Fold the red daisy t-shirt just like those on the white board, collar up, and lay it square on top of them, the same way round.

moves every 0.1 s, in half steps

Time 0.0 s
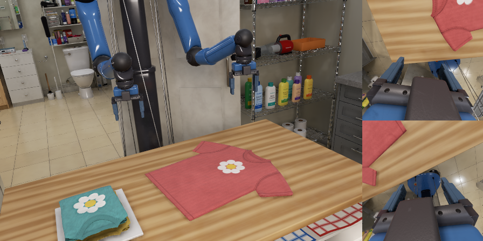C522 R440613545500600500401500488094e403570614 L563605574500600500401500488094e515571633

hold
B501500500
B504500500
R500500500 B508500500
B512500500
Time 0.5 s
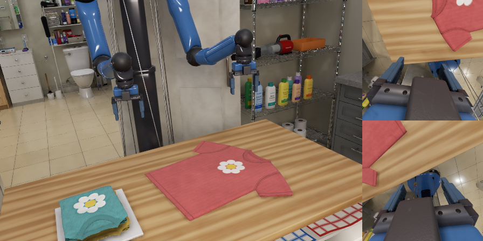C522 R440613543500600500401500488094e404570613 L563604573500600500401500488094e515571631

B516500500
B520500500
B523500500
B526500500
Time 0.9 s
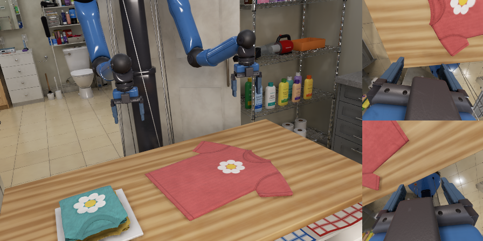C522 R441613535500600500401500488094e405570604 L564605564500600500401500488094e516571623

B528500500
B531500500
B532500500
B534500499
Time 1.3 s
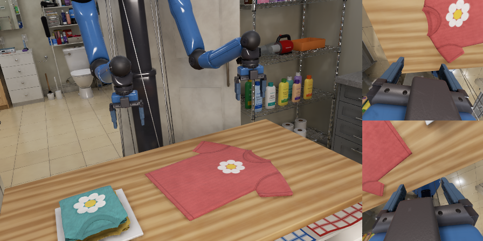C522 R442613522500600500401500488094e406570591 L565605551500600500401500488094e518571610

B535500499
B536500500
B536500500
B535500500
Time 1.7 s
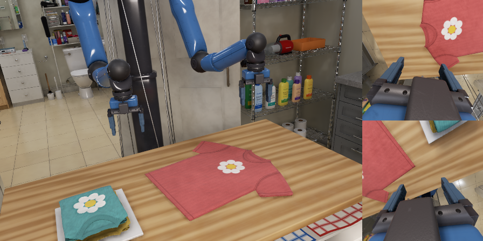C522 R444613506500600500401500488094e408570575 L567605535500600500401500489094e519571594

B535500500
B534500500
B532500500
B530500500
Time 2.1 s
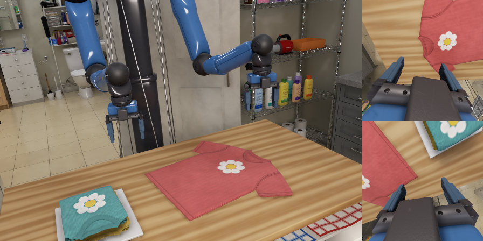C522 R446613491500600500401500489094e410570561 L569605520500600500401500489094e521571579

B528500500
B525500500
L500498503 B521500500
B518500500
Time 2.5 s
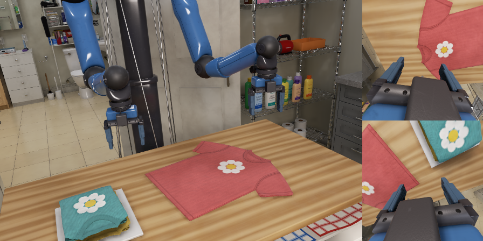C522 R447613480500600500401500489094e411570550 L570605509500600500401500489094e522571568

B515500499
B511500499
B507500500
hold
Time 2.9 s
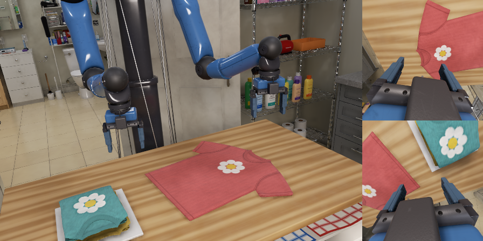C522 R447613474500600500401500489094e411570544 L571605504500600500401500489094e523571563

hold
hold
B500500501
B501501507
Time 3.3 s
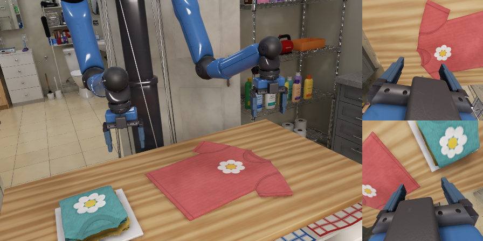C522 R448613475500600500401500489094e411570544 L571604505500600500401500489094e523571563

B501503516
B500504526
B500506535
B500507544
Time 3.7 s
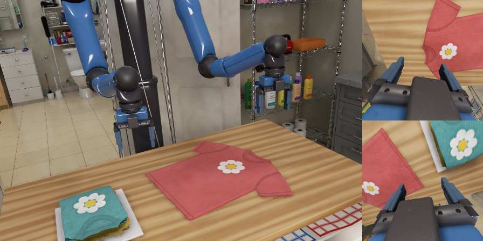C522 R458613475500600500402500481094e417570542 L579605513500600500402500481094e527571569

B500508551
B500509558
B500510564
B500511570
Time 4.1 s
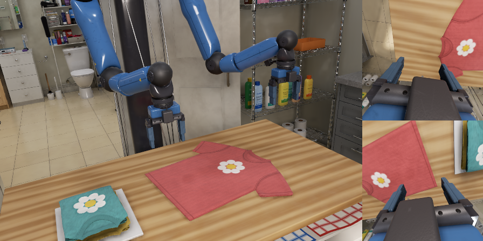C522 R485613480500600500407500464094e432570539 L597605539500600500407500464094e536571584

B500512574
B500513577
B500513579
B500512581
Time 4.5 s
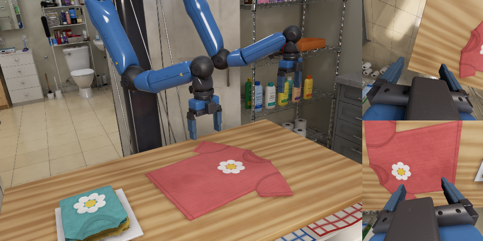C522 R518613493500600500417500444094e453570538 L613605577500600500417500444094e543571607

B499512580
B499512578
B500512576
B500512573
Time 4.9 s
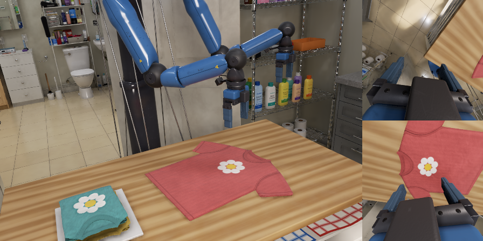C522 R547613515500600500433500425094e474570543 L620605619500600500433500425094e545571631

B500511568
B500510562
B500509555
B500508548
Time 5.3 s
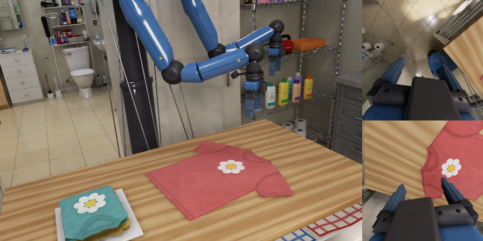C522 R567613537500600500449500414094e489570550 L618605653500600500449500414094e542571650

B500506540
B500504531
B500503521
B501502512
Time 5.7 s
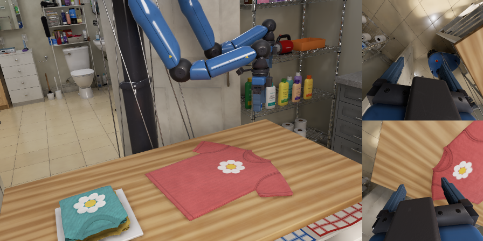C522 R575613550500600500458500409094e496570555 L614605670500600500458500409094e539571660

hold
hold
hold
hold
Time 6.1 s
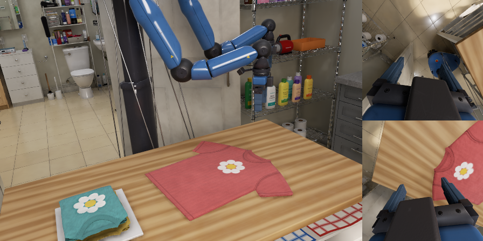C522 R576613550500600500458500409094e497570555 L614605671500600500458500409094e539571660

hold
hold
hold
hold
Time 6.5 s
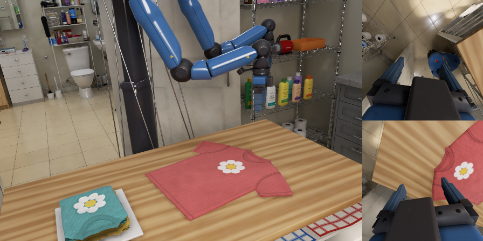C522 R575613550500600500458500409094e497570555 L614605671500600500458500409094e539571660

hold
R500502500 L500502500
R500514500e500514500 L500514500e500514500
R498530501e500532500 L498530501e500532500
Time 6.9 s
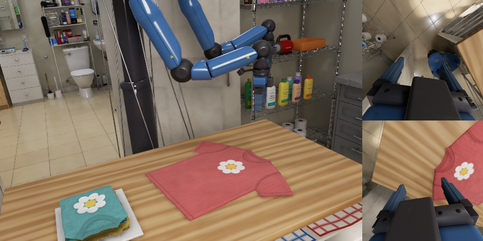C522 R576614550500600500458500409094e497571555 L614605671500600500458500409094e539572660

R498544501e500542500 L497544500e499542498
R500548500e500542500 L500548500e497542500
R502544499e500540500 L502544499e500540500
R500534500e500540500 L500534500e503540500
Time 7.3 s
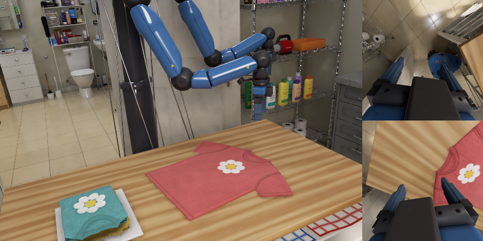C522 R575625550500600500458500409094e497580555 L614616671500600500458500409094e539581660

R500516500e502530499 L500516500e503528500
hold
hold
hold
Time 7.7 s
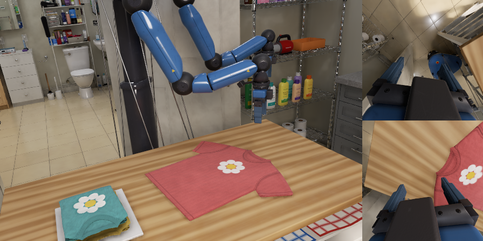C522 R576627550500600500458500409094e497584555 L614618671500600500458500409094e539585661

hold
R501502492500504500500 L495506488
R502502483500508500496 L490512475500502500496
R503502472500514500500 L485520460
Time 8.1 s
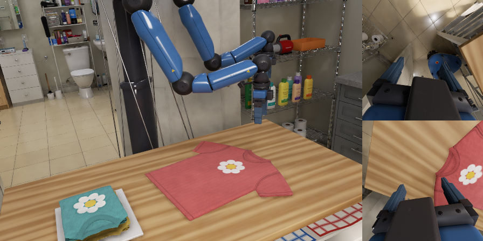C522 R576627549500600500457500410094e497583555 L613619669500600500458500409094e538585660

R505504462500518500493 L481524448500504500493
R507504455500522500500 L474528436500504500500
R508504452500524500497 L472530428500504500497
R506506454500524500500 L467528426500504500500
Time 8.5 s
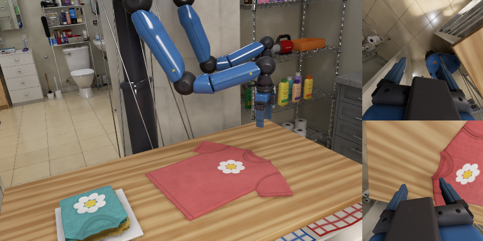C522 R577628539500600500442500419084e499582552 L608626655500600500455500411084e531588655

R506506457500524500497 L466524427500506500497
R503506459500522500500 L464520428
R502504462499520498497 L462518428497502500497
R502506462499518498500 L460516426497502500500
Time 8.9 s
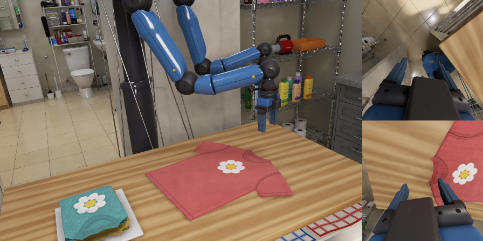C522 R578630530500600500429500430078e501581548 L600631639500600500453500412078e523589652

R502506462500518500497 L459514428500504500497
R502506465500518500500 L456514427500504500500
R502504465500518500497 L456512427500504500497
R500506466500518500500 L456510427
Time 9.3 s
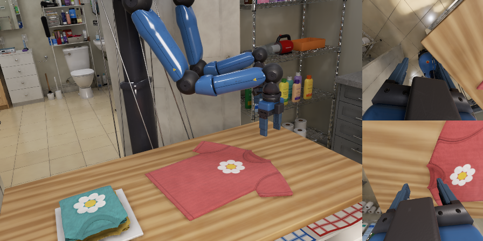C522 R579631522500600501420500440072e503580545 L591634623500600501450501413072e518590651

R499506467500518500497 L456510427497502500497
R497508468498518501500 L453512427497504500500
R497506468497518500497 L452510428498504501497
R499508470499518498500 L453510430
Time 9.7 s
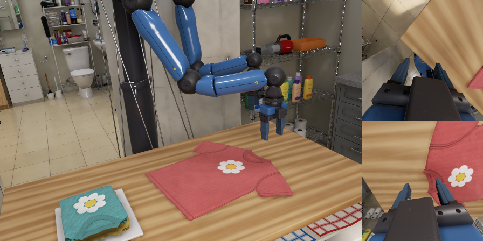C522 R578633515500600500412500452066e503579542 L581636607500600500448501414066e515591650

R499508470500518500496 L453510430498502501496
R499508470500518500500 L452510428498504501500
R497510471500516500496 L453512430500504500496
R494512471500516500500 L451512431500504500500
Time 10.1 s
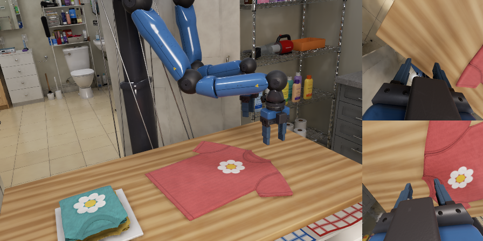C522 R578635508500600500407500464058e504578539 L570639591500600501447501415058e514590647

R494512471500516500497 L450512433498504501497
R494514474500514500500 L450510433498504501500
R494516474500516500496 L450510430498504501496
R494518474500516500500 L449510431498504501500
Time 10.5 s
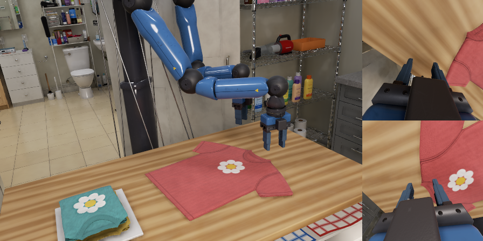C522 R577638502500600500403500476051e505577536 L559641576500600501444500417051e515590642

R494518474499514498497 L450510433500504500497
R492518475499514498500 L448512434500504500500
R491518476500516500497 L448510434497504500497
R492516478500514500500 L452508441
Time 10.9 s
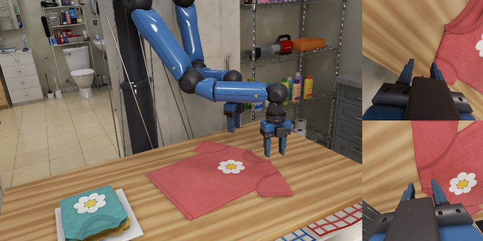C522 R575642497500600500401500487045e505576534 L548644561500600500442501419045e515588634

R493514482500512500500 L459506451498502501500
R494512487500508500500 L468504461
R497508490500506500500 L478504474500502500500
L490502488500502500500
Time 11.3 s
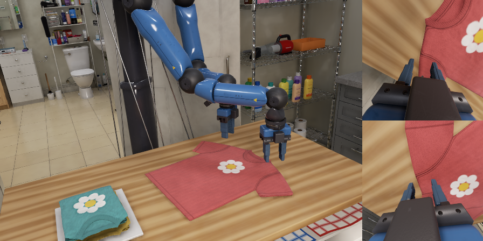C522 R574645493500600500400500494045e505575532 L541645552500600500441500419045e515586628

L497500497
hold
hold
R500504500 L500504500
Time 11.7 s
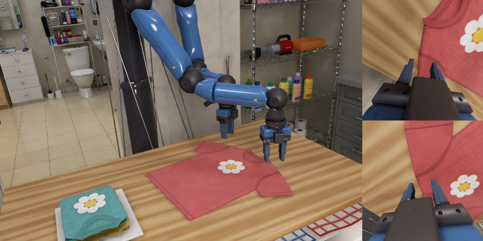C522 R574645493500600500400500494045e505575532 L540645552500600500440500420045e515586627

R500510500 L502510499
R503516500500498500500 L500516497
R503520500 L500520497
R504524499500498500500 L502524496
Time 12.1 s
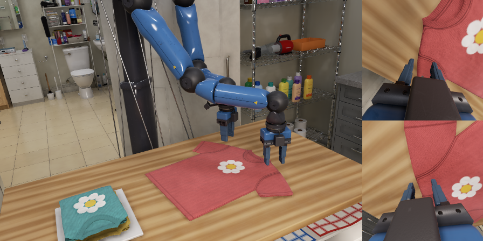C522 R574648493500600500400500494045e506574532 L540648551500600500440500420045e515586627

R504526499499496498500 L503526497
R503528500 L502528499
R500528500500498500500 L500528500
R500526500 L498526501
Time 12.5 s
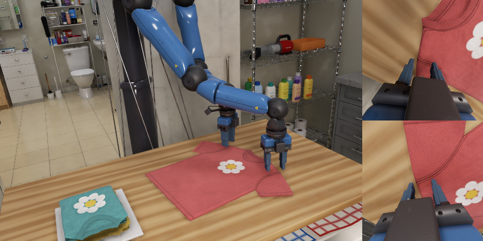C522 R575655493500600500400500491045e508573531 L541655551500600500440500420045e515586626

R500522500 L500522500
R500516500 L500516500
R500510500 L500512500
hold
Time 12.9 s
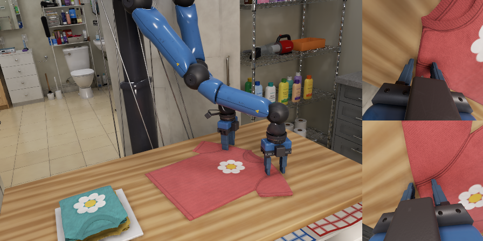C522 R575658493500600500400500491045e510571530 L541658551500600500440500420045e516585625

hold
R500506500
hold
R498506501500500500493 L500504500500500500493
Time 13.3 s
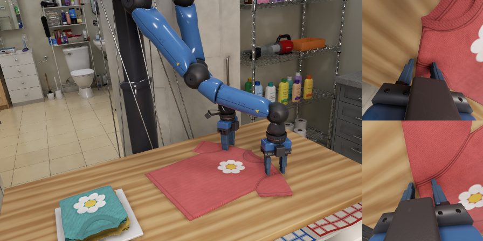C522 R575658493500600500400500491045e510571530 L541658551500600500440500420045e516585625

hold
hold
hold
R500506500502500499497
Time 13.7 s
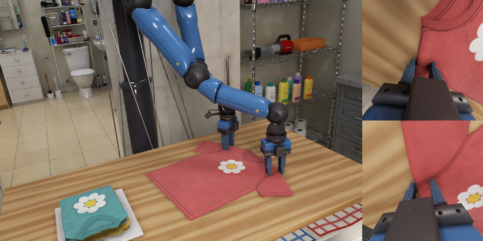C522 R575658493499600500400499491036e510571530 L541658550500600499440499420038e516585625

hold
R502506499500500500494 L500504503503500500490
L500504503503500500490
L501504502502500499504
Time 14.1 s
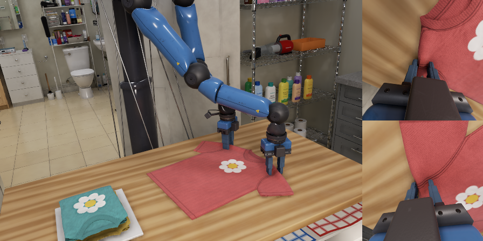C522 R575658493499600500400499491031e511571529 L541658550500600500440500420028e516585625

R501506502500498497500
hold
R500506500
R500506500500500500493 L501504502501500502490
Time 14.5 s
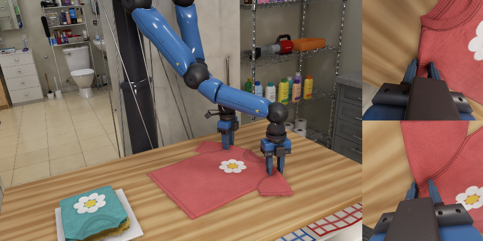C522 R575658493500600500400500490030e510571530 L541658551500600500440500420032e516585625

L500504503501500502490
L498504501500500500490
L500504500502500499496
L501504502503500500504
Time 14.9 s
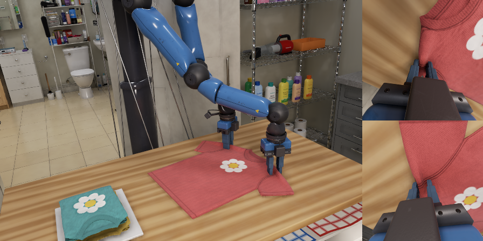C522 R575658493499600500400499490024e510571530 L541658550500600500440500420026e516585625

hold
hold
R502506499502500499494 L500504503500500500490
L500504503500500500490
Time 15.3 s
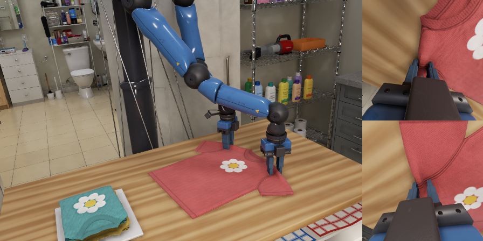C522 R575658493499600500400499490024e511571530 L541658551500600499440499420027e516585625

L501504502502500499490
hold
L500504503501500502503
hold
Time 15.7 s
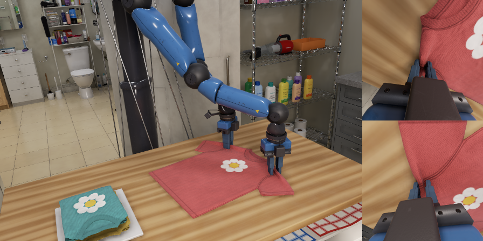C522 R575658493499600500400499490019e511571529 L541658551500600499440499420020e516585625

hold
R500506500499500498493 L500504500502500499490
L500504500502500499490
L498504501501502502490
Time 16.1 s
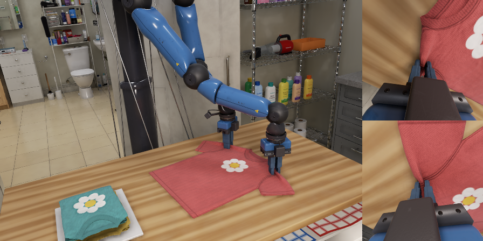C522 R575658493500600500400500490013e510571530 L541658550500600499440500420011e516585625

L500504503501502502496
L500504503502500499503
hold
hold
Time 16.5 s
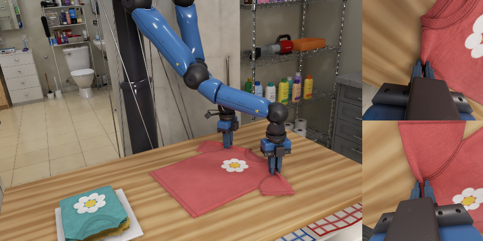C522 R575658493500600500400500490013e510571530 L541658550501600499440500420011e515585625

L501504502501500502500
R502506499500500500494 L501504502501500502495
R502506499500500500494 L500504503501500502493
R501506502502500499494 L500504503501500502493
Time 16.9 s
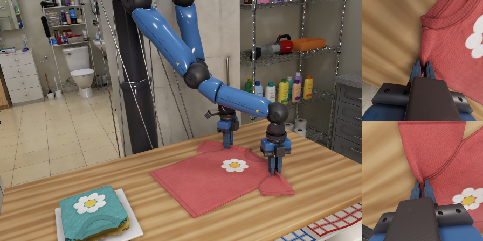C522 R575658493499600500400499490008e510571530 L541658551500600499440500420013e516585625

L500504503500500500493
hold
L500504503503500500495
hold
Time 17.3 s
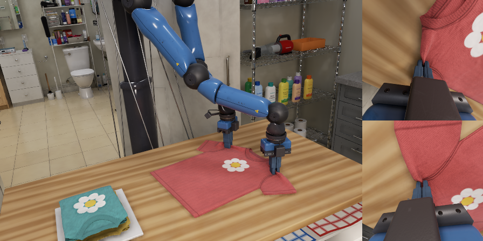C522 R575658493500600500400500490006e510571530 L541658551500600500440500420005e516585625

hold
hold
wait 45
R502496499 L501494502
R502482499 L503482503502502499500
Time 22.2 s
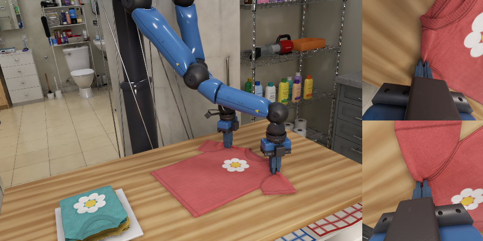C522 R575658493500600500400500490005e510571530 L541658551500600500440500420004e516585625

R503466500500502497500 L505466503
R503452500502504496500 L508452504503504497500
R506442501502504493500 L514444507505508493500
R507438499502504490500 L518440509505510491500
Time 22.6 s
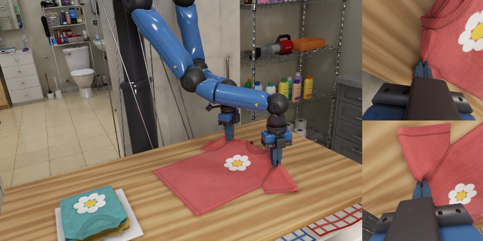C522 R576648493503600501400503493005e506575532 L543648551503600501437503422004e516586626

R510440500504504489500 L523440509507512489500
R514442499505504488500 L532442510507514486500
R518444500506506485500 L537444511507516486500
R518444500506506485500 L540446514507516486500
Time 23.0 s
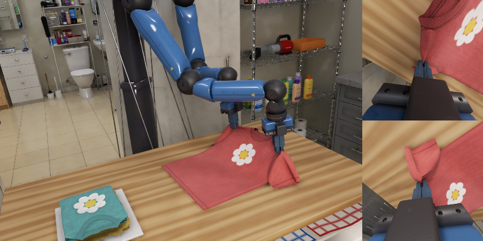C522 R578637493511599504401512496005e503577532 L549637553511599504431511428004e516586626

R517446502504506486500 L543446514509514485500
R518448500504506486500 L545446514509514485500
R520448502507506486500 L547446513507516486500
R520448502506506485500 L547448513507516486500
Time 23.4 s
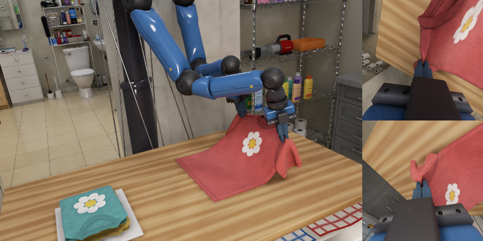C522 R583623493524597508403524502005e502577531 L559623556523597508424523439004e518585624

R518448503504506486500 L547450513507514486500
R518450503503506487500 L545450514507514486500
R518450503500508487500 L544448513507516486500
R518450506500508487500 L544450513505518488500
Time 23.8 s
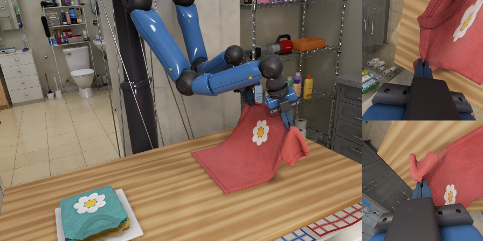C522 R587612494534594508406533507005e502577531 L570612559534594509420534450004e520584623

R518452506498508488500 L547450513504518489500
R519452505498508488500 L549452512504518489500
R519452505498508488500 L549452512505518488500
R519452505498508488500 L549452512504518486500
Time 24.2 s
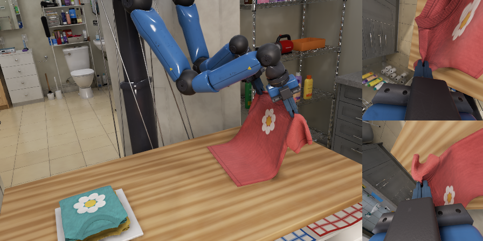C522 R591601495543590505410542513005e503577532 L580601562543590506417542462004e522583622

R519454505498506488495 L550452511503518487500
R519454505498506488500 L550454511504518489500
R518452506500508487500 L550454511505518488500
R519454508500508487500 L552454509505518488500
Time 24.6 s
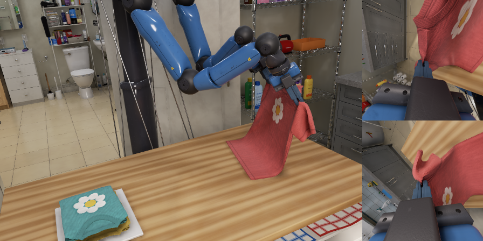C522 R595591497551586502415550517004e504576532 L591591564551586502417550475004e526582621

R521456506498508488500 L552456509504518489500
R521456506497508490500 L552456509504518489500
R520456509497508490500 L552456509504518489500
R520456509495510491500 L552456509504518492500
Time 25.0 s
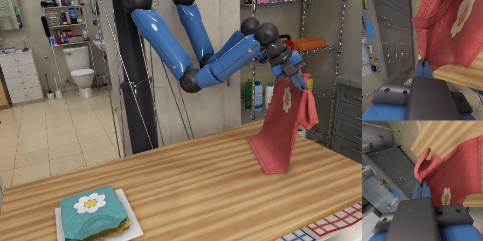C522 R600581498557582497420557521004e506575533 L603582566558582497419557488004e531580620

R520456509495510494500 L552456509502518493500
R520456509495510497500 L553458508502518493500
R519458510495510497500 L553458508503520495500
R520458512495510497500 L553458508503520495500
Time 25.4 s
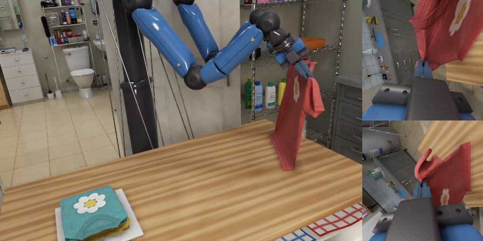C522 R604573500560580491424560524004e511572534 L613573567560579491420560499004e538577619

R522458511495510497500 L555458507503520495500
R520458512493510498500 L555458507503520495500
R521460513495510497500 L555458507503518495500
R521460513495508497500 L556458506502518493500
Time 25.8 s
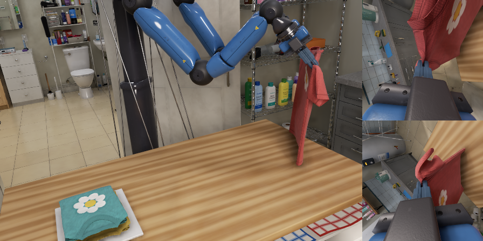C522 R609563503561578482427563528004e516569536 L627563569561577483424563514004e547572618

R521460513495508497500 L558460504502520493500
R520462515495510497500 L556462506503520495500
R520464515495510497500 L551464505503518495500
R517470512496508498500 L544470503502514496500
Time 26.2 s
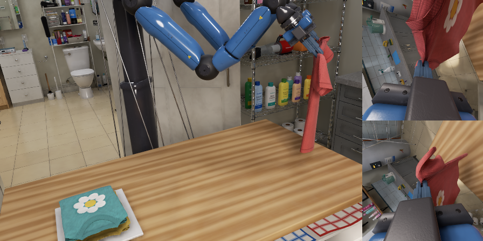C522 R614555507561575476431566530004e522565539 L639555569561575475430566526004e556566618

R512478508496506498500 L533478502502510496500
R507484505 L523482502502508496500
R501490502499502498500
L501496502
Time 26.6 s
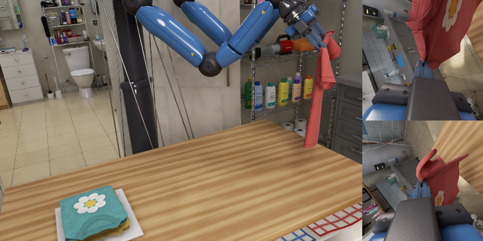C522 R616551508561574473433567531004e524562540 L645551570561574472433567531004e560562619

hold
hold
hold
hold
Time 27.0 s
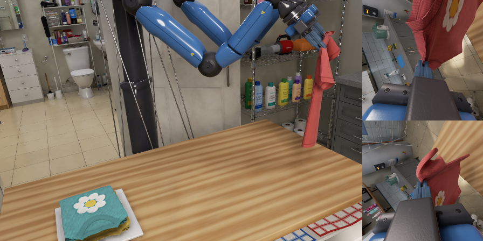C522 R616551508561574473433567531004e524563540 L644551570561574472433567531004e560563619

hold
B500500497
B498502488
B497503476
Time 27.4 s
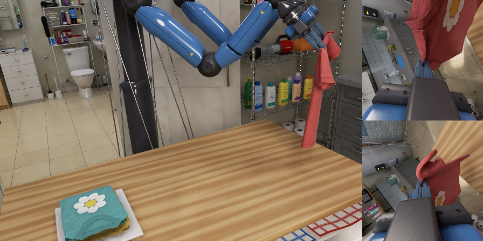C522 R615551507561574472433567532004e523563539 L644551569561574471433567531004e560563618

R497498500 B496505464
B495506454
B493507445
B492508438
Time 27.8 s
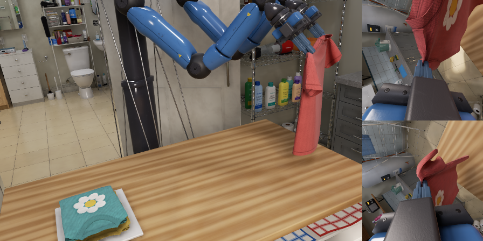C522 R598552490556574464438567541004e511563535 L635552547556574463438567541004e559563608

B492510431
B491510427
B491510424
B491510423
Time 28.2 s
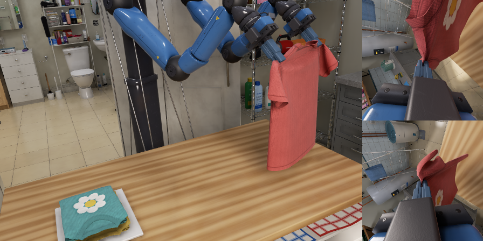C522 R570552472548574454447567552004e491563533 L617551521548574453447567552004e553563593

B492511425
B492510429
B492509434
B493508440
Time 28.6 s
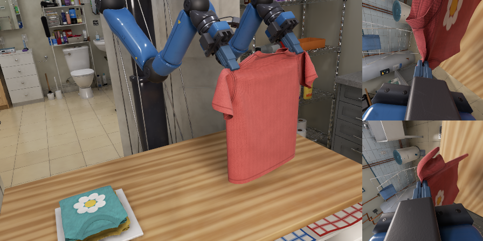C522 R530552457535574443462567564004e471563534 L588551492535574443461567563004e545563580

B494507449
B495505459
B496504469
B498502480
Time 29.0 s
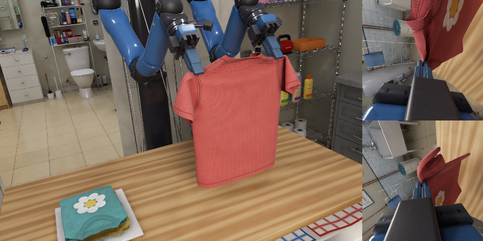C522 R507551453528574439470567568004e460563537 L569551480527574439470567568004e539563573

L503500500
hold
hold
hold
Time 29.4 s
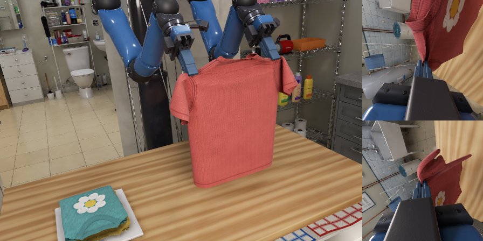C522 R505552452527574439471567568004e458563538 L568551479526574438471567568004e538563572

hold
hold
R498498501 L498498501
hold
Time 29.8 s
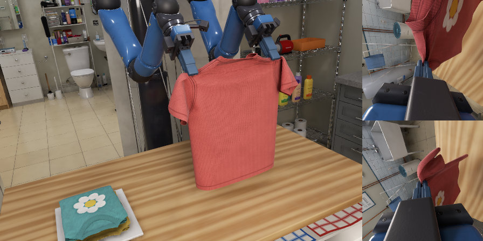C522 R505551452527574439471567568004e459563538 L567551479526574438471567568004e538562572

hold
hold
hold
hold
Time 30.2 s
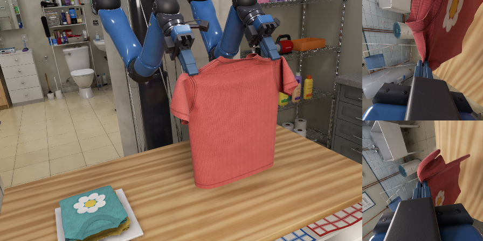C522 R505551452527574439471567568004e459563538 L568551479526574438471567568004e538562572

hold
hold
hold
hold
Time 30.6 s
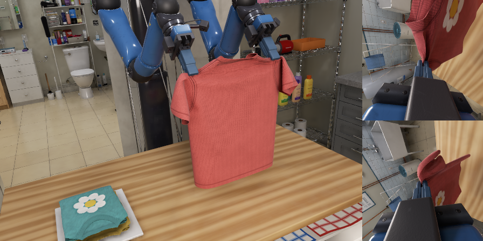C522 R505551452527574439471567568004e459563538 L567551479526574438471567568004e538562572

hold
hold
hold
hold
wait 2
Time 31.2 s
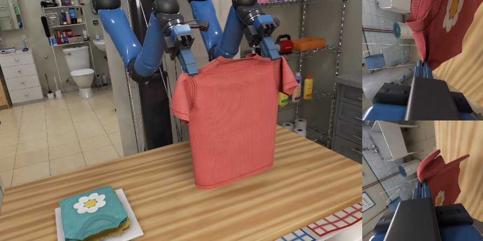C522 R505551452527574439471567568004e459563538 L567551479526574438471567568004e538562572

hold
hold
R498500501 L500500500
R496508498 L497508500
R493518495 L495518497
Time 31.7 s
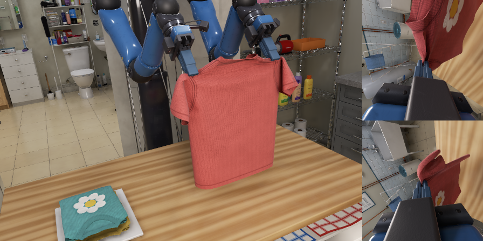C522 R505552452527574439471567568004e458563538 L567552479526574438471567568004e538563572

R491528492 L493528495
R492534491 L492534494
R494540492 L495538497
R497538497498498501500 L499538498500498500500
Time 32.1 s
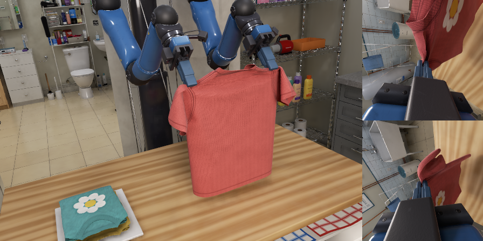C522 R504560450527574439471567569004e456566540 L566559477526574438471567568004e536566574

R506530508 L508532506502500499500
R517524517500498503500 L518526516502504496500
R529520526498496504500 L530518527
R538518534498496504500 L538518536502504496500
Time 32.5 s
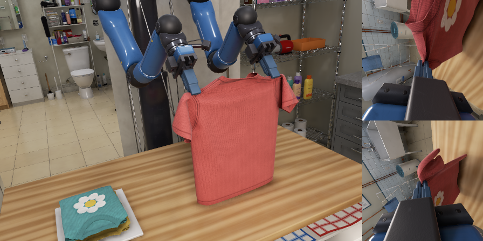C522 R506565452527574439469567567004e456569544 L568565479526574439473567569004e537569579

R532518536498496504500 L536518538502504496500
R524520535499496506500 L526522535503504497500
R516524536501496504500 L516522536505504496500
R509524536503496503500 L510522538505504496500
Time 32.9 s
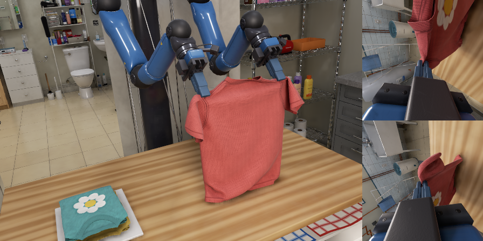C522 R513570461527575439464566566004e457572549 L575570488526575439477566571004e539574585

R505522537503498503500 L508522538504504499500
R502518534501498504500 L505518535504502499500
R502514527501498504500 L503514526
R500510518 L501510517502502499500
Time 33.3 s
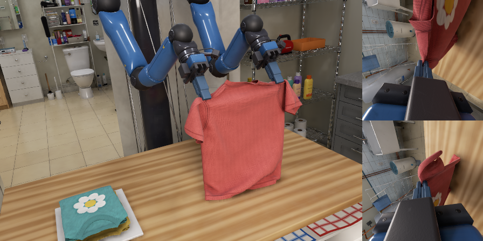C522 R514575468526576441461565565004e457575554 L576575495526576441478564573004e539577590

L500506510502502499500
R498502501
hold
hold
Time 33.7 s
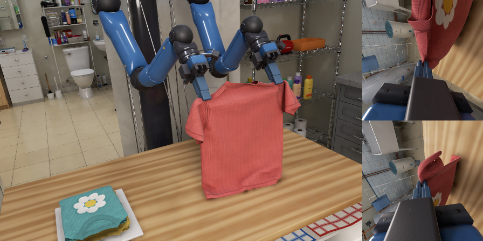C522 R514576469526576441461564566004e456576555 L576576496525577441479564574004e539578592

hold
hold
hold
hold
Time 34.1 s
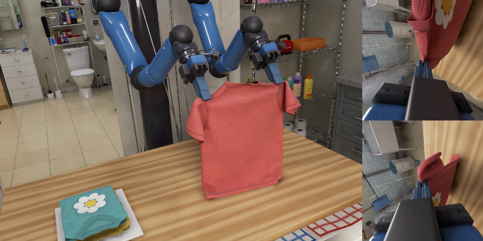C522 R514575469526576441461564566004e456576555 L576576496525577441479564574004e539578591

hold
hold
hold
hold
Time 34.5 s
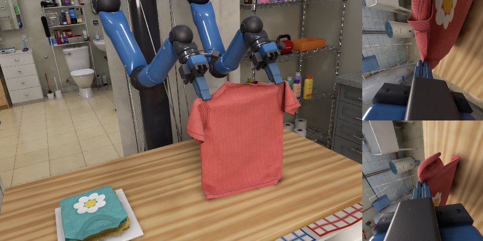C522 R514576469526576441461564566004e456576555 L576576496525577441479564574004e539578591

hold
hold
hold
hold
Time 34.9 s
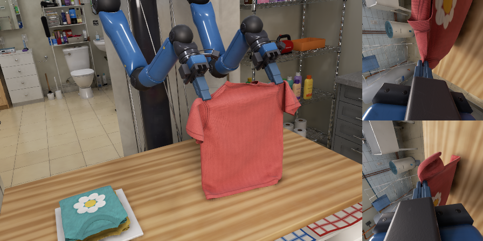C522 R514575469526576441461564566004e456576555 L576575496525577441479564574004e539578591

hold
hold
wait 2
L498498501
R493496504 L494496502
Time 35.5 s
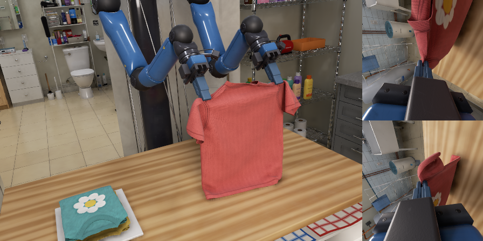C522 R514575469526576441461564566004e456576555 L576575496525577441479564574004e539578591

R485492504 L489492506
R478488508501500502500 L480488511
R473484512 L473484512503500500500
R469484515501500502500 L470486517
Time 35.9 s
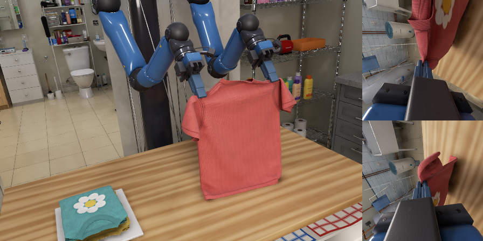C522 R510573471526577441460564566004e455576555 L572573498525577441479563574004e538578591

R465488521 L468488521
R465494524503500500500 L468494524503500500500
R469498525504500502500 L469496525
R470502527 L472500528503500500500
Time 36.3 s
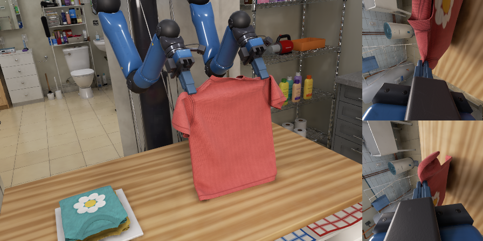C522 R503572476526578443460562567004e451579557 L565572503525578442479562575004e535580593

R470506530503502503500 L473506530504500502500
R474506529 L474508529
R479508525504500502500 L479508528503500500500
R485508520 L485506523
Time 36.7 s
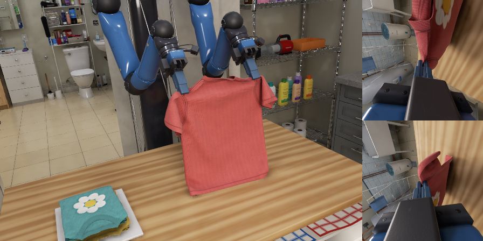C522 R498573481525579444459561568004e448581561 L560573508524579444478561576004e532582598

R489506515 L491506515503500500500
L496504508
R498502501
hold
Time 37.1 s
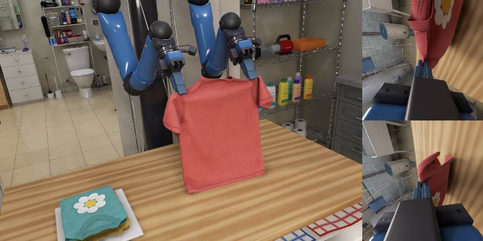C522 R496574484525580445459560569004e447582562 L558574511523580445478560577004e531583599

hold
L500500500
hold
hold
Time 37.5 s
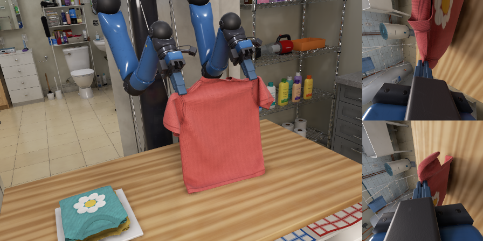C522 R496574484525580445459560569004e447582563 L558574511523580445478560577004e531583599

hold
hold
R499498498 L502494499
R499496498497500500500 L502488499499498498500
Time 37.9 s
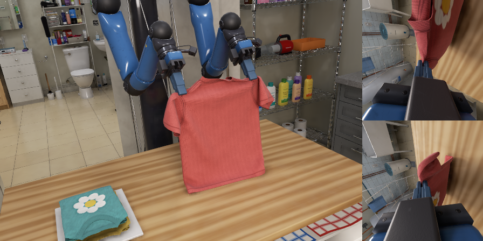C522 R496574484525580445459560569004e447582562 L558574511523580445478560577004e531583599

R500494497 L500482497496498498500
R500492497496500498500 L500476497495500497500
R501492494493502498500 L501470494495500497500
R501492494493502498500 L501468494495500497500
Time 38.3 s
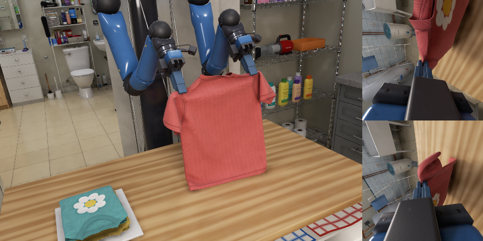C522 R496573483525577442460563567004e447583563 L558569510525577442479563575004e531582597

R501492494493500498500 L501470494495500497500
R501492494 L501474494495500497500
R502494496496500498500 L500482497
R500496497 L502486499497500500500
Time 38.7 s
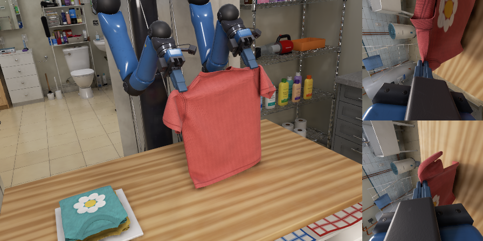C522 R497571482527575439461566564004e446583563 L559563509526575439480566572004e532581594

hold
hold
hold
hold
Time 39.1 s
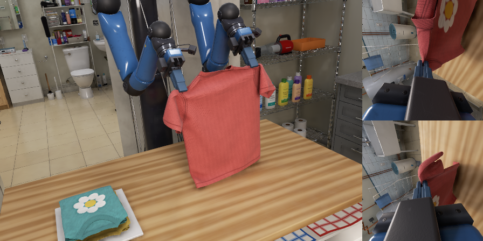C522 R497571482527574439461567564004e446583563 L559563508526574439480566572004e532580594

hold
hold
hold
hold
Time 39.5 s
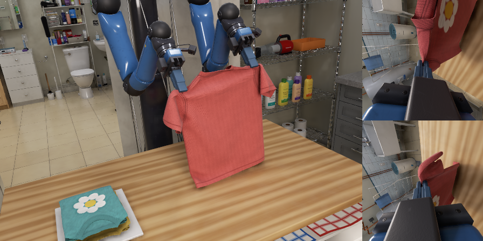C522 R497571482527574439461567564004e446583563 L559563508526574439480566572004e532580594

R494498502 L497502503
R490500503 L491506505502500499500
R484500506501500502500 L485512507
R479500509 L482516510503500500500
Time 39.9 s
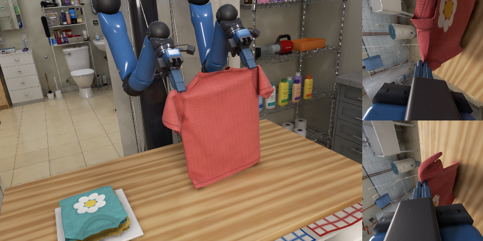C522 R495571482527575439461566564004e445583564 L557564509526575439480566572004e531581595

R476502512504500502500 L482522512
R477506513 L480524514504500502500
R482508512503500503500 L484528516506500501500
R487510513504500505500 L489530515506500501500
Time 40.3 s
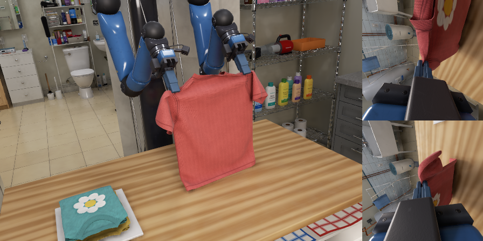C522 R491572485527576441460565565004e443585566 L553569511525576441479564574004e529583600

R490516513505500503500 L491530515
R490520513504500502500 L493530514504502502500
R492524512503500503500 L493530511506502501500
R492522509503500503500 L495526509
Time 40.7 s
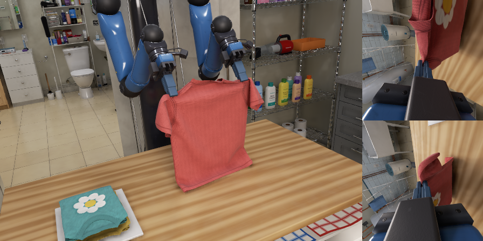C522 R489577488525579443458561567004e441586568 L551576515524579443479561576004e528585604

R495520507 L496520508503500500500
R498514504501500502500 L497514505503500500500
L500506503
R498502501501500502500 L501502502
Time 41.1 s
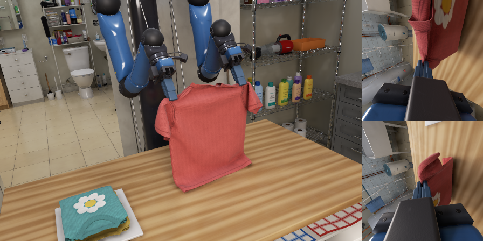C522 R488580489524579444458560568004e440587570 L550580516524580445479560577004e527586607

hold
hold
hold
hold
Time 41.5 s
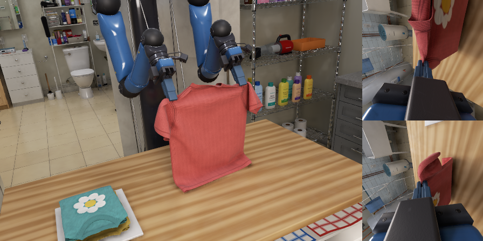C522 R488580489524580445457560568004e440587570 L550580516524580445479560577004e527586607

hold
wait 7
R502494496 L503494495
R504490492 L507490489
R504484486497500500500 L509486482499500498500
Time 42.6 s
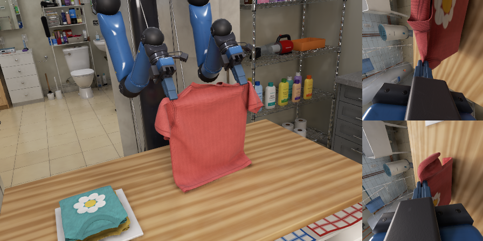C522 R489579488524580445457560568004e441586569 L551579515524580445479560577004e527586605

R508482481496500498500 L512482477497500497500
R512482477 L517480470496500498500
R512482474497500500500 L518482465496500498500
R513488471496500498500 L519488464
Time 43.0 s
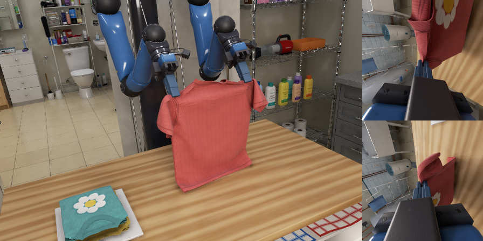C522 R491575483525578443458562566004e443584564 L554575508525578443480562576004e529583599

R513494471496500498500 L519494464497500497500
R514496470496500498500 L519496464496500498500
R514496470 L519498464496500498500
R516498469496502498500 L519498461496500498500
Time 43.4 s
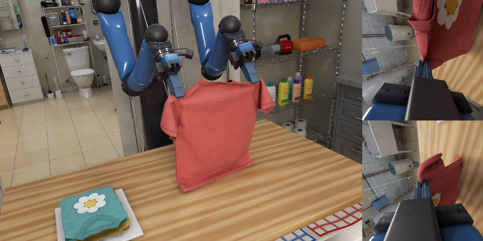C522 R494574477526577441459564565004e445582561 L558574501525577441481564575004e531581594

R515498467 L519498461496500498500
R514498470496500501500 L518498465497500497500
R512500474496500501500 L516498469497500497500
R509498480 L512498477
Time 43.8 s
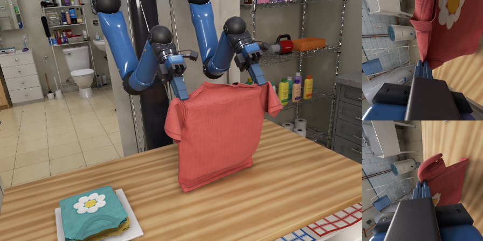C522 R497574471526575439459565564004e448580558 L561574492526575440482565573004e533578590

R507498486499500498500 L509500485
L504498492
hold
hold
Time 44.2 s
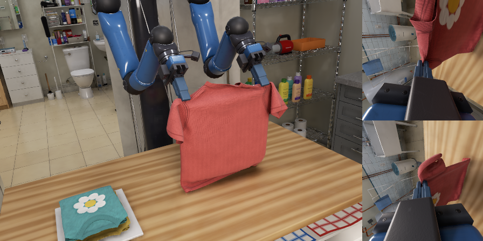C522 R499574468527574439460566563004e448580556 L563574489526575439482566573004e533577588

hold
hold
hold
hold
L501500502
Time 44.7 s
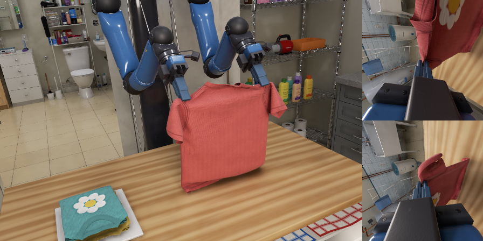C522 R499574468527574439460566563004e448580557 L563574489526575439482566573004e533577588

hold
R499498498
R502494493 L503494497499500498500
R505490488497500500500 L506490492
R511484478 L509486485497500500500
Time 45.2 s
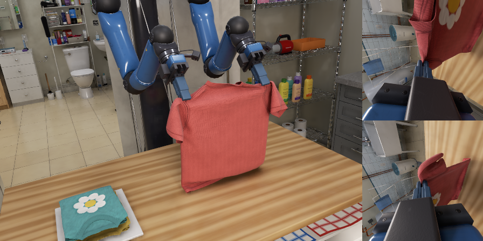C522 R499573467527574438460567562004e449579555 L564573488527574438482567572004e534576588

R514480470497500500500 L512482480496500498500
R518482462496500498500 L515480474
R520484455 L519484469497498497500
R520490452496500498500 L519490466496498498500
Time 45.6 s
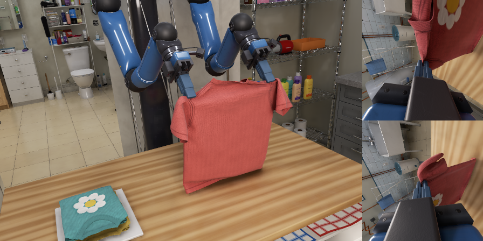C522 R503570459528572437460568561004e452574550 L567569483527572437483568571004e535573583

R520496452 L519496464496500498500
R522500451496502498500 L519498461
R522498451 L521500459496500498500
R520500455497500500500 L519500461
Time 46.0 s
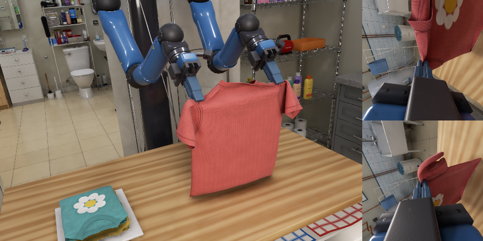C522 R508569448528571435461570560004e455569544 L571569474528571435483570569004e537569578

R517500460497500500500 L516500466
R511500470497500500500 L512500474499500498500
R508500478 L510500481
L505500491499500498500
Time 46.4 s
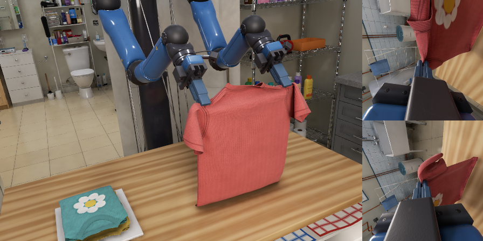C522 R511570441529570435461571559004e457565540 L574570468528570434483571569004e539565575

R499498498 L502498499
hold
hold
R500498500
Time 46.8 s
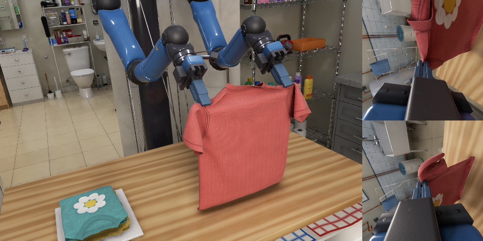C522 R512570440529570434461571559004e457565539 L574570467528570434484571568004e539565575

hold
hold
hold
hold
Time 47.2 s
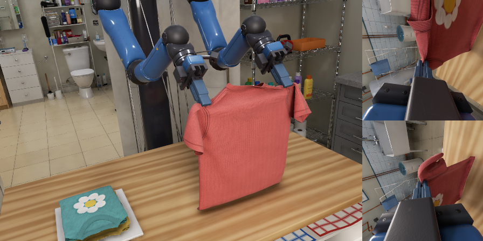C522 R512570440529570434461571559004e457565539 L574570467528570434484571568004e539565575

hold
R496496508 L496496508
R491494518 L494494518
R486492527 L489492527503500500500
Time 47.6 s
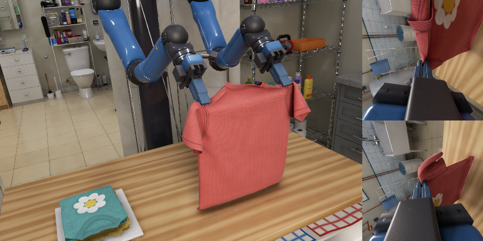C522 R511569442529570434461571559004e457566540 L573569469528570434484571568004e539566576

R484490534501500502500 L485490535
R480492542504500502500 L482488544503500500500
R480492548504502502500 L480492548503500500500
R477496550504502502500 L479496551504500502500
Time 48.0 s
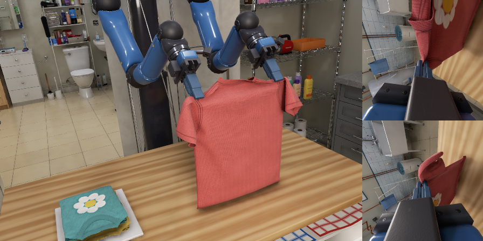C522 R507567451528571436461570560004e455570545 L569567478528571435483570570004e537570580

R477500550 L479500551
R478504549504500502500 L479504551504500502500
R477508550 L479506551
R477510550503500503500 L478510549506498501500
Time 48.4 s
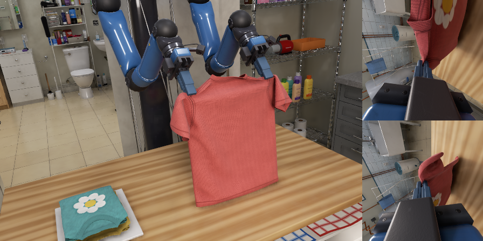C522 R503568462528573437460568562004e452575551 L565568489526573437482568571004e535575586

R478512549503500503500 L478512549
R480516545504500502500 L480516548504500502500
R482522544505500503500 L481522546504500502500
R483524540505502503500 L483524540504500502500
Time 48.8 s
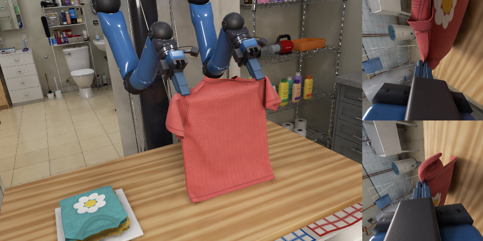C522 R498572472527575439459566563004e448580557 L560571499526575439481566573004e532580593

R485522533504502502500 L485524533
R488518523 L489518525503500500500
R490514516 L493514516
R496508508501500502500
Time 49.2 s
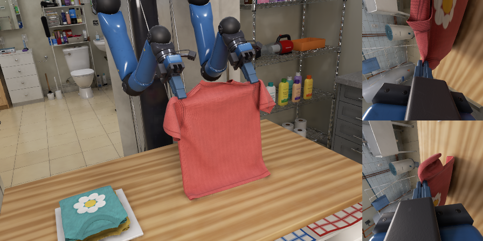C522 R496576477526576441459564565004e445583562 L558576505525576441481564574004e530583599

L501502502502500499500
hold
hold
hold
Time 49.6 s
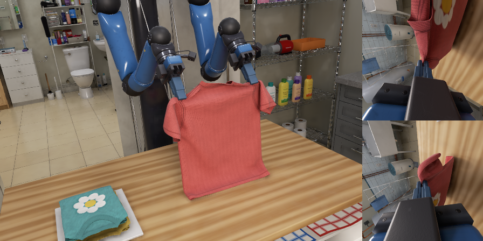C522 R496576478526577441459564565004e445583562 L558576505526577441481564575004e530583599

hold
hold
hold
hold
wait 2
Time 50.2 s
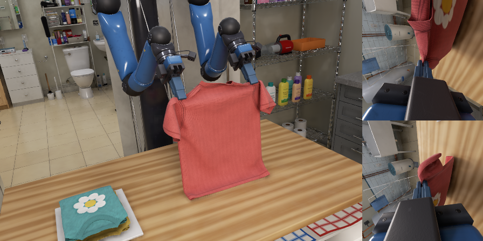C522 R496576478526577441459564565004e445583562 L558576505526577441481564575004e530583599

hold
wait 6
R495506507 L496506508
R491514515501500502500 L494516518503500500500
R488524526 L489526527
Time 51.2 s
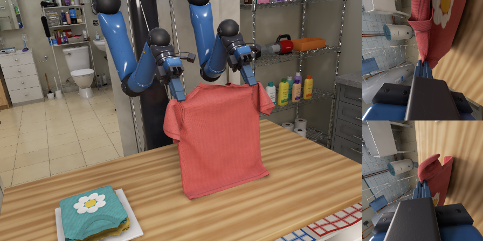C522 R495578480525577442458563565004e444584564 L557579507525577442481563575004e530584601

R485534535504498502500 L485532535504502502500
R482542544505498503500 L483540542506502501500
R478546546505500503500 L481546546506502501500
R477548547504500505500 L480548548506502501500
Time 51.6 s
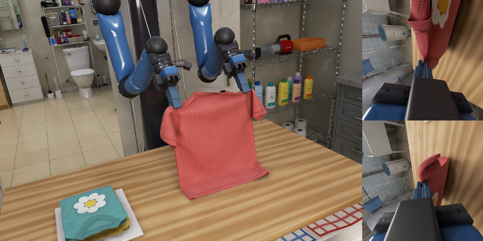C522 R491587488525579444457561567004e439587573 L553587515524579444481561577004e527588611

R478548549504498505500 L478548549507500502500
R478548549505498503500 L478548549508500501500
R478548549507498505500 L481548549507502499500
R480548548507498505500 L481548549506502501500
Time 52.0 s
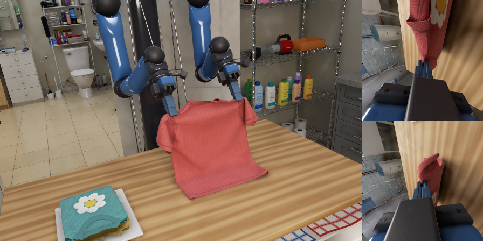C522 R486599500523582448453556568004e431590584 L548599527523582448482556581004e524590624

R480548548505498503500 L481548549506502501500
R478546549504498505500 L479546551508504501500
R478546549505496506500 L478546549508504501500
R478546549505496506500 L478546549507504499500
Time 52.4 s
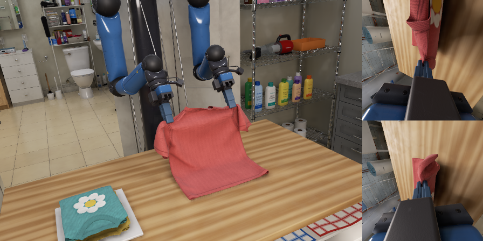C522 R482608509522584451450553569004e423591594 L544608536521585451483552584004e522591637

R477546550505496506500 L479546551507504499500
R477546550507496505500 L479546551508504501500
R478546549507496505500 L479546551508504501500
R478546549505496506500 L479546551508504501500
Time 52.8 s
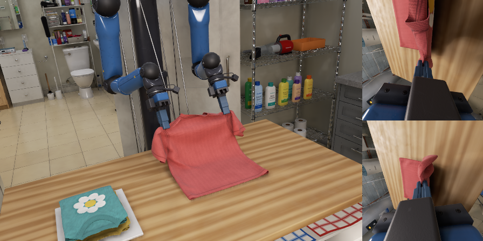C522 R477619522520588456446547570004e415590603 L539619549519588456486547587003e521590649

R478546549505496506500 L478546549507506499500
R478546549508494506500 L479546551508506501500
R477546550508494506500 L479546551511506501500
R477546550508494506500 L479544551511506501500
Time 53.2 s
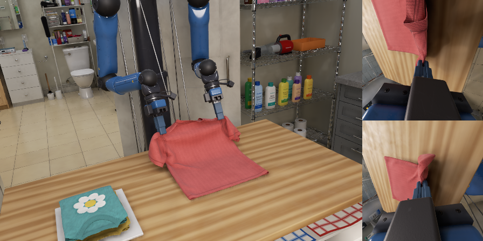C522 R472630533517590461441541569004e407588611 L534629560517591461490541591003e521588660

R478546552508494506500 L478544552510506500500
R478546552508494506500 L478546552510506500500
R477546550509494508500 L479546551511506501500
R478546549509494508500 L479548551513506503500
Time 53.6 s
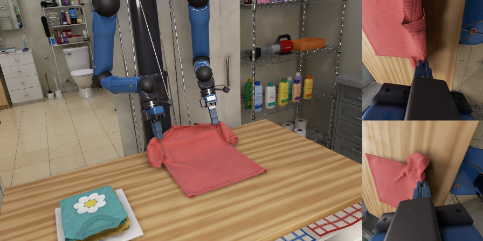C522 R467640544514593467436534569004e399585615 L529639571514593467494534594003e523585669

R480546548509492508500 L480548548513508503500
R480544542511492507500 L483544542513508503500
R484538537511494507500 L484538537510506502500
R489530527507496505500 L489528527508504501500
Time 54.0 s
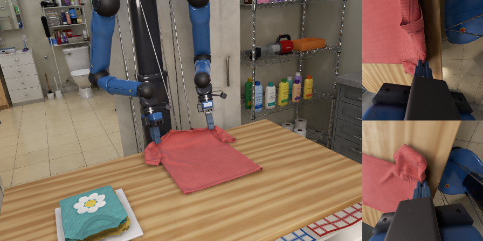C522 R463649553511596474431526568004e394584617 L525648580511596474498526596003e525583674

R492520519505496503500 L492520519507504502500
R495510509 L498512510
R498504501501500502500 L500504503502500499500
hold
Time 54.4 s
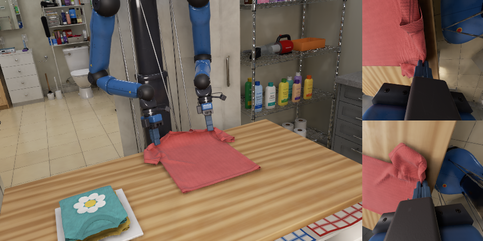C522 R462651554511597476430524567004e393583617 L525650581510597476499524597003e526583674

hold
hold
hold
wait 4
R498510501501502502500 L500510503501498502500
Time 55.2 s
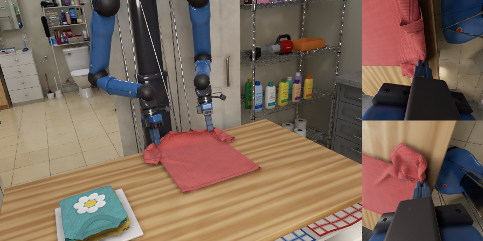C522 R462651554511597476430524567004e394583617 L525650581510597476499524597003e526583674

R495520504501504502500 L501520504501496502500
R495524504503504500500 L502524506501496502500
R494522502503504500500 L501522507503496500500
R496512501 L501512504
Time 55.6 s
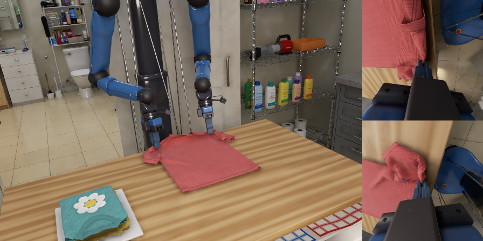C522 R462655555510597478432523569004e394584617 L525655582510597477496523597003e526583674

L501504502
hold
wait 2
R498502501500500500537 L501500502500500500537
hold
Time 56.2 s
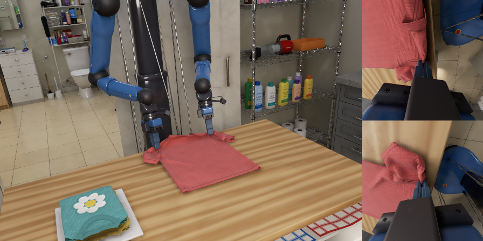C522 R462656555511597478432524570004e394583617 L525656582510597477495523597003e525583674

hold
hold
hold
hold
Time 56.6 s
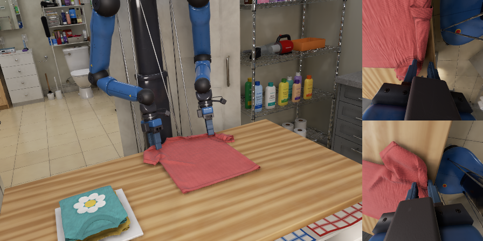C522 R461656555510597478432523570035e394583617 L525656583510597477495523597036e525583674

hold
hold
hold
hold
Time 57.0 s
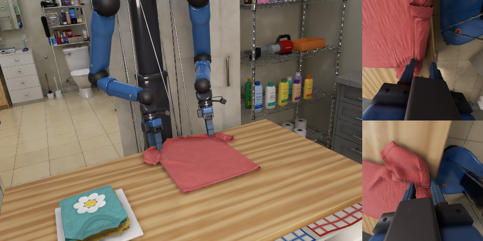C522 R461656555510597478432523570041e394583617 L525656583510597478495523597040e525583674

hold
R498492504501500502500 L497494505501500502500
R495486509504500502504 L495486509504500502503
R495476512504500502500 L495476512504500502500
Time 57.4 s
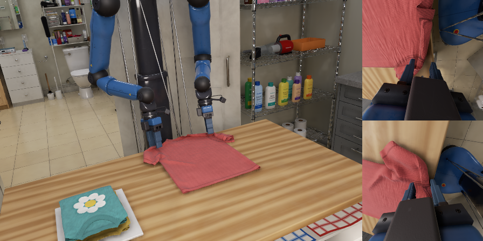C522 R461654556509597479432521570042e393583617 L524654584509597479495521598040e526583674

R495468512504502502500 L495468512504498502500
R496460508504504502500 L496460508504496502500
R498454501504506502500 L500452500503494503500
R500450497504506499500 L502450496503494503500
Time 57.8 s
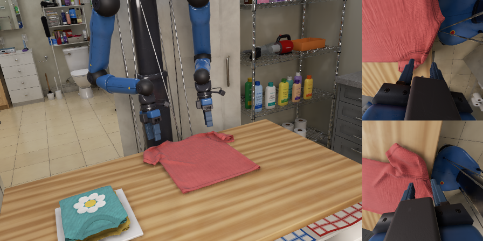C522 R460644558508598482434519573045e393583618 L524644585508598482491519598043e526582676

R502450496504508499500 L502450496503494503500
R503452495503506500500 L502452496503494503500
R504458492501506502500 L503458495503494500500
R502468493 L503468495503496500500
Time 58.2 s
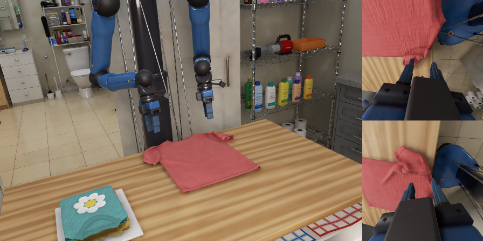C522 R461635556507598483438517576045e395584617 L524634584507598484487517598043e525583673

R502478496503502500500 L502478493501496502500
R500488497 L502488496
hold
hold
hold
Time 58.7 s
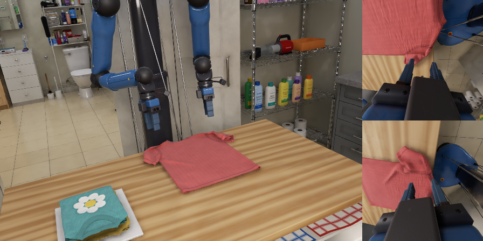C522 R461632556507599484438517577045e397584617 L524632583507599484486517598043e524584672

B500499502
B499494509
R500500500 B497488519
B496481530
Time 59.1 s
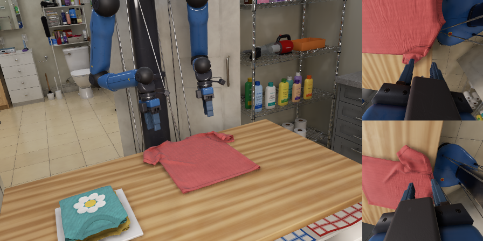C522 R461632555507599485435516574045e395584614 L524632585507599484482517597043e520584673

B495475539
B494470547
B493465555
B492461562
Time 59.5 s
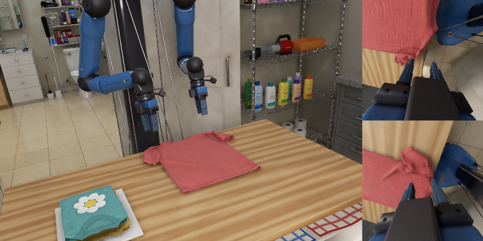C522 R459632552510599486425517563045e385584602 L516632592510599486467517593043e502584678

B492457568
B492455572
B492452576
B492451578
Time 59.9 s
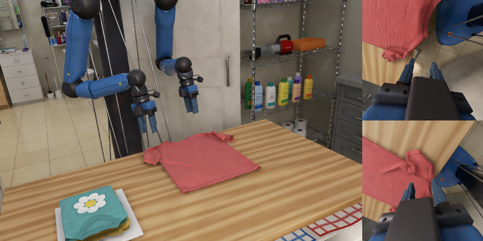C522 R457632548513599488412517545045e375584580 L504632599513598488447517583043e472584679

B492450578
B492451577
B492452576
L502500499 B492455573
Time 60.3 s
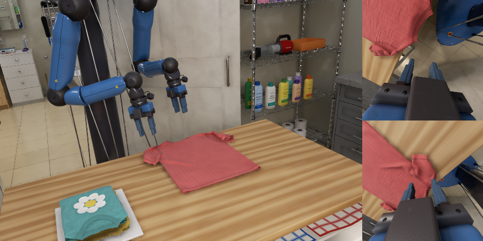C522 R457632542515599492404517523045e369584554 L490632602515598492429517568043e439584673

B492458568
B493461562
B493465556
B494470548
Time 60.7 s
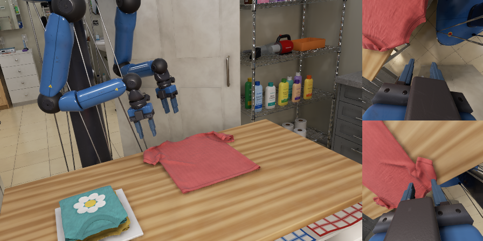C522 R457632537516599495402517505045e369584532 L479632603516598495418517554043e415584663

B495476539
B496481530
B497488520
B498494510
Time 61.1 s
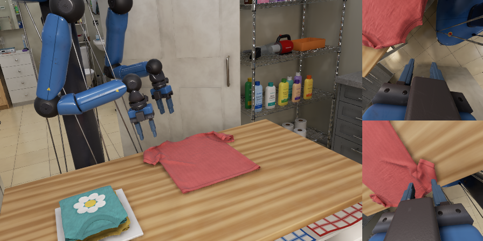C522 R458632535517599496401517497045e371584521 L474632602517598496414517547043e404584656

hold
hold
hold
hold
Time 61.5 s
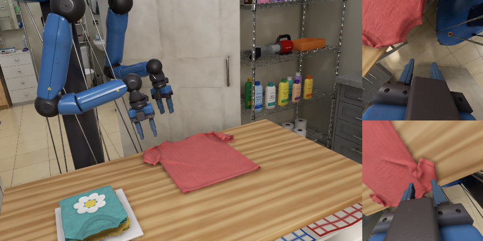C522 R458632536517599496401516497045e371584521 L474632603517599496413517547043e403584656

hold
R500500497
R505500488501498502500 L498500494501496502500
R511500475500496503500 L495500488500490503500
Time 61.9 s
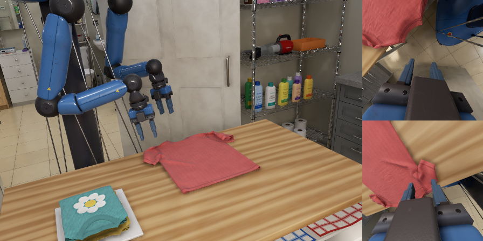C522 R458633534516599497401516496045e371585522 L474632602516599497412516545043e404584656

R518500462499494506500 L493500479499484506500
R525500448501490507497 L493500472499478508500
R528502436501488507500 L489502465499474508500
R530504429500488510500 L488504460499470508497
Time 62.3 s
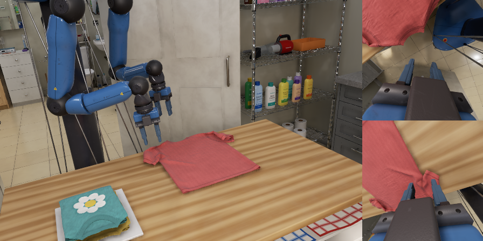C522 R464633522511599498401511489043e377587531 L472633596511599499405511529043e410586654

R531504428500486510500 L489504458500470510500
R531504431500486510500 L487502456499470511500
R529506435500488510500 L487504456499468511500
R530506439499488508500 L487504456500468510500
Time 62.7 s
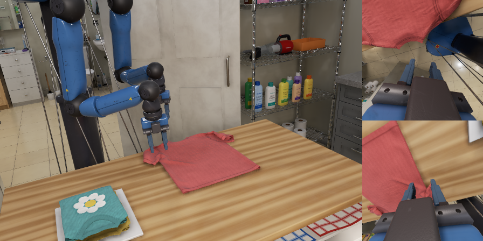C522 R471634507503600501402504479042e393590532 L469634586504600501400504505040e418589649

R529506440498488507500 L489504455499470508500
R527508444499488506497 L489506455497470505500
R526510447500492503500 L489506455500468503500
R528512449498494501500 L489506452500466500497
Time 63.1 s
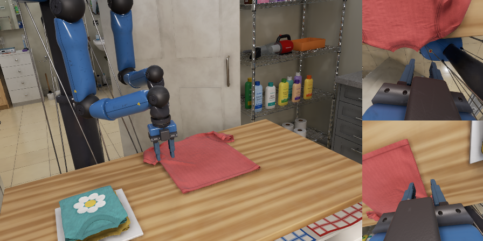C522 R477636495500600501404500472042e404591529 L467635576500600501402500481040e424591643

R527514452498494501500 L489508452498468501500
R529516453500494500496 L489510452498468501500
R528518456499494498500 L491510451500468500500
R530520457499492498500 L492512449500468500500
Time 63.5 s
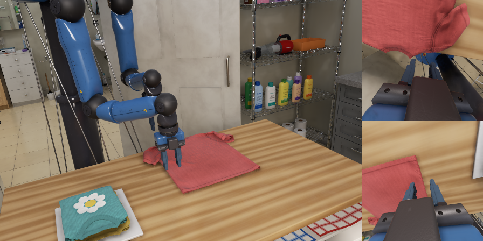C522 R483640485500600500406500467038e413591524 L464637565500600501409501458037e429591636

R529522460500492500500 L491512448498466501500
R528524462500494500500 L491512448498468501500
R525522467499496498500 L493512454500472500500
R521518475499496498500 L494510461499476498500
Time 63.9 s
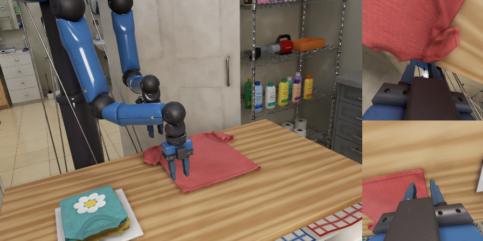C522 R489646477500600500407500463038e420589519 L463640554500600501421500438037e433591628

R516514482500496500500 L493508469499480498500
R511510488 L496506480500486500500
L498502488
R502500499
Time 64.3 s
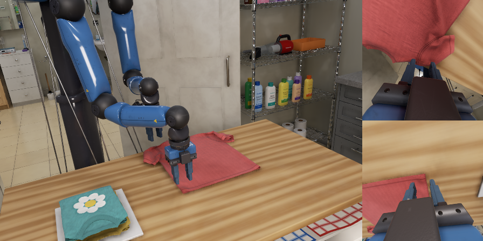C522 R491648474500600500408500461038e423589517 L462641550500600501427501432037e434591624

hold
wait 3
L501500502
R500500503
hold
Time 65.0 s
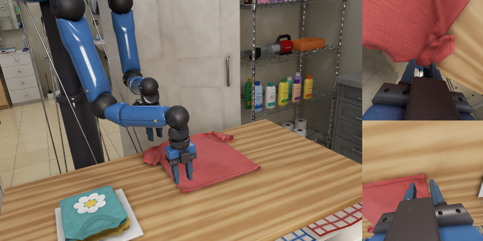C522 R491648475500600500408500461038e423589517 L462641550500600500427501432037e434591625

L498498501
R500498500
hold
R505498503500498500500 L504500502500498500500 B499500499
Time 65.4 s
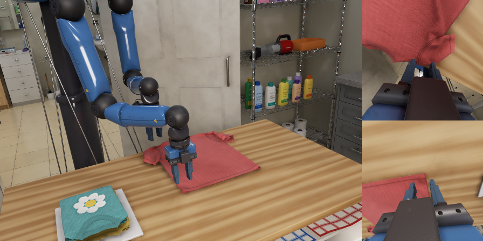C522 R491647475500600500408500461038e423589517 L462641551500600500427501432037e434591625

R516500510 L509500508 B498499496
R525500518500496500500 L516500516500496500500 B495496491
R536500525500494500500 L522498521500494500500 B493494487
R543500530500492500500 L526498522500494500500 B491492484
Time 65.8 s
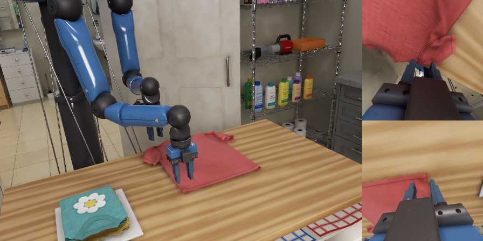C522 R492648475499600500408500461038e423588515 L463641551500600500427500431037e433591624

R548498533499492498500 L529500526500494500500 B490492482
R548498536500494500500 L530500527500492500500 B489491481
R546498534502494499500 L530500527500492500500 B490492483
R541500528502494499500 L527500524500494500500 B492493485
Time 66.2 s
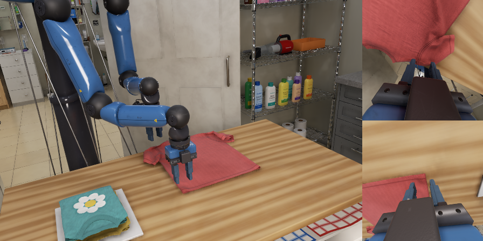C522 R491647475500600500408500461038e420586511 L462641551500600500427500431037e429591623

R533500522500496500500 L520500518 B494495489
R520500515500498500500 L512500511502498499500 B496497493
R509500505 L507500505
hold
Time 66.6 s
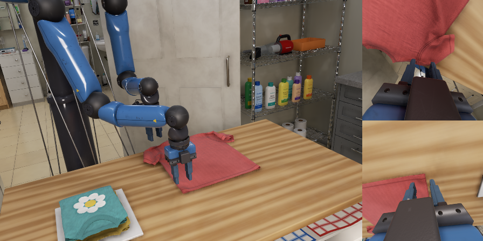C522 R491647475500600500408500461038e419585509 L462641551500600501427500432037e427591622

R501498502
hold
hold
hold
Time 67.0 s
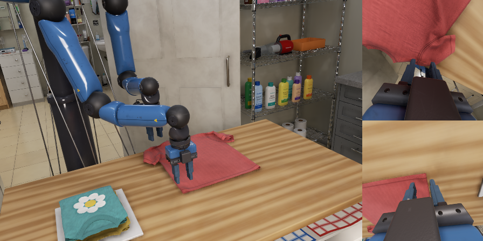C522 R492647475500600500408500461038e420585510 L462641551500600501427500432037e428591622

L496500493500498500500
L494500484500496500500
R499500498 L492502475500496500500
R497502500 L490504469500494500500
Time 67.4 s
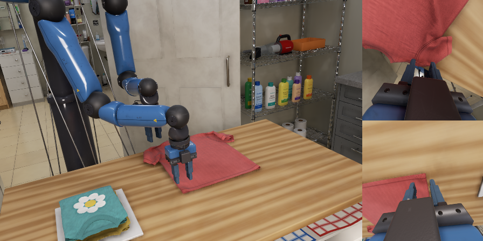C522 R491647475500600500408500461038e419585509 L461641548500600501428501430037e428591619

R497504500 L489506465500490500500
R497504500 L487510462500490500500
R497506497 L488514463498490501500
R497508497 L489516465497490500500
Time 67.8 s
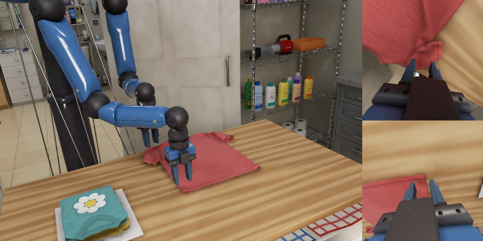C522 R491649475500600500408500461038e419585510 L459644539500600501434500425037e430590614

R499508498 L489518468499490498500
R498510501 L490518469500490500500
R498512501 L491520471498490501500
R500512500 L491522474498492501500
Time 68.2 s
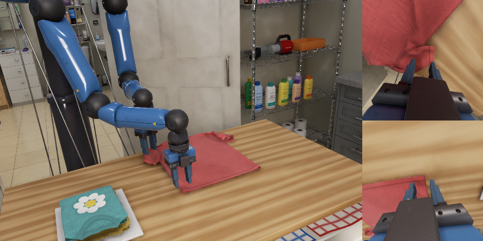C522 R490651474500600500408500461038e419585509 L457648533500600500440500420037e431590608

R500516500 L491528476500492500500
R500522500 L495532478500492500500
R500524500 L497530487
R500522500 L498528494
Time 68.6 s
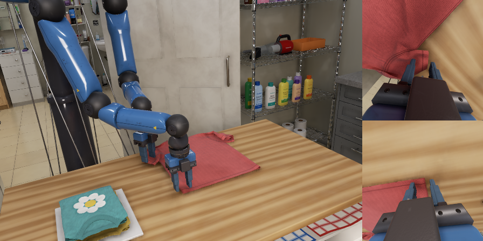C522 R490655474500600500408500461038e420585509 L455655528500600501444500417037e432589604

R498518501 L499522498
R498512501 L500514500
R500506500 L500508500
hold
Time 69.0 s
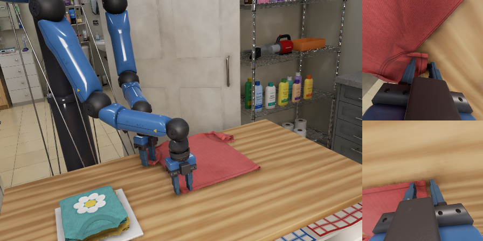C522 R490658474500600500408500461037e420585509 L455658528500600500444500417038e432588603

hold
R501504502500500500494 L501504502500498500494
R501504502500500500490 L503504503500498500489
R501504502 L502504506
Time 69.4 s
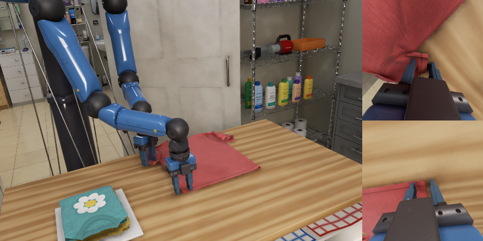C522 R491658474501600500408501461037e420585509 L455658528500600501444501417037e432588603

R503504503501500502486 L502504506498500501485
R504504502
R501504502500500503493 L503504503500500500493
R503504503 L504504505
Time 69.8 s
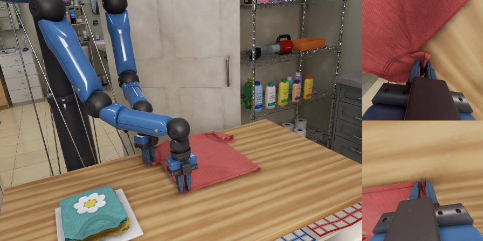C522 R492658475500600500408500461017e421584509 L456658529500600500444500417016e432588604

R501504502500500500496 L503504503500500500497
R501504502 L504504505
R503504503501500502493 L504504505499500498493
R505504503500500503494 L504504507499500498493
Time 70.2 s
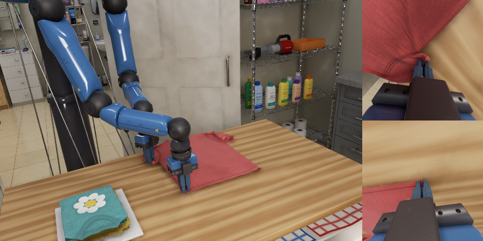C522 R492658475501600500408501461004e421584509 L456658529500600500445500417006e432589605

R507504502498498501495 L504504507
R504504502500498500500
hold
L503506503501500502490
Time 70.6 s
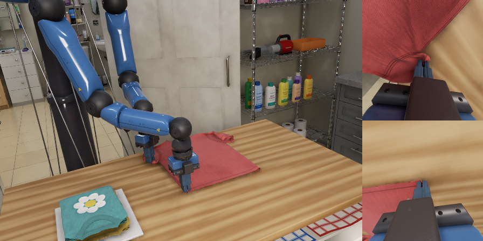C522 R493658475501600500408500461003e422584509 L457658530501600500445500417005e432589606

hold
hold
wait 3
R501500502 L501498504500504500500
R501496502 L504488505500508500500
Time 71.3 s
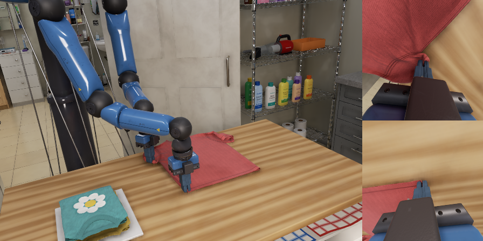C522 R493658475500600500408500461003e422584509 L457658530500600500444500417004e432589606

R501490502 L505476503498512501500
R504484502 L505466503498514504500
R505480503500500503500 L508460506498516504500
R505478503 L515456509498518504500
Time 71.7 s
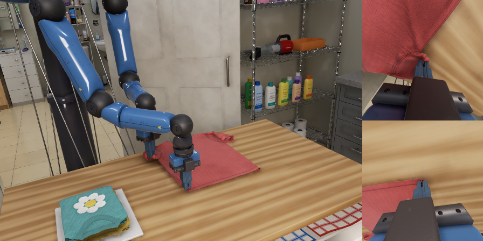C522 R494656476500600500408500460003e422584509 L458652531498600499437498422004e432589607

R508480504 L519458510498520504500
R511482504 L522460511498520504500
R512482505498500501500 L526462512498520504500
R514482507 L533466515497518503500
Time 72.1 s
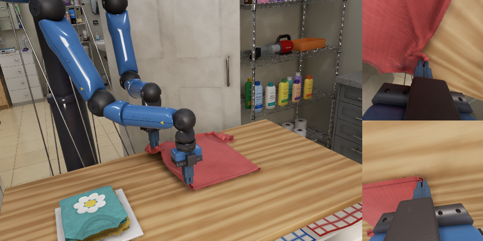C522 R496651477499600499408499461003e424583509 L463642534494600497425494434004e434589608

R516484507 L534470516497518503500
R516486507500500503500 L535474518498520504500
R516488507 L538478518498518504500
R518490506 L539480519497518503500
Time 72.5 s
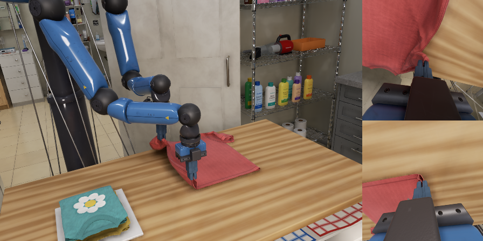C522 R500648478497600499408497461003e427582509 L471636537491600496417490445003e436589608

R519490508 L541484521497518503500
R519492510 L542488523497518503500
R520496509498500501500 L542494523497518503500
R519498508 L543500521495518504500
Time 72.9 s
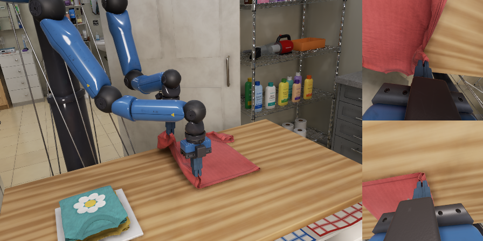C522 R504646480497600499408497461003e431580509 L480633542488599495410487458003e439589608

R519500508 L543504521495520504500
R520502509500500500500 L543508521496520501500
R520502509 L541510521496518501500
R518504509500500503500 L541512521497518503500
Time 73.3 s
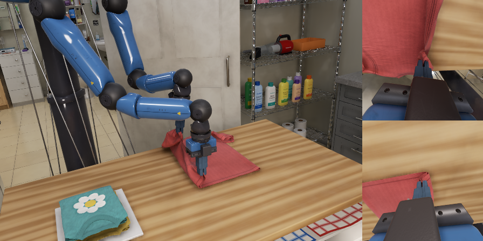C522 R508647482496600498408496461003e435577509 L490635547485599493405483472003e443588608

R516506507 L539520519495520504500
R516510507 L536528519494520502500
R515512506 L531532516494520502500
R512514505498500501500 L527534514494520502500
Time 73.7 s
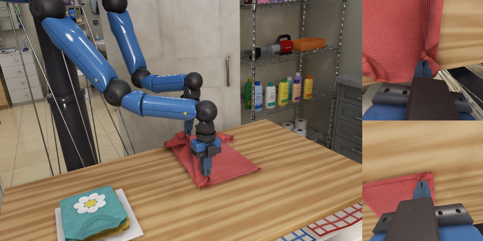C522 R512649484495600498408495461003e440574508 L498641551481598492403480487003e448587607

R509516505 L522538511494520502500
R508518504 L518540509494520502500
R504516502 L514538507494518499500
R504516502 L508536504494516499500
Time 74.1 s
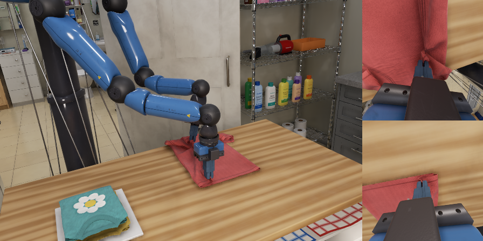C522 R514653484495600497408494461003e443572508 L502649553478597490402478503003e451586606

R501514502498500501500 L504528502496512501500
R501508502 L501518502498508501500
L501508502
L500502500
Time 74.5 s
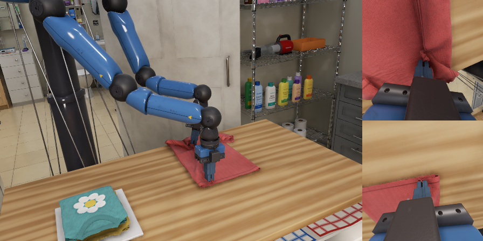C522 R514655485494600497408493461003e445570508 L503654553476597490403477509003e453585606

hold
R499500498501500502500
hold
hold
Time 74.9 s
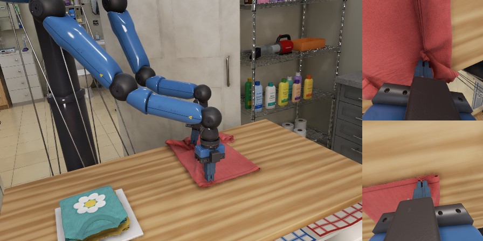C522 R514655484494600497408493461003e446570507 L503654553477597490403477509003e453585606

hold
R498500501500500500533 L500500500498502501532
R501500502 L501500502
R504500502 L503500500500500500500
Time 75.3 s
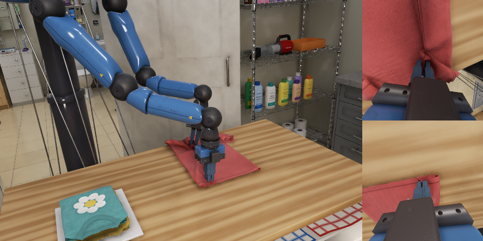C522 R514655485494600498408493461003e446570507 L503654553476597490403477510018e453585606

R508498504500500497500 L507500499
R511498504 L513500500
R512498505502500496500 L514500499
R514498507503500495500 L514498499
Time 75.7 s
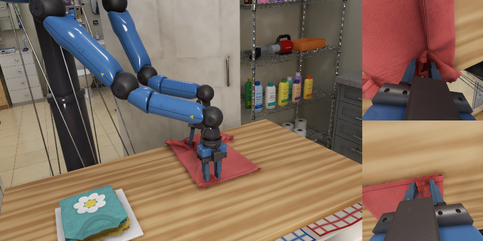C522 R517655486496600498408496461036e447569507 L505654553476597490403477510035e455584605

R516500507502500493500 L517498499
R519498508502500493500 L521498501
R518496509504500492500 L520496502
R516490507504500492500 L518490500
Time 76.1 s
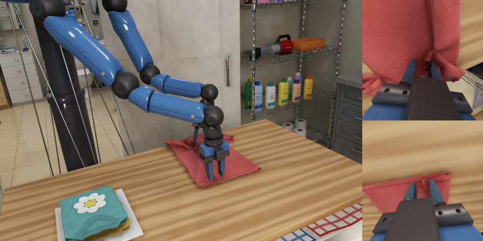C522 R521654487502600501408502461036e448568508 L510653553476597490403477510035e458582603

R514478507502500493500 L514478499
R512464505503500495500 L513464500
R509456505 L510454500
R507452502 L508452501
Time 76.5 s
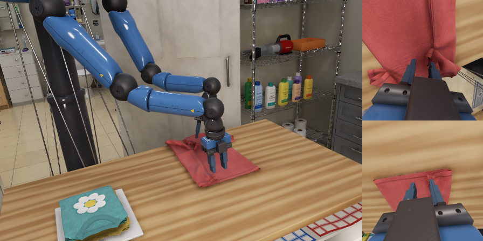C522 R523646489505600502408505461036e446570508 L513645553476597490403477510035e460581603

R505460503 L507460499
R504472502 L504472499
R501486502 L503486500
R500496500
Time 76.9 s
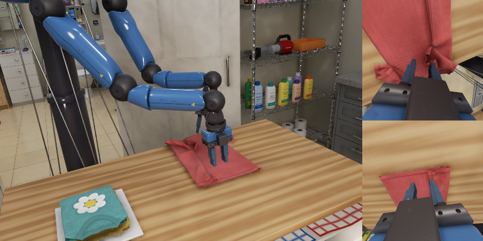C522 R524641489505600502408505461036e445570509 L514640553476597490403477510035e461581603

hold
hold
L494498502500496497500
L487500506503492495500
L479502509505488493500
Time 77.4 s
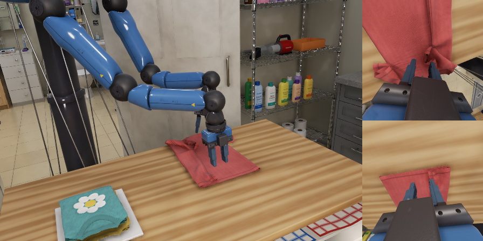C522 R524641489505600502408505461036e445570509 L512640553478597490402479507035e459582604

L475504510505484491500
L473506512508480488500
L472510513510476487497
L470514511509476485500
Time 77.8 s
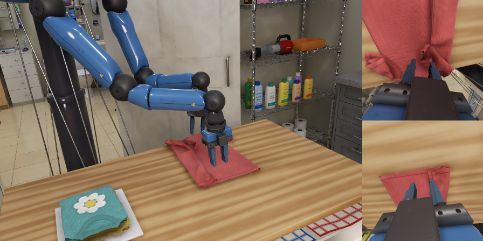C522 R524641489505600502408505461036e445570509 L507642556488599494401487491035e450586608

L472516510509476485500
L476518509510476487500
L478520508508476488500
L479528507505480493500
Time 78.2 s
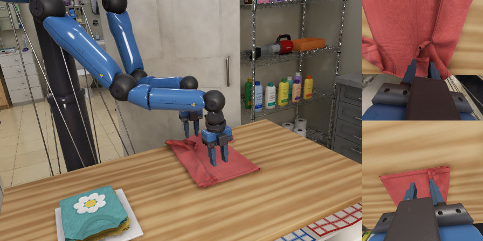C522 R524641489505600502408505461036e445570509 L501646558499600499404499472032e442589611

L481534505503486497500
L487536503500490500500
L494532502500494500500
L498524501
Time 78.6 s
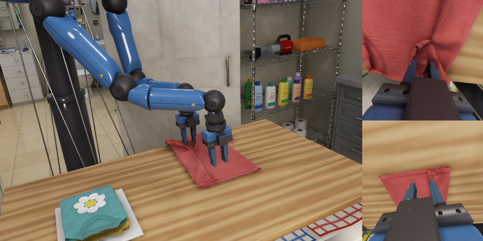C522 R524641489505600502408505461036e445570509 L498653559500600500407500464032e440589613

L499516498500500500497
L499508498500500500509
hold
hold
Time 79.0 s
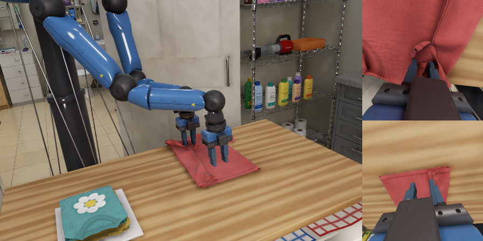C522 R524641489505600502408505461036e445570509 L498656559500600501407500464029e440589612

hold
hold
hold
L500500500500500500494
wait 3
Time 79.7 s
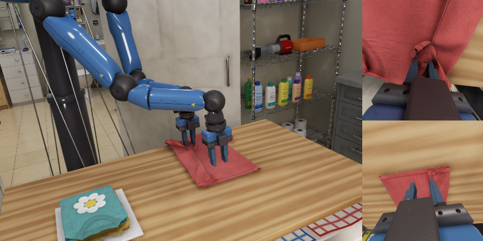C522 R524641489505600502408505461036e445570509 L498656559500600501407500464025e440589612

hold
hold
L497498500500500500496
hold
hold
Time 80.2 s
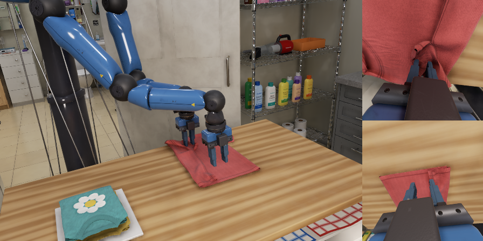C522 R524641489505600502408505461036e445570509 L498656559500600501407500464021e440589613

hold
L500500500500500500496
L497500500
hold
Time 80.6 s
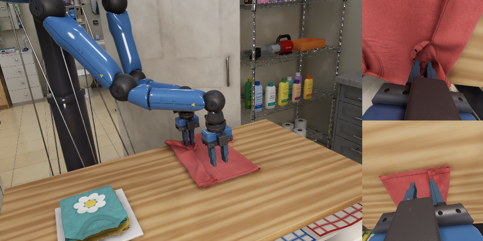C522 R524641489505600502408505461036e445570509 L498656559500600501407500464018e440589613

hold
L500500500500500500495
hold
hold
hold
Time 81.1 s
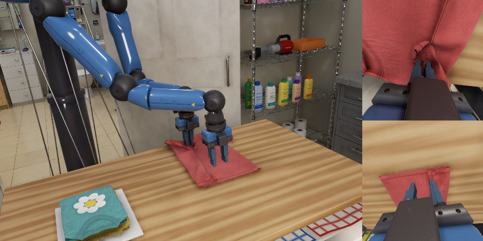C522 R524641489505600502408505461036e445570509 L498656558500600501407500464013e440589613

L497500500500500500494
L497500500500500500494
L497500500500500500495
hold
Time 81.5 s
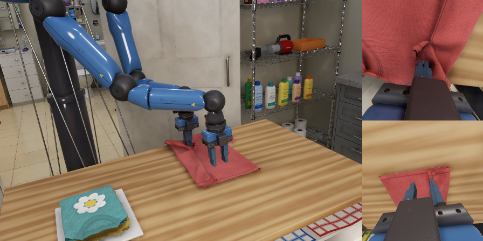C522 R524641489505600502408505461036e445570509 L497656558500600501407500464003e439589613

hold
hold
L501492502500494500500
L504484505500490500500
L506478508500484500500
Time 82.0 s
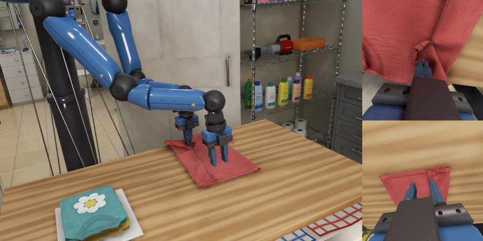C522 R524641489505600502408505461036e445570509 L498654559500600500408500461003e439589613

L509476511498478501500
L513484513495474504500
L514492514491472508500
L516496513488472510500
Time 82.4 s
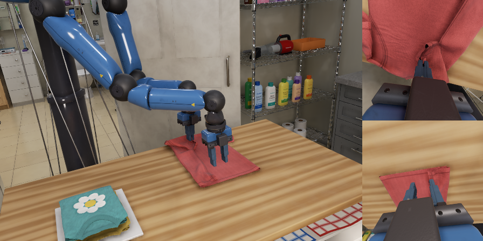C522 R524641489505600502408505461036e445570509 L500651561497600497417496444003e440589614

L516500513486472511500
L517500512485474510500
L517500512485474510500
L516500513486474511500
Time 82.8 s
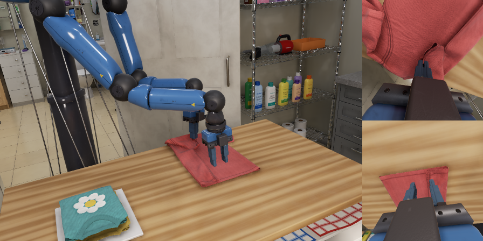C522 R524641489505600502408505461036e445570509 L504651564491598484431482430003e442589616

L516500513486474511500
L516506510485474513500
L515510509486474514500
L513514510487476513500
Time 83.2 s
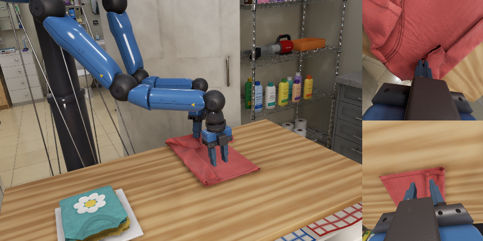C522 R524641489505600502408505461036e445570509 L507652566486595471449468420003e444589617

L510514510490480510500
L505512506492486509500
L505508503495490507500
hold
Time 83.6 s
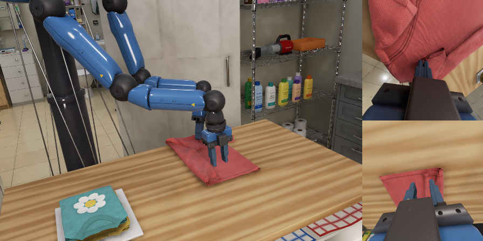C522 R524641489505600502408505461036e445570509 L509655568483592464461460417003e446589618

hold
hold
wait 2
R498506501
R497514503498500501500
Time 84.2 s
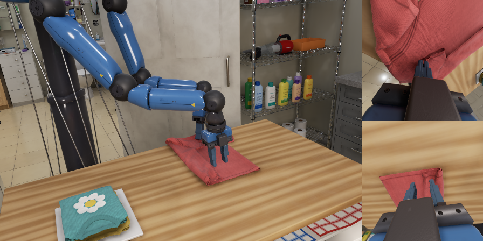C522 R524641489505600502408505461036e445570509 L509655568483592464461460417003e446589618

R494522505497500503500
R494528505498500504500
R492536506498500504500
R494540505498500504500
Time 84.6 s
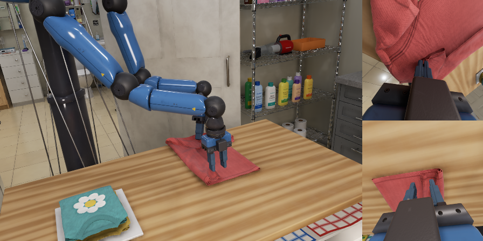C522 R523648490502600501408502461036e447569509 L509655568483592464461460417003e446589618

R497540503
R500532500498500501500
R500524500
R500516500
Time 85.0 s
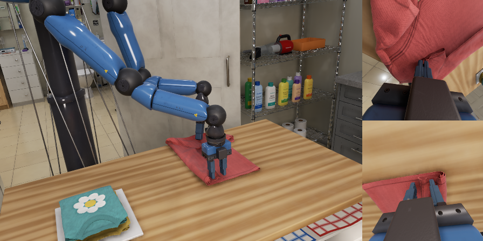C522 R522656490500600500408500461036e451565508 L510655568483592464461460417003e446589618

R500508500
hold
hold
hold
hold
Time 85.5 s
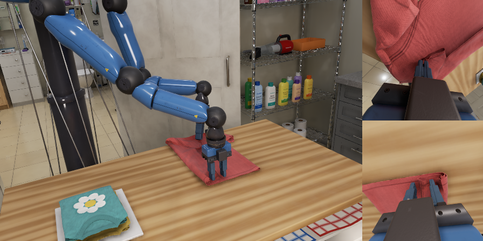C522 R522657490500600500408500461036e452564508 L509655568483592464461460417003e446589618

R497500500500500500496
R496500498500500500492
R496500498
R496500498500500500487
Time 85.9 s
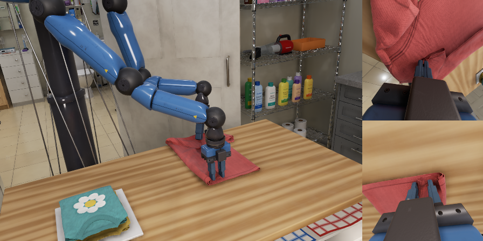C522 R522657490500600500408500461023e451565508 L509655568483592464461460417003e446589618

hold
R497498500500500500494
R496498498
R496500498500500500496
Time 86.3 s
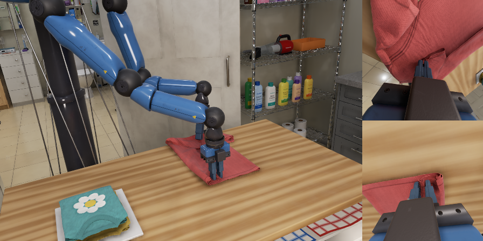C522 R521657490500600500408500461017e450566508 L510655568483592464461460417003e446589618

R494500499
R494500499500500500494
R493500498500500500494
R495498497
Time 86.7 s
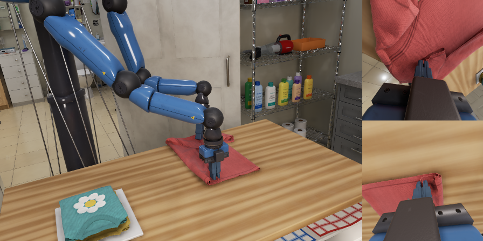C522 R520657489500600500408500461005e448568508 L509655568483592464461460417003e446589618

R496500498
R497500500
hold
hold
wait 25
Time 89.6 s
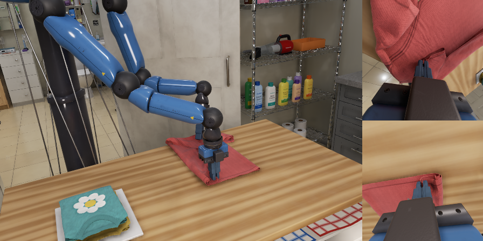C522 R519657489500600500408500461005e447568508 L509655568483592464461460417003e446589618

R497498500 L496494498500502497500
R495494497 L492484496501506494500
R492492494 L485474494500512490500
R489488493 L482466491501516486500
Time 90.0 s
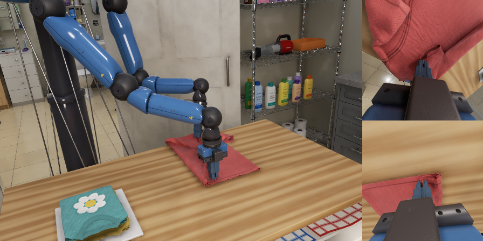C522 R518655488500600500408500461005e446570508 L507651567486593465454463420003e443589618

R486486493 L477460488503518485500
R485488491 L473458486503520482500
R485488491 L471458487502522480500
R484488493 L470460486503522482500
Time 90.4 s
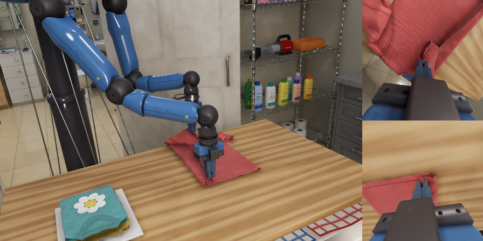C522 R515653486500600500408500461005e441573509 L502641564494595469437472427003e436591620

R484486493 L467462485506522482500
R484486493 L466462484509520485500
R485486491 L463462484510520487500
R484488490 L463464484510520487500
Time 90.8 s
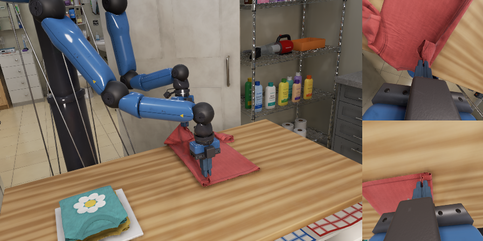C522 R512650485500600500408500461005e437576509 L494633560502597475424485437003e431591622

R484490490 L460468483509520485500
R484492493 L459470482507520486500
R482494494 L458476483507520489500
R481494492 L455482483506518492500
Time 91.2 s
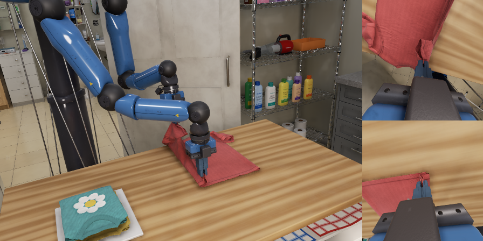C522 R508648483500600500408500461005e433578509 L486628557507598480415495447003e428591624

R478496489 L455484480503516495500
R478496489 L455486480502514496500
R480498491 L456490482502512499500
R484500493 L462494485502510499500
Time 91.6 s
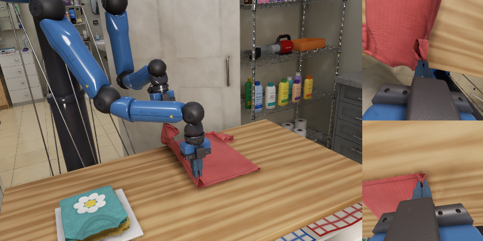C522 R503648481500600500408500461005e429581509 L475625552509598481410500457003e426591625

R486500493 L470496489500508500500
R491500495 L480498491500506500500
L491500495
hold
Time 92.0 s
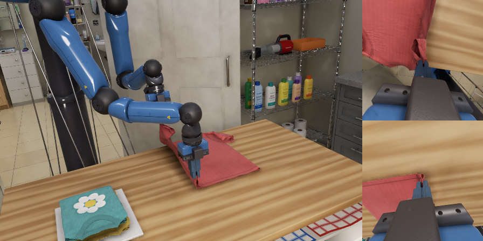C522 R502648480500600500408500461005e428581509 L472624551508598481408500460003e426591626

hold
hold
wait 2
R501498502 L505500503498498501500
R504500502 L514500507498496504500
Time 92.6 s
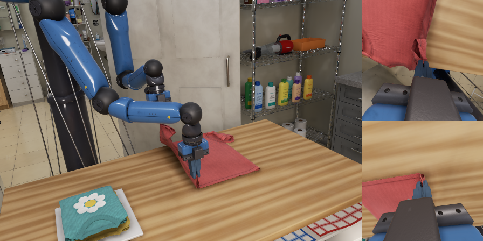C522 R502648480500600500408500461005e428581509 L472625551507598480409499460003e426591626

R508500504 L525502511498492507500
R512500505 L531506513496490508500
R515502506 L537510516495488509500
R515502506 L541512518493486511500
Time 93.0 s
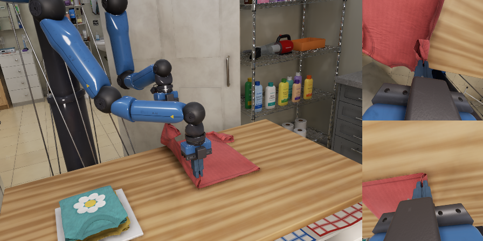C522 R505648481500600500408500461005e430580509 L480626554502597478413491452003e427591624

R514502507 L541514518495484512500
R514504507498500501500 L540516517496482514500
R512506505500500503500 L535522515496480514500
R511506504498500504500 L534526516497480515500
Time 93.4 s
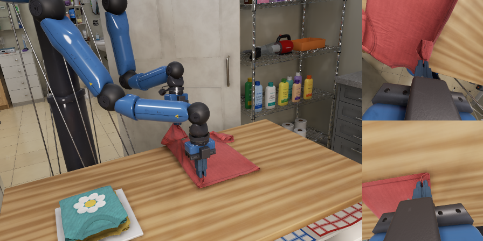C522 R508649482499600500408499461005e433578509 L488631558495596474422480441003e430591622

R511506504498500504500 L533530515497480515500
R511508504498500504500 L533534515497480515500
R509508505498500504500 L531536513496480514500
R507508505498500504500 L529534513496480514500
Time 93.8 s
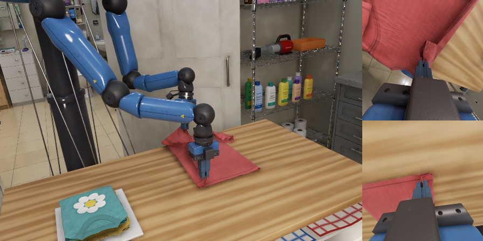C522 R510651483495600498408495461005e438576508 L495638561488595470434470431003e434591620

R508508504 L526536512499478514500
R508510504500500503500 L525538511499476514500
R508510504498500504500 L522540508499476514500
R507510502498500504500 L520540509499478514500
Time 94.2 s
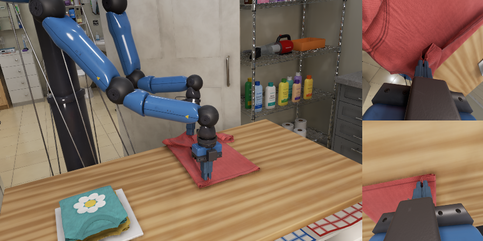C522 R512653484493600497408492461005e442573508 L500647563483593466451462421003e438590619

R505510503 L516536507498480510500
R505508503498500501500 L511532507498482507500
R504506502497500503500 L508524504497486505500
L504516502498490504500
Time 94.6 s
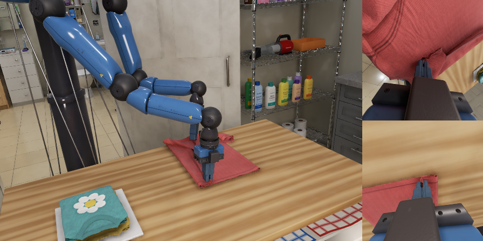C522 R513655485491599496408490461005e446570508 L503654564482591462463458417003e441590619

R500502500 L501508502
L501502502500498500500
hold
hold
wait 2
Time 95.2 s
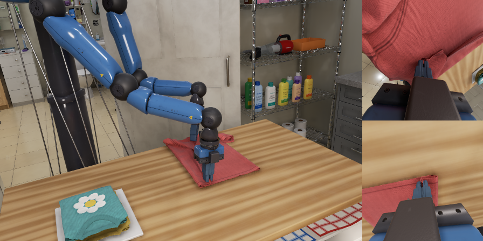C522 R513655484491599496408490461005e446570508 L503654564482591462465458416003e441590619

R501498502502500499531 L501500502500500500533
R504500502503500497500 L501500504
R508500504502500496500 L504500507
R511500504502500496500 L503500510
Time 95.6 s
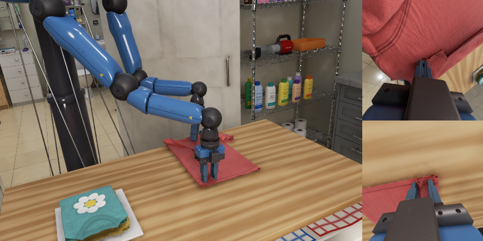C522 R514655485493600497408492461035e446570508 L504654565482591462465458416006e441590619

R512500505502500493500 L505500512
R512500505504500492500 L506500513
R516500507504500492500 L508500516
R520500509504500492500 L509500521
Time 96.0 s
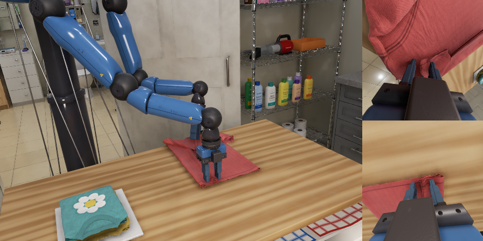C522 R517656486499600500408498461036e446569508 L505654569482591462465458416036e442590619

R522496511504500492500 L509498521
R520490509504500492500 L508490519
R516476507502500493500 L508474516
R512460505501500494500 L506462513
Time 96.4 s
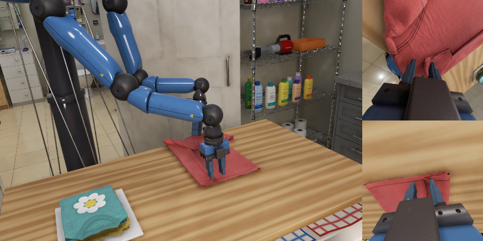C522 R522652488504600501408504461036e446570508 L507651573482591462465458416036e442590620

R508452504 L503454510
R505454503502500499500 L502452509
R505462503 L502460506
R504472502 L503472503
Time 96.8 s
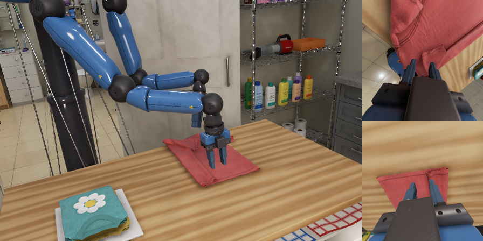C522 R523643489505600502408506461036e444571509 L508642574483591462465458416036e442590621

R503486500 L501486502
hold
hold
R498498501
hold
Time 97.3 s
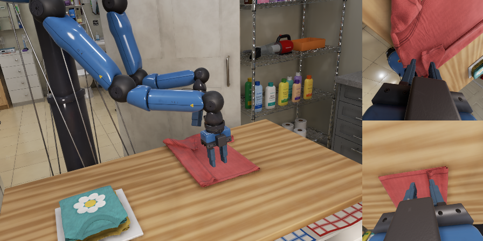C522 R523642489505600502408506461036e444571509 L508641574482591462465458416036e442590621

hold
R499500498
R495500494 L496498495 B501501502
R487500487500502500500 L493498488500502500500 B503502505
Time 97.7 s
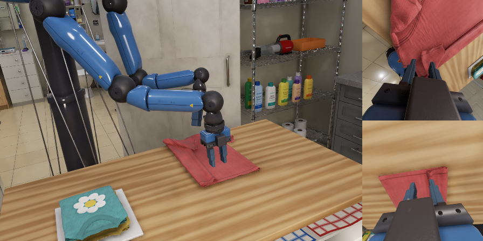C522 R523642489505600502408506461036e444572509 L508640574483591462465458416036e442590621

R476500481500504500500 L488500482500504500500 B505503509
R468500474500504500500 L485500476500506500500 B506505512
R463500468500506500500 L482500471500506500500 B507506514
R457500463498508501500 L478500467498506501500 B509507517
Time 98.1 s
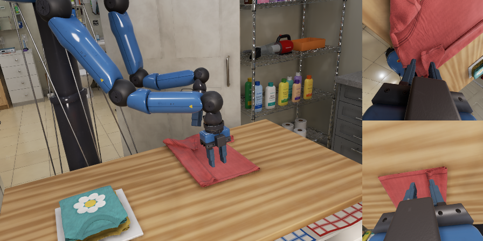C522 R523642489505600502408506461036e443576510 L508640574482591462465458416036e443590623

R450500458498508501500 L472500463498508501500 B510508519
R446500454500508500500 L470500457500508500500 B511508521
R445500452500508500500 L469500456500508500500 B511508521
R445500452500508500500 L469500456500510500500 B511509522
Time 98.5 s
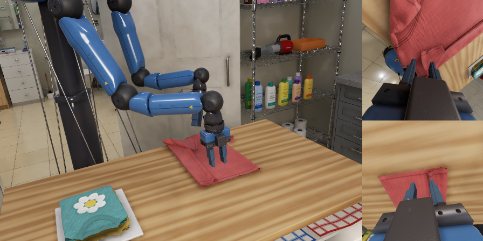C522 R523642488505600502408506461036e444580513 L508641574482591462465458416036e444590626

R443500453500510500500 L470500457500510500500 B511509521
R445500455501508502500 L471498459500508500500 B510508521
R450500458498508501500 L472498463498506501500 B510507519
R455500462498508501500 L475500466498506501500 B509507517
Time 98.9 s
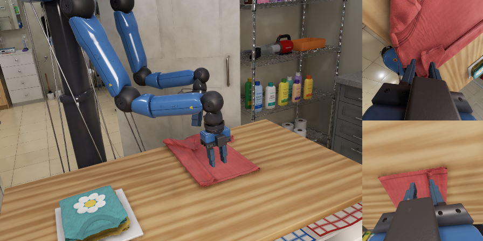C522 R523642489505600502408505461036e446584517 L508640574482591462465458416036e446590630

R461500468500506500500 L480500470500506500500 B508506515
R470498473500504500500 L485498476500506500500 B506505512
R478500482 L489498483 B504503509
R485498489500502500500 L491500489 B502502505
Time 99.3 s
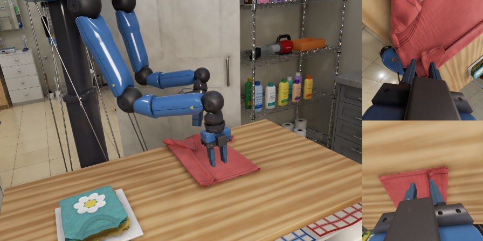C522 R523642489505600502408505461036e447586520 L508641574482591462465458416036e447590632

hold
hold
hold
hold
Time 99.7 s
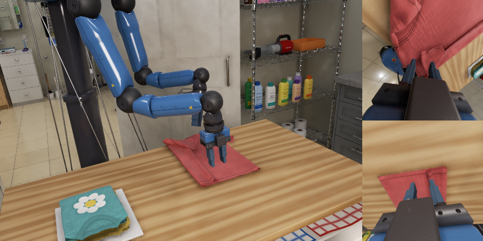C522 R523641489505600502408506461036e447586520 L508641574482591462465458416036e447590633

hold
hold
R500498500 L500498500
Re500514500 Le500514500
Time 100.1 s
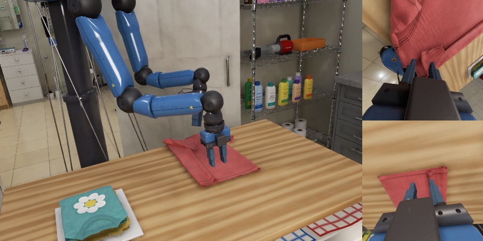C522 R523641489505600502408505461036e447586520 L508640574482591462465458416036e447590633

Re502526499 Le502526499
R500498500e502532499 Le502532499
Re503532497 L500496500e503532497
Re504534499 Le504536499
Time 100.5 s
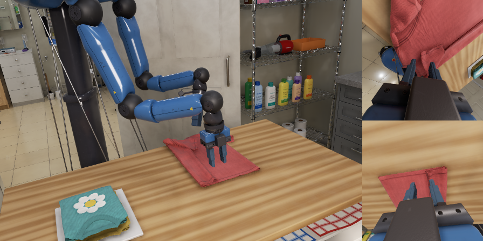C522 R523641489505600502408506461036e447592520 L508640574482591462465458416036e447596632

Re506534498 Le506536498
Re506532498 L500500500e506534498
Re506528498 Le506530498
R500500500e504522499 L500500500e506524498
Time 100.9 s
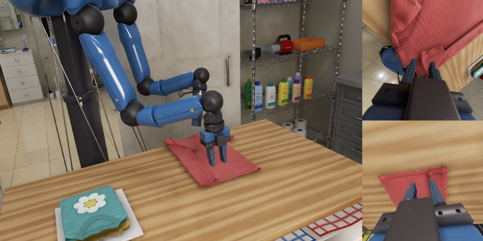C522 R523641489505600502408506461036e448599519 L508640574482591462465458416036e448604632

R500502500e503516497 Le503516497
hold
hold
hold
hold
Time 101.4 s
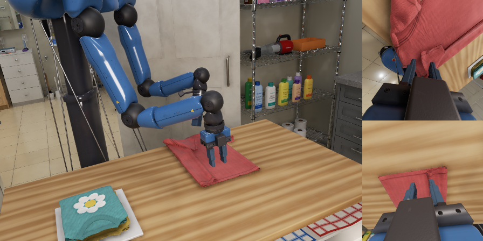C522 R523641489505600502408506461036e449601519 L508640574482591462465458416036e449606632

R505502503 L504502499502504499500
R514502507 L510502497505508496500
R523504509 L517502496506512495500
R530506511500500503500 L522504495506516492500
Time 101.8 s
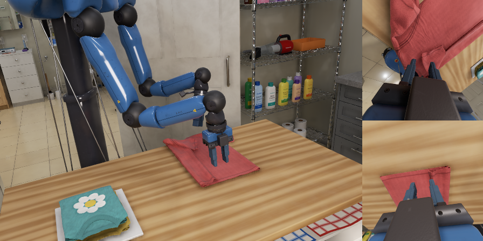C522 R526642490505600502408505461036e451600519 L510641574482592465460461417036e452605630

R538506515 L526504494510520490500
R542508517498500501500 L531506493512524490500
R544508518 L533504493512524490500
R545508517498500501500 L533504493511524488500
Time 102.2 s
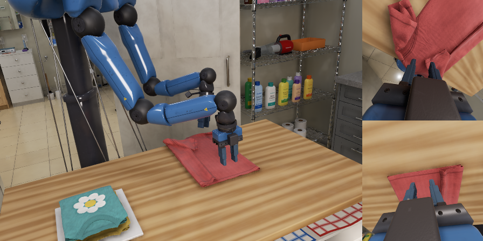C522 R535644493503600501408504461036e458597519 L517642572484596476444471423036e458603625

R544508518 L531504493511524488500
R544506518 L531504493511524488500
R544506518500500503500 L531504493511524488500
R545506517 L531504493511522488500
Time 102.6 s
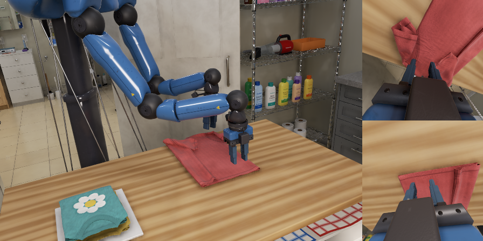C522 R544646497501600501408502461036e467592519 L523643571489598486428483433036e463600621

R545508517 L533506493513522487500
R544508518500500500500 L533506493511524488500
R538506515498500501500 L528504493510522490500
R533504515 L523502497508518491500
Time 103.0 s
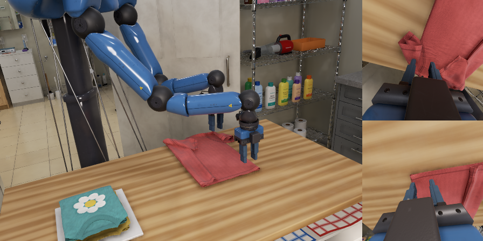C522 R554647501500600500408500461036e476585519 L530645569496600496416495445036e467598616

R525504511 L517502496506514492500
R516502507 L510502497506508495500
R508500504 L506500498503504497500
hold
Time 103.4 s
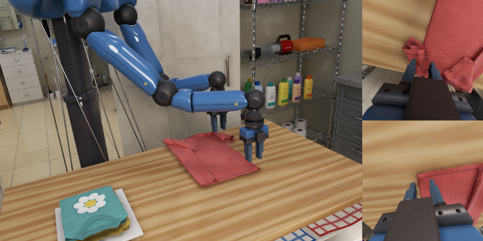C522 R558648503500600500408500461036e480582519 L533645569500600500413500451036e469597614

hold
hold
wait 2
L497500500
hold
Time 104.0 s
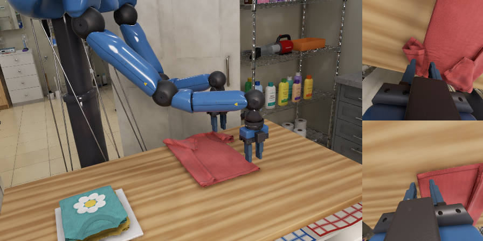C522 R558648503500600500408500461036e480582520 L533645569500600500412500452036e469597614

hold
hold
R502504499 L502504499
R502508499 L503510497
R504514499 L505518496
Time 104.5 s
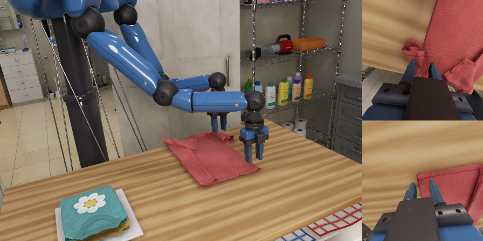C522 R558650503500600500408500461036e480582519 L534647568500600500412500452036e469596614

R506518501 L505524496
R504522502 L507530496
R503526500 L507532496
R503526500 L506530498
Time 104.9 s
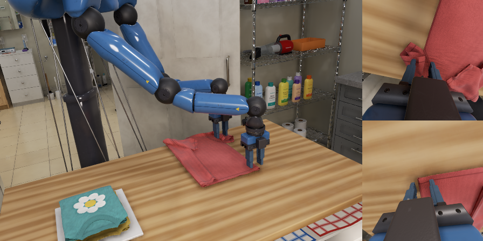C522 R559655503500600500408500461036e482579519 L535653567500600500413500452036e470596613

R503522500 L503526497
R501518502 L502520499
R500512500 L502514499
R500506500
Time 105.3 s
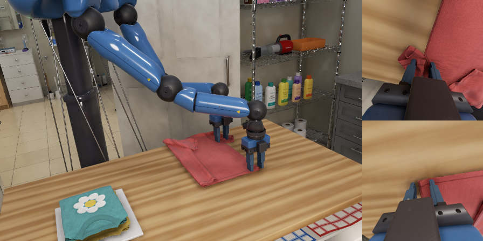C522 R560658503500600500408500461036e484577519 L536657567500600500413500452036e471595613

hold
hold
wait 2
R497504500500500500495 L503500500500500500495
R496504498500500500491 L504500502500500500491
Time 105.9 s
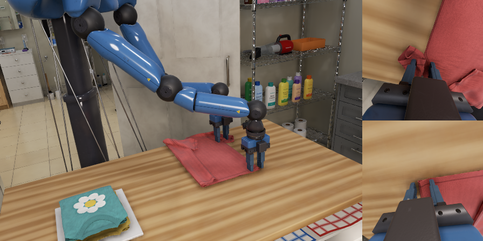C522 R560658503500600500408500461035e484577519 L536657567500600500413500452036e471595613

R494504499 L504500502
R493504498501500502487 L504500502500500500487
R493504498
R493504498502500499493 L503500500500500500493
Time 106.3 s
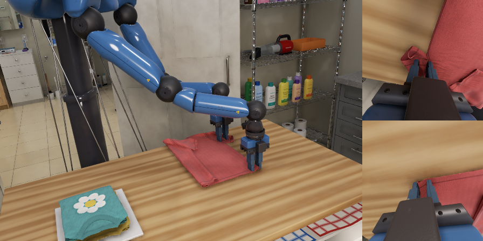C522 R559658502500600500408500461017e484578519 L537657567500600500413500451017e471595613

R493504498 L504500502
R493504498500500500497 L504500502500500500497
R493504498 L504500502
R493504498500500500494 L504500502500500500494
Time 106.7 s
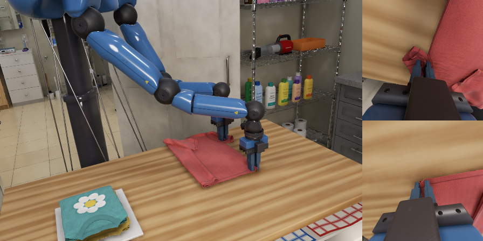C522 R558658502500600500408500461007e482580519 L537657568500600500413500451006e472595613

R492504496500500500494 L505500503500500500494
R489504496 L507500502500500500495
hold
hold
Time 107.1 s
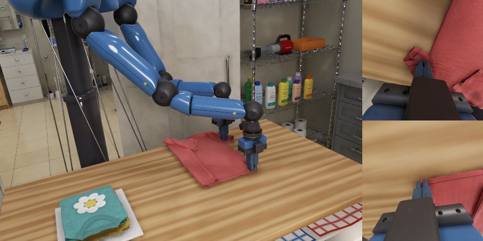C522 R556658502501600500408500461005e480582519 L538657568500600500413500451003e472594613

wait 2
R496502498 L505496506500496500500
R496500498 L510492512500490500500
R496498498 L514484520500484500500
R497494500 L516476523500480500500
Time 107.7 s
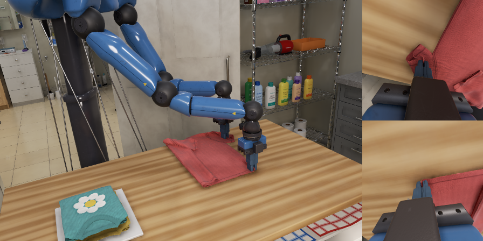C522 R556658501500600500408500461005e480582519 L540655571500600500416500445003e473594614

R497490500 L513470525500476500500
R496486498 L510466525500474500500
R495486497 L499462521496482495500
R495486497 L491456518491492492500
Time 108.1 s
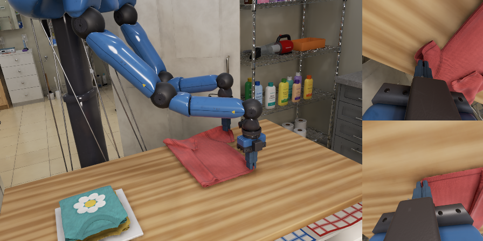C522 R555656501500600500408500461005e478583519 L543649575501600499426500433003e472596617

R493486498 L486452514488498489500
R492486499 L485452510488500489500
R492488496 L485456507488502489500
R491488495 L486460501490504490500
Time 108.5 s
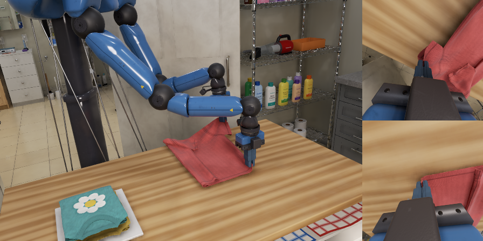C522 R554653500500600500408500461005e476585519 L539638578510599490427500432003e466600622

R492488496 L478464495491510492500
R490490498 L471464490492514491500
R489490496 L464468488492514491500
R488490495 L459470485494514492500
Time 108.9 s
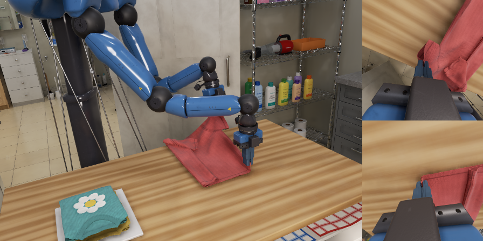C522 R552650499500600500408500461005e474587519 L533630577516597482421502439003e460602624

R486490496 L458476483495516494500
R485492494 L458482483495518494500
R485494494 L459484482495518494500
R486494493 L459488482496518495500
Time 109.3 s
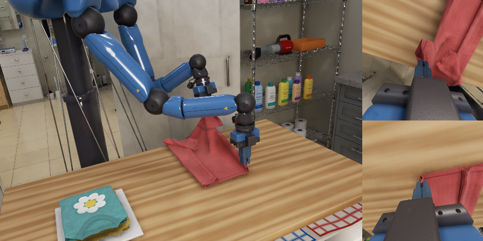C522 R549649498500600500408500461005e471589519 L524625573519595476414504449003e453604626

R486496493 L460492483497516497500
R488498495 L466494487500514497500
R489498496 L474496490500512497500
R493498498 L481498492499508498500
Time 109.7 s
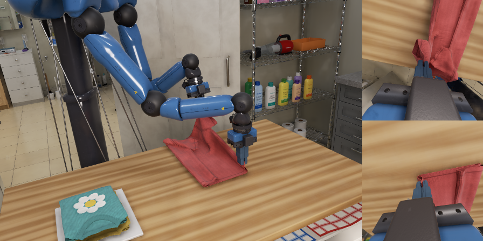C522 R546648497500600500408500461005e469591519 L517624570518595474409506459003e449605628

R497498500
hold
L500500500
R500500500
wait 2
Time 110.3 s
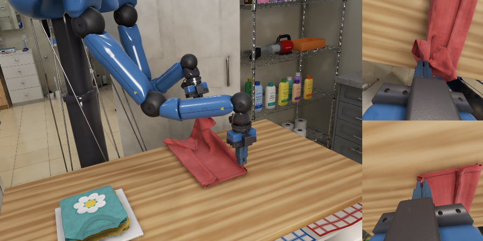C522 R546648497500600500408500461005e469591519 L516624569518594473409506460003e449606628

hold
hold
R497500500 L493500498502504499500
R496500498502500499500 L485500494503506497500
R492500496503500495500 L474504490505510496500
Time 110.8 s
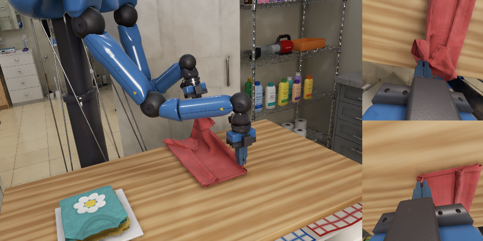C522 R545648497501600501408501461005e468591518 L514624568518595474407508463003e448606628

R489500496502500493500 L466506487505514493500
R488502495504500492500 L462510485505516491500
R488502495505500491500 L460512483505518491500
R486506496504500489500 L460518483508520491500
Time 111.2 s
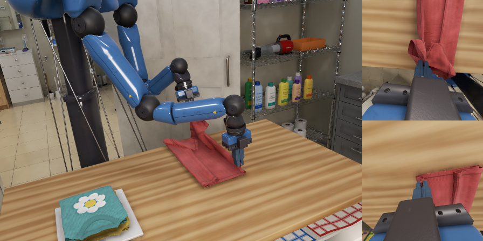C522 R543648496508600504408509461005e463594518 L505627565521594475404515476003e443607630

R488506495504500489500 L462522485508522491500
R488508495504500489500 L463528486508524491500
R488508495504500489500 L467532485508526488500
R489510496505500488500 L469536487510526490500
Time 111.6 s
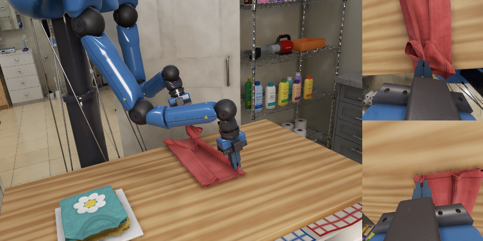C522 R540650494516598507409518462005e456598519 L497633561525594478403524495003e438607633

R489510496505500488500 L470538489508524491500
R489510496505500488500 L473540489506522492500
R491510495504500486500 L475540489508522494500
R492512496506500485500 L478540492508522494500
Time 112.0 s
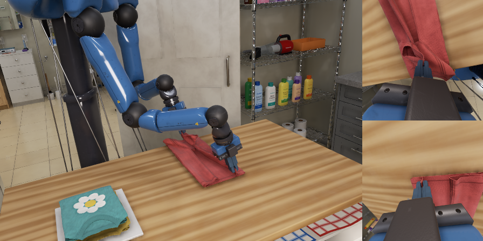C522 R538653494526596511412528462005e450601519 L492642559526594479405529513003e435607636

R493512498507500486500 L482542494508520494500
R493512498505500488500 L485540494508518494500
R496508498504500486500 L489534496506516495500
R496506498504500489500 L493526498505512496500
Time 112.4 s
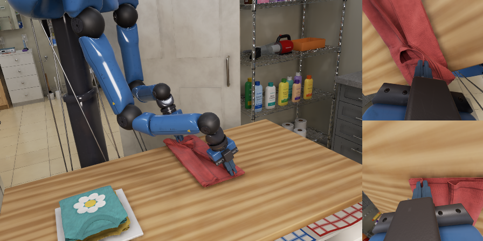C522 R536655493536592515415539464005e444603520 L489651558528594480409532527003e434608638

R497504500503500495500 L496518498503508497500
L497510500
R500502500502500499500
hold
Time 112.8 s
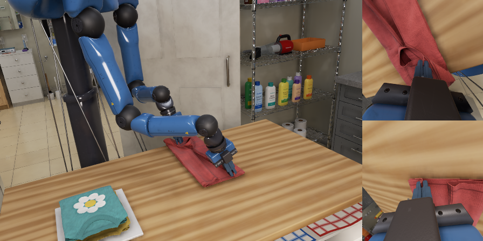C522 R536656493537591516416541465005e443603520 L488652558528594481410533529003e434608639

hold
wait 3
L499498498500502500500
L496496498498506501500
L490494498497508503500
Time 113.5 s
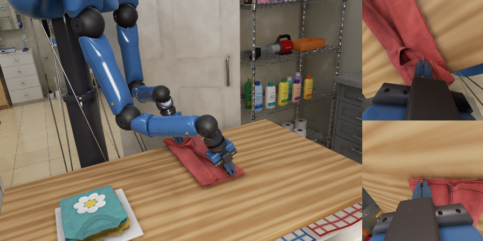C522 R536656493537591516416541465005e443603520 L488652558527594480411533531003e434608639

R497498500 L487494497497510503500
L485496497495512504500
R497500500 L483498496494514502500
R497502500500500497500 L485500497493514501500
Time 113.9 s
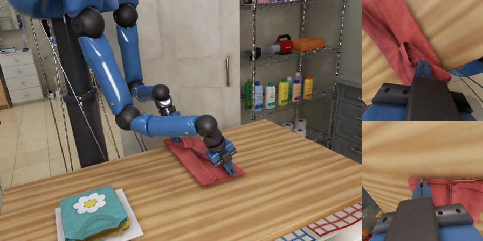C522 R536656493537591516416541465005e443603520 L485651557523594474413532538003e433608641

L486502499493514501500
R499500498 L490504498496510501500
R499498498 L493504498498506501500
R499500498 L496502498498504501500
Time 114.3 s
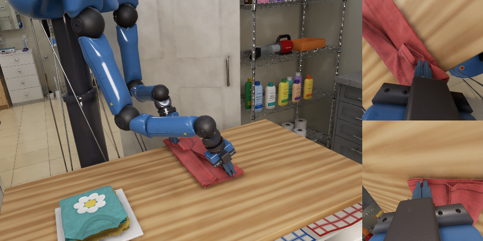C522 R535656493539591516416542465005e442603520 L483652556521593469416533543003e431607643

hold
L498500501
hold
hold
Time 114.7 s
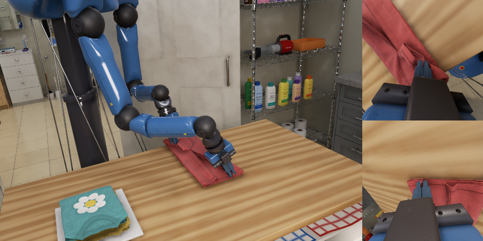C522 R535656493538591516416542465005e442603520 L482652556520593468416533543003e431607644

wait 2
R497500500500500500531 L498500501500500500533
R496500498
R492498496 L495500504
R489498496 L492500506498500501500
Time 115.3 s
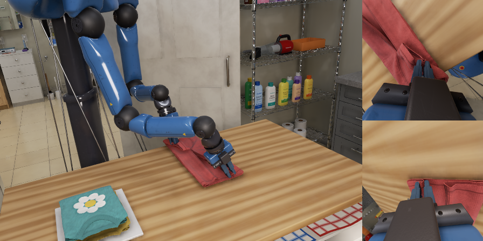C522 R535656492538591516416542465019e441604520 L482652557520593468416533543015e431607644

R486500496 L492498509498500504500
R483504496 L494498508498502504500
R483504496 L494500508498502504500
R482504494 L492500509497500505500
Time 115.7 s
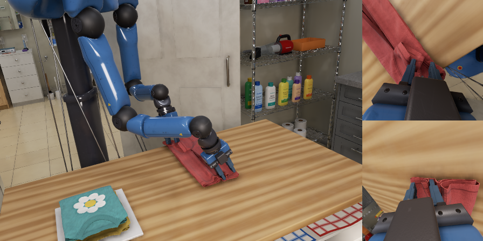C522 R532655491539591516416542465035e439604521 L480652559517593467416531544036e429607646

R484500493 L492496509498500504500
R485494494 L492490506500502503500
R486478496 L492476506
R488462495 L494460508
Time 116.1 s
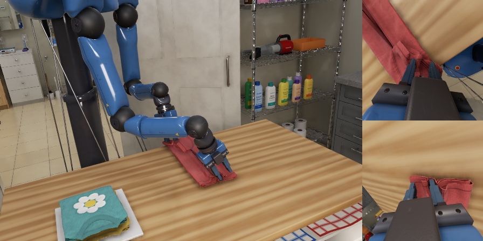C522 R528653490538591516416542465036e437605521 L479649560515593466415530544036e428607648

R489452496 L494450508
R492448496 L494450505
R495456497 L497458503
R496470498 L498470501
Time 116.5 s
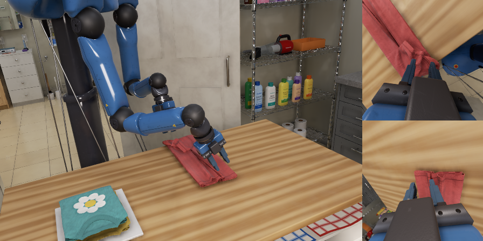C522 R526643489539591516416542465036e437605521 L477639562515593466415530544036e429607647

R497484500 L498484501
L500494500
hold
hold
hold
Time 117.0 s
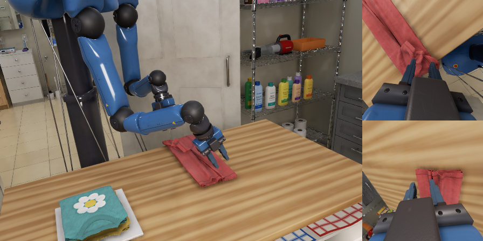C522 R526641489538591516416542465036e437605521 L477637562515593466415530544036e429607647

B501502495
B502506487
B504511477
B506515468
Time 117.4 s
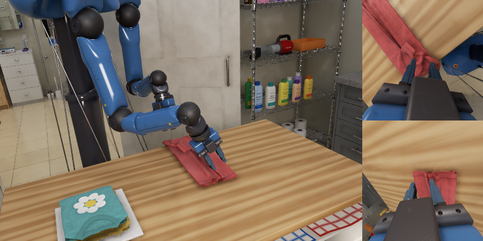C522 R522641485539591515415542469036e436605522 L477637561513593465417530548036e432607648

B508518459
B509522451
B511525444
B512528437
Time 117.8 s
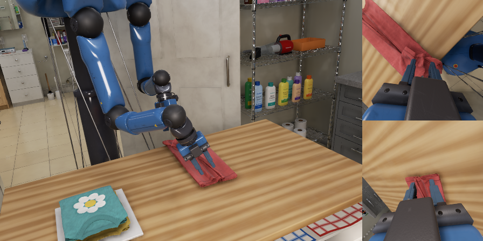C522 R513641479541591509411542480036e431605527 L478637560508593464425530559036e446607652

B513530431
B514532427
B516533424
B516534422
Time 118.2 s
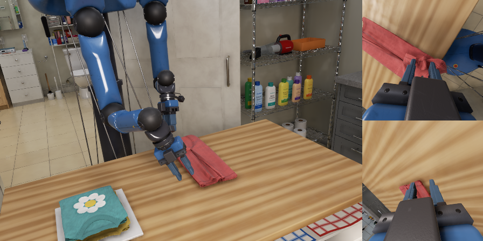C522 R492641470542591499409542503036e426605535 L479637557499593463442530576036e468607654

B516535420
B516535420
B516534421
B516533424
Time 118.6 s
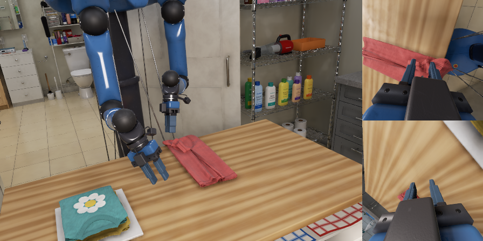C522 R471641466540591489413542525036e422605545 L479637554490593464462530587036e492607651

B515532427
B513530431
B512527437
B511525444
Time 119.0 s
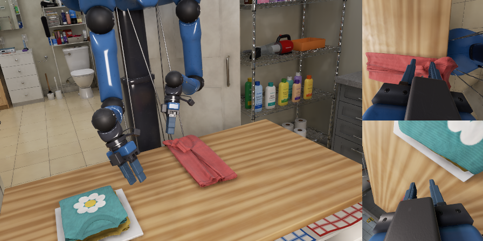C522 R453641467537591481420542542036e421605555 L478637551483593467480530593036e511607643

B509522451
B507518458
B506514467
B505511476
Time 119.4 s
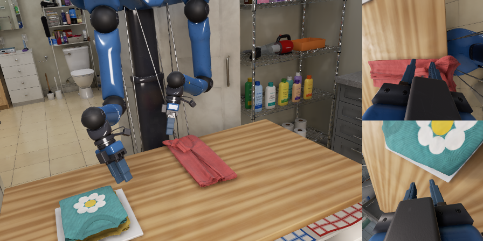C522 R442641469534591476425542552036e421605561 L477637550479593469491530595036e522607637

B503507486
hold
hold
hold
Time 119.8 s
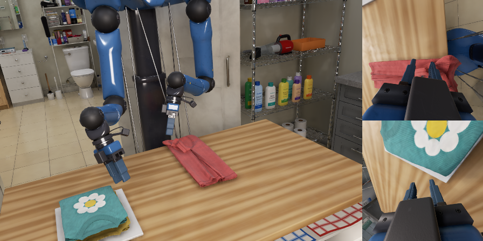C522 R441641470534591476426542553036e421605562 L477637550479593470493530595036e524607635

hold
hold
hold
R500500500498496501500
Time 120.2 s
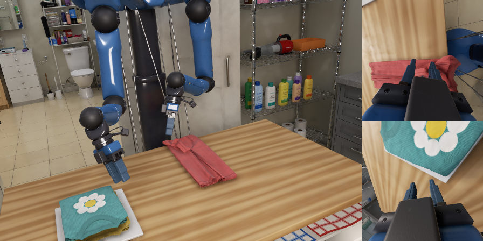C522 R441641470534591476426542552036e421605562 L477637550479593469493530595036e524607635

R500500500498490501500 L500498500
R500498500497484503500 L500498500502498499500
R500498500497478503500 L500498500503498497500
R501498502497472505500 L502498499502498496500
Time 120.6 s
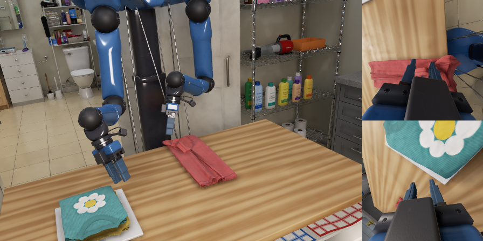C522 R441641470536591479418541541036e421604561 L477637550480593470492529596036e524607634

R503498500495470507500 L503496497502496496500
R506498501494468505500 L506496498503496497500
R507498502495468504500 L506496498503498497500
R508498501495468504500 L507498496503498497500
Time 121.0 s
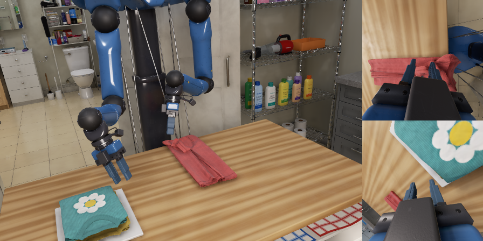C522 R442640470536592484410539518036e421604558 L479636549483594472491527596036e523607633

R508498501494468505500 L507498496503496497500
R508500501495468507500 L509498495502496496500
R510500502497470505500 L509498495502498496500
R511498501495470504500 L511498494503498497500
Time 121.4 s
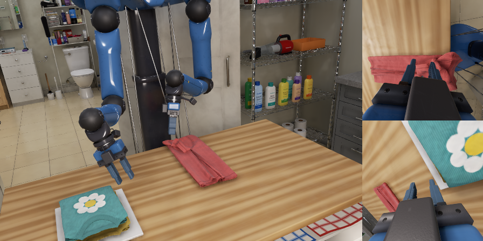C522 R444640470536593489407536494036e422603555 L481636548486595473489525596036e522607631

R511498501494468505500 L511498491503496497500
R513498503494468505500 L512498493505496496500
R514500501497468505500 L512498493
R514500501497468505500 L514498491502498496500
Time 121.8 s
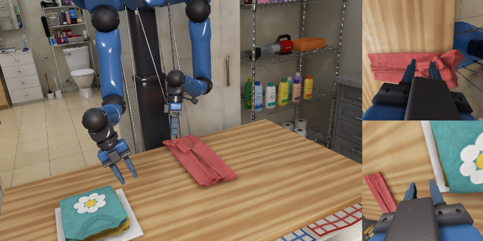C522 R447640470535594494410531470036e423602552 L483636546489596475487523596036e521608629

R515498503494470505500 L515498490502496496500
R517498502494470505500 L515498490503496497500
R518498503494468505500 L518498490503498497500
R518500503497468505500 L518498490502498496500
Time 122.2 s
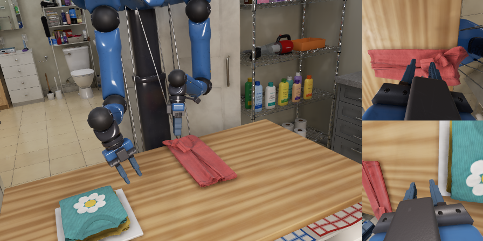C522 R451640471532595498419526448036e425601550 L487635544492597477486521597036e520608626

R520500502497468505500 L518498488502496496500
R520498502494470505500 L519498485503496497500
R521498503494470505500 L520500486503498497500
R521500503494468505500 L521500488503498495500
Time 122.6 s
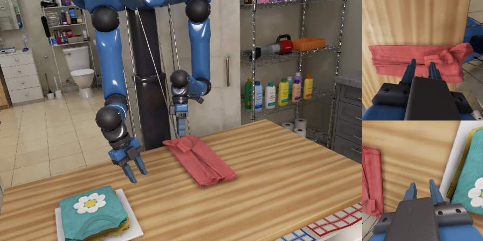C522 R455640471528596501433521429036e427600548 L491635541495598479484520597036e519607623

R521500503495468504500 L520498486503496495500
R524498504495468504500 L520498483
R523498502495468507500 L521500485503496497500
R525500502495470507500 L523500484503496497500
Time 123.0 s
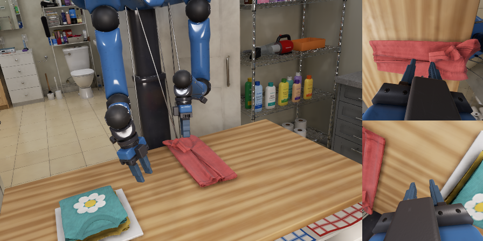C522 R460640472523597504451515414036e430599547 L496635537498598482482518597036e518607620

R527500504494470505500 L524498483502498496500
R525500505495468504500 L524500483502498496500
R524498504495468504500 L524500483502496496500
R527498504494468505500 L523498481503496497500
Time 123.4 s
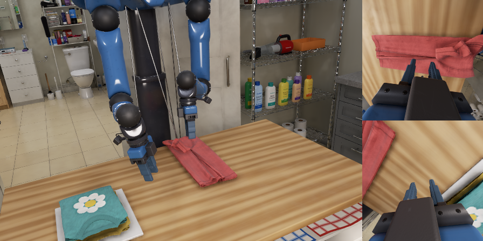C522 R466640473519598505473510404036e433598545 L501635533500599483480517597036e518607616

R528500503494470505500 L523498481503498497500
R529500504497470505500 L526500481502498496500
R529500504497468505503 L528500480502496496503
R528500506494468505500 L526500478503496497500
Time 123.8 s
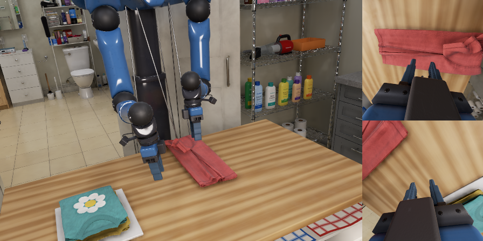C522 R472640474513599506496506400036e436597544 L507635529503599485478515596036e518606612

R529498504494468505500 L527498476503496497500
R529498504497472505500 L528498477503496497500
R532500505497474505500 L531500475504496499500
R540502508497478505500 L536506465508492501500
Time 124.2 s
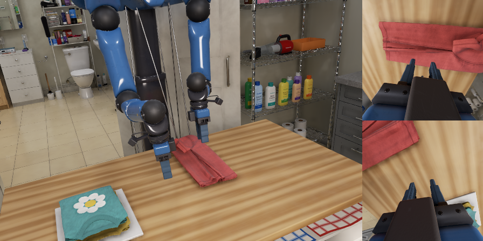C522 R478640475509600505515503401039e440595544 L513635524504599488476513596039e518605605

R548502508499484506500 L541510456510490502500
R556506508499486506500 L548512445509490505500
R560508510499484506500 L554516437509490505500
R567508512499484506500 L559520431509490505500
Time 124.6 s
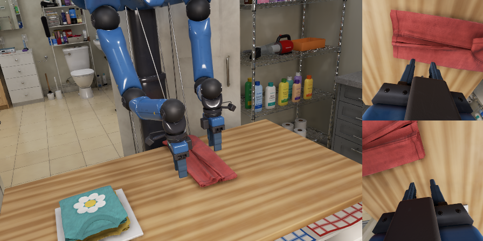C522 R492642477503600505529504404039e447593542 L525639510501600497467503595039e521600592

R568508514499486506500 L561522426508490504500
R563508513499486506500 L558518432508492504500
R556508511501488504500 L548516442507492502500
R542506507500492503500 L536512455504494502500
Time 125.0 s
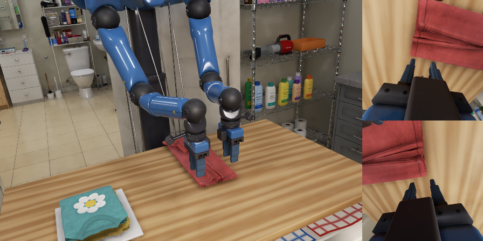C522 R505644480498600505538506408039e456588540 L536643496498600504461496592039e527590575

R528502506498494501500 L524506470503496500500
L511502485
R503498503
L498498501498500501500
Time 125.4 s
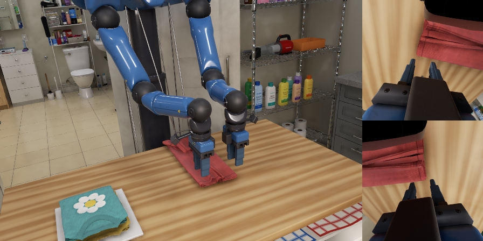C522 R508644480498600504540505408039e459586539 L539644494498600505460495592039e529586570

hold
hold
R500504500 L500506497
R498510501 L499510496
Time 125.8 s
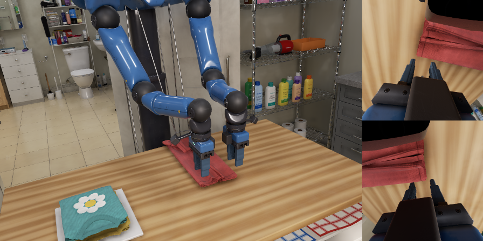C522 R508644480498600504540505408039e459586540 L539645493497600505460495592039e529586570

R498516501503502500500 L496516495502502499500
R498522501 L496522495502504499500
R498526501500502500500 L495526494501504502500
R500530503501502502500 L494528492501504502500
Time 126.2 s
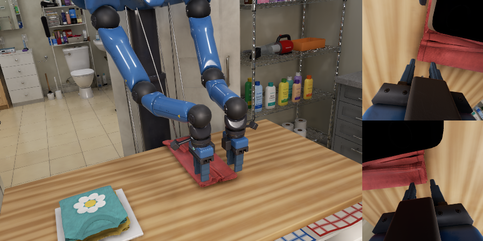C522 R507649480498600506538506408039e459586539 L538649492497600506462494592039e529585568

R500530503501504502500 L495530494501504502500
R500530500 L495530497500504500500
R500528500 L496526498
R500522500 L496524498500502500500
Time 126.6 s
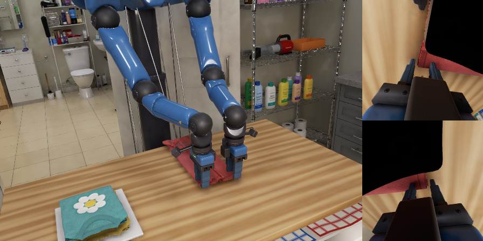C522 R508656481497600507537507407039e459585538 L537656491497600507465493593039e528582565

R498516501 L499518498
R498512501 L500512500
R500508500 L500506500
hold
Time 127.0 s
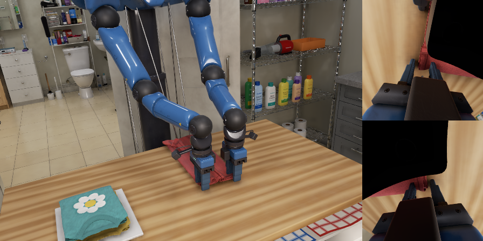C522 R507658481497600506537507407039e460584538 L537658491497600507465493593039e529581564

hold
hold
R500504503500500500495 L500502503500500500495
R498504504500500500490 L498502504500500500490
R498504507 L497504505
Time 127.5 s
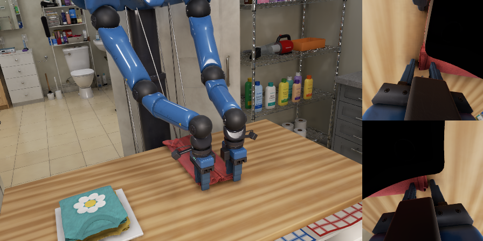C522 R507658481497600506537507407037e460585538 L536658491497600507465493594039e528582565

R498504507500500500487 L498502507500500500485
R497504505 L498502507
R498504504500500500492 L499504506500500500489
R497506505 L498504504
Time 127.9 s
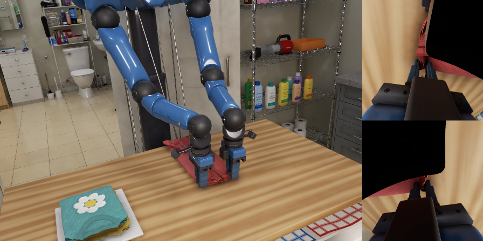C522 R507658482497600507537507407017e459586539 L536658492497600507465493594019e528583566

R497506505500500500496 L498504504500500500492
R498506507 L499504506
R498506507500500500493 L499504506500500500494
R496506508501500502493 L498504510500500500494
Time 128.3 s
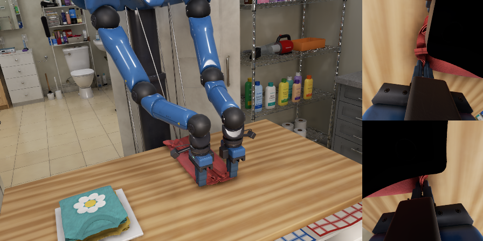C522 R507658483498600506537507407007e458587540 L536658493497600506465493594005e528584567

R495506509 L496506511
R496506508
hold
R498506504500500500490
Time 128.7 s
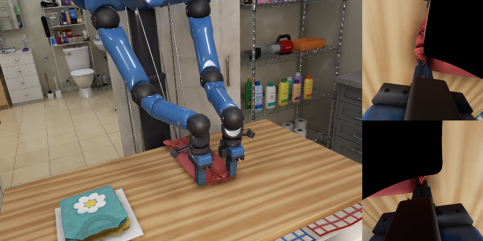C522 R506658484497600507537507407006e458588541 L535658494497600506465494594005e528586569

hold
hold
hold
R498498501498500501500 L501496507499498498500
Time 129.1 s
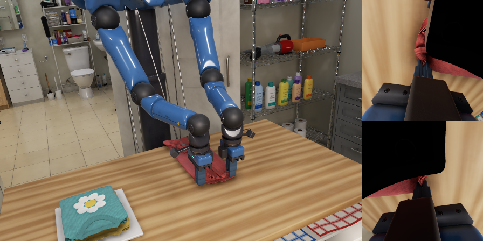C522 R506658484497600506537507407004e457588541 L535658494497600506465494594004e528586569

R497488503496498498500 L500486510496496498500
R498472504492496496500 L501474514495494497500
R497460505489494496500 L502460519491492495500
R495452509486496496500 L502450524485494494500
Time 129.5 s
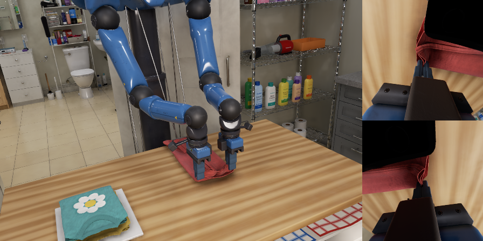C522 R506651485500600499540499408004e455592546 L536651497500600499461501592004e527591576

R491446515484498493500 L502446527482496494500
R489444522480500491500 L502446527481500492500
R488446526480500491500 L500446528481500490500
R489450527480500491500 L497448531480500491500
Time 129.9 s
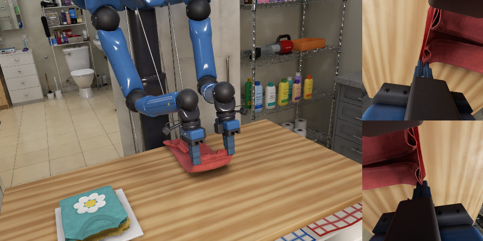C522 R503639490507599484540483410004e448599555 L536639504507599484461517590004e525599589

R487452529480500491500 L494450534480500491500
R485452533480500491500 L490452534480500491500
R487454534480500491500 L490454534480500491500
R487460534481500492500 L490460534481500492500
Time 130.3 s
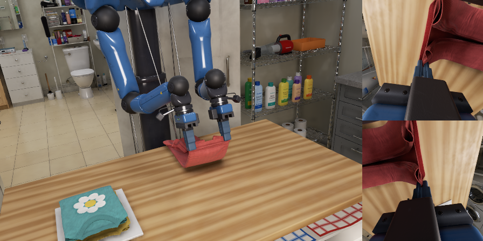C522 R500629497514594469538466414004e441603566 L534629511513594469462534586004e522604601

R489466530484500493500 L490466532484500493500
R491474523488500495500 L491476523488500495500
R494484515492500496500 L494484515492500496500
R498492507 L498492507
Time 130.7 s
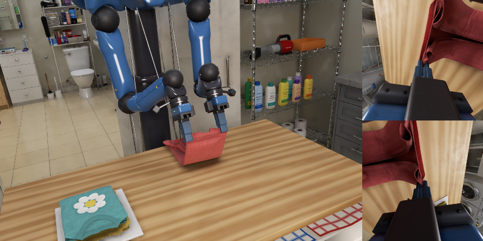C522 R498624502517591462536458417004e436606572 L532624516516591461464542583004e521606610

R498498501
L500500500
hold
hold
hold
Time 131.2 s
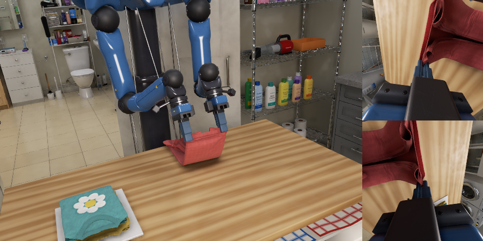C522 R498624501517591462536458417004e435606572 L532624516516591461464542583004e521606610

hold
hold
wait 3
B496500500
B486500500
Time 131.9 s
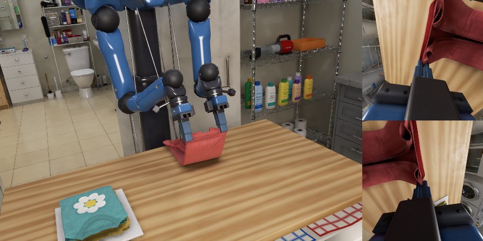C522 R498624502517591462536458417004e435606573 L532624516516591461464542583004e521606611

B472500500
R498494507497500500500 L496494508499500498500 B458500500
L495492512 B447501499
B441501499
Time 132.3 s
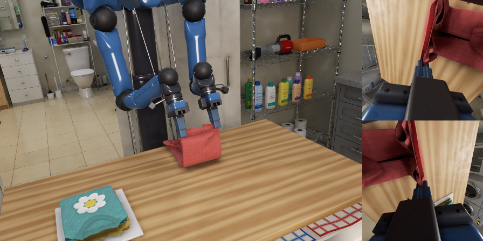C522 R492624516517591462536458417004e429606588 L525624531516591462464542583004e514606626

B441501499
R500500500 B445501500
B453501500
B464500500
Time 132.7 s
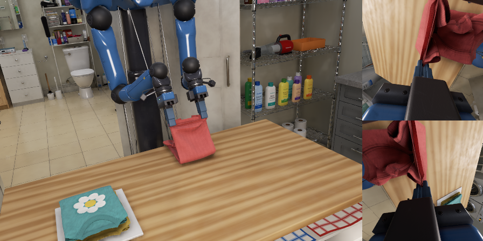C522 R482623541517590461536457417004e419606611 L515623555517591461464543583004e505606649

B477500500
B491500500
hold
hold
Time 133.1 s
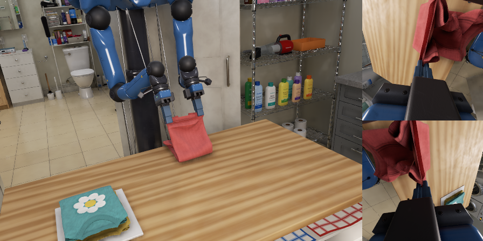C522 R479623547517590461536457417004e417606617 L513623561517590461464543583004e502606654

hold
hold
hold
hold
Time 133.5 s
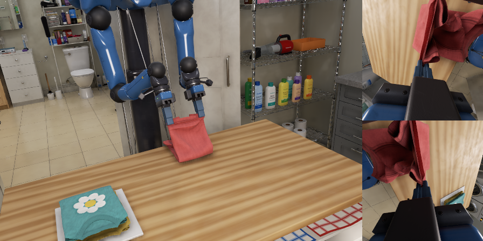C522 R480624545517591461536458417004e417606616 L513624559516591461464542583004e503606654

hold
hold
hold
hold
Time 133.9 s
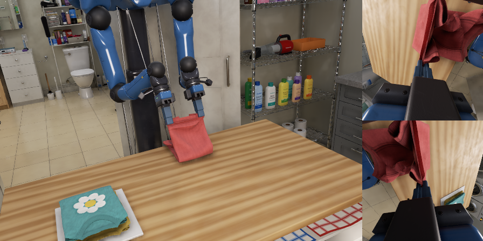C522 R480624545517591461536458417004e417606616 L513624560516591461464542583004e502606654

hold
R500498500 L500498500 B499500500
R502498496 L502498496 B497500500
R504500492 L504500492 B495500500
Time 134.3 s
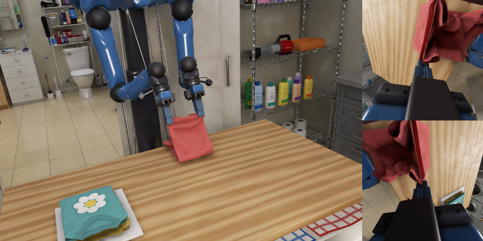C522 R480624545517591461536458417004e417606616 L513624560516591461464542583004e502606654

R505500488 L505500488 B493500500
R506498485 L506498485 B492500500
R506498482 L506498482 B490500501
R506498479 L506498479 B488500501
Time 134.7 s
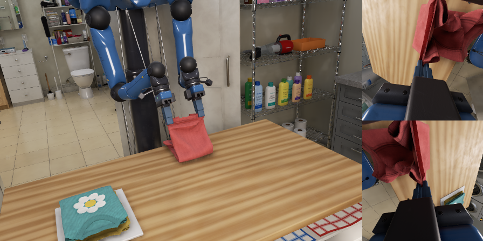C522 R480624545517591461536458417004e418605617 L513624559517591461464542583004e501605654

R509498477 L509498477 B487500500
R509498477 L510498474 B486500500
R510500474 L511500473 B485500500
R510500471 L511500473 B484500501
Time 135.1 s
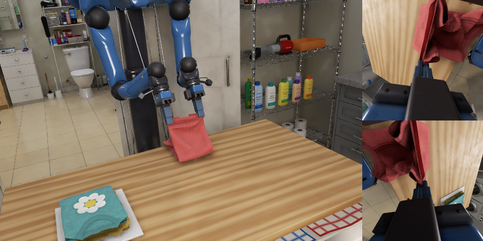C522 R480624545517591461536458417004e418603619 L513624559516591461464542583004e500604655

R510498471 L511498473 B485501501
R513498471 L510498471 B485501501
R513500471 L511498470 B485500500
R510500471 L513500471 B485500500
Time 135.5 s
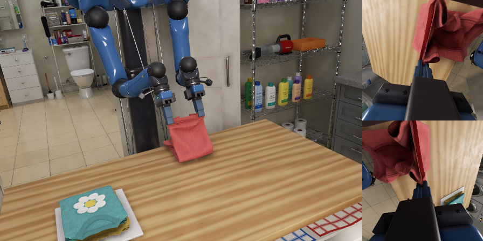C522 R480624545517591461537458417004e419602621 L513624560517591461464542583004e498602655

R507498474 L510500474 B485500500
R508498475 L508498475 B486500500
R509498480 L509498480 B488500501
R509498482 L509498482 B490500501
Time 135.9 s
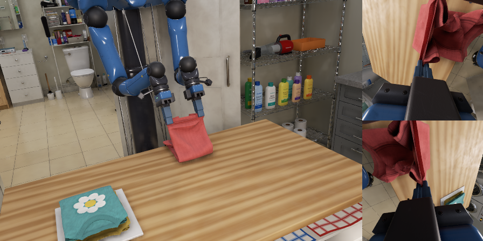C522 R480623545517591461536458417004e420600623 L513623560517591461464542583004e497600656

R507502484 L507500484 B491500500
R506500485 L504502486 B493500500
R502498490 L502500490 B495500500
R501500494
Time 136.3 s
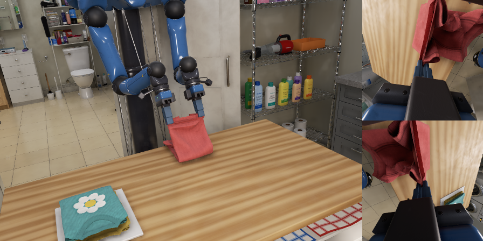C522 R480624545517591461537458417004e420599624 L513624560517591461464542583004e496599657

L500498497
hold
hold
hold
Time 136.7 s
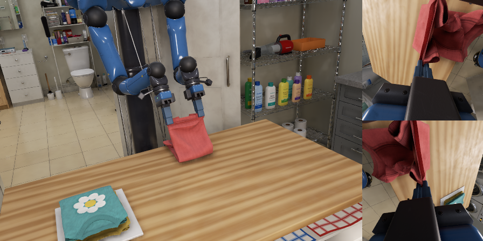C522 R480624545517591461537458417004e420598623 L513624559517591461464542583004e496598657

hold
hold
hold
hold
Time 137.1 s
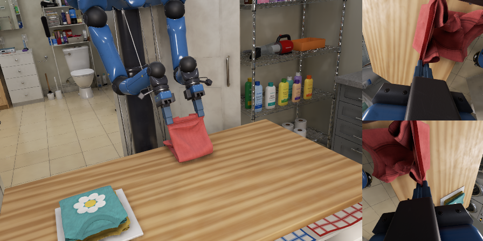C522 R480624545517591461537458417004e420598624 L513624560517591461464542583004e496598657

R497500505496500498500 L498500507496500498500
R495500512492500496500 L496500514492500496500
R492500522485500494500 L492500522486500493500
R490498529481500492500 L487500529481500492500
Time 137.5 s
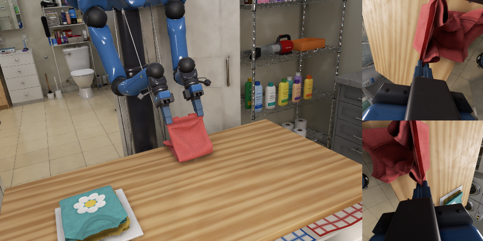C522 R479624547519588456535452420004e416601628 L512624562519588456465548580004e495601662

R487500534478502489500 L487502534477500491500
R485502535474502488500 L486504537475500489500
R485508535473500489500 L485508535474500488500
R487512534473500489500 L487512531474500488500
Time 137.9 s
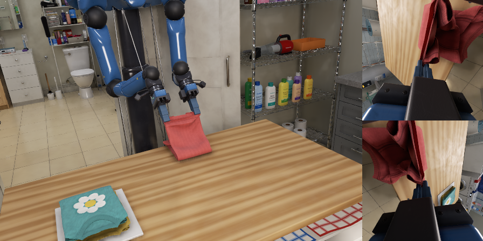C522 R476625555525577441530436430004e405606641 L509625570526577441470564570004e492606680

R488522533473500489500 L488522533473502489500
R489532530473500489500 L488532533473502489500
R490540529474500488500 L490540529474500490500
R490542526474500488500 L492542525475498489500
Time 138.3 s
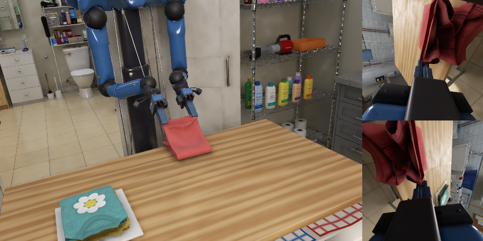C522 R473630561531563428525422442004e393608653 L507630576531563429475578558004e492608698

R491542523473500489500 L493542524474498488500
R491540520473500489500 L494540521473500489500
R494540518474500490500 L494540518473500489500
R494540515475500489500 L493540516473500489500
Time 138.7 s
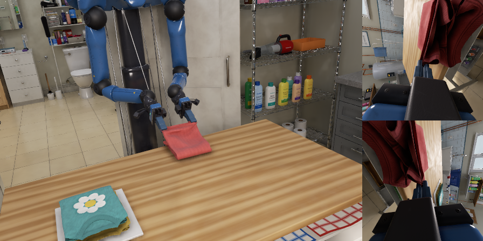C522 R471640567535542416517409461004e384607659 L505641581537542417483591539004e493607709

R495538512475500489500 L495536512477502491500
R496532508480500491500 L496532508480500491500
R498522504485500494500 L498522504484500493500
R500514503491500495500 L497512503489500496500
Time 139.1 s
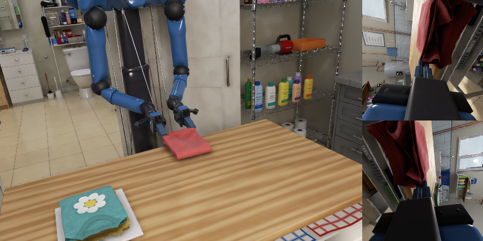C522 R471647569538528412511404474004e383607659 L504647583538528412489596526004e494606710

R500506503495500497500 L500506503
R500500500
hold
hold
hold
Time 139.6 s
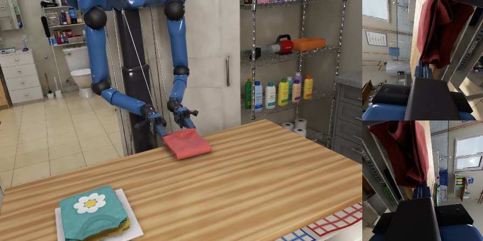C522 R471649569538524411510403478004e383607659 L504648584539525411490597523004e494606710

hold
R500498500500500500526 L502498499500500500526
R500496500
R499494498 L500494497
R500490497 L500490497
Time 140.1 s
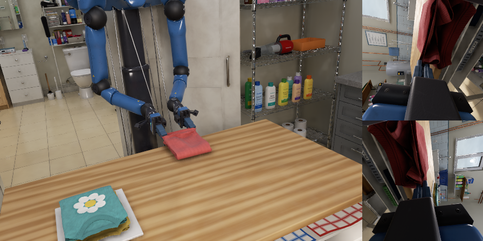C522 R471648569538524411510403478011e383607659 L504648583538525411490597523014e494607710

R500486497 L502486499
R502486499 L502486499
R500492503 L498492501
R498496507 L496496508
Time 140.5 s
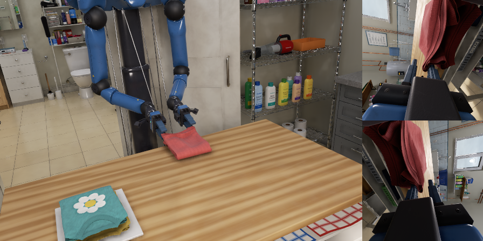C522 R471646569538524411510403478030e382607659 L504646583539525411490597523030e494606710

R494498515 L494498515
R491498523499500498510 L489498522499500498510
R487500531 L486498530496500498500
R485500535496500498530 L485500535496500498530
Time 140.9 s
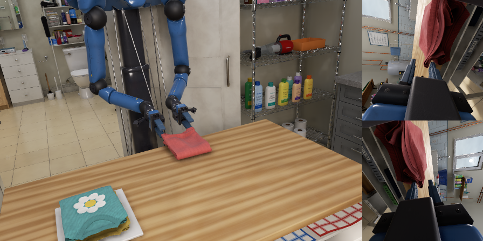C522 R468645574539523411509403478030e379606660 L502645589539523411491597521044e496606714

R486504537492500496500 L482504535493500498500
R490510534489500496540 L483510532489500496531
R496518527485500494534 L486518524485500494500
R499526521484500493531 L487526516484500493520
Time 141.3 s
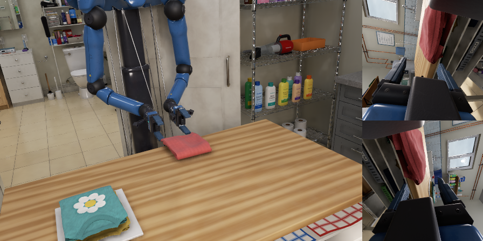C522 R466648581539513409505401488084e376606660 L498648595540513409494599512089e499605717

R503530513484500493500 L489532506484500493500
R508532506484500493500 L493534501484502493500
R507532502488500495500 L495530497488502495500
R507528499492500496500 L496526495492500496500
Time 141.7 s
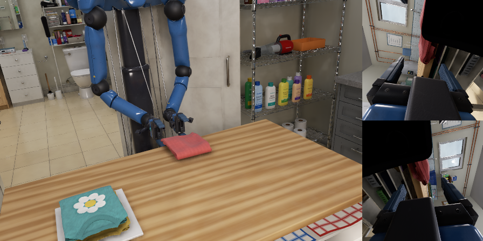C522 R468655583539502408501400498094e382607656 L497654595539502408499600502094e497606710

R506520495496500498500 L501520494
R505512493 L502514493497500500500
R502506496500500500500 L502506493
hold
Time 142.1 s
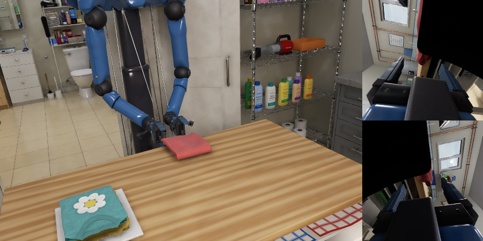C522 R469658582539500408500400500094e387607655 L497658594539500408500600499094e495607706

L501500502
R500500500
R502500499 L500500500
R505500491 L505500491
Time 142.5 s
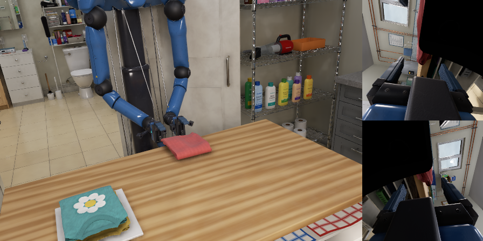C522 R469658581540500408500400500094e387607655 L497658594539500408500600500094e495607706

R508500481 L509500480
R511500470 L513500469
R516500463 L515498462
R516500463 L515500465
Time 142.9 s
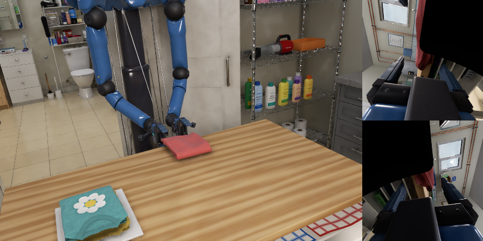C522 R472658574539500408500400500094e391608654 L500658587539500408500600500094e493607701

R513498466500500500494 L515500467500500500494
R510498474 L511500475
R507500484500500500474 L506498482500500500474
R504500492 L504500492
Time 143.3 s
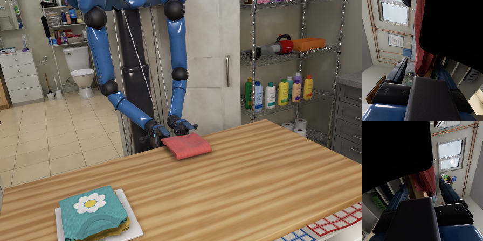C522 R474658569539500408500400500076e395608652 L502658582539500408500600500070e492608697

R503496497500500500465 L500498497500500500471
R500496500 L500496500
R498498501500500500475 L500496500500500500476
R498498501
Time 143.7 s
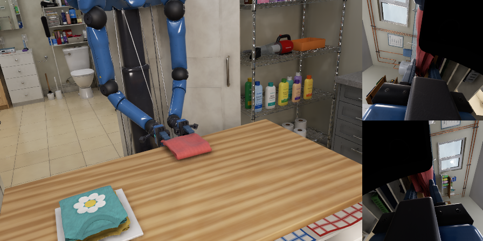C522 R474657569539500408500400500030e395608652 L502657582539500408500600500030e492608697

L500498500
hold
L500498503
R500498500500500500490 L500498503500500500490
R500498500500500500490 L500498500500500500490
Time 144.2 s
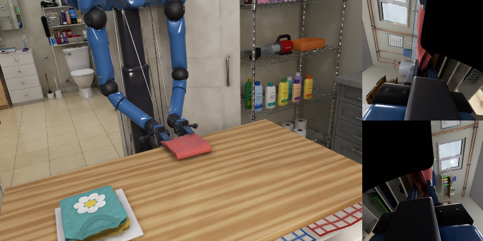C522 R474657569539500408500400500020e395608652 L502657582539500408500600500020e492608697

R500498500500500500492 L500498500500500500490
L500498500500500500490
R500498500500500500492 L500500500500500500503
hold
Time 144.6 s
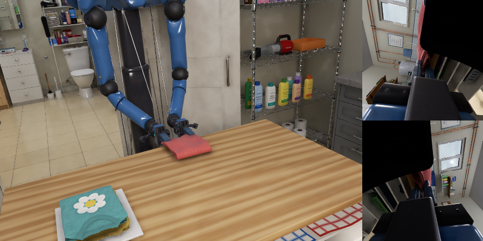C522 R474657569539500408500400500012e395608652 L502657582539500408500600500011e492608697

hold
R500500500500500500494 L500498500500500500494
R500500500500500500494 L500498500500500500493
L500500500500500500493
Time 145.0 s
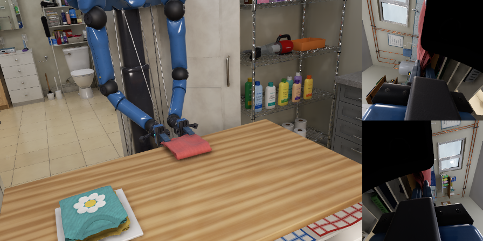C522 R474657569540500408500400500008e395608652 L502657582539500408500600500015e492608697

L500500500500500500493
L500500500500500500494
L500500500500500500495
L500498500500500500495
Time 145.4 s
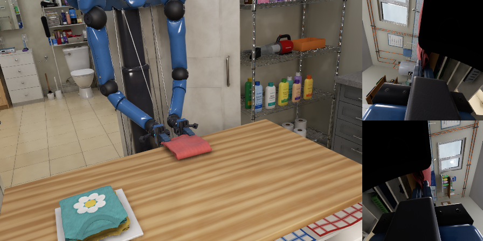C522 R474657569539500408500400500008e395608652 L503657582539500408500600500008e492608697

hold
L498500501
hold
L500500500
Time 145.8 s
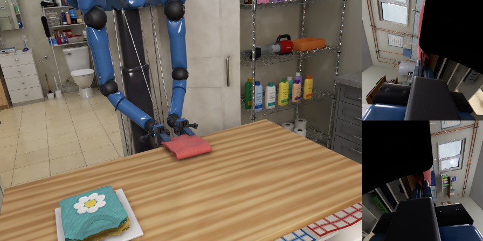C522 R474657569540500408500400500008e395608652 L502657582539500408500600500008e492608697

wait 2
L500498500
R501490502e500490500 L500490500e500490500
R501472502e500474500 L500474500e500474500
R498458501e497462503 L500458500e501462502
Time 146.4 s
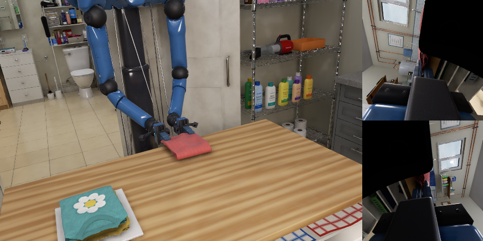C522 R474654569539500408500400500008e395605652 L502654582539500408500600500008e492605698

R498450501e494458502 L498450501e502458506
R498450501e494458502 L498450501e502458506
R500456500e498458501 L500456500e501458502
R500470500e507460496 L500470500e498460491
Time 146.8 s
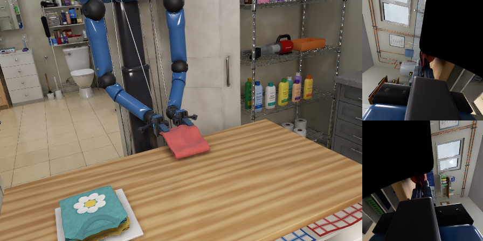C522 R474643569540500408500400500008e394596653 L502643582539500408500600500008e492596699

R500486500e509474495 L500486500e497474490
hold
hold
hold
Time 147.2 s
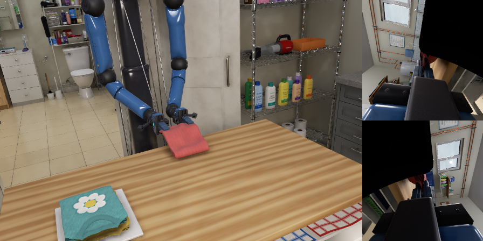C522 R474642569540500408500400500008e395593652 L502642582539500408500600500008e492593697

hold
hold
hold
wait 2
R500496497504500502500 L502496499504500502500
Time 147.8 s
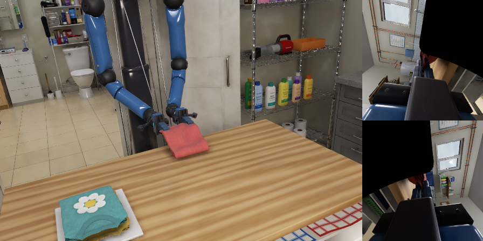C522 R474642569540500408500400500008e395593652 L502642582539500408500600500008e492593697

R501490494509500505500 L503490497511498504500
R502484493516500507500 L503484495516498507500
R502478493520500509500 L504478492520500509500
R501472492523500509500 L505474493523500509500
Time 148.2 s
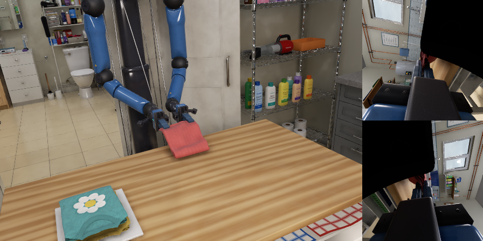C522 R474639568539512409505401489008e390593655 L503639580540513409495599511008e493592702

R501468492525500511500 L504468492526500510500
R502466493526500512500 L502466493526500510500
R503466495526500512500 L501466494525500511500
R502462496527500511500 L502464496527500511500
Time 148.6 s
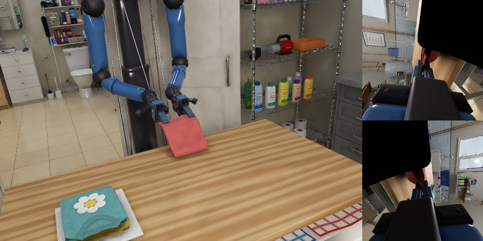C522 R475631566537533413513405470008e386592657 L504631579538532413487595529008e493592706

R500456497529500513500 L500458497531500513500
R499452498530500514500 L497452500531500513500
R500450500531500513500 L497448500531500513500
R500446500531500513500 L496446498531500513500
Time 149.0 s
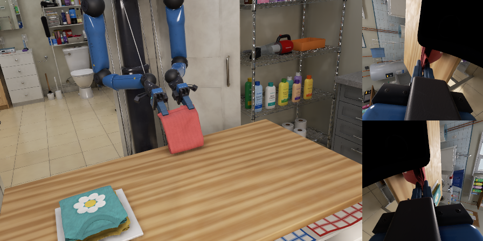C522 R475621566533554423521416450008e389592656 L504621578534554423478584550008e493592703

R497446500529500513500 L493446498530500514500
R492442506527500511500 L488444505527500511500
R481438518525500511500 L480440517523500509500
R470442530520500509500 L470442530520500509500
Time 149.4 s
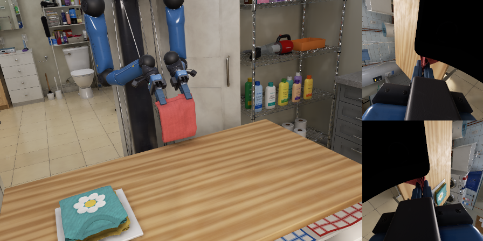C522 R473608568528572436529430434008e396592651 L501608580528571436472570565008e492593693

R462454536518500509500 L465452539520498509500
R461466540516498507500 L462466545516496507500
R462478542512494505500 L462478545512494505500
R462486542507492505500 L460488546508492504500
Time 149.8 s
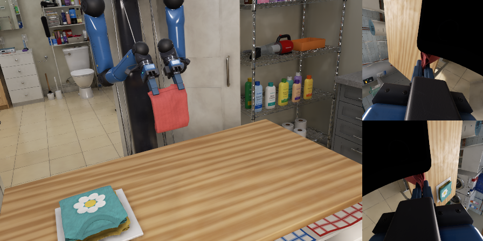C522 R465600576526580446534440428008e395593651 L493600589525580445467560572008e491592689

R462490542505492503500 L458492550507490502500
R462492542505494503500 L458494553507490502500
R463496540505494503500 L461494550505492503500
R471498534505494503500 L467498542505494503500
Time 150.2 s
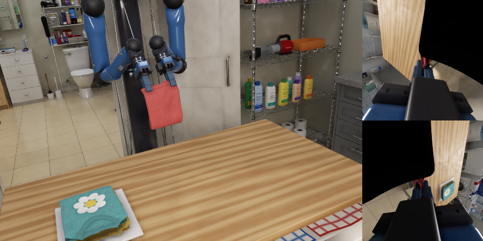C522 R456598585527582450539443428008e388592657 L484598600527582450461557572008e491592692

R479500525504496502500 L475500533504496502500
R487500516503498500500 L485500520504496502500
R495500507501498502500 L494500508
R498500501
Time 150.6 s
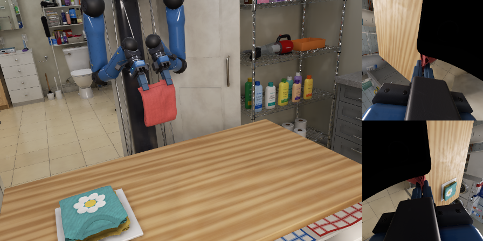C522 R453598589527584453542445427008e385592659 L480598605527584453458554573008e491593693

hold
hold
hold
hold
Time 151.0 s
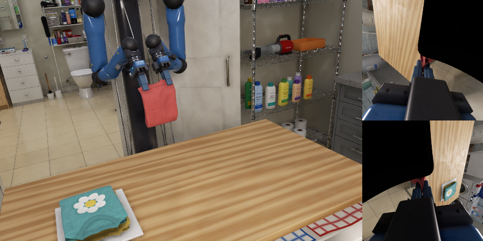C522 R453598589527584453542446427008e385592659 L480598605527584453458554573008e491593693

hold
hold
hold
hold
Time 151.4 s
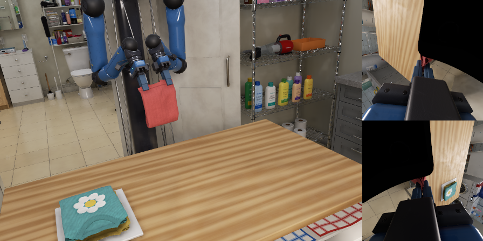C522 R453598589527584453542446427008e385592659 L480598605527584453458554573008e491593693

hold
hold
hold
hold
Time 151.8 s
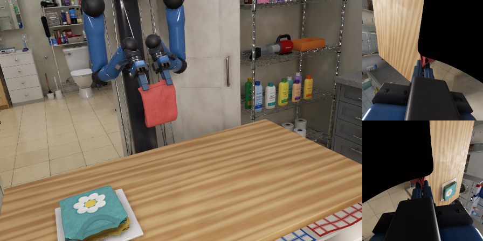C522 R453598589527584453542446427008e385592659 L480598605527584453458554573008e491593693

hold
hold
hold
B502498500
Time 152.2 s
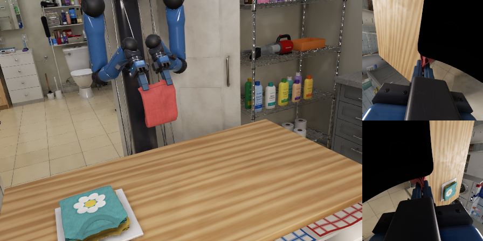C522 R453598589527584453542446427008e385592659 L480598605527584453458554573008e491593693

B506494499
B511490498
L499500496500500500500 B515486497
B519482497
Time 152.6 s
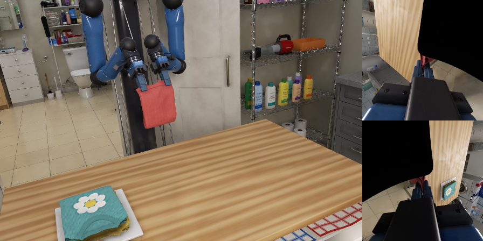C522 R451598584526584452542445427008e383592654 L478598600527584452459555573008e489593688

B522479496
B526476495
B529473494
L499500498 B532470494
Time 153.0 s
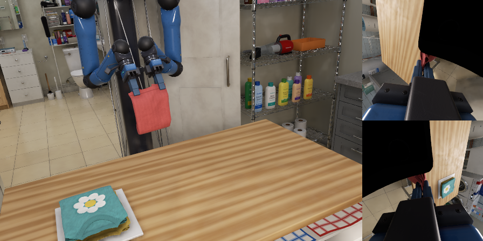C522 R444598569526584452541445427008e377592641 L471598584526584452460555573008e484593673

B534467494
B536465494
B538463493
B540462492
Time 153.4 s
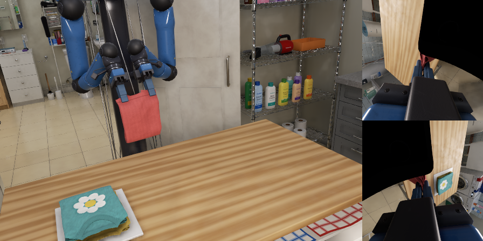C522 R434598548525584452539446426008e369592621 L461598563525584452461555574008e475593651

B542461492
B542460493
B542460493
B542460492
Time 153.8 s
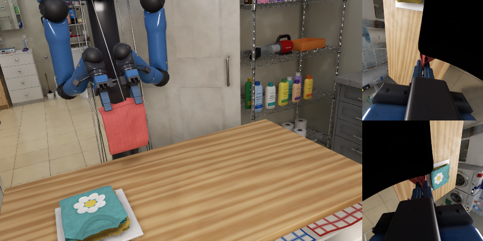C522 R422598524524584451538446425008e358592599 L449598538524584451463554575008e466593626

B541461492
B540462493
B539463493
R501498502 B537465493
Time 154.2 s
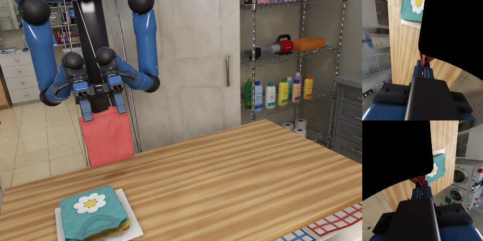C522 R409598502523584451536446424008e347592577 L437598515523584451465555576008e456593602

B535467493
B532469494
B529472495
B526475495
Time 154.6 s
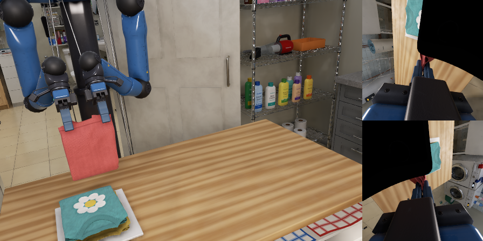C522 R399598483522584450534446423008e338592560 L427598496522584450466554577008e447593583

B523479496
B519482497
B515486497
B511490498
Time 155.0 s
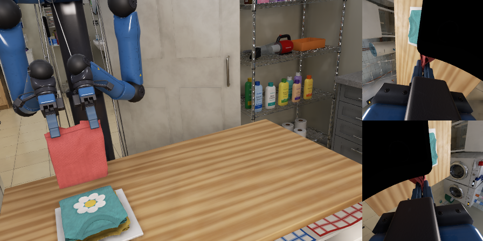C522 R392598472521584450533446423008e333592550 L421598484522584450467554577008e442593572

B507494499
hold
hold
hold
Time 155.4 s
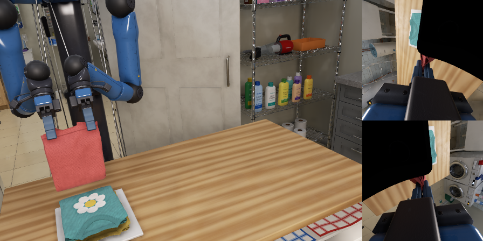C522 R391598470521584450533446423008e332592548 L420598482522584450467554577008e441593570

hold
hold
hold
hold
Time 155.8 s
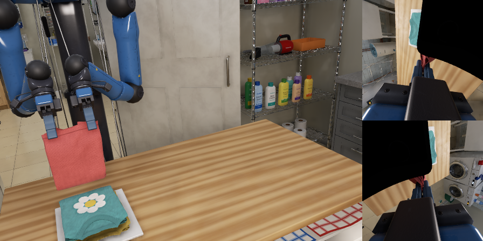C522 R391598471521584450533446423008e332592548 L420598483522584450467555577008e441593570

hold
hold
R503506503501500502500 L503506503501500502500
R507516502504500502500 L505516503504500502500
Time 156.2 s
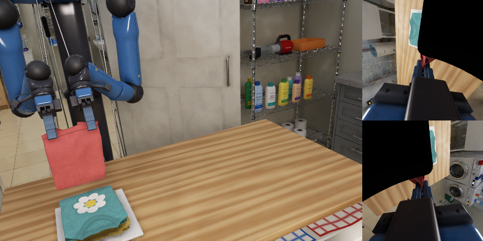C522 R391599471521584450534446423008e332592548 L420599483521584450467554577008e441593570

R508524501507500502500 L508524501507500502500
R509528495510500502500 L509528495508500504500
R512530483514500504500 L513530484514500507500
R516528472519500508500 L516528472519500508500
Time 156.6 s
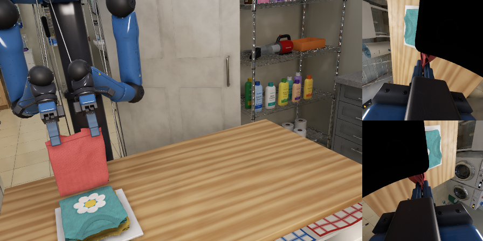C522 R393605469519588456535453419008e335592545 L422605482519588456465548581008e441593570

R516522463518500509500 L516522463519500508500
R515516459516500507500 L518518459516500507500
R517514458515500506500 L518514459514500507500
R518512459512500505500 L517512458514500507500
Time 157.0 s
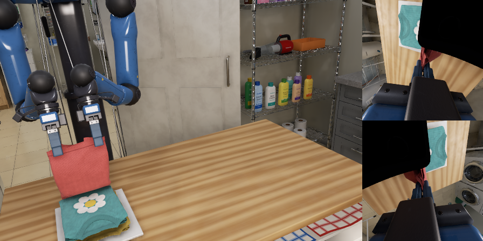C522 R397609460514594468537465414008e345592534 L426609473514594468463535586008e438592559

R517512460512500505500 L517512460512500505500
R517512460512500505500 L517514460512500505500
R518516459514500507500 L517516460515500506500
R518518459515500506500 L518518459515500506500
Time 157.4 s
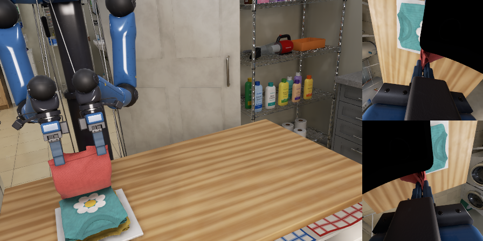C522 R401612452509597478539476411008e353590523 L430612464509597478462524589008e438589548

R517520460514500504500 L517520460512500505500
R516520463512500505500 L515522462514500507500
R515522465514500507500 L515522465515500506500
R515526465516500507500 L516524466516500507500
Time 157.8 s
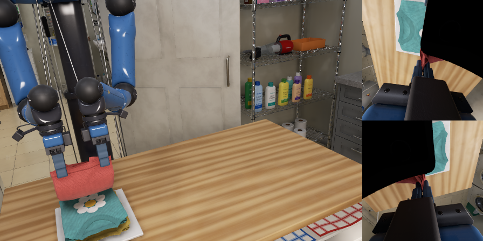C522 R405617443505599488539488409008e359585512 L433617455505599489461512591008e438585537

R515528467518500506500 L515528467516500507500
R515530467518500506500 L513530466516500507500
R515532467518500509500 L512532467518500509500
R513532469518500509500 L514532470519500508500
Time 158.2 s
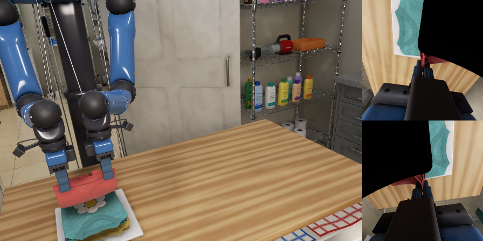C522 R408624436499600503540503408008e366578500 L436624448499600503460497592008e440579525

R510528474516500507500 L511528475516502507500
R509524480515500506500 L509524480514500507500
R507520486511500504500 L506520485512500505500
R504514492508500504500 L504514489508500504500
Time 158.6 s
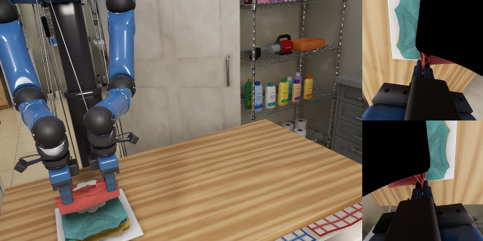C522 R410630431494599514539515409008e371570490 L438630443494599514461484591008e442572515

R502506496
hold
hold
hold
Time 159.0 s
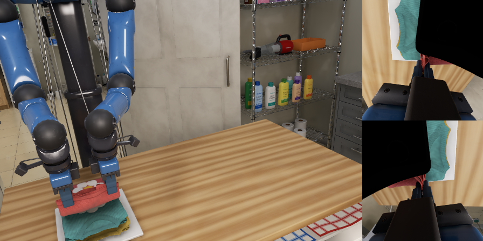C522 R410631430493598516539517410008e372568489 L439631442493599515461483591008e442571513

hold
hold
hold
L500500500
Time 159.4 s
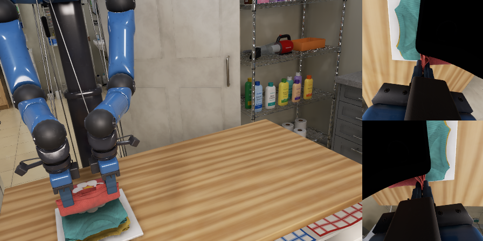C522 R410631430493599516539517410008e372568489 L439631442493599515461483591008e442571513

hold
hold
hold
R500500497 L500500497
R502502493 L502502493
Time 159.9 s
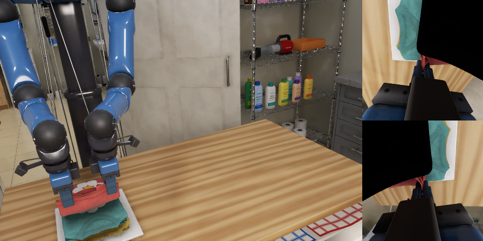C522 R411631430493599516539517410008e372568488 L439631442493599515461483591008e442571513

R503506487 L504506489
R504508486499500498500 L504508486499498498500
R506510485497498500500 L504510486
R504512483497498500500 L504512486497498500500
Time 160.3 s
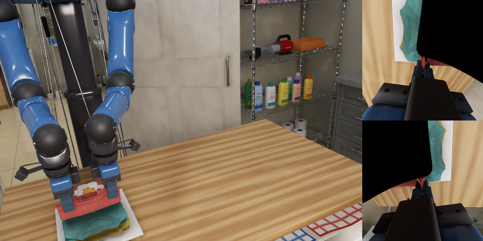C522 R411633427493599515540516410008e373565486 L440633439493599515460484590008e443568510

R506516485 L504514486
R504518486497500500500 L504516489
R504518489497498500500 L504518492499498498500
R502516493499498498500 L502516493
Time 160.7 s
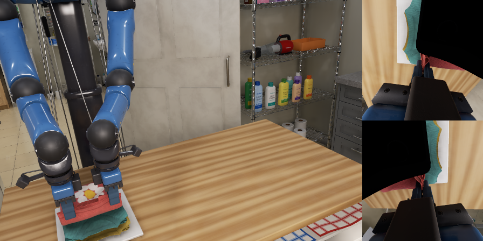C522 R413637424493599513541515410008e375561483 L441637437494599513459485590008e443566508

R502512496499500498500 L501512494497500500500
R500508497 L500508497
R502504499 L500506500
hold
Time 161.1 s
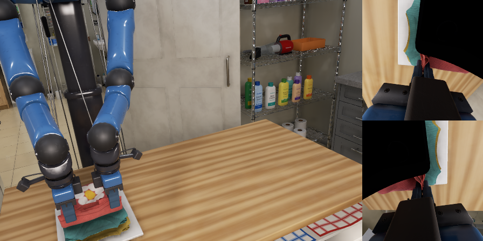C522 R413639423494599513541514410008e376560481 L441639436494599512459486590008e443565507

hold
hold
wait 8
R500500497500500500540 L502498499500500500540
R502500496499500498540 L502498496500500500540
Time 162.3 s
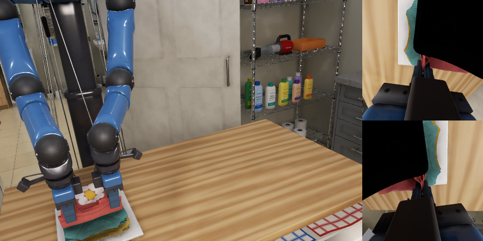C522 R413639423494599513541514410008e376559481 L441639436494599512459486590008e443565507

R502498493497500500540 L504500492499500498540
R504500489496500498540 L505500488496500498540
R507498484496500498540 L506498485496500498540
R506498485496500498530 L507496484496500498528
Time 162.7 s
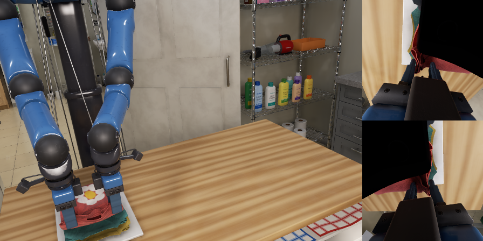C522 R414639420495599510541511409042e377558480 L442639433495599510459489591044e443563505

R507496484493500498500 L507496484495500497500
R507498484492500496503 L507498486492500496500
R509494482492500496500 L507494484492500496500
R507492484492500496504 L506492482492500496506
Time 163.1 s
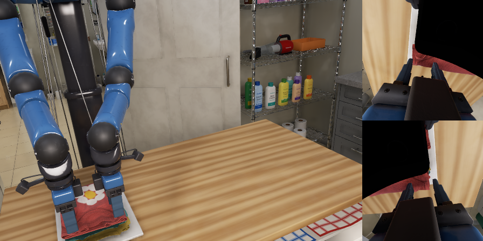C522 R416638416498600505541505409056e377557479 L444638429498600505459495591056e444563505

R507490484491500495500 L508490481492500496500
R507488484492500496500 L507488484492500496500
R507482484493500498500 L507482484492500496500
R507472486495500497500 L505474488
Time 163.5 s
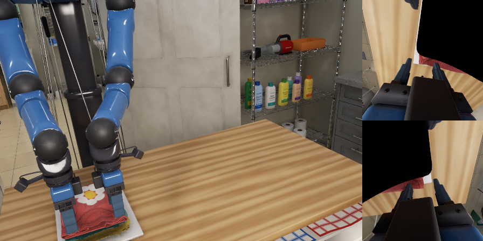C522 R417635413500600499541499409056e376558480 L445635425500600499459501591056e444563505

R502462493 L503462495497500500500
R500454500499500498503 L500452500
R496448508497500500500 L496448508496500498500
R494444518493500498500 L493442516493500495500
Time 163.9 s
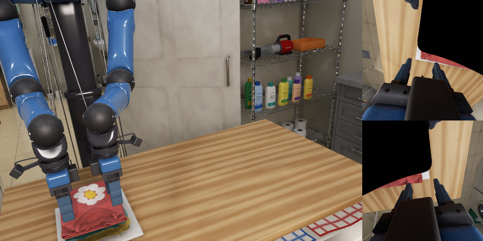C522 R417626413501600497541497409057e375562483 L445626425501600497459503591056e443565507

R489442527488500495500 L489444527489500493500
R484446537485500494500 L485446535485500494500
R482452544484500493500 L482452544484500493500
R480460545484500493500 L481460546484500493500
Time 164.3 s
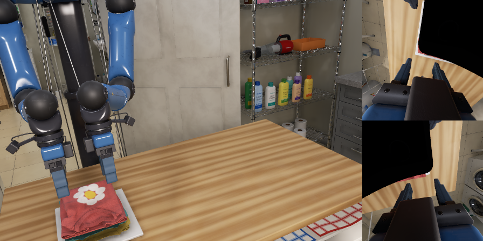C522 R414613421507599484540483410059e369574494 L442613434506599485460517590056e441575518

R482472541486500493500 L483472542486500493500
R487482534489500496500 L485482535489498493500
R492490525492500496500 L488490523492500496500
R494494515495500497500 L494494515496500498500
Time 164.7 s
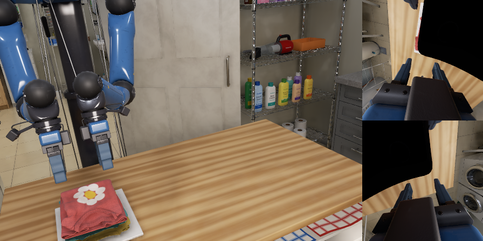C522 R411609428511597477540474412059e364581503 L439609441510597477460525588056e439581528

R497498505
L498500501500500500500
hold
hold
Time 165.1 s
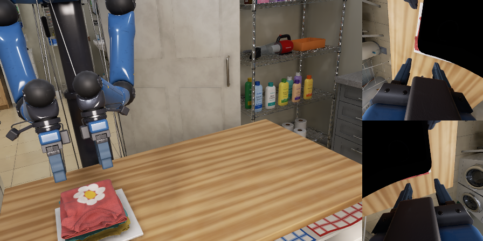C522 R411609428511597476540474412059e363581504 L439609441510597477460526588056e439582529

hold
hold
B497500500
B488500500
B474500500
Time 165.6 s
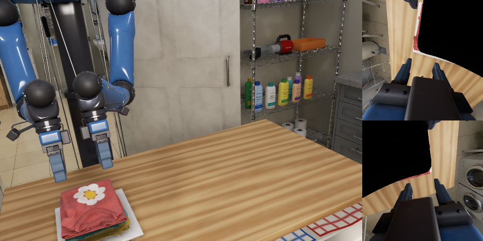C522 R410610430511597477540474412059e363581506 L438610443510597477460525588056e438582531

B460500500
B449500500
B443500500
B440500500
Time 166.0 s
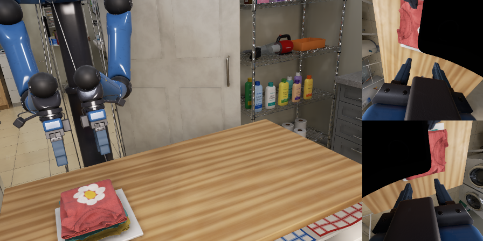C522 R403609454511596476540474412059e357581526 L431609466510597476460526588056e432582550

B440500500
B444500500
B452500499
L502502496 B462500499
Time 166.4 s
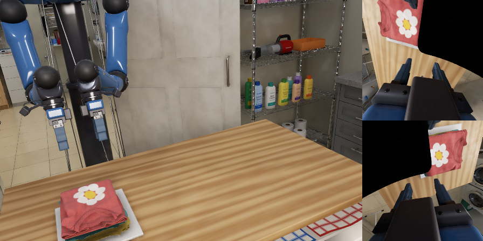C522 R396608476511596476539474412059e349581550 L424609489510597476460526588056e425582574

B473500500
B486500501
hold
hold
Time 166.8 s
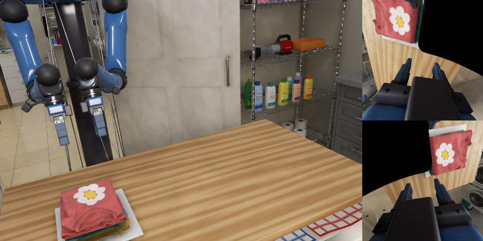C522 R394608482511596476540473412059e347581557 L423608494510597476460526588056e423582582

hold
hold
hold
hold
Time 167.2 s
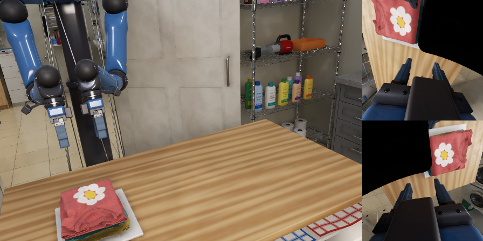C522 R395609480511597476540474412059e347581557 L423609493510597477460526588056e423582581

hold
hold
hold
hold
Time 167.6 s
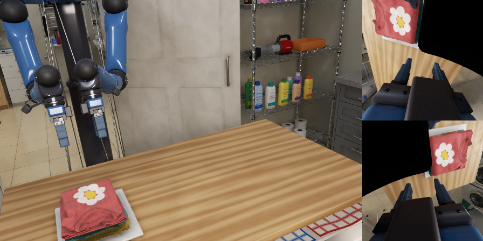C522 R395609481511597476540474412059e347581557 L423609493510597477460526588056e423582581

hold
hold
hold
hold
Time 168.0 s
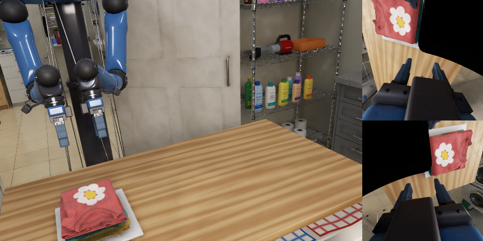C522 R395609481511596476540474412059e347581557 L423609494510597477460526588056e423582581

hold
hold
hold
hold
hold
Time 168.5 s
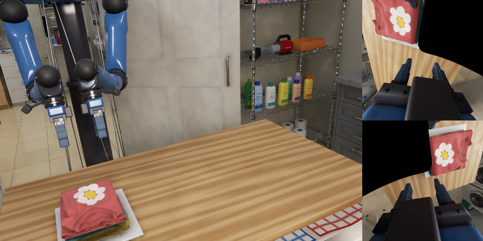C522 R395609481511597476540474412059e347581557 L423609493510597477460526588056e423582581

hold
hold
hold
hold
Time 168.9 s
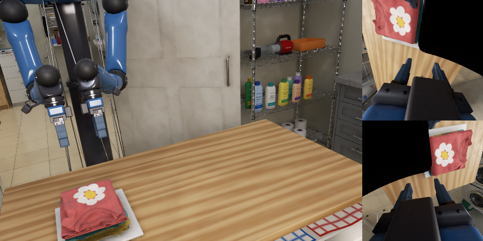C522 R395609481511597476540474412059e347581557 L423609494510597477460526588056e423582581

done
